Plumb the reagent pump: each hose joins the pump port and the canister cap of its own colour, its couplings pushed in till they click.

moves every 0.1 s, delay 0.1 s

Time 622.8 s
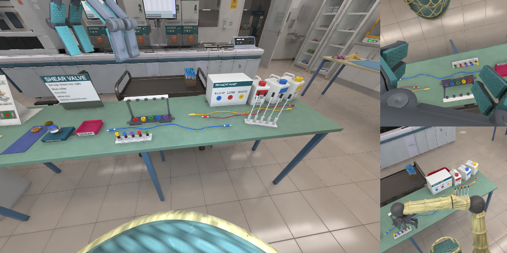C542 R457515319500600500407500538112e570471283 E521541

hold
E490503
E465509
E432518
E404525
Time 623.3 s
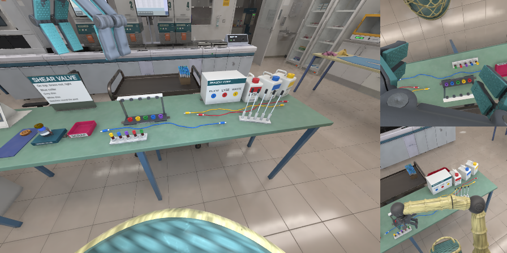C543 R450515316500600500405500531112e566470288 E517542

E394528
E404526
E432518
hold
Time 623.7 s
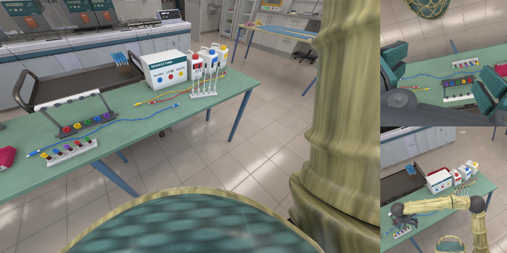C549 R418512290500600500401500490112e535468312 E493549

hold
hold
hold
hold
hold
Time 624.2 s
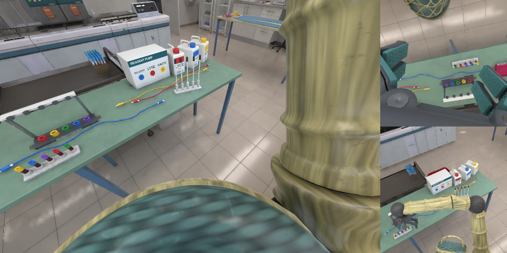C550 R413512283500600500402500481112e528467315 E488550

hold
B501500497
B503500489
B505500477
B507500466
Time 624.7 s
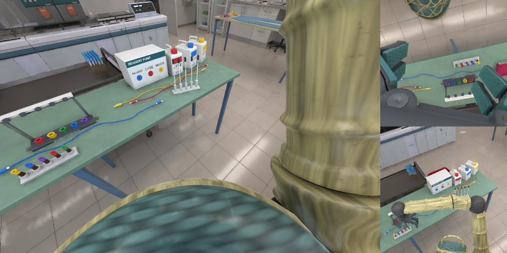C550 R413512283500600500402500481112e527467315 E488550

B510500457
R501500501 B512499448
B514499440
B516499434
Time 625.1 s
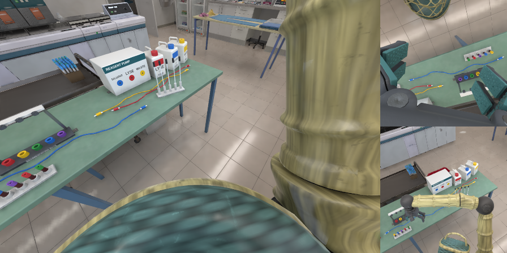C550 R413512284500600500402500481112e526467315 E488550

B517499429
B518499424
B519499421
B519499419
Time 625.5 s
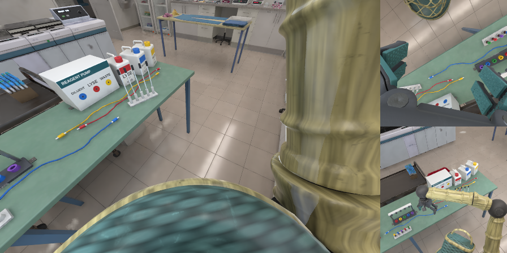C550 R413512283500600500402500481112e525467315 E488550

B519498419
B518498421
B517499426
B517499431
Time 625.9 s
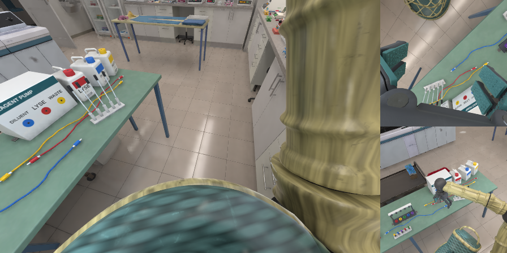C550 R413512284500600500402500481112e525467315 E488550

B516499435
B514499441
B511499450
B509499460
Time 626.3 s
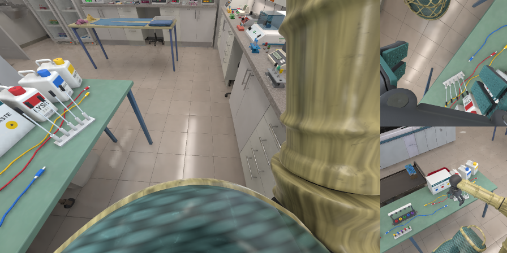C550 R413512284500600500402500481112e526467315 E488550

B507499470
R499500499 B505499480
B503499491
B505499498
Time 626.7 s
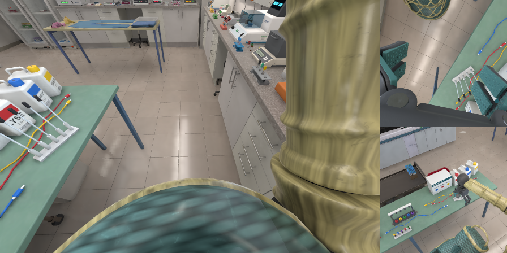C550 R413512283500600500402500481112e527467315 E488550

B515500500
B528500501
R499501505 B539500502
B549500502
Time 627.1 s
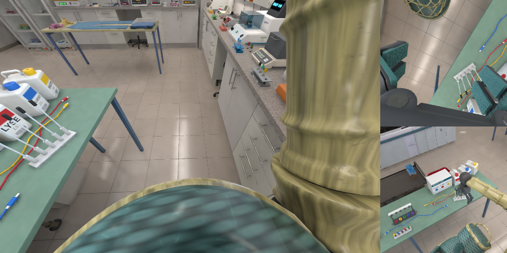C550 R413512283500600500402500481112e528467313 E488550

B557500502
B562500501
B564500501
B565500501
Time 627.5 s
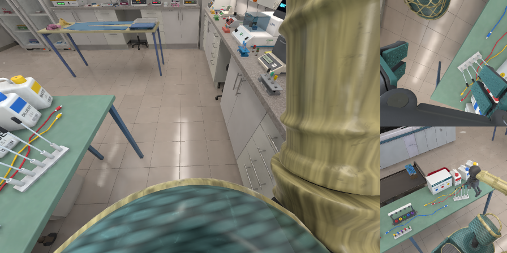C550 R413512283500600500402500481112e528467311 E488550

B562500500
B556500500
B548500500
B538500500
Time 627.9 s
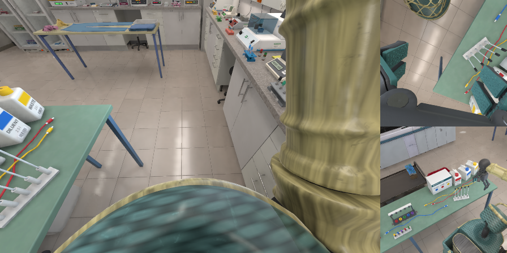C551 R413512283500600500402500481112e528467312 E488550

B526500499
B513500500
B504500503
B502500509
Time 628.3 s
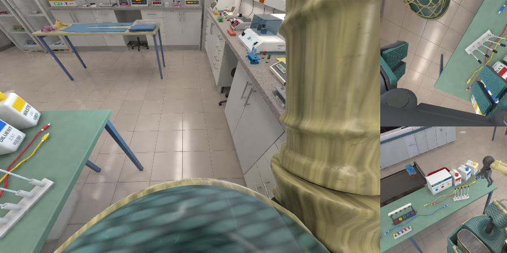C551 R413512283500600499402500481112e528467314 E488550

B503500517
B505500528
R499500500 B507500538
R499500498 B509500547
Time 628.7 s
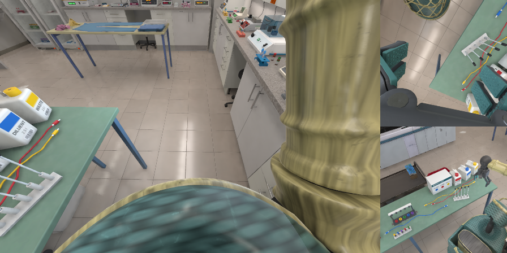C550 R413512283500600500402500481112e529467314 E488550

B511500555
B513501562
R499500500 B514501569
B515501573
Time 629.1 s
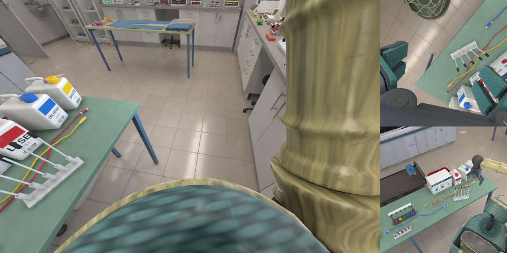C550 R413512283500600500402500481112e530467313 E488550

B516501577
B517501581
B517501583
B517501584
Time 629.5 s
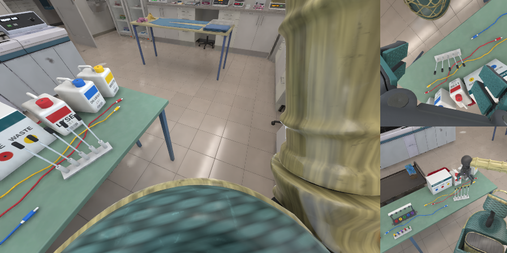C550 R413512283500600500402500481112e530467313 E488550

B517501583
B517501582
B516501579
B515501575
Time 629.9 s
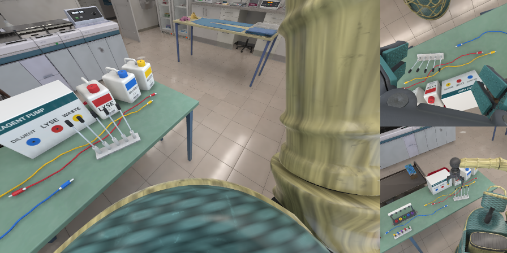C550 R413512283500600500402500481112e530467313 E488550

B514501570
B513501564
B512501556
B510501548
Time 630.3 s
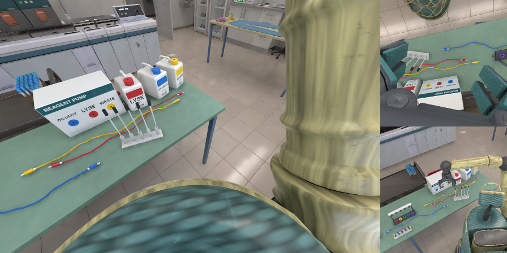C550 R413512283500600500402500481112e529467313 E488550

B508501540
B507501531
R501500500 B505500521
R501500501 B503500511
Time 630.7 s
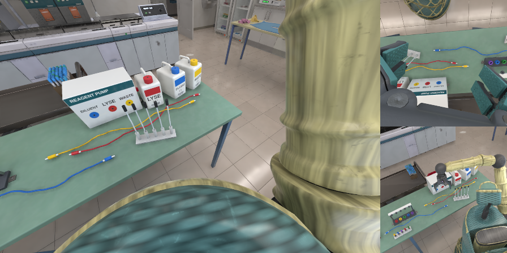C550 R413512283500600500402500481112e528467315 E488550

hold
hold
R500500500
hold
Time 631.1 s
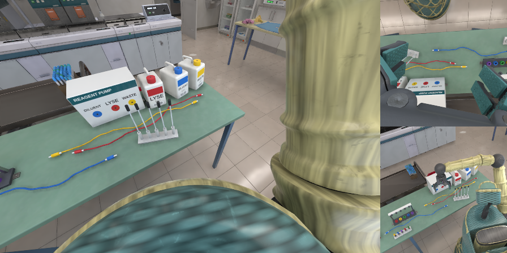C550 R413512283500600500402500481112e527467315 E488550

hold
hold
E502500
E517498
E545494
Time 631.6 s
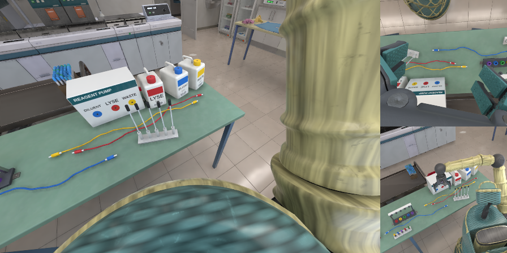C550 R413512284500600500402500481112e528467315 E488550

E576489
E593486
E589487
E562491
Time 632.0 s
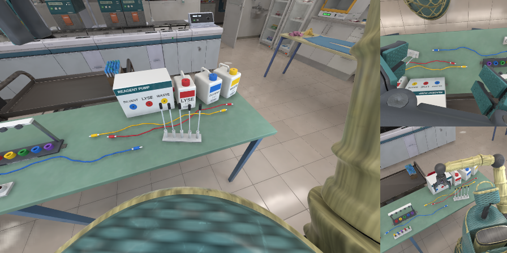C548 R433513306500600500401500512112e552468301 E506547

hold
hold
hold
hold
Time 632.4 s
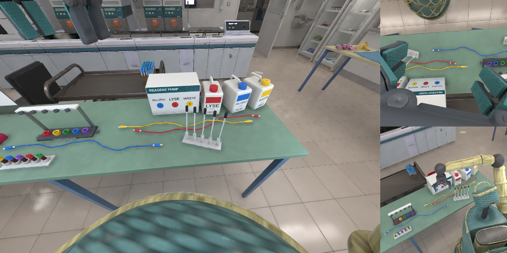C547 R447513315500600500404500527112e563469291 E515546

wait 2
R505501503500500500460
R512503506500500500460
R523507510500502500460
R532510514499503500460
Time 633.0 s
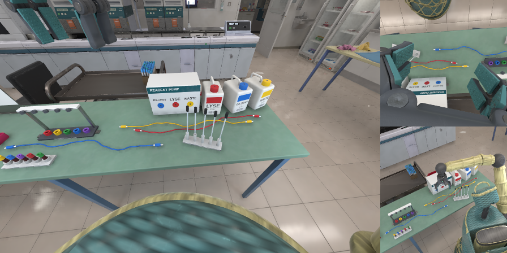C547 R450514317500600500404500528089e566469292 E515546

R540514517499504501470
R544517519499506501500
R547520519498508500500e542510498
R547521519498510500500
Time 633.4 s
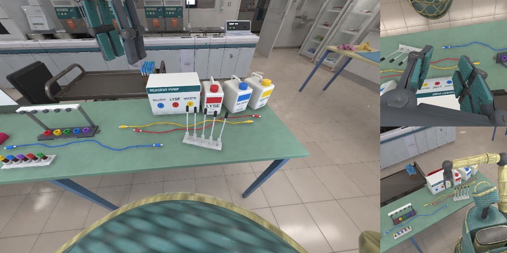C547 R470522325499600498407500537046e586475293 E515546

R545521519498512500500
R545522519498513500500
R545523519498514500500
R545524519498515501500
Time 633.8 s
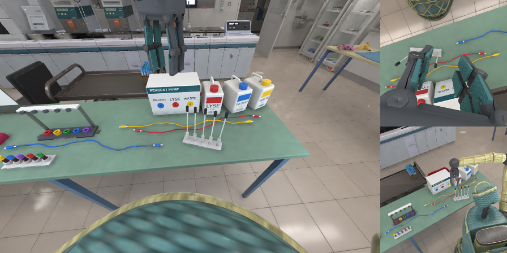C547 R488531331497600495414500551046e599479291 E515546

R544524519498516501500
R544524520497518500500
R543525520497518500500e529511488
R543526520498518500500e528511488
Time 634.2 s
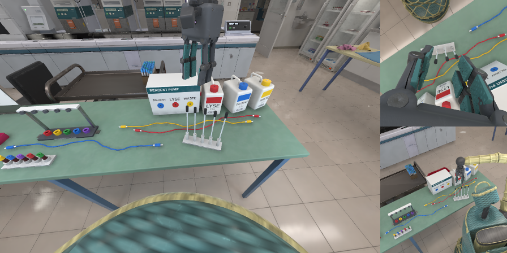C547 R507542340494600492430502571046e614485288 E515546

R543526519499519500500
R543526520499519500500
R542526521499519500500
R541527521499518499500
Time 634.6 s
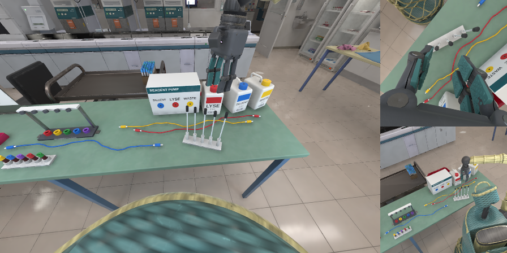C547 R526553348491599492452503588046e626491283 E515546

R541527521499517499500
R541528522500517499500
R541529522500517500500
R540529522501516500500
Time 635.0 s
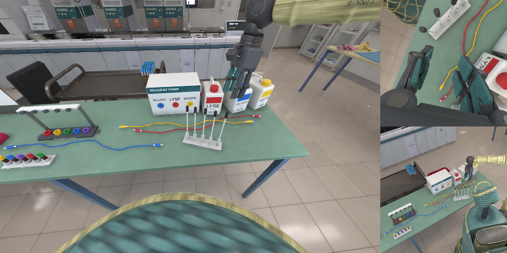C547 R544565357490599492477505597046e636497280 E515546

R540529523501514499500
R539529523501513499500
R538530523502512500500
R538530523502511500500
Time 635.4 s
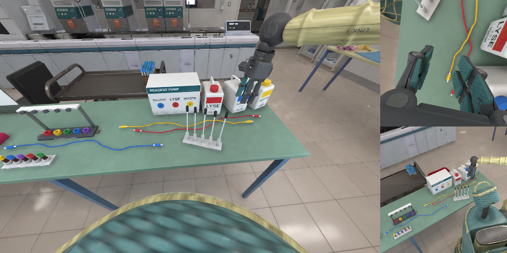C547 R561578366488599495498505600046e643504278 E515546

R538530524502510500500
R536531525502508499500
R536532525502507499500
R535533525502506500500
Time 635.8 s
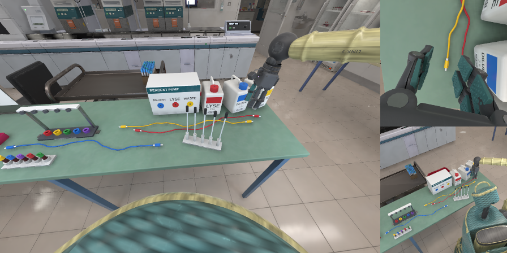C547 R578592376488599499512502599046e649512278 E515546

R534534525502504500500
R532535525502503500500
R527532524
R522529520501501499500
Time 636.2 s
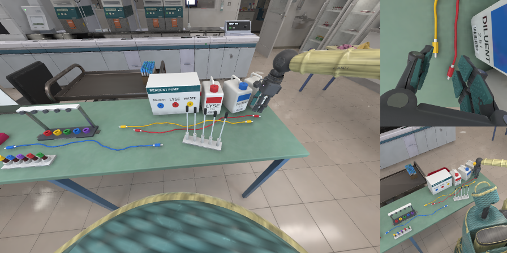C547 R592607387487599501518501598046e652521281 E515546

R514523514501501499500
R507517509
R502508504
hold
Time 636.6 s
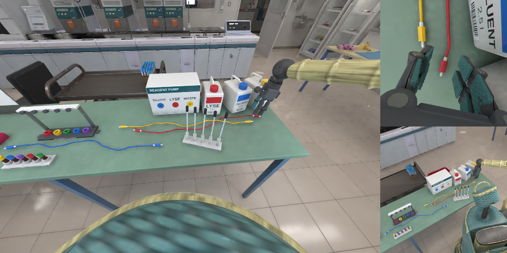C547 R598616392488599502519500598046e652527285 E515546

hold
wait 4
R499499500
hold
hold
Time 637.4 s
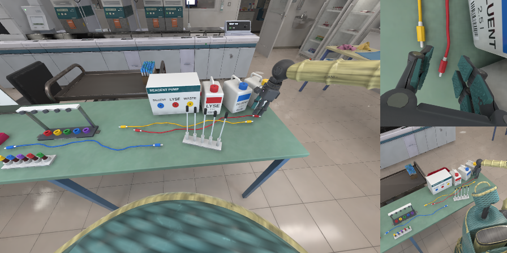C547 R598616392488599502519500598046e652527285 E515546

R499500500
hold
R498503501500499500477
R497509502
R497514503500499500500
R496517503500498500500
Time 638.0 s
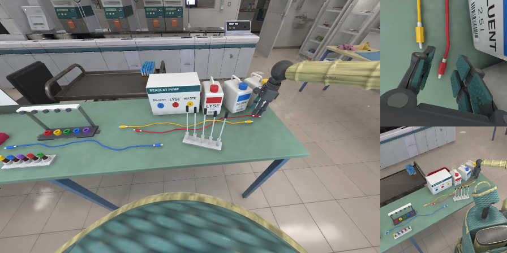C547 R598618392488599502518500598030e652528286 E515546

R496517502
R497515501
R498510500
hold
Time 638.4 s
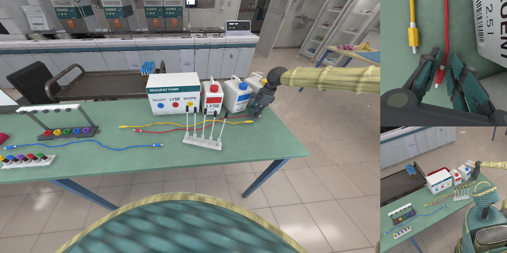C547 R596625393488599502516500599023e652531289 E515546

R499500498500500498500
R498500494499500496500
R497501491499500492500e489485505
R497501491498500488500
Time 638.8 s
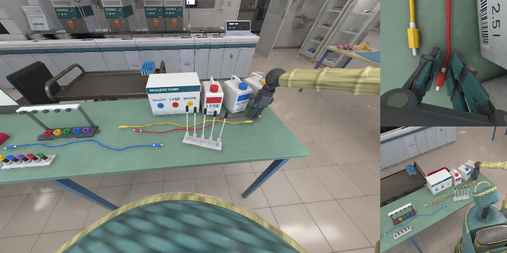C547 R596627392491600501516500599023e651530289 E515546

R497499493498500486500
R497498495498500486500
R498499498498502489500
R499501502499505495500
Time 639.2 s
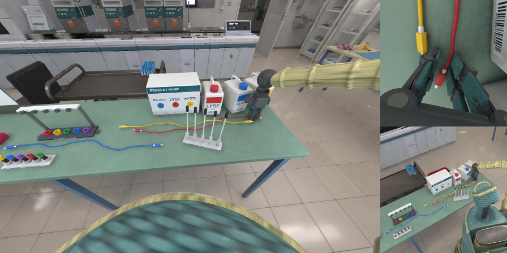C547 R595627389509600499516500599023e643522293 E515546

R500503503499505499500
R501503502500503500500
hold
hold
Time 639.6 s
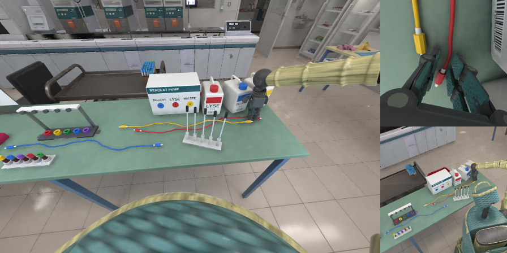C547 R595627390513599497522500598023e640520296 E515546

R501503501500500500477
hold
hold
hold
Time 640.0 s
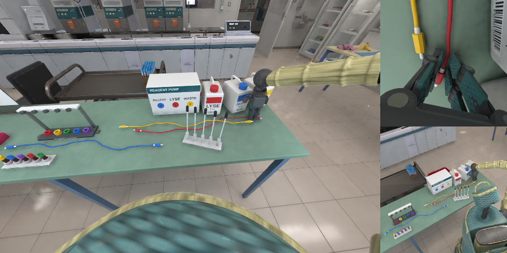C547 R595627390513599496522501598015e640520296 E515546

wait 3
R500501500
R500499500
R499493500
R498485499
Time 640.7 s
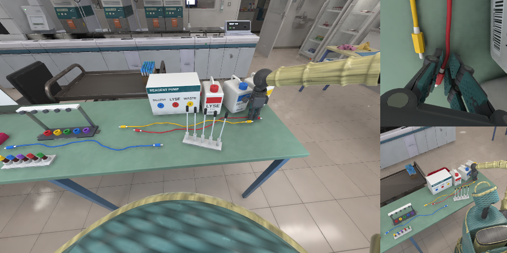C547 R595626390513599497522500598014e640520296 E515546

R497473498501500502500
R495463498501500505500
R490454497502500509500
R486451495503501513500
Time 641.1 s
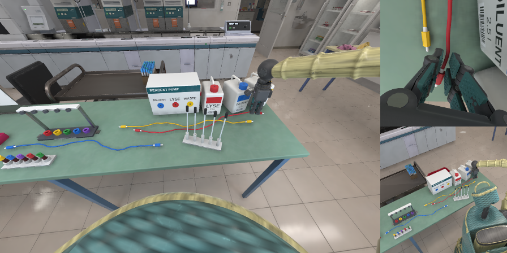C547 R593614389508600498522500598014e641517292 E515546

R483454495504501516500
R483461496504502518500
R483468497504503519500
R484473498505503519500
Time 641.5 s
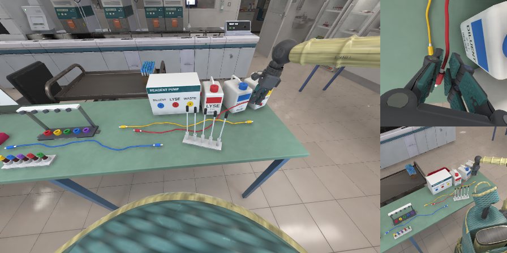C547 R586595388485599505525499597014e649516282 E515546

R484476498505504519500
R484478498505505519500
R483480499505506519500
R483481500506506519500
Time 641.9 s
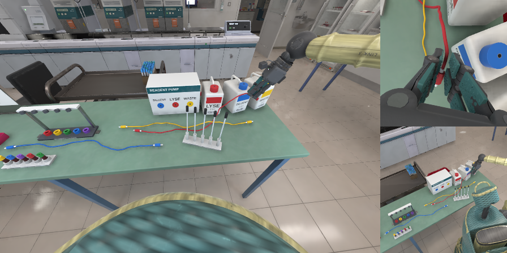C547 R579585387461591514531499595014e656521274 E515546

R484481500506507518500
R484482500506507518500
R483483501507508517500
R482484501508509517500
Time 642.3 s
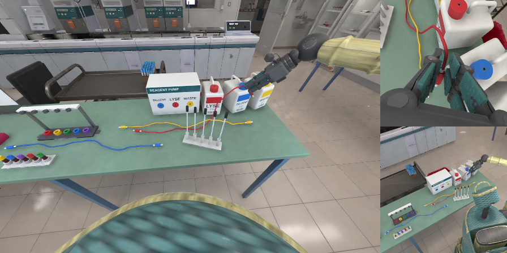C547 R573577387441576527541499591014e663528267 E515546

R482484501508510516500
R482485501508510516500
R480485503509510515500
R479486503510510514500
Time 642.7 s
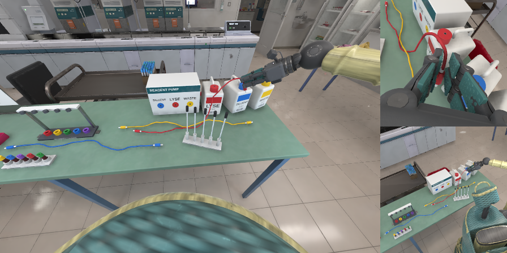C547 R565570388431558544554499584014e667533261 E515546

R477486504510511514500e501495493
R476486505510511513500
R474488506511511511500
R472490507511511510500
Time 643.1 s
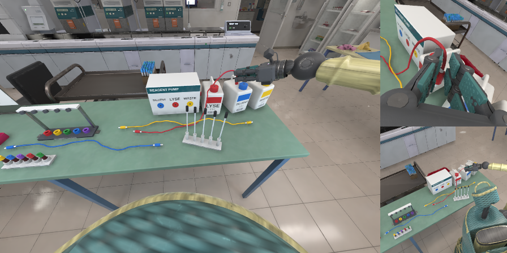C547 R556564390431537562567499575014e667531259 E515546

R470493509510510509500
R468496511509508507500e453436521
R468505516508507505500e452450530
R470513519506506503500e456468537
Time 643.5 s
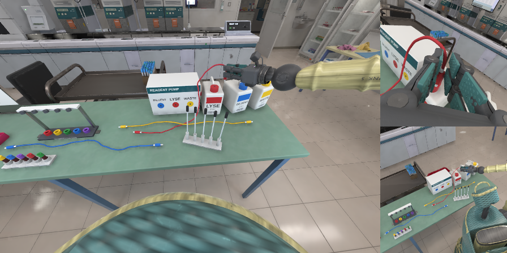C547 R543561395436518575576497565014e654509264 E515546

R478517517503503502500e469486532
R486514511501501501500e483497522
R494508504
R498502501
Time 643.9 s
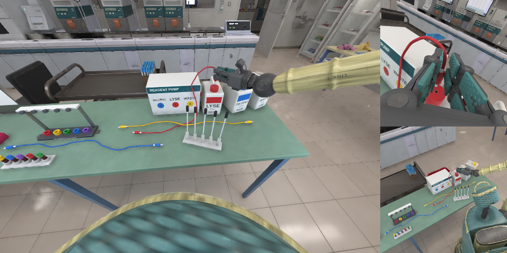C547 R535567401439514578579496562014e641501277 E515546

R499500500
R498499500
R500500500
hold
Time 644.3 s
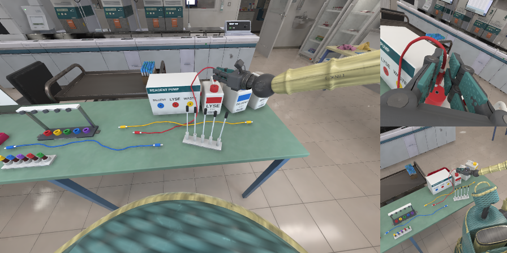C547 R534567401439514578579496562014e640501278 E515546

hold
R501503502500500501500
R502506504500500502500
R503508505
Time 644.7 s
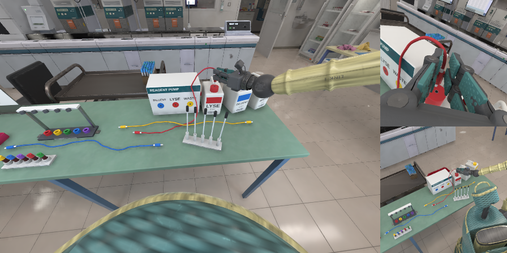C547 R535568402439513578579497562014e641502279 E515546

R503507505500501502500
R501506503
R500506501
R500506500
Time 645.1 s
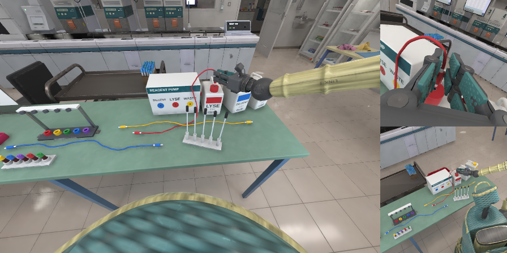C547 R536571403440512579579499561014e642505281 E515546

R499507499
R499508500
R499509500
R499508500499500499500
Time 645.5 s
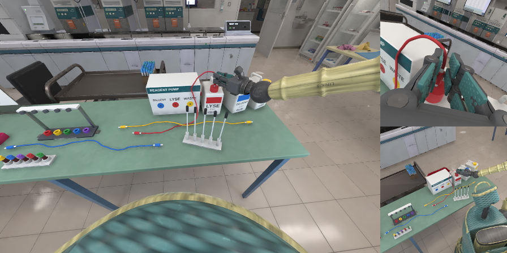C547 R536574403440511579579499561014e642506282 E515546

hold
hold
hold
R500506501
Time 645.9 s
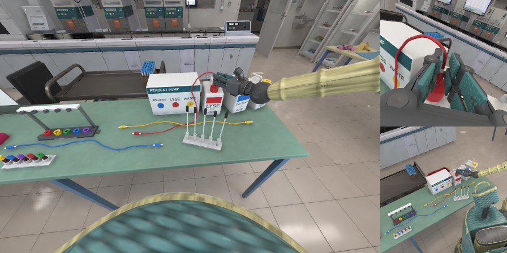C547 R536575403440512579579498561014e641506283 E515546

R500509501
R500512501498499499500
R500514502
R499516502497500498500
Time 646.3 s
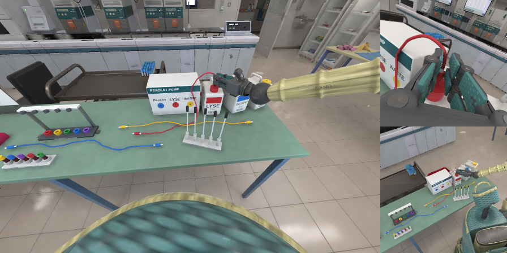C546 R536576403439511578579498562014e642508284 E515546

R499515502e496500505
Re497500504
hold
R500508501
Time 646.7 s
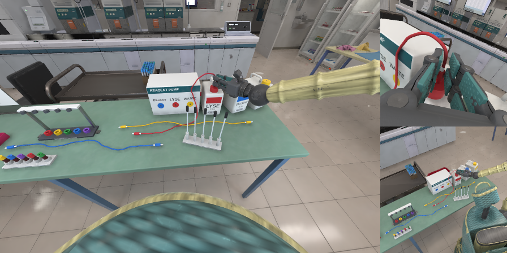C546 R536577404439511579579498561014e642509285 E515546

R500503501498500499500
R500499500499500499500
R500496500500500500500
R500495500
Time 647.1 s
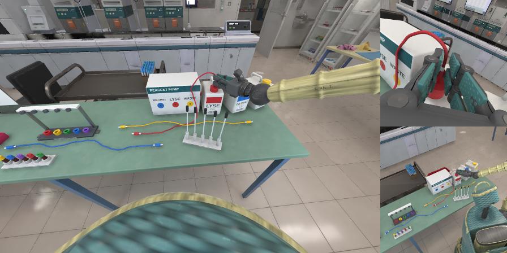C547 R536577403439512578579499561014e642508283 E515546

R500495500501500500500
hold
hold
R500496499501500500532
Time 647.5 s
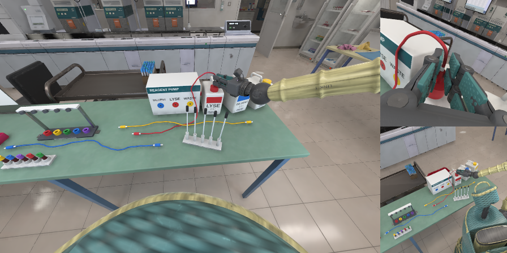C547 R536577403439513578579499561014e642508283 E515546

hold
hold
hold
hold
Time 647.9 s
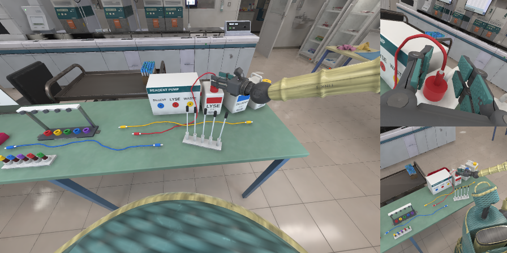C547 R536575403439512578579498561046e642507283 E515546

hold
R500500498
R503499495
R506496489
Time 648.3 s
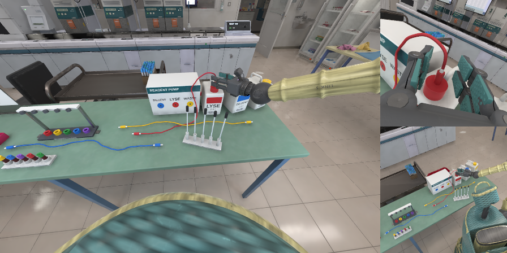C547 R536576403439512578579498561046e642507282 E515546

R508491479499499500500
R506486470498498499500e515494470
R497480463496496498500e510486466
R485477459493494497500e503480467
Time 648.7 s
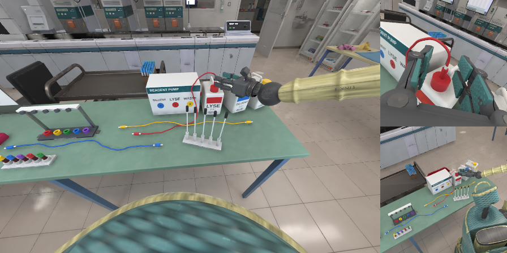C547 R539571392438514577578499563046e647506274 E515546

R473477460490492495500e499481473
R466479463488489494500e499488482
R464483469488487493500e502499494
R465487474488487493500e505510505
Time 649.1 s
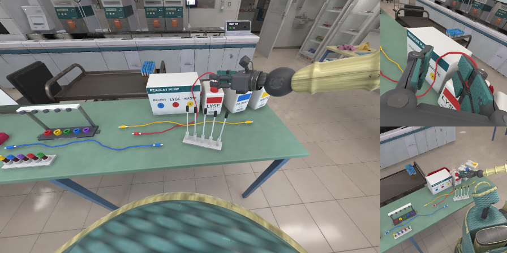C547 R527562376430529565569504572046e647498262 E515546

R466491478488487492500
R467493479489486492500
R467495481491485491500
R469497483491485491500
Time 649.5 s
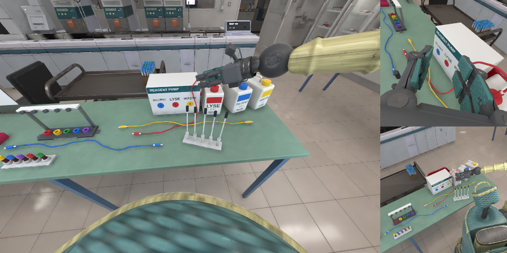C547 R513558367424547545555510583046e647501266 E515546

R469499484492485491500
R469500484493485490500
R469502485494485489500e480504534
R470504486495486488500e477503534
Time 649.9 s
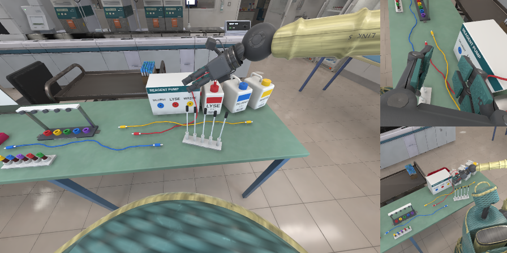C547 R500557360425562522538513592046e643504278 E515546

R472506487496487487500
R472507486497487487500
R472508486498487486500
R472511488499488485500
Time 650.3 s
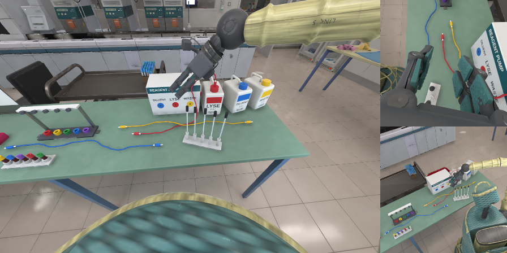C547 R488560354435576504521512597046e631503291 E515546

R473513489500489485500
R474514488500490484500
R475516489501491483500
R475518489502492483500e445474509
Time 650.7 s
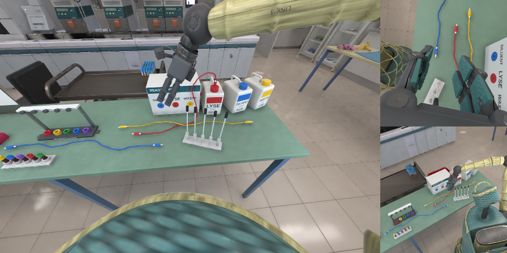C547 R476567349458591494506509599046e606492302 E515546

R475521489503493483500
R476524489503494483500
R476529490503496482500
R476533491503497482500
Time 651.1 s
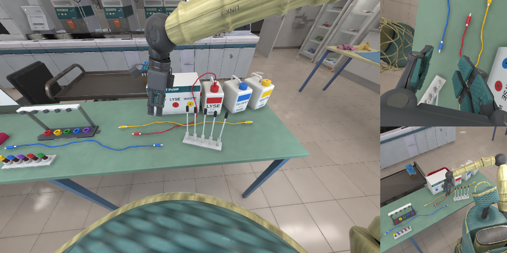C547 R467576345480598494500506600046e588485304 E515546

R476540490504497483500e430489502
R477545490504498484500e430494502
R482549491503499487500e437502505
R485550493502499490500e447508507
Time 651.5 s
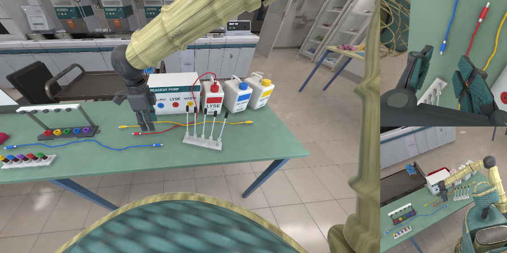C547 R457593341505600499497502600046e559481307 E515546

R490547495502500494500e459511508
R493541497501500496500e469512508
R497531498
R499521499
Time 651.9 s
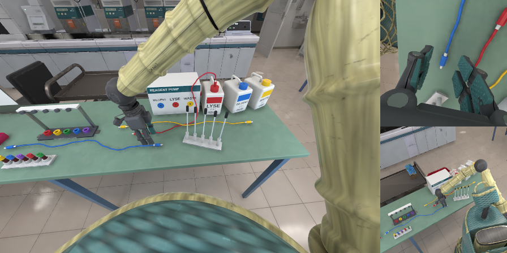C547 R453612339514599500497501600046e539485310 E515546

R501510499
R500503499
hold
hold
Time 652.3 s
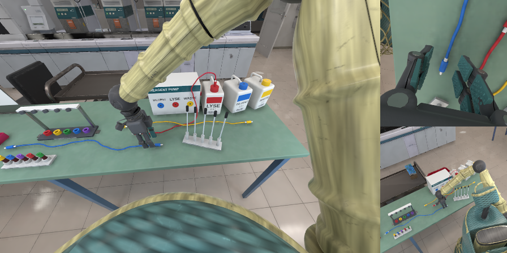C547 R453616339514599500497500600046e537488312 E515546

R500506501501500500484
R501512503
R501517504e500513512
R501518504500501500500e506519518
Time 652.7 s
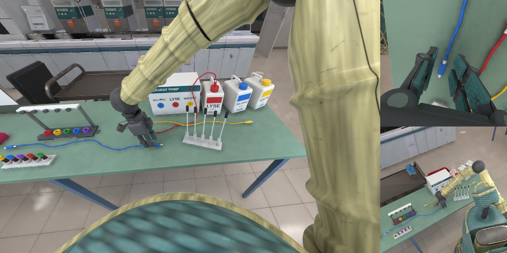C547 R453620340514599501497500600030e536488313 E515546

R501516502e504516514
R501512501
R500506499
R500502500
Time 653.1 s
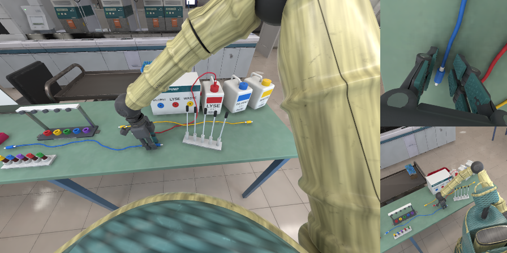C547 R453626341514599501497500600030e537495319 E515546

R500502500
hold
R500502500501500500470
hold
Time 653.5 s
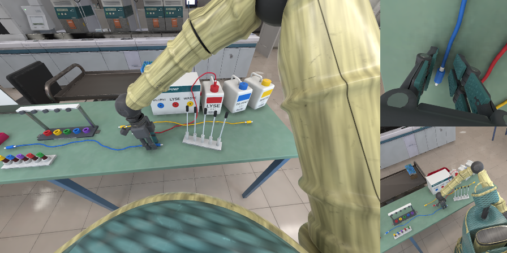C547 R453626341514599500497500600030e537495319 E515546

hold
hold
hold
hold
R500501500500500500500
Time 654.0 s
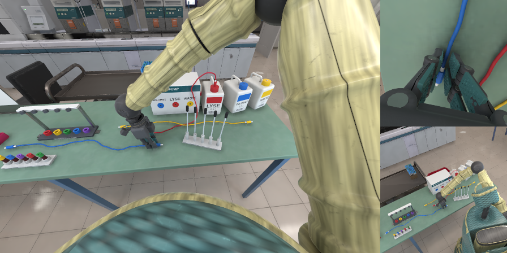C547 R453626341514599501497500600014e537495318 E515546

hold
R500499500
R500493501
R500484501
R501473501
R503463502500500502500e519485490
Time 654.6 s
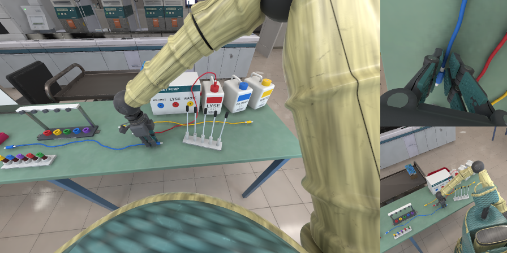C547 R453621341514599501497499600014e539493318 E515546

R506453505500499504500e529482488
R509447508500499506500e538483488
R512447511501499509500e547487489
R515448513501499511500e555492490
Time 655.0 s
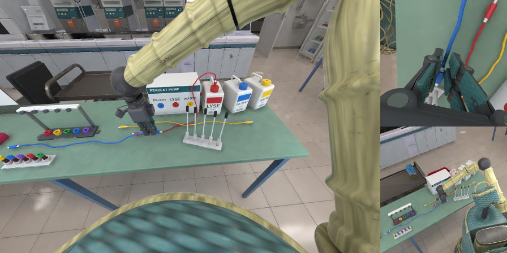C547 R457598344505600502496498600014e556485311 E515546

R520450515501498514500e563498491
R522454516500499517500e569505492
R524460516500500519500e571512493
R524465516500500520500e569518494
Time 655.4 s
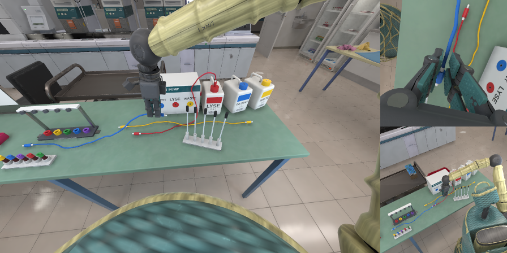C547 R464580350484599504496496600014e576485308 E515546

R524470515500501519500e566523494
R525473515500502519500e562527494
R526476515500504519500
R526478515499505520500
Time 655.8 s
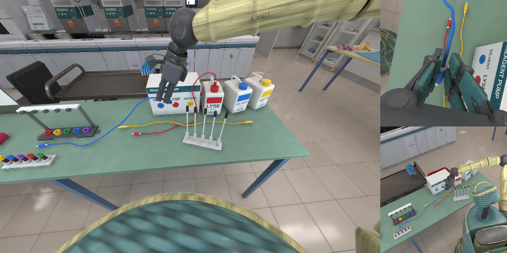C547 R475568356457590505499494600014e604494305 E515546

R527481515499505519500
R528482516499506518500
R529484516499508518500
R530485516499510518500
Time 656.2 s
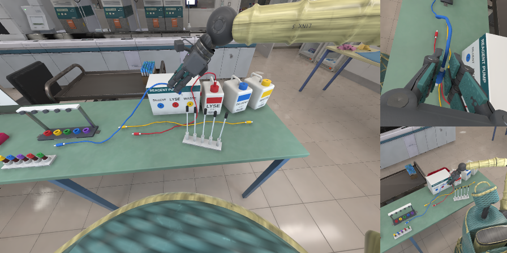C547 R487560363435575509510496599014e627508300 E515546

R532487517499511517500
R533489517499512515500
R534490517500513514500e531517474
R535491517501514513500e529513471
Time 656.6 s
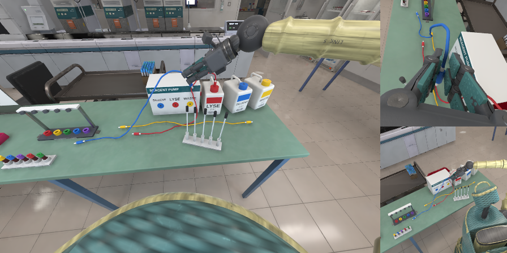C547 R501554370421558521527501596014e644520291 E515546

R537493518502515512500e526509470
R538496519502516511500e522503469
R539497519503517510500
R539498519503517509500
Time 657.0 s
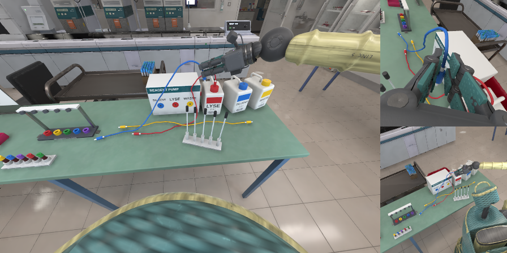C547 R520552378420541544550506586014e657524275 E515546

R541500519504518507500
R542502521505518506500
R540503519506517505500
R538505518505515503500
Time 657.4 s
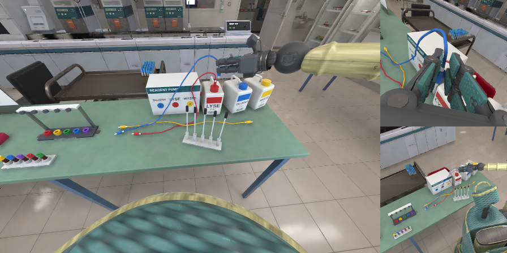C547 R536552386429530563567507574014e659517265 E515546

R541507519505515502500e470444479
R546510522506516502500e468449486
R550513524507516501500
R550516525507514501500
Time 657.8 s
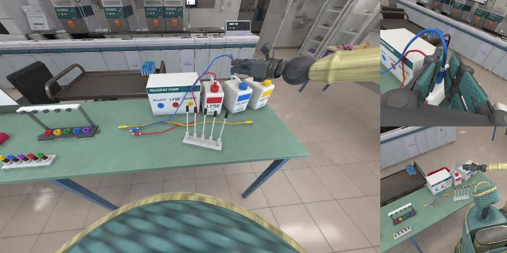C547 R555556394443521579581504558014e650499256 E515546

R546519525506511500500
R539522524504509500500
R527521521503506500500
R514517516502504500500
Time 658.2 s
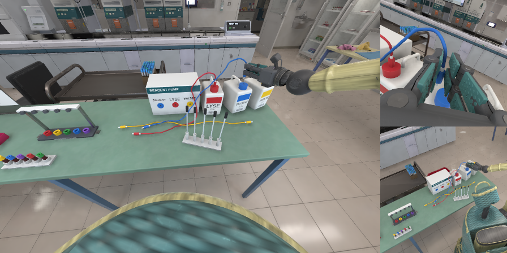C547 R573564403455514588589501546014e646496259 E515546

R505512510
R501505504
hold
hold
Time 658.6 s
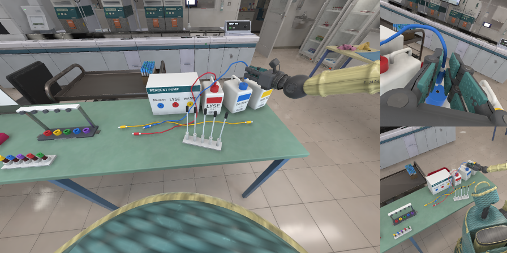C547 R576568407457513589590500543014e646498263 E515546

R499500500
hold
hold
R501503501
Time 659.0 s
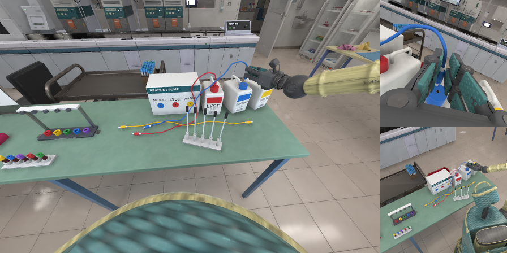C547 R576568407457513589590500543014e646498263 E515546

R502507503501500500500
R503509504e505510506
R502508504501500501500e505510505
R501506502e502506504
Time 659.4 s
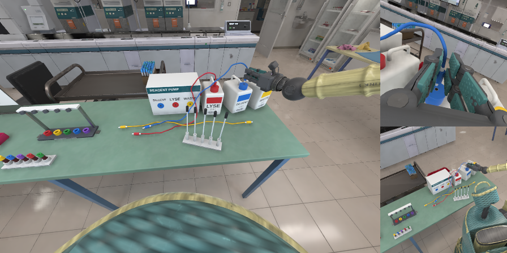C547 R577571408457512589590500543014e647500265 E515546

R500505501501500500500e500503504
R499505500e500502503
R499507500e501503503
R499509500499500500500e500503504
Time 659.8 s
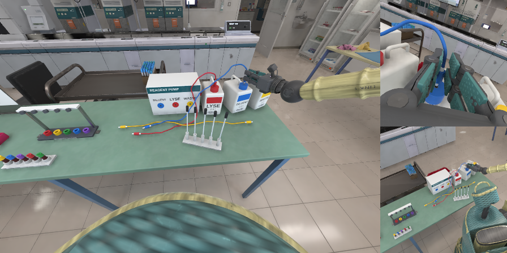C547 R577574409457511590590500543014e648502267 E515546

R499509500e499502504
R499508500e499501503
Re500501502
hold
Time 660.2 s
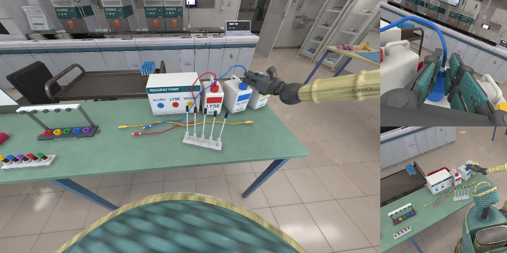C547 R577576409457511590590500543014e648503268 E515546

hold
R499508501498500499500
R499511501
R499514501497500499500e500504504
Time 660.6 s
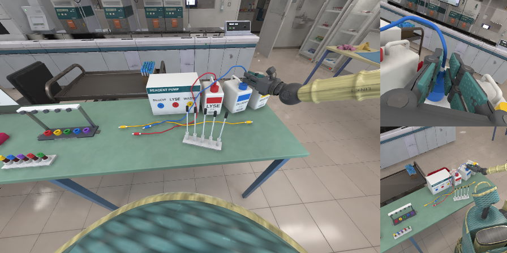C546 R577576409457511590590499543014e647503269 E515546

R499516502
R499518502496500500500
R499518501496500499500
hold
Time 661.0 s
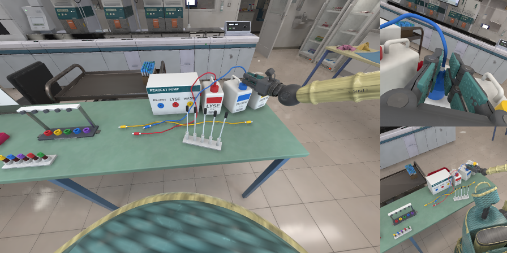C546 R577578409458511590590499543015e648504270 E515546

hold
R499508501497499500500
R500503500498499500500
R500499500499500500500
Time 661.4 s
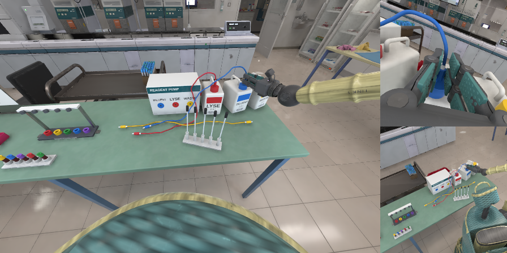C547 R577578409457512590590500543014e648504269 E515546

R499495499
R499494499500500500500
hold
hold
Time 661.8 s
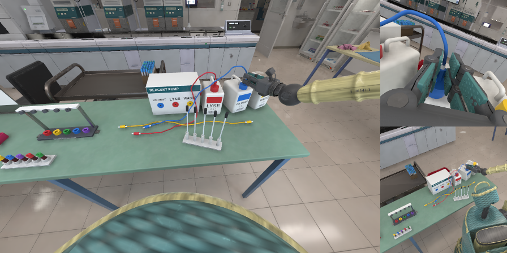C547 R577578408457513590590500543014e647503268 E515546

R499495499501500500532
hold
hold
hold
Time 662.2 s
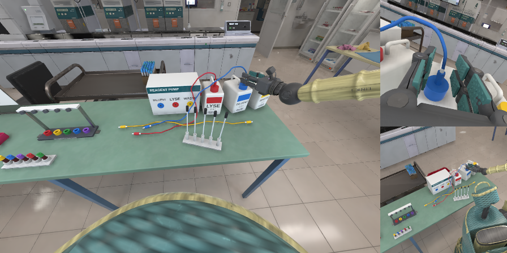C546 R577576409457512590590499543047e648503268 E515546

hold
R500500499
R500499498
R502498495
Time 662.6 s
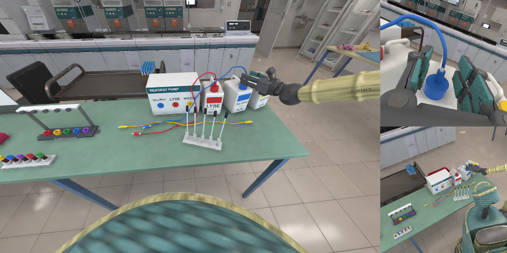C547 R577576408457512590590500543046e648503268 E515546

R505496489
R509491480499500499500
R512485472497499498500
R515480464494499495500
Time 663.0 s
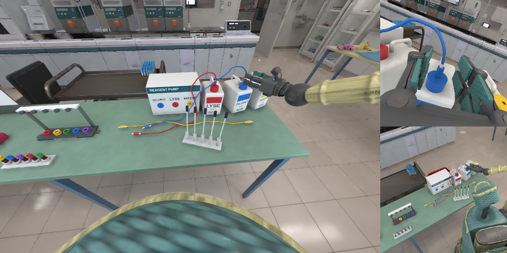C547 R581573400457514589590499543046e651501258 E515546

R515478461491498492500
R512480465488496490500
R509487472486495489500
R507493480486495488500
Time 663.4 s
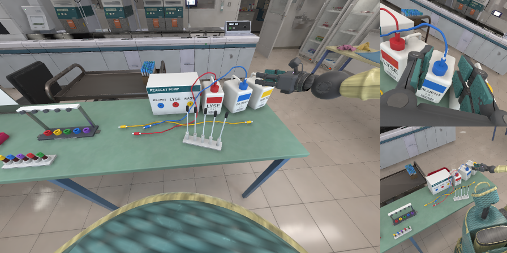C546 R586566387456530584588496547046e655498240 E515546

R505496484486494487500e517520484
R503497486486493488500
R501499487487492489500
R501502489488492489500
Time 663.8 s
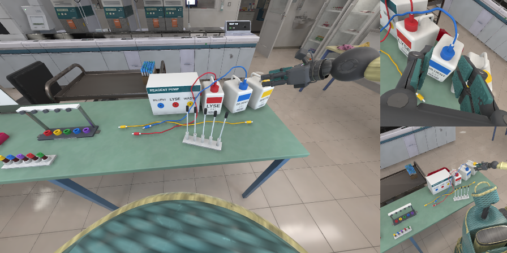C547 R588564380456554572582491557046e662506232 E515546

R500504491488491488500
R499504492488490488500
R498506493488489489500
R499507494489489489500
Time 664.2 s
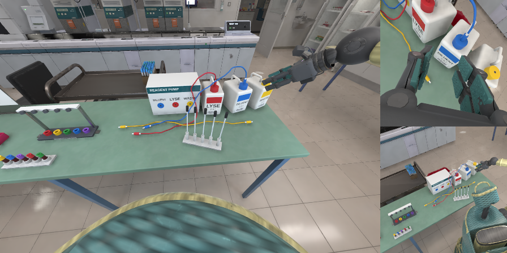C547 R588566375458573555572489569046e662507235 E515546

R499508495490489489500
R497508496490489488500
R497509496491489488500
R497512497491488488500
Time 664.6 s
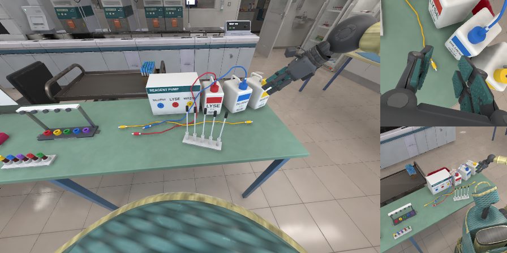C547 R587569373464586536557490581046e658504243 E515546

R498513498492487488500e484487523
R497514499493487488500
R496514499493488488500
R495516499493488488500
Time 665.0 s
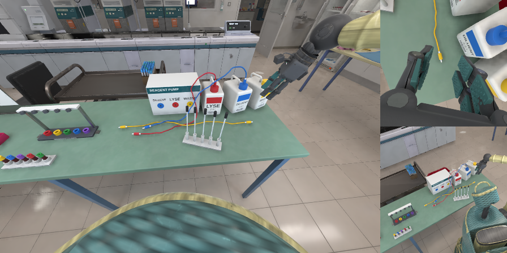C547 R586576372476595518537492593046e650498255 E515546

R495518500494487488500
R495521501495487488500
R494523502496487487500
R493528503496487487500
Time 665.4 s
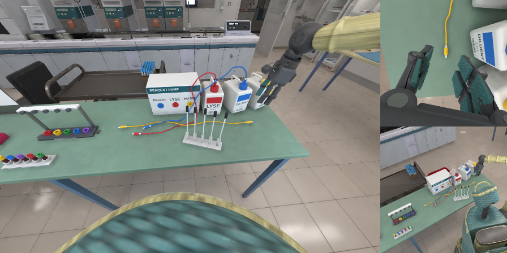C547 R585583372489599507520495598046e645496263 E515546

R492533505496487487500
R491540508497488488500e473497534
R490546509498489489500
R491545508499492491500
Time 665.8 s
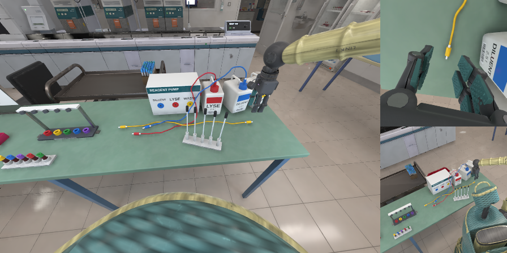C547 R581599375506600501500499600046e635494277 E515546

R493540506500495494500
R496530503500497497500
R497520501
R498510500
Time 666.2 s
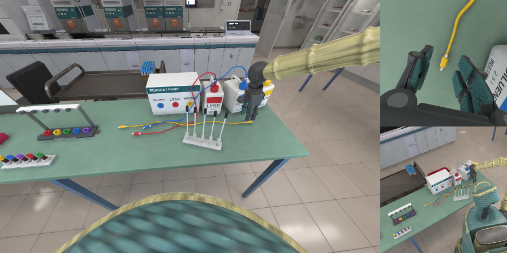C547 R579615377514599501493500600046e628498290 E515546

hold
hold
R500506501500500500484
R501513503
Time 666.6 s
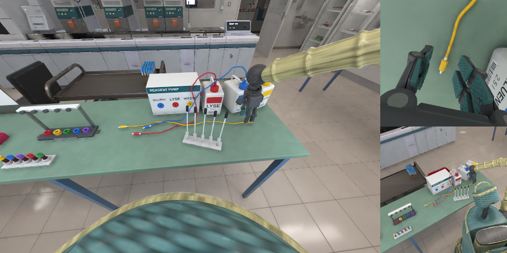C547 R579616377514599501493500600046e628498290 E515546

R501519504
R501521504
R500518502
R499514500
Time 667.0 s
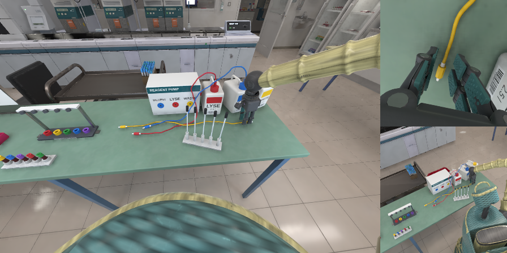C547 R579624379514599501493500600030e628502294 E515546

R499507500
hold
hold
R500502500501500500470
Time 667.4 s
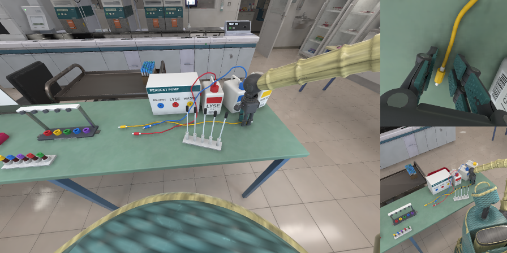C547 R579626379514599501493500600030e628503295 E515546

hold
hold
hold
hold
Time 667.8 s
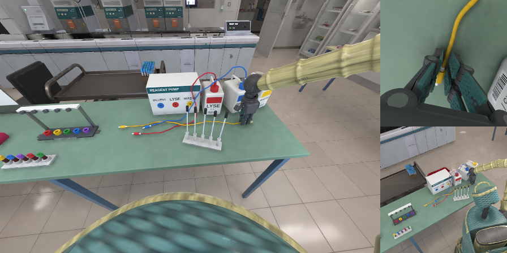C547 R579626379514599501493500600014e628503295 E515546

R500502501500500500500
R500501501
R500500501
R502496500
R506491499501501501500
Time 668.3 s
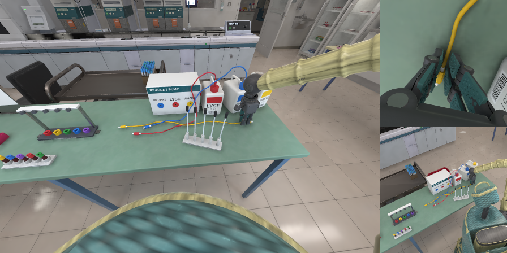C547 R579626379514599501493500600014e628503295 E515546

R515486498503503501500e510492484
R526484497505506502500e517492475
R537483496507509503500e526495465
R547482495509511505500e534499456
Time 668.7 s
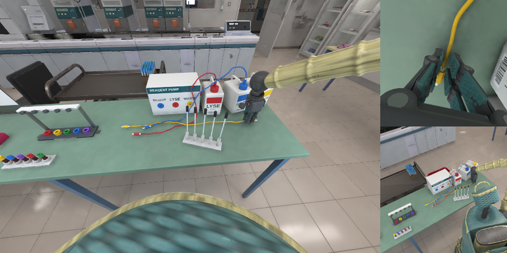C547 R585622378512599505498496600014e632501288 E515546

R550482495511512505500
R547484496512513505500
R542486497512514505500
R538486497513513506500
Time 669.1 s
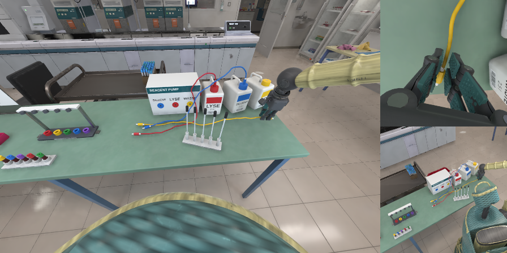C547 R605615376507598518516481597014e646501269 E515546

R536487497514513506500
R534488497514513506500
R531488499514512505500
R529489500514512505500
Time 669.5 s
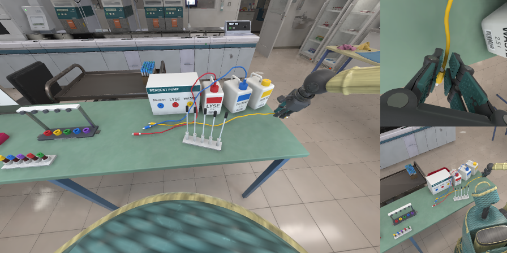C547 R621609375504593537537465586014e656505251 E515546

R528489499514512506500
R527488499515511506500
R526488499515511506500
R525488500515511506500
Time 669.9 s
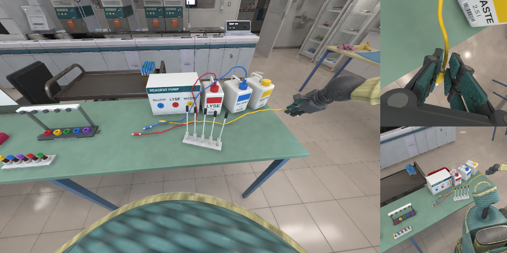C547 R634604374504583555554452569014e664511236 E515546

R524488500516510506500
R525488500516509506500
R525487500517509506500
R524487501517508506500
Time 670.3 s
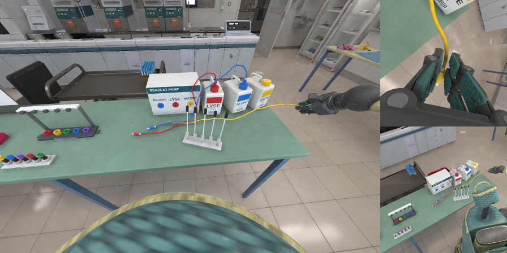C547 R646599374507567574569443545014e673526219 E515546

R522486501518507506500
R522485502518506507500
R522484502518505507500
R522482503518504508500
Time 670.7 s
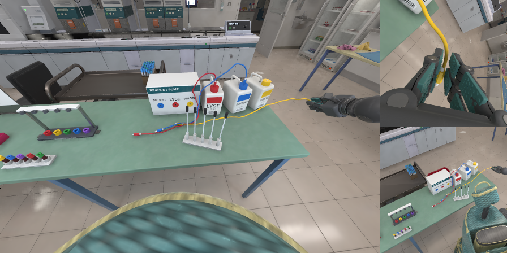C547 R655594374510550586577441525014e678542210 E515546

R520481503518502508500
R519479504518499509500
R517478505516495510500
R513477507513491511500
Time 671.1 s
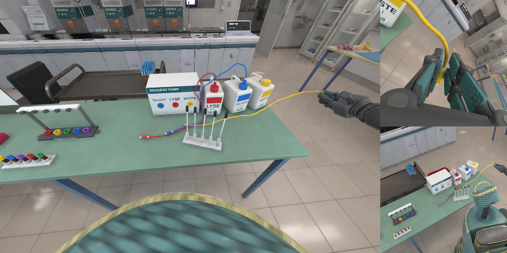C547 R664586376508527596584447508014e680559203 E515546

R507478508510490510500
R502481508506490509500
R499484507504490508500
R496482508502489508500
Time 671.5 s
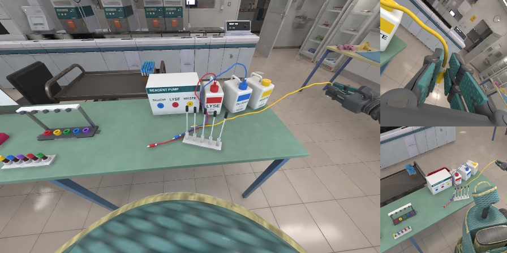C547 R667577379491512599590459513014e680560203 E515546

R493481510500487509500
R488479512498486510500
R482480514495485510500
R475481517494484510500
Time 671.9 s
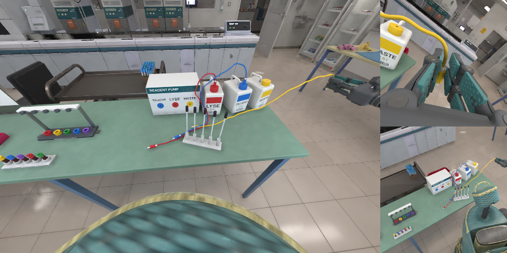C547 R664569384469509595591473532014e675533214 E515546

R468481520493485510500
R461483523492486510500
R456485525493488508500
R451489526494491506500
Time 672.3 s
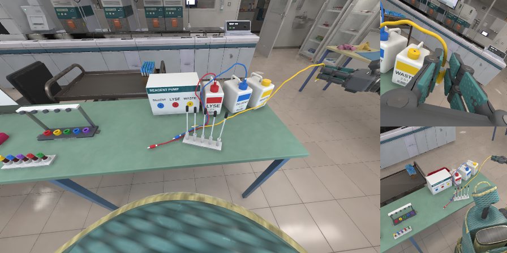C547 R653562391450512586585489551014e669518228 E515546

R449494527495493505500
R450499527497495503500
R451506528498497502500
R455512526
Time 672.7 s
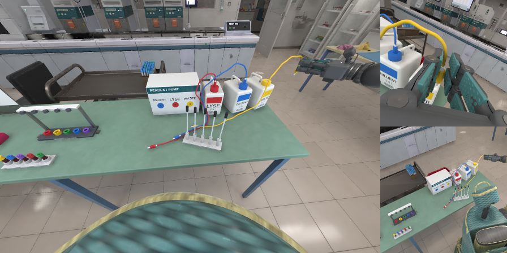C547 R632559404439514578579499561014e662511245 E515546

R462517524
R472519520
R483518515
R491512509
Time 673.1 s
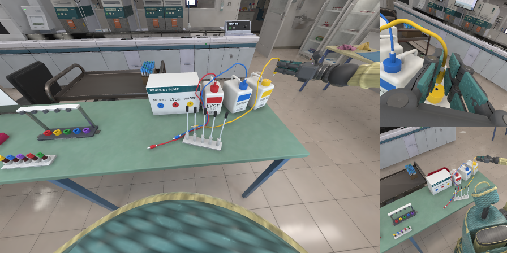C547 R616565414438514577578501562014e659514258 E515546

R496505503
hold
hold
hold
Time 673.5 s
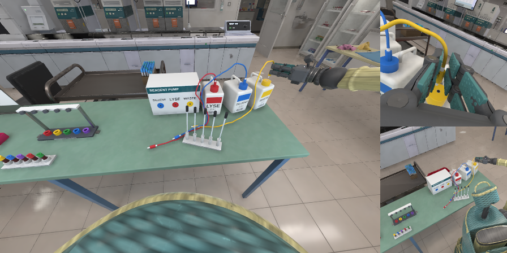C547 R613569417438514578578500562014e660516261 E515546

hold
hold
hold
hold
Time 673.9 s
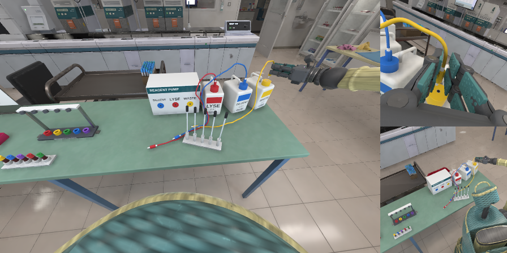C547 R613569417438514578578500562014e660516261 E515546

hold
hold
hold
hold
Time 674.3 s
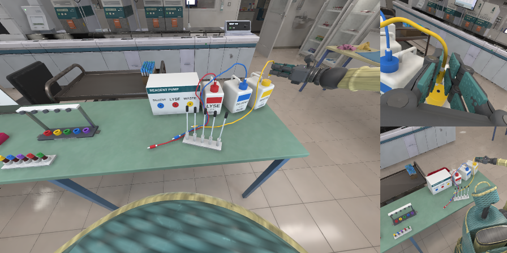C547 R613569417438514578578500562014e660516261 E515546

hold
hold
hold
hold
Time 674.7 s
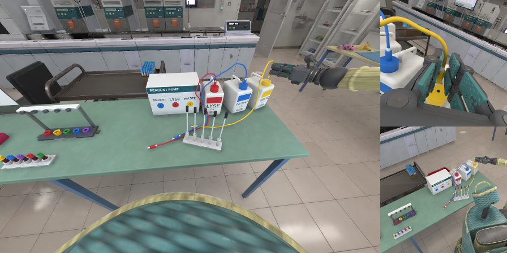C547 R613569417438514578578500562014e660516261 E515546

hold
hold
hold
hold
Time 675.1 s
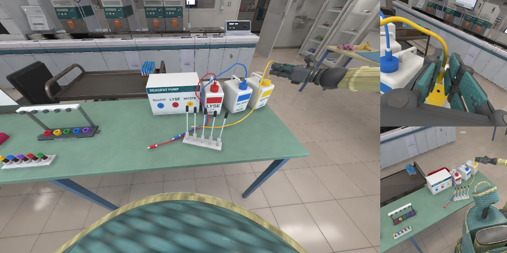C547 R613569417438514578578500562014e660516261 E515546

hold
hold
R501502502
R502506504500500501500
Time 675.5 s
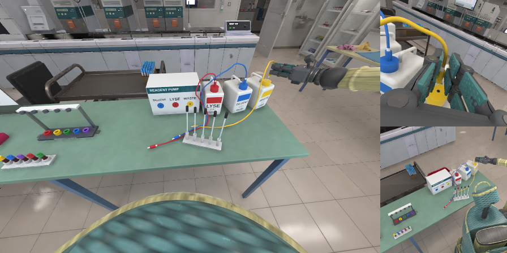C547 R613569417438514578578500562014e660516261 E515546

R502508505501500501500
R502507504501500501500
R501506502
R500504501
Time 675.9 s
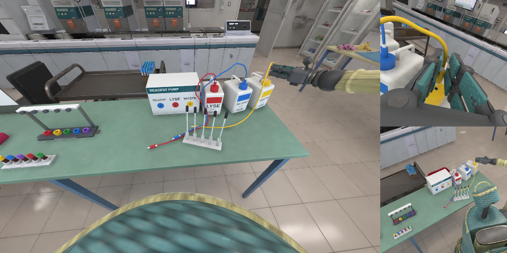C547 R614572418438512578578501562014e660519263 E515546

R499505500
R499507500
R500509500
R500509500499500499500
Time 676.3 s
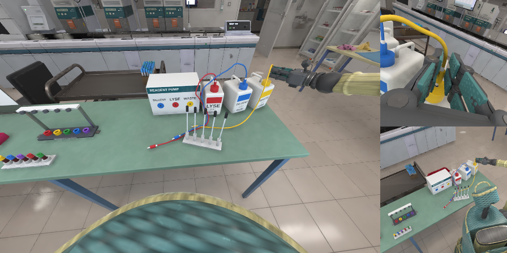C547 R615574419438512578578501562014e661521263 E515546

R499507500
hold
R499504500499500500500
hold
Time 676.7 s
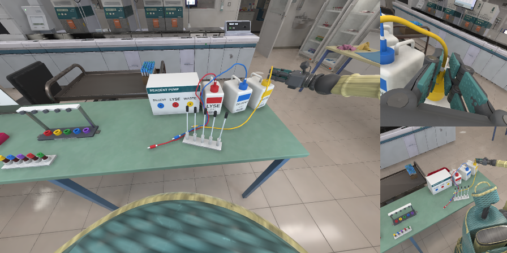C547 R615576419438513578578500562014e661522264 E515546

hold
R499507501
R499510501
R499512501498500499500
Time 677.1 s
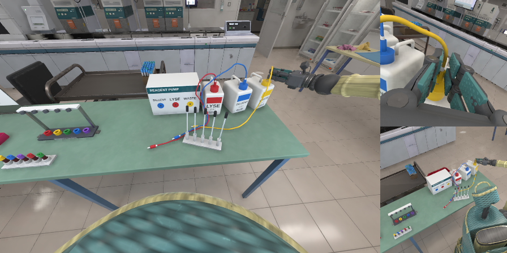C546 R615576419438512578578500562014e661522264 E515546

R499515501
R499517502497500499500
R499516501
R499517502
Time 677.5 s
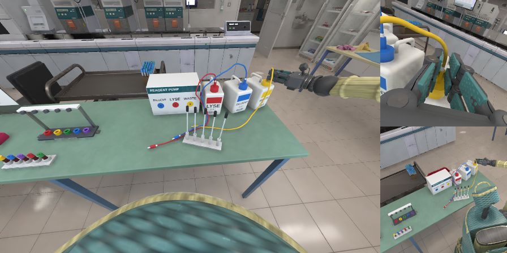C546 R615577419439512578579500562014e662523265 E515546

R499515502
R499509501
R499504501498500499500
R499500501499500500500
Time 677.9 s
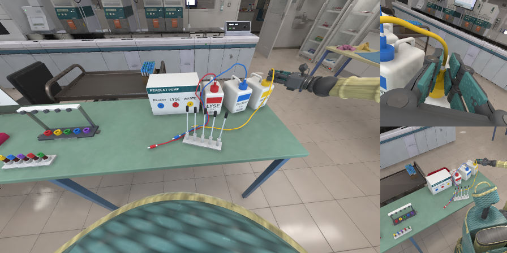C546 R615578419438512578578500562014e662523265 E515546

R499496501
R499496500500500500500
R499496500
hold
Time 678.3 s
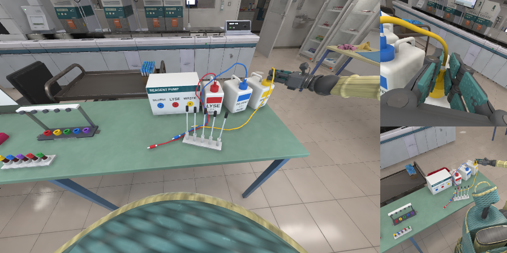C547 R615578419438513578578501562014e661522264 E515546

hold
R499496500501500500532
hold
hold
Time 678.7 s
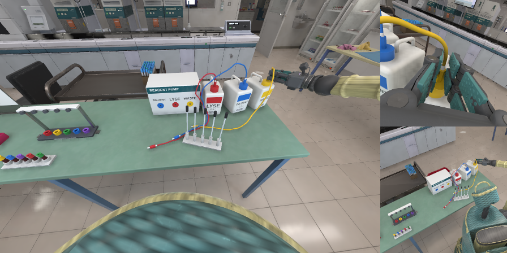C547 R615577419438513578578501562022e661521264 E515546

hold
hold
hold
hold
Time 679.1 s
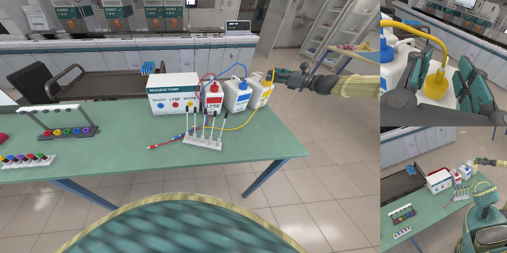C547 R615577419438513578578500562046e661522264 E515546

hold
R502500497
R506499492
R511496483
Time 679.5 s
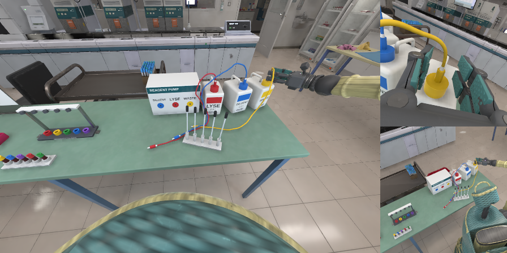C547 R616577418438513578578501562046e662522263 E515546

R516492474501499500500
R516484465503497500500
R512473460505495499500
R503465459506493498500
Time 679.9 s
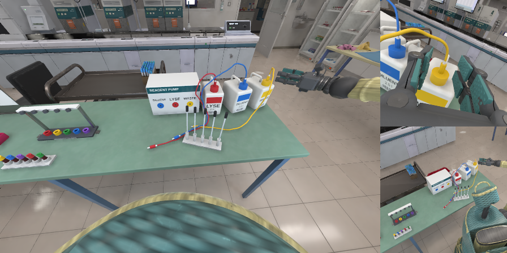C547 R622572406437510577577499564046e665521252 E515546

R490459463508491498500
R479457469511489498500
R472460475513487497500
R469465480513485497500
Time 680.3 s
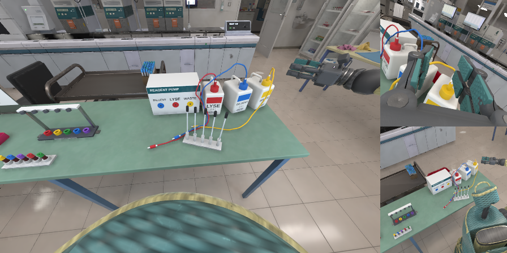C547 R617555391427503569568487572046e668518238 E515546

R467469484514485497500
R467474486514485497500
R468477488514485497500
R469481490514486497500
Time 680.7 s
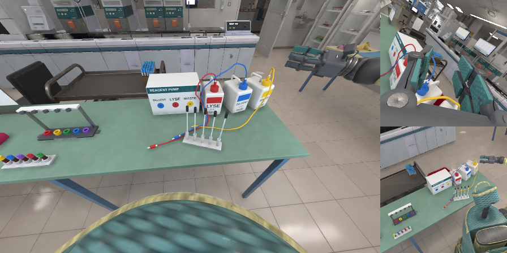C547 R604543384414495551550468580046e667518238 E515546

R469483491514486498500
R470485491514485498500
R471487492514485497500
R471489493514486497500
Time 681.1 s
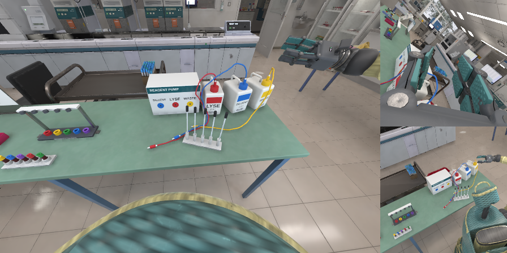C547 R591536380405490531531450580046e665518245 E515546

R471490494513486498500
R472492493513486498500
R473493494514486497500
R473493494514486497500
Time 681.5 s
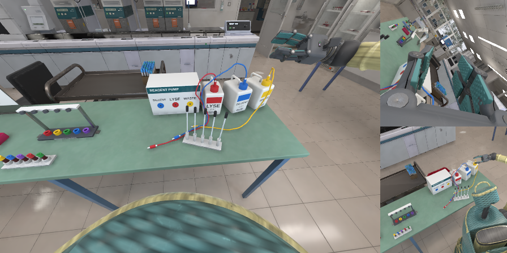C547 R579532378401490509513433573046e662516256 E515546

R473495494513485497500
R473496494513486498500
R474497495514486498500
R475497495514486497500
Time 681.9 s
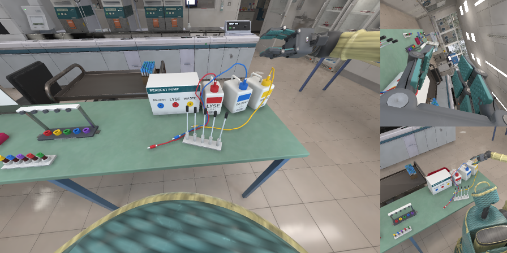C547 R568530375401495486496419559046e656514267 E515546

R474498495513486497500
R474499495513486497500
R475500494514486497500
R476501495514486498500
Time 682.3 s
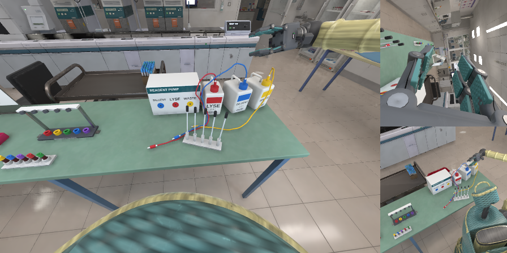C547 R557529373406505466481410539046e648512278 E515546

R475502495513486498500
R475502496513486497500
R475502495513486497500
R476503495513486497500
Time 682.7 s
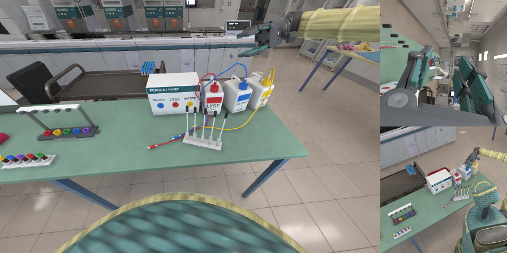C547 R547530371416517449472405515046e640510288 E515546

R476505495514486497500
R476505496514486497500
R476505496513486498500
R476506495513486498500
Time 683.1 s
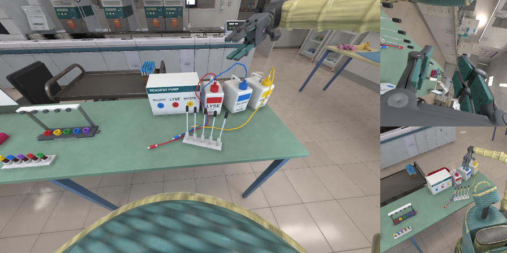C547 R537532370429532438467406489046e630507296 E515546

R477508495514486497500
R476508496514486497500
R476508496513486497500
R476509496513486497500
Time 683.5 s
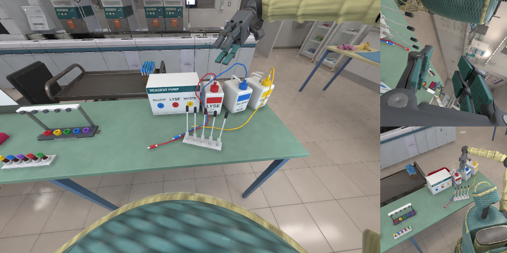C547 R527535368444548432469412464046e620504302 E515546

R476510495514486497500
R476510495514486498500
R476511496514487498500
R476513496514487497500
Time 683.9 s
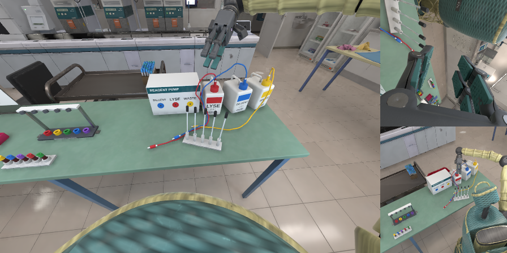C547 R517539366461563433476423441046e610500307 E515546

R476514495514486497500
R475514495514486497500
R475515496514486498500
R475517495513486498500
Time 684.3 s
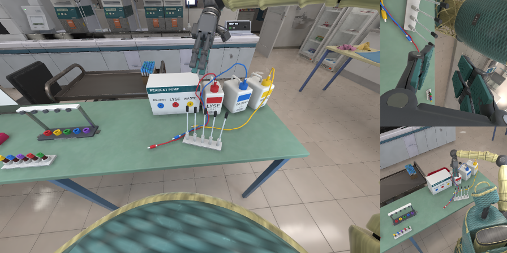C547 R506545365477578442487438423046e600496309 E515546

R475519495513487497500e481494504
R474520495514487497500e481494503
R473522495514486498500
R474524495514486498500
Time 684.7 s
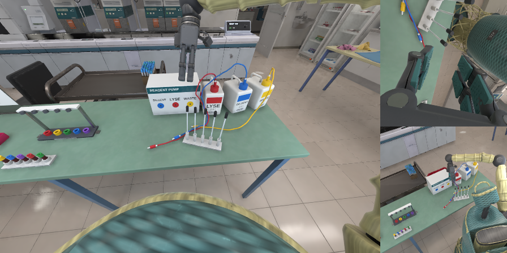C547 R495554363491589455502455411046e592493310 E515546

R473526494514486498500
R473529493514487498500
R472533493514487498500
R472538493514486498500e478497504
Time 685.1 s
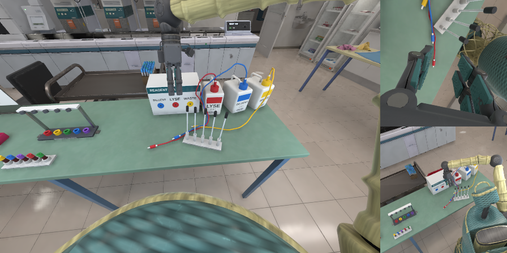C547 R484566361502596473520473406046e582490311 E515546

R473543492514487498500e477500505
R475548491513488498500e476501505
R480551490511489499500e477502506
R487553490509491499500e480504507
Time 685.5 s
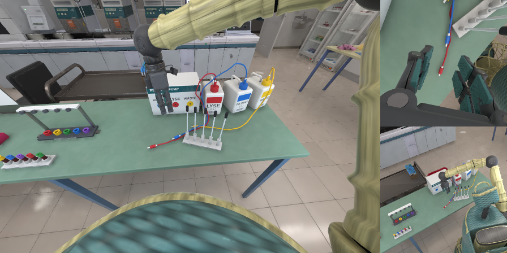C547 R472585357509599493537490408046e572490313 E515546

R495554490508493499500e484506508
R505552492506495499500
R513545493504496500500
R517534494
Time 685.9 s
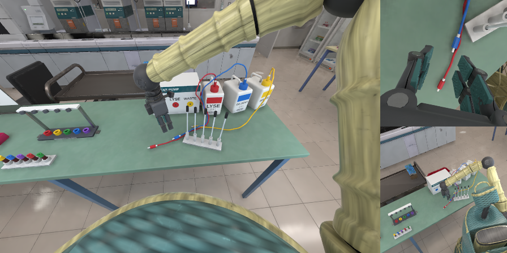C547 R471608353511599504546498411046e564492317 E515546

R517522496501499500500
R512512498
Re506503501
R501501500
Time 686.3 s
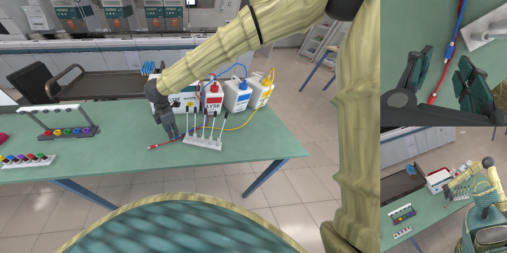C547 R477617352511599506548500412046e566493318 E515546

hold
hold
R503503500500501500482
R508508501
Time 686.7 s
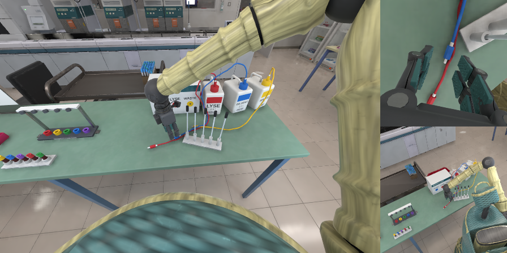C547 R477617352511599506548500412046e567494318 E515546

R511512502500502501500
R511513502
R507512501
R503511501501501500500
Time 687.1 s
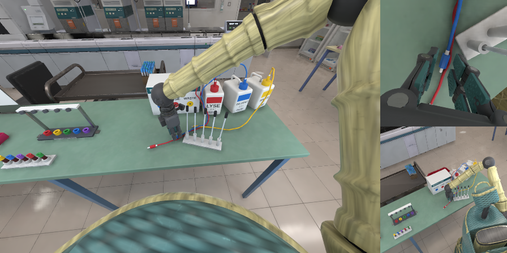C547 R482622352510599505546500411028e569495319 E515546

R501507501
R500502501
R498500504499502501500
R495500509498505502500
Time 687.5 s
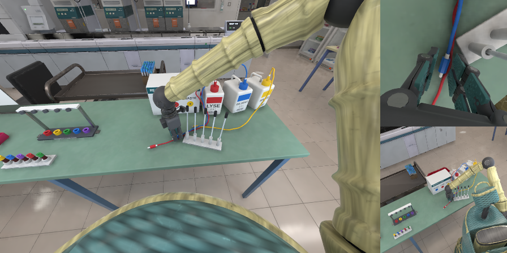C547 R482624353510599506545501411028e568496319 E515546

R494501513498507503500
R495501514499507503500e504510507
R497500515499507503500
R498501515499507504500
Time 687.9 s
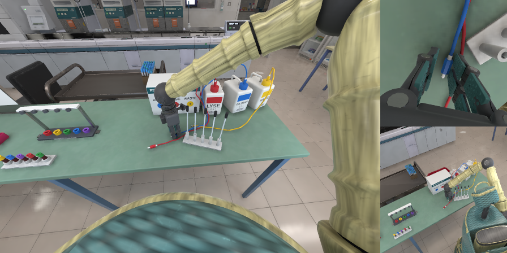C547 R480624359507600503536500407028e569499322 E515546

R500502516499507504500
R503502514499507503500
R505501513500506503500
R506501511500505504500
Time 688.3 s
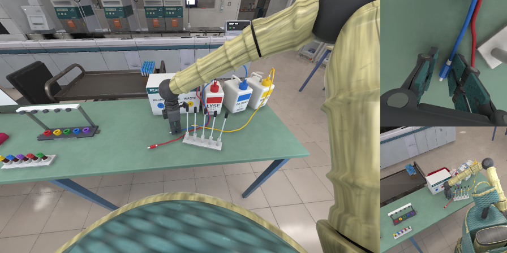C547 R481625365502600500526500403028e572503324 E515546

R505499503499504507500
R504498496498503510500
R502501496498502509500
R501505498498501507500
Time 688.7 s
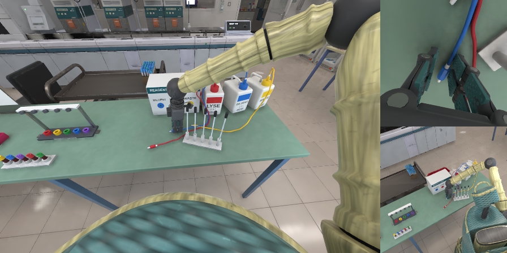C547 R483625366491600499520501402028e580505324 E515546

R499505500
hold
hold
R499501500500500500472
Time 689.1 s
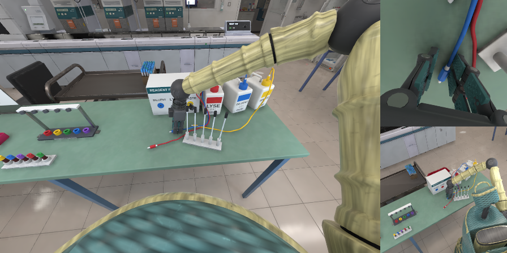C547 R483626366486599497520500402028e585508324 E515546

hold
hold
hold
hold
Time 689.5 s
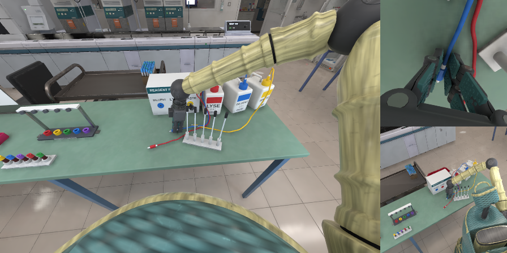C547 R483626366486599497520500402014e585508324 E515546

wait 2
R500500500
R500496501500501500500e503500500
R499490501e503498498
R495482503500504500500e498492495
R490476505500508500500e491487494
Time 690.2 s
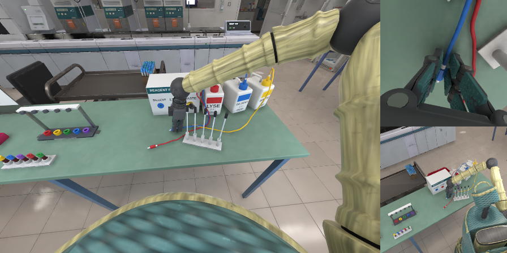C547 R482624366486599497518500402014e585508324 E515546

R486476508500512499500e486484494
R485482508501516499500e481484494
R486488508501519500500e479484493
R487491507501519501500
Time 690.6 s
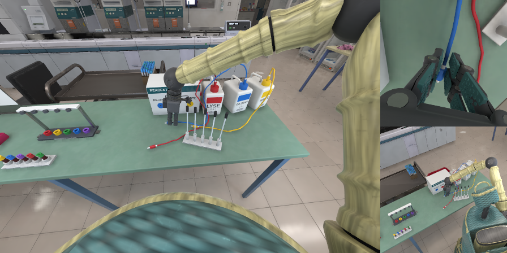C547 R477615369487599501498501400014e580502321 E515546

R489493505501519501500
R491495504501519501500
R491495505501519501500
R492496504501519501500
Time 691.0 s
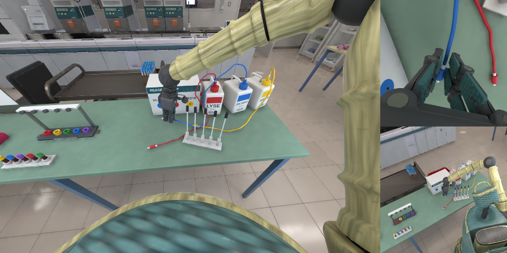C547 R472612372486599506470501405014e571495318 E515546

R493496504501519501500e483487492
R492496503501519502500
R493497503501519503500
R493498503501519503500
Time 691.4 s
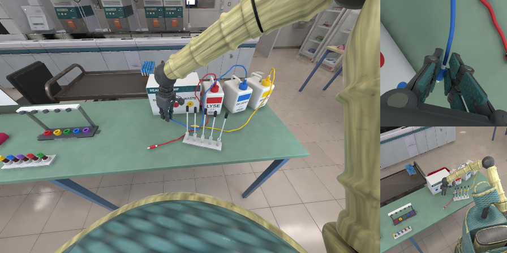C547 R469610374486598511444501417014e563489314 E515546

R494497502500519503500
R494497503500519503500
R494498503501519503500
R494498502501519503500
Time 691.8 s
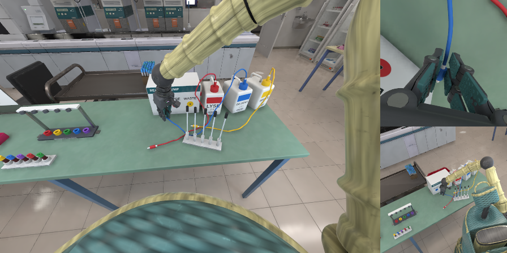C547 R466610375486598515423499436014e555484310 E515546

R494498501500518504500
R495498502500518505500e487493491
R496499503500519505500
R495499503499519505500
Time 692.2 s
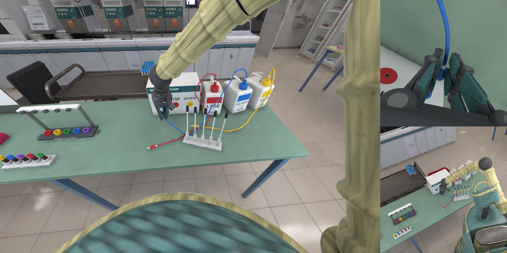C547 R464609376485597520409494460014e547479305 E515546

R494499505499517505500
R495502509499515505500
R496504513499512504500
R497506514499507502500
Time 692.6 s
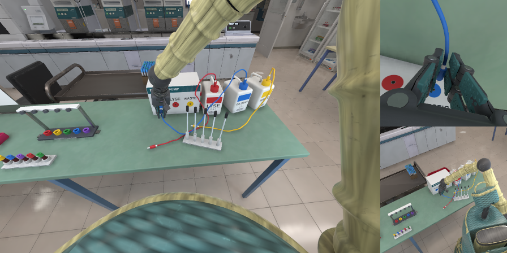C547 R462609379483596522402486484014e541478303 E515546

R497506512
R499503507
R500500501501500500500
hold
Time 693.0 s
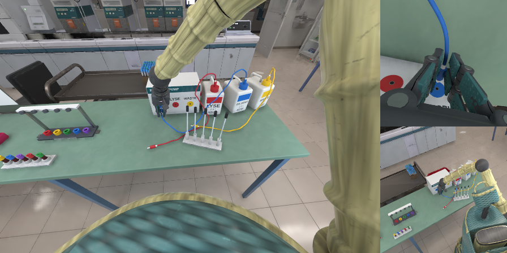C547 R461611383483596522402485488014e539480305 E515546

hold
hold
hold
R500500500
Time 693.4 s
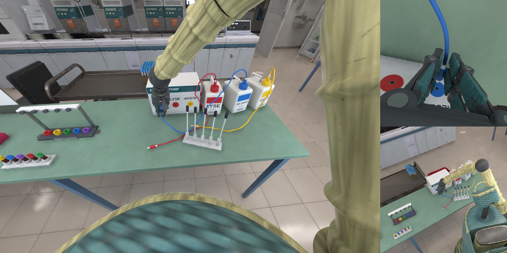C547 R461611383483596523402486487014e538480305 E515546

hold
hold
R496500506499503501500
R492499512499505502500
R493500512499504501500
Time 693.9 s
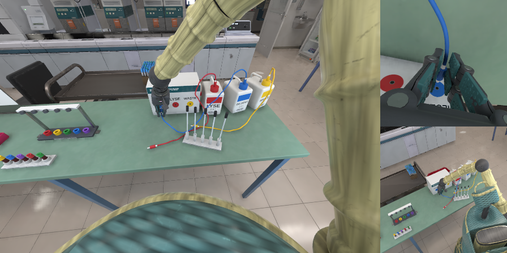C547 R460611384483596523402485489014e538481305 E515546

R497500507
R499499505
R500499507
R499501509501500500500
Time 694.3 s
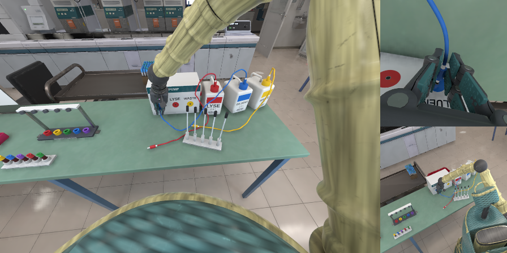C547 R459611388483596523402484493014e536483307 E515546

R499501509
R499500507
R499500505501500501500
R500500504
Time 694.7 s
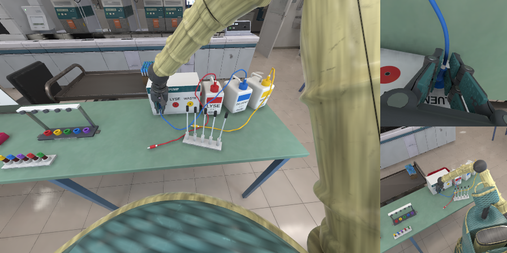C547 R459611390483596523402484493014e536484309 E515546

hold
hold
R499500506
R499500508
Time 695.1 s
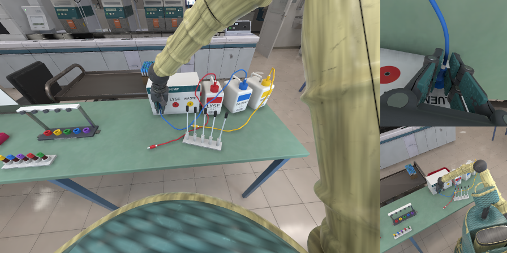C546 R459611391482596523402484492014e536484309 E515546

R499500510502501500500
R499500512
hold
hold
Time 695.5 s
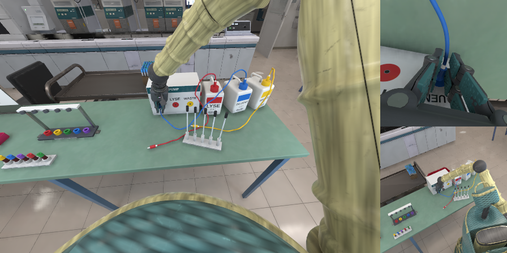C546 R458611392483596523401484493014e536485310 E515546

R500500505501500501500e503502503
R500500503e504501502
R500500501
R500500499500500500500
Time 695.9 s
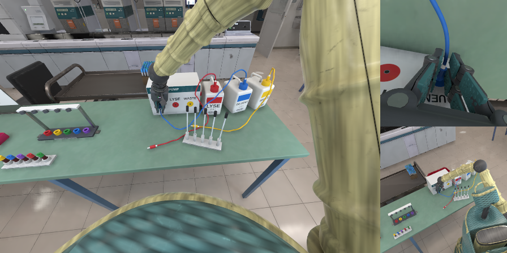C547 R458611392482596523402484493014e537485310 E515546

hold
hold
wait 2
R500500499500500500532
hold
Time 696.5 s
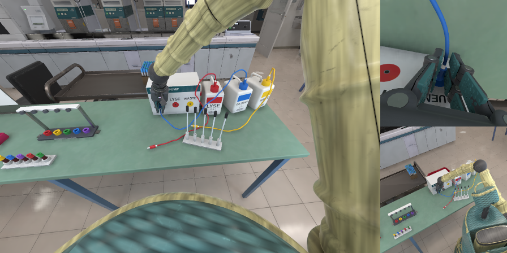C547 R458611391482596523402484493014e537485309 E515546

hold
hold
R500499500
hold
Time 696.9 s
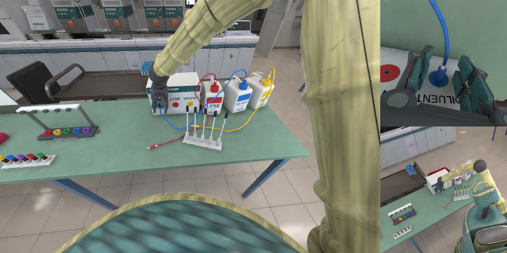C547 R458611391482596523402484493046e537485309 E515546

R501496498
R502492495
R505483492500499500500
R508473489500497499500
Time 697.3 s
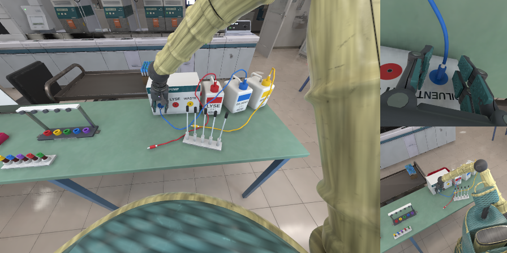C547 R459608390482596523402484493046e538483308 E515546

R513463487501494499500
R516456486501490498500
R516458486501486498500e540487487
R514466489502483497500e539494493
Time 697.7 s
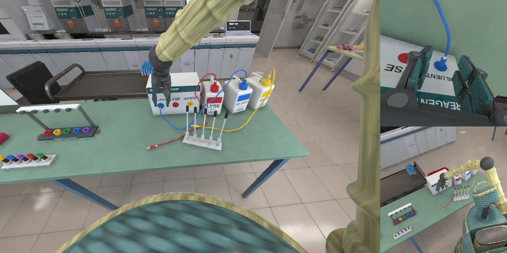C547 R465592384482596523403486481046e547476301 E515546

R511476491502481497500e533499498
R507482491501481497500e528502501
R505486491501481497500e525504503
R505490491501481497500e522506504
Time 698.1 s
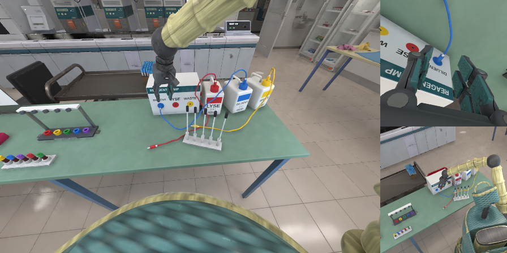C547 R469582380480596520411491455046e562474299 E515546

R503492490501481497500e520507505
R502494490501481497500e518508506
R501497490501481497500e516509507
R501498489501482497500e514509508
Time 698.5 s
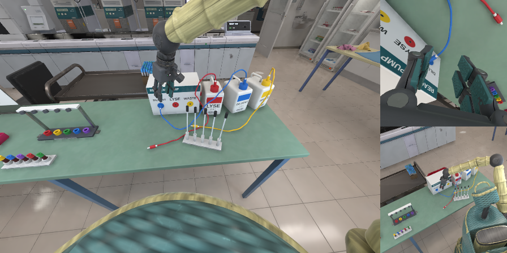C547 R470579376479596516427496431046e570477300 E515546

R500499489501482497500
R499500489500481497500
R499502489500481497500
R498503488500481497500
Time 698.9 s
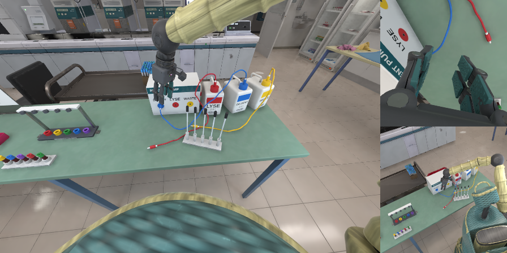C547 R470579371479597511449499414046e576481303 E515546

R498504487500481497500
R497506485500481497500e507512510
R497509485500481497500e506513511
R496510485500482498500e504512510
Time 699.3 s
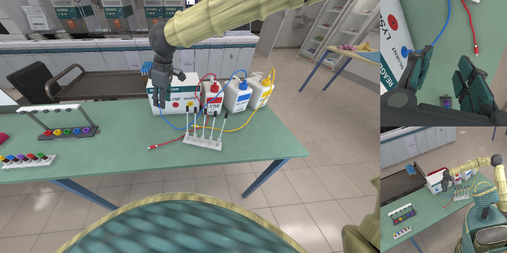C547 R469581365481598506475501403046e579485307 E515546

R495512483499482498500e502512511
R494514481499481498500e500512511
R493520478499481498500e498513512
R491525476500481498500e495514513
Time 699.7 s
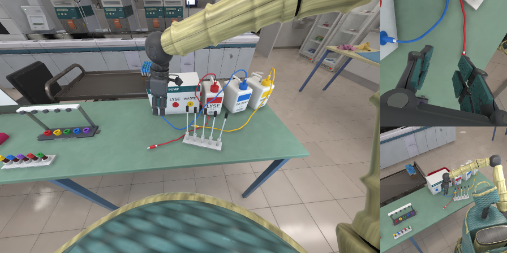C547 R467587358483599501503501400046e580490311 E515546

R489532474500482498500e490514515
R487539472499485498500e486515516
R488543474499489499500e484515515
R491542480500493500500e484513513
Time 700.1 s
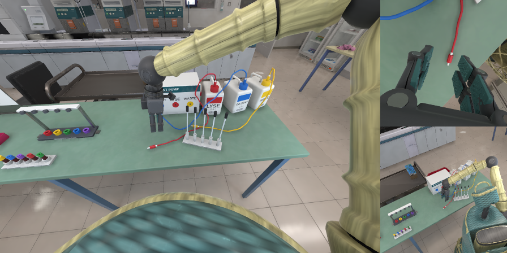C547 R462601346487599496527500404046e576496318 E515546

R495535487500496500500e487511511
R497526494500498500500
R499516498
hold
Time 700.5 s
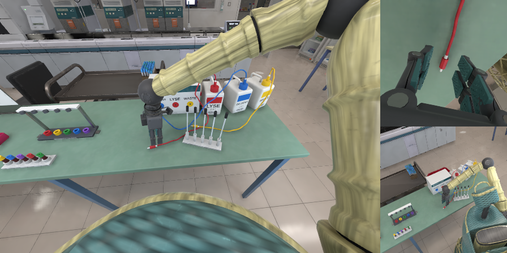C547 R460615341487599495533500406046e571501322 E515546

hold
R500500500
hold
hold
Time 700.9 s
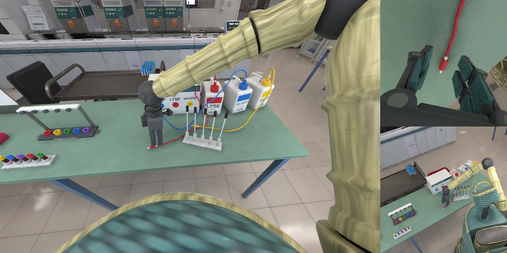C547 R460616341487599496533500406046e570501323 E515546

R500505499500500500484
R501512498
R501519497500501500500
R501521497
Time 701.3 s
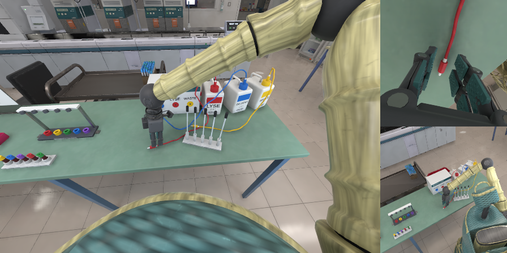C547 R460620341487599496533500405030e569502323 E515546

R501518497
R501513499e498507505
hold
R500502500
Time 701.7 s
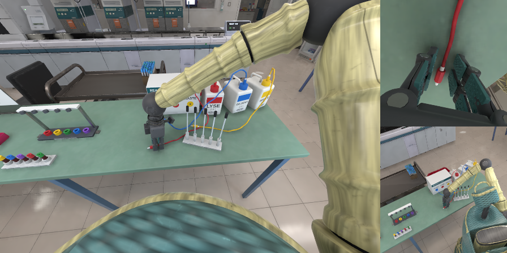C547 R460626340487599495532500405030e567504325 E515546

R500502500500500500500
hold
R500502500500500500490
R500502500500500500490
R500502500500500500490
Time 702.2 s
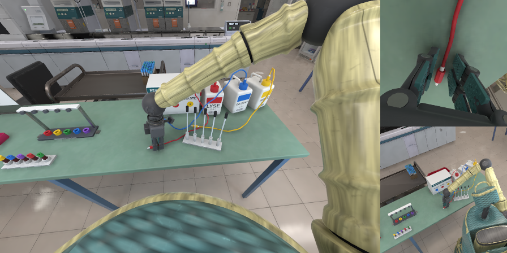C547 R460626340487599495532500405021e567504326 E515546

R500502500500500501480
hold
R500502500
hold
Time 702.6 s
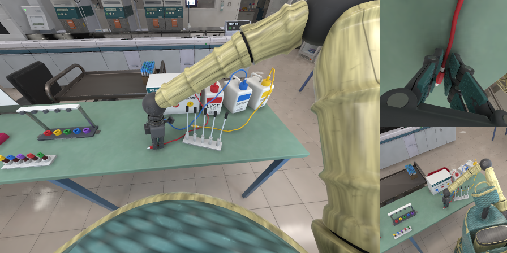C547 R460626340487599495532500405014e567504325 E515546

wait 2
R499500500
R499498500
R499493501500501500500
R499486502501502500500
R497477505503505499500
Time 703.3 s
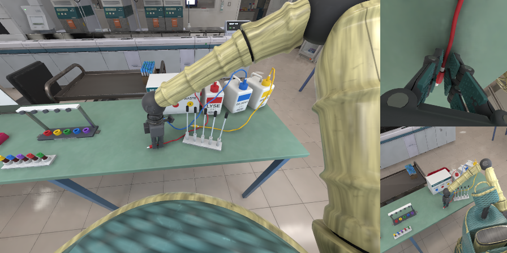C547 R460624340487599496531500405014e567504325 E515546

R495472508504509499500
R495473510506513499500e489472480
R496477511507516499500e485471477
R498482511507517499500e481471476
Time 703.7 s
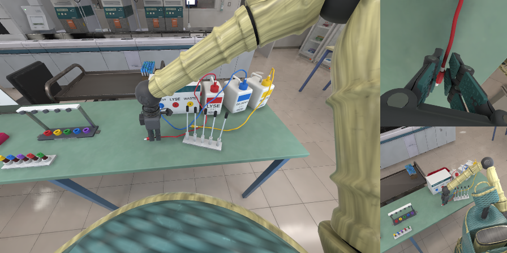C547 R458614344488599505516506402014e565494318 E515546

R499486510507517499500e479472476
R500489510507518500500e479474476
R501490510507518501500
R502492510506518501500
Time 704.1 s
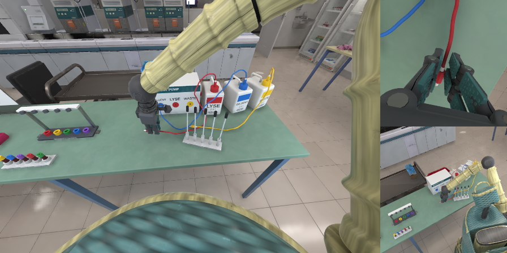C547 R458608349492598517490516402014e556482308 E515546

R502493509505518501500
R503494509504518502500
R504494509504518502500
R504494510503518503500e484489484
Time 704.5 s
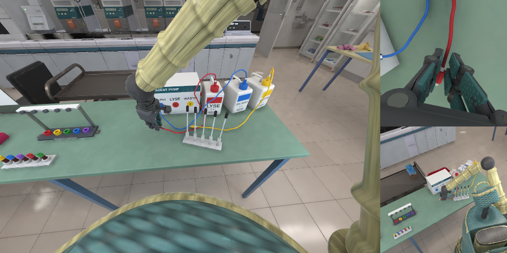C547 R459605353495597526464522410014e547474299 E515546

R504496510503519503500e485491487
R505497510502519503500e485493488
R506497510502518503500e486494489
R506497509501518503500e488496491
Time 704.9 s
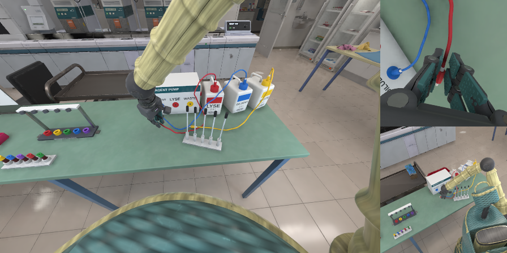C547 R461603357499595530439523424014e541470293 E515546

R507498510500519503500
R507498511499519503500
R508498511499518503500
R509500512498518503500
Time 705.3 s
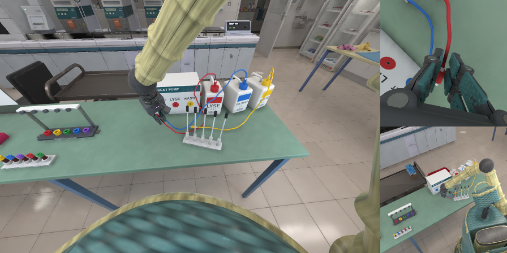C547 R464602362503596529420520444014e536469290 E515546

R510501512497518503500
R512502514497518503500
R514503516496518502500
R517504519496518502500e508510516
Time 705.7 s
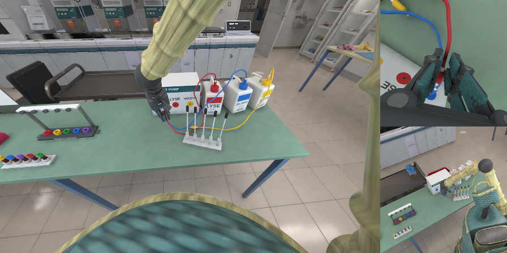C547 R469603367506597524407514467014e535470291 E515546

R520507522495517502500e511512519
R523511527496514502500e511514520
R523513528497511501500
R516511524498506500500
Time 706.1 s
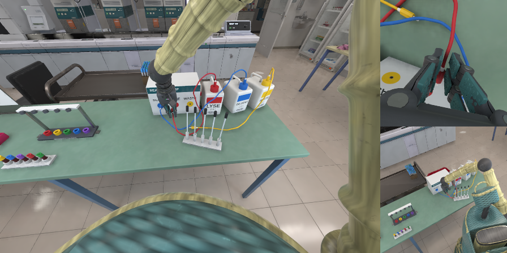C547 R478606377507598516401509489014e539475299 E515546

R508508517
R503504509
hold
hold
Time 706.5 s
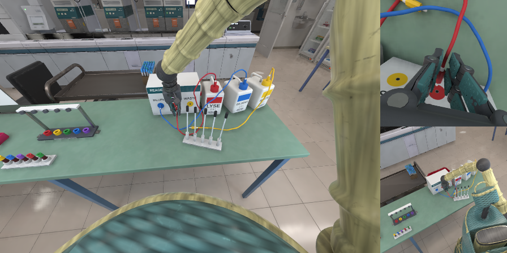C547 R482609383508599514401509492014e541479304 E515546

hold
hold
R496501504499501500500
R493502509498502500500
R494502510
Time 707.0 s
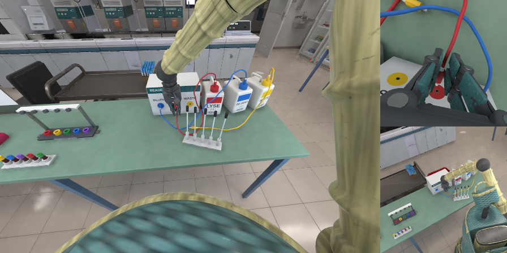C547 R481610385508599514401509493014e540481306 E515546

R498501507
R500498506
R500499506
R499501509
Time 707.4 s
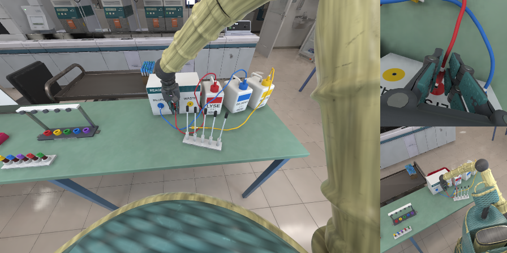C547 R480610388508599513401509493014e540482308 E515546

R499501509501500501500
R499500507
hold
hold
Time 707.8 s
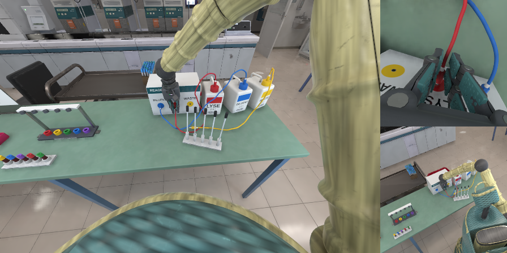C547 R480610390508599513401509494014e540484309 E515546

R500500505
R500500508502499500500
R500500510
R499500511
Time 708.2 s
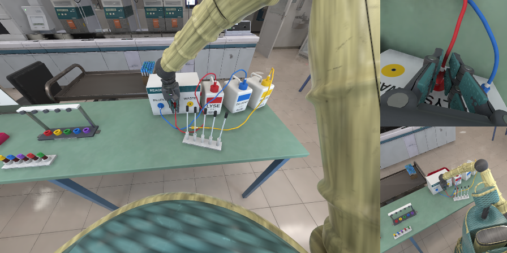C546 R480610391508599513401509493014e539484310 E515546

hold
hold
R500500505
R500500502501500500500
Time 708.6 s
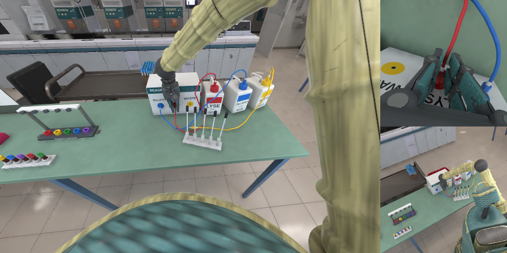C546 R479610392508599513401509493014e539485310 E515546

R500500500500500500500
R500499498e504500501
Re504501501
hold
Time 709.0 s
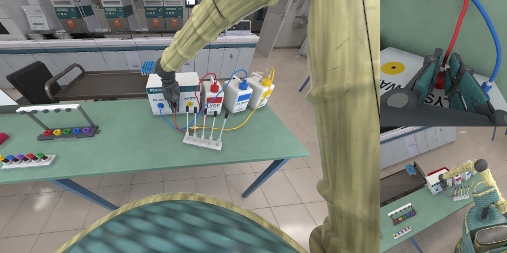C547 R480610391508599513401509493014e540484309 E515546

hold
hold
R500499498499500500532
hold
hold
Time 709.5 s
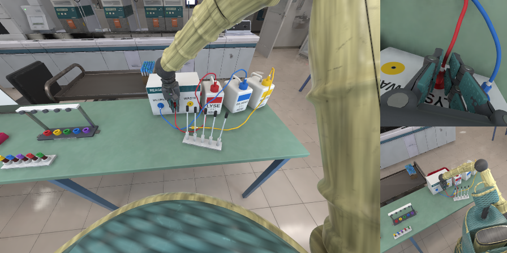C547 R480610391508599513401509493014e540484310 E515546

hold
hold
hold
hold
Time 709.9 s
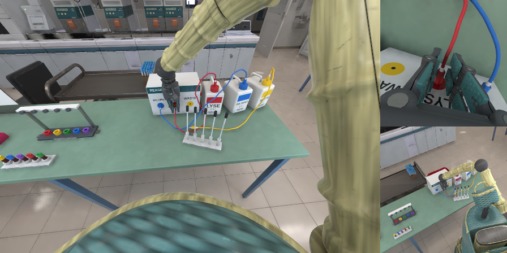C547 R480610391508599512401509493028e540485310 E515546

hold
hold
hold
R500496498
R501491495
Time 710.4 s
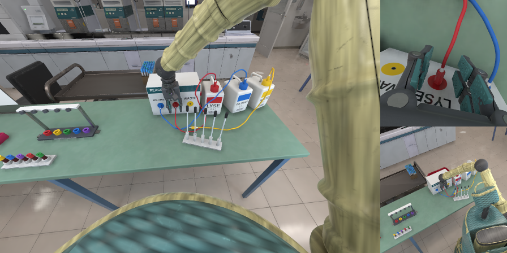C547 R480610391508599512401509493046e541484310 E515546

R504482491500499500500
R508473485500498500500
R516466480499496500500
R525461478498493501500
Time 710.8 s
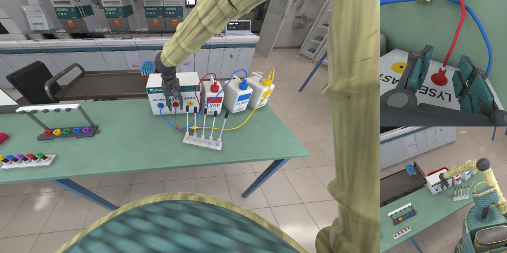C547 R481603387508599512401509492046e544479305 E515546

R533462477498489501500e552481478
R539466477497486502500
R541471479496483502500
R538477483496481501500
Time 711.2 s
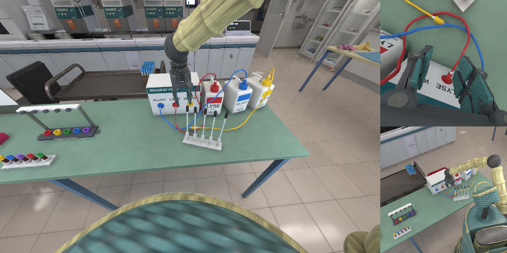C547 R494587377504599511403506477046e563471294 E515546

R535483485496481501500
R533487487497481501500e552509492
R532490489497480501500
R530494490497480501500
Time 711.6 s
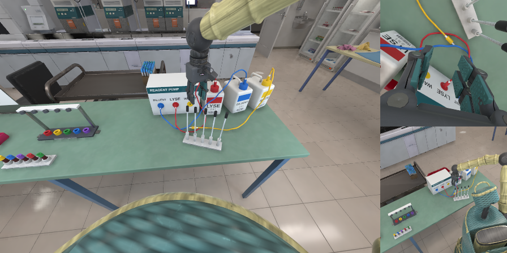C547 R509579370499600508413503451046e587472288 E515546

R528496492497480501500
R527498492497481500500
R527500493498481500500
R526502494499481500500e534518497
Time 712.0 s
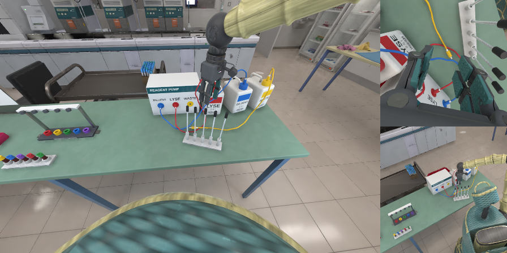C547 R522577366496600503431499427046e604477286 E515546

R527507495499480500500
R528513496499480499500
R527522498499481498500
R524534501500483497500
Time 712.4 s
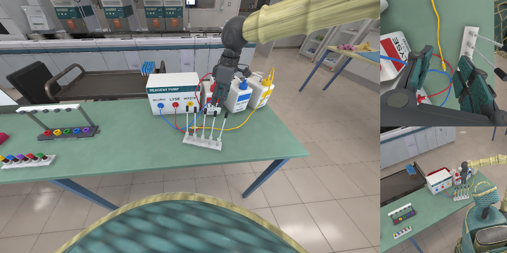C547 R533580364495600500456498410046e618485284 E515546

R519545505500486496500e511520515
R511552507500491497500e503521522
R503552508500496498500e497519524
R498549507501498499500e493517523
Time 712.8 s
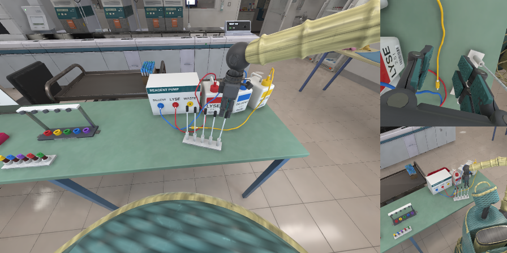C547 R542598365499600499475499403046e623494290 E515546

R497539505e494513519
R498528502e496510513
R499516501e497506508
R499507500
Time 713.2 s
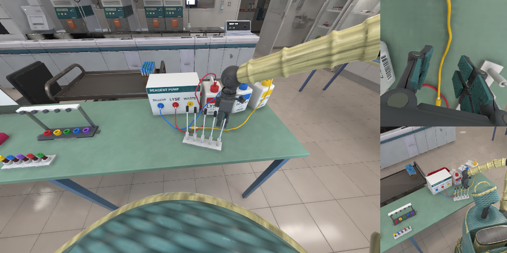C547 R541616367500600500477500403046e621501299 E515546

hold
hold
hold
R500504500500500500488
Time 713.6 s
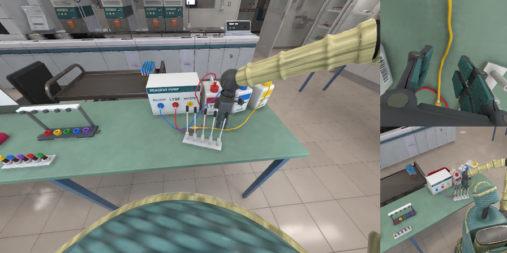C547 R541617367500600500477500403046e621501299 E515546

R500510499
R500516499
R499519499
R499517499
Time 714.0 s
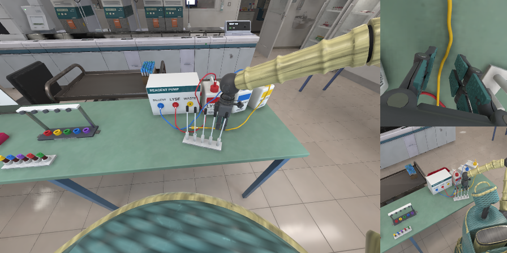C547 R541622367500600500477500403034e620502301 E515546

R499513499
R500507499
hold
hold
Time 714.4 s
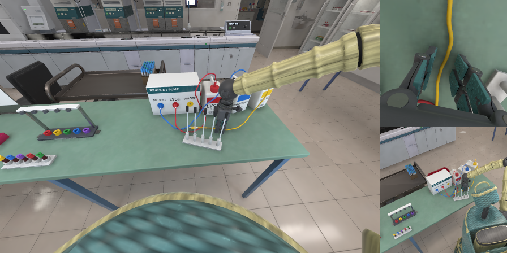C547 R541627367500600500477500403034e619504303 E515546

hold
R499500500500500500472
hold
hold
hold
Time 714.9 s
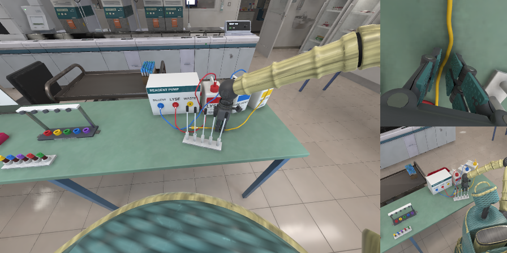C547 R541627367500600500477500403008e619504303 E515546

hold
hold
R500499500500500500497
hold
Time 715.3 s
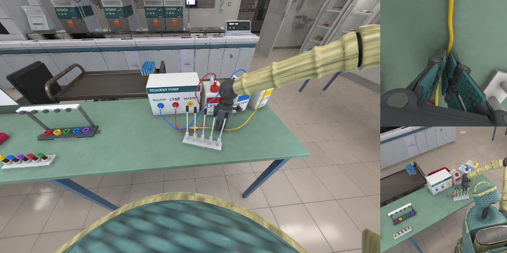C547 R541627367500600500477500403006e619504303 E515546

hold
R500500500500500500506
R501497500e504502499
R503491499
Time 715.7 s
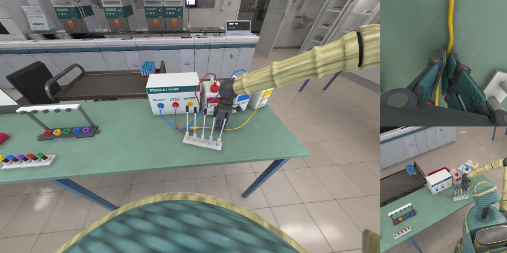C547 R541627367500600500477500403006e619504303 E515546

R507482498
R512473497
R521473496e519493477
R532483495e525500476
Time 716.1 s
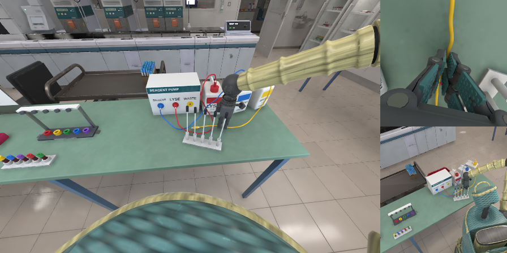C547 R544620366500600500477500403006e623501298 E515546

R539493494e528504475
R541497493e528505475
R541499493e527506475
R541500494e525507476
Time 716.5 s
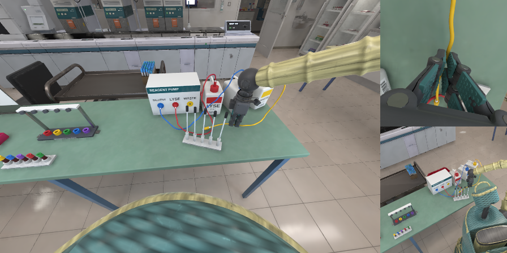C547 R559615363499600500477500403006e634502287 E515546

R536509494e521510483
R527522496e515513493
R518528497e509513501
R511524498e505510503
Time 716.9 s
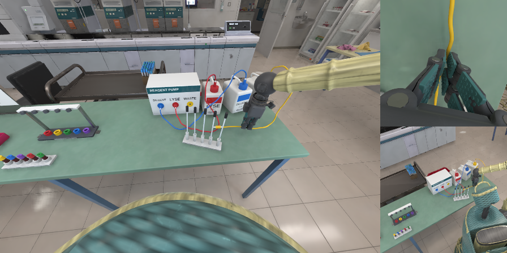C546 R574619361499600500477500403006e644507279 E515546

R506514499e503506502
R502506499
R500501500
hold
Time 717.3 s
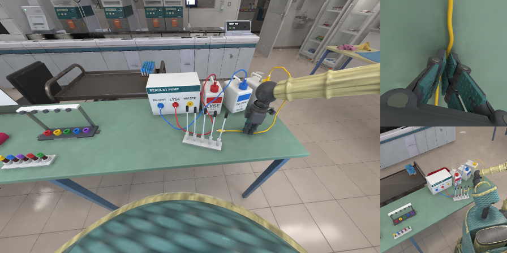C547 R578627360500600500477500403006e645510280 E515546

hold
hold
hold
hold
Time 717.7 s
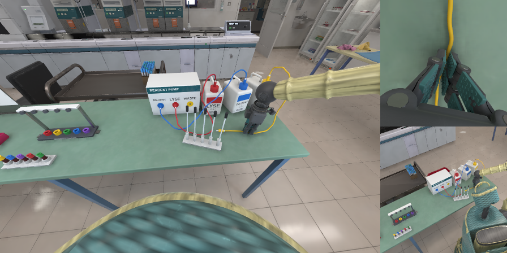C547 R578626360500600500477500403006e645510280 E515546

R500500500500500500540
hold
hold
hold
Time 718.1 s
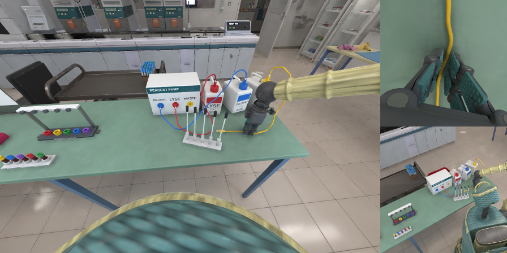C547 R578627360500600500477500403025e645510280 E515546

hold
hold
R499499500
hold
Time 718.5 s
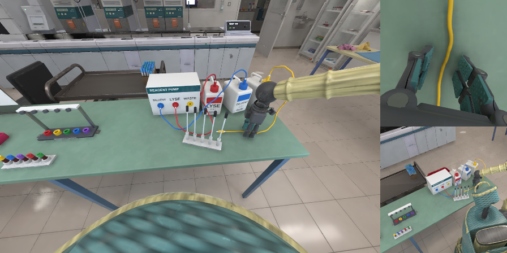C547 R578627360500600500477500403046e645510280 E515546

R499496500
R499491500
R496483501499499501500
R491474501498497503500
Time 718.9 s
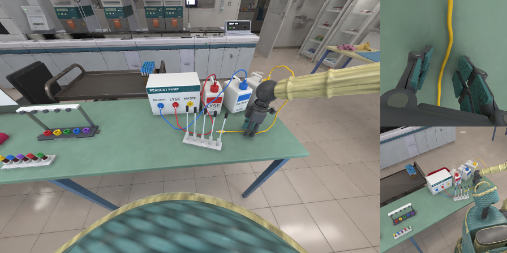C547 R578625360500600500477500403046e645509279 E515546

R483467502497495505500e502498496
R473464503497491508500e501502500
R462471505499489508500e496502507
R454484506502489507500
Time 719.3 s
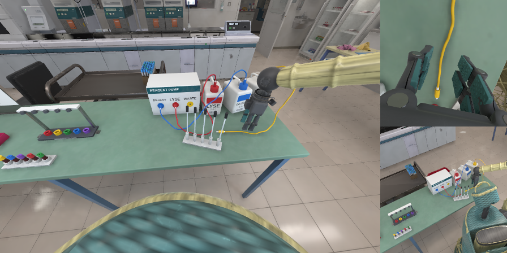C547 R571612361493600497485496401046e645508278 E515546

R453500505504492504500
R460514504504495502500
R473521502
R486520501e494507515
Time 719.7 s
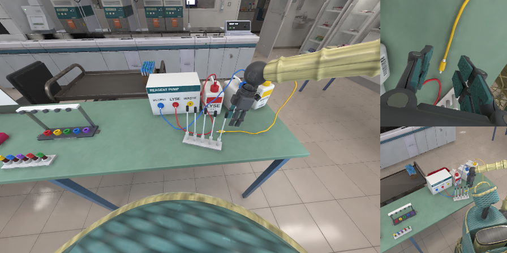C547 R553610364487599500497499400046e639506286 E515546

R494514500
R498507500
hold
hold
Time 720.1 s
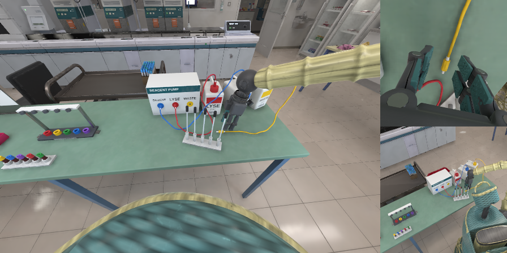C547 R548616364486599500498500400046e637508290 E515546

hold
hold
R500506498500499501484
R500512496500498501500
R501518494500498501500
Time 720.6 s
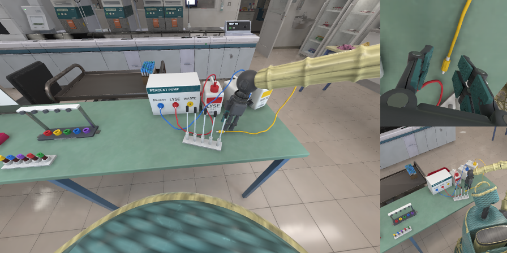C547 R549617364486599500498500400043e637509290 E515546

R500520494500498501500
R500518496
R500514499e503509504
R500507500e503507502
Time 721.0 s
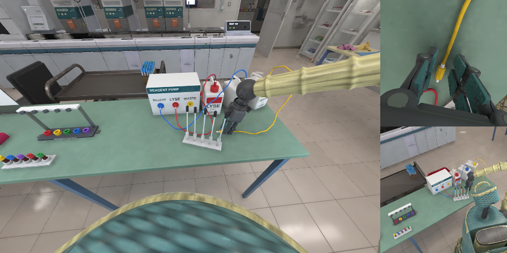C547 R549625361484599500501500400030e638512292 E515546

R500502500500500501500e501502500
R499502500
hold
R499502500500500500490
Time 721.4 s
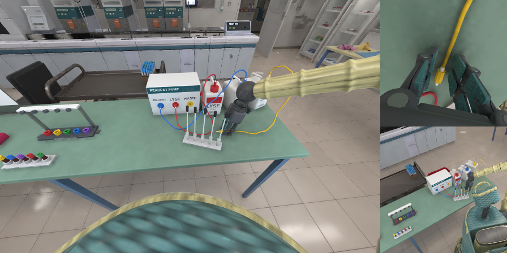C547 R549626362484599500501500400030e639513293 E515546

R499502500500500500490
R499502500501500500474
hold
hold
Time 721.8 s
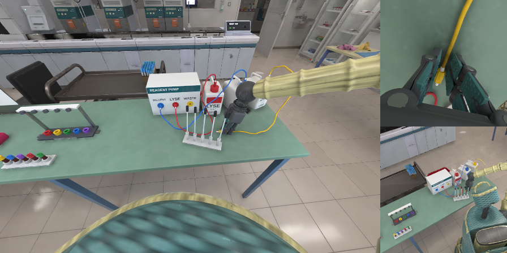C547 R549626362484599500501500400020e638513293 E515546

hold
hold
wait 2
R500500501
R500498501
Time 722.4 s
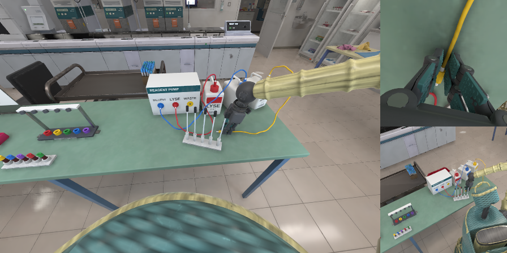C547 R549626361484599500501500400014e638513292 E515546

R499493500
R499485500
R497473500e502492491
R494462500499500500500e501489489
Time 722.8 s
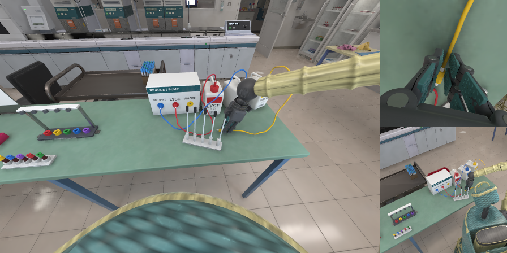C547 R549622361484599500501501400014e638511291 E515546

R490453500498501501500e498485489
R487448501498502502500e495483490
R483446502497503503500e493483492
R480447502496504504500e491485495
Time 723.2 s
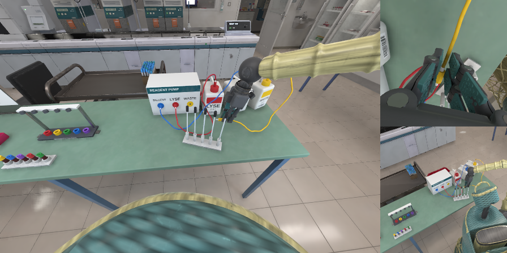C547 R543599362481598498498498400014e637504285 E515546

R477449503494506505500e490488499
R474450503492509506500e489490502
R473454504491511507500
R473459504489513508500
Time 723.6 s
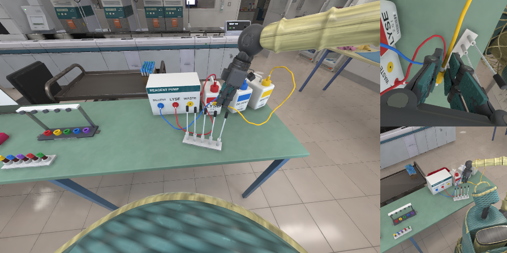C547 R534579363474596492488489401014e633499285 E515546

R475467504488514508500
R477474504488514507500
R478480504488515505500
R479483504488515503500
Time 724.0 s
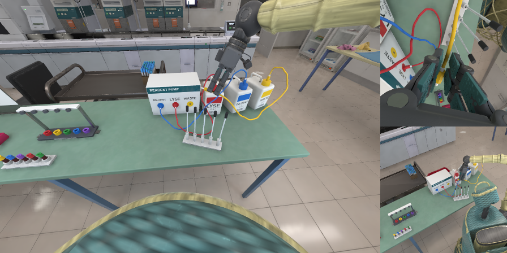C547 R524566365462591483471471409014e628496288 E515546

R481487504488515501500e487496509
R482491505489516500500
R483495505490517498500
R483498505491516495500
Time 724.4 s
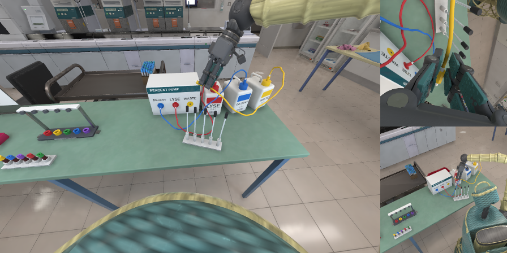C547 R516561367456587477452456425014e622494292 E515546

R483502505493516493500
R485506506494516491500
R487509505496515489500
R488511505499514487500
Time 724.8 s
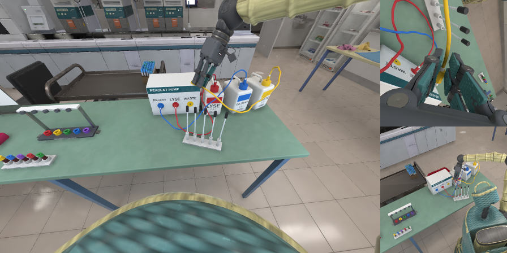C547 R509563370462590478428456446014e607485293 E515546

R489514505501514486500
R491517506502513485500
R492519506504512485500
R493521506505512485500e456481495
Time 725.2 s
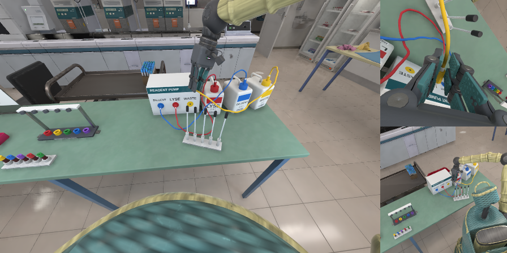C547 R505569372476596485413472459014e594478293 E515546

R494523506507511485500
R495526507508511485500
R496529508509510486500
R496533508510510486500
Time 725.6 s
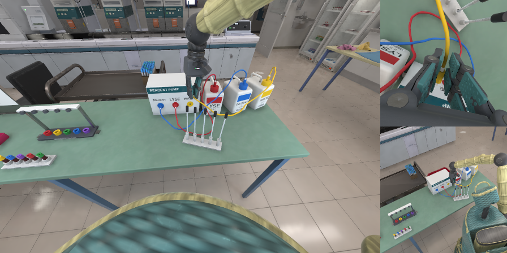C547 R503579375496600496404495473014e573470291 E515546

R497539509511509486500
R498544511511509486500e434502502
R500545512509507489500e451511512
R501542513507505492500e470516518
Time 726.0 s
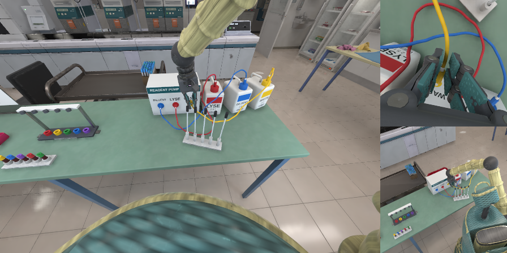C547 R502596380517598510402518488014e547468291 E515546

R502532512505503495500e488516520
R501521510e500514518
R500510506e504508511
R500503502501500500500e502503503
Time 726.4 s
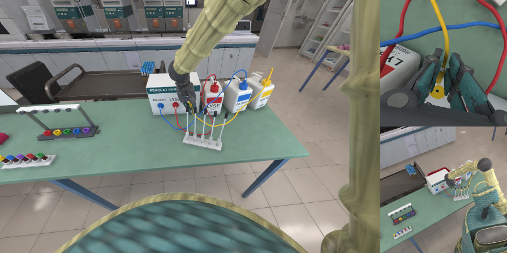C547 R503609384523596514403524492014e540475299 E515546

Re501500500
hold
hold
hold
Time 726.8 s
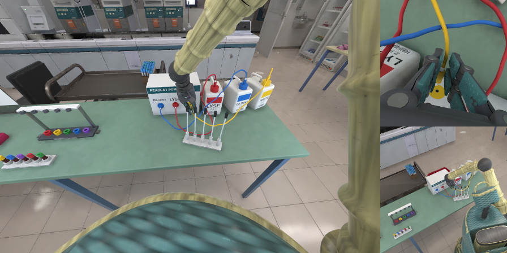C547 R503609385523596515403525493014e541475300 E515546

hold
hold
R496502506499500500500
R494503511
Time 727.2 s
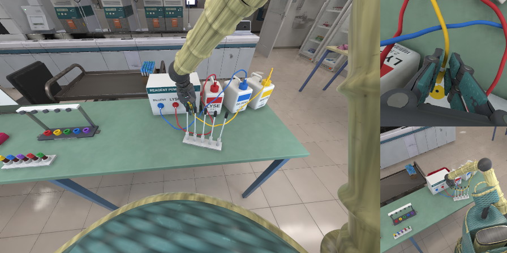C547 R503609385523596515403525493014e541475300 E515546

R495503510499500499500
R498500507
R499499506
R500500507
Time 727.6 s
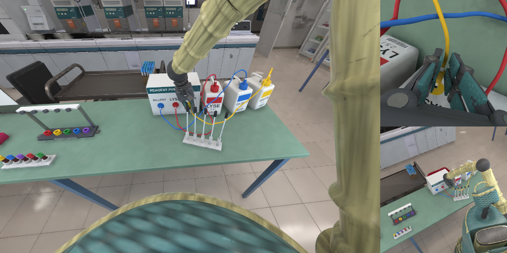C547 R501610389524596514404525492014e539478303 E515546

R499501509
R499500509501500500500
R499499507
hold
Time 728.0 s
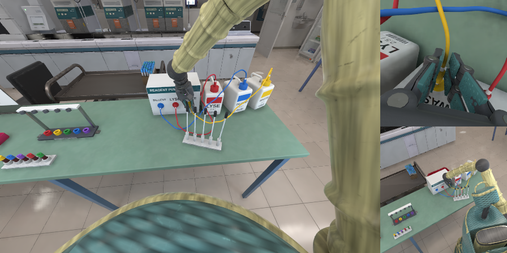C547 R501610392524596514404525492014e539480305 E515546

hold
R500500506502499501500
R499500508
R499500510
R499500511
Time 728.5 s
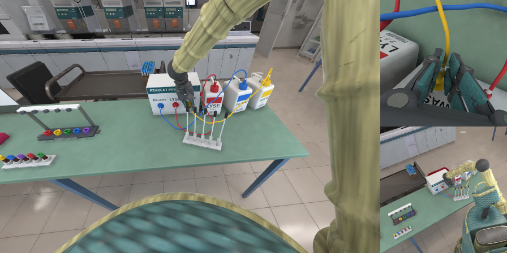C546 R501610392524596514403525492014e539480306 E515546

hold
hold
R500500504
R500500502501500500500
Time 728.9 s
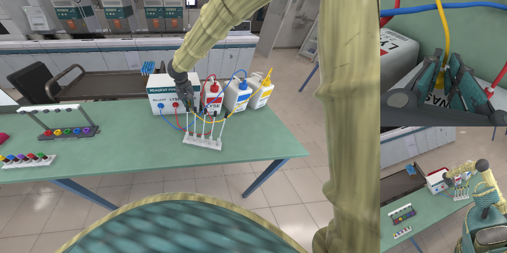C546 R501610394524596514403525492014e539481307 E515546

R500500500
R500499499
R500499498500500500500
hold
hold
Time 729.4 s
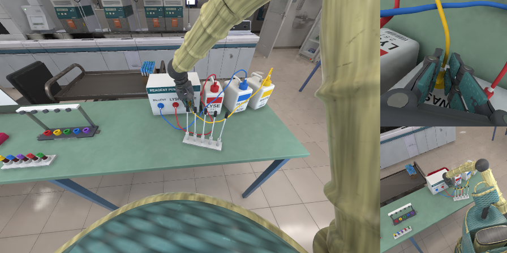C547 R501610393523596514403525493014e539480305 E515546

R500499498500500500532
hold
hold
hold
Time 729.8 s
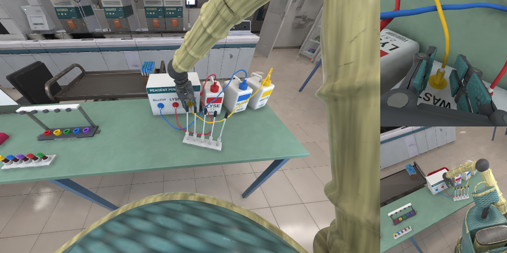C547 R501610393523596514403525492046e539480305 E515546

hold
hold
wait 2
R499497499
R498492497
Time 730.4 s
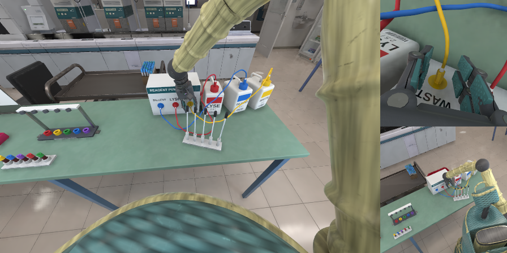C547 R501610392523596514403525492046e539480305 E515546

R496483494e505493493
R494474492
R492465490
R488457487
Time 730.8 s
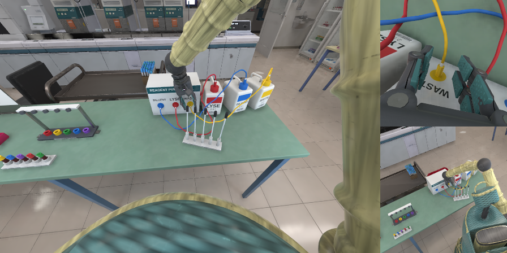C547 R499601390523596514403525492046e540477302 E515546

R486452487e504482478
R486451487e505484479
R487454489e503486481
R488459490e501489483
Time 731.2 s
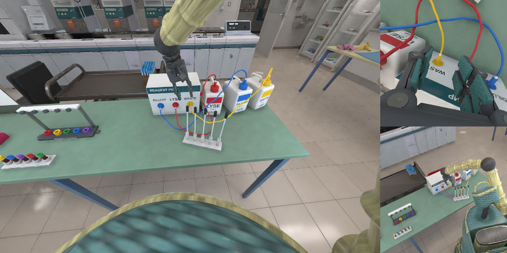C547 R493581385523596515403525493046e542469292 E515546

R489467493
R493477495
R496486497
hold
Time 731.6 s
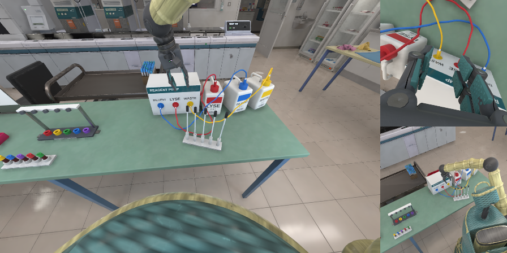C547 R489568382523596514403525492046e542465285 E515546

hold
hold
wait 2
R501500500
hold
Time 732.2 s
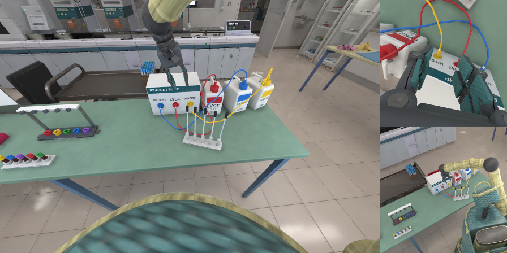C547 R489567382523596514403525492046e542465285 E515546

hold
hold
hold
hold
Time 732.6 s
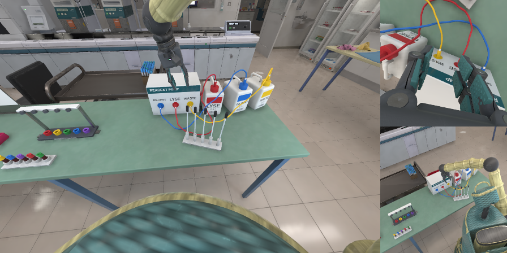C547 R489567382523596514403525492046e542465285 E515546

hold
hold
hold
hold
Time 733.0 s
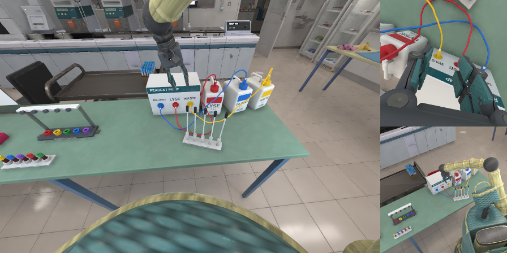C547 R489567382523596514403525492046e542465285 E515546

hold
hold
hold
hold
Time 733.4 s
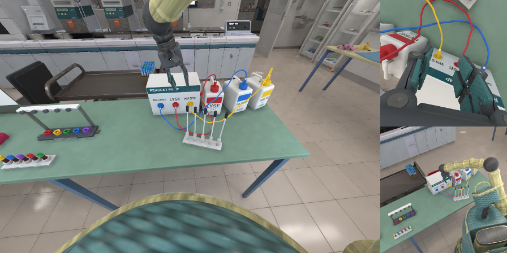C547 R489567382523596514403525492046e542465285 E515546

done
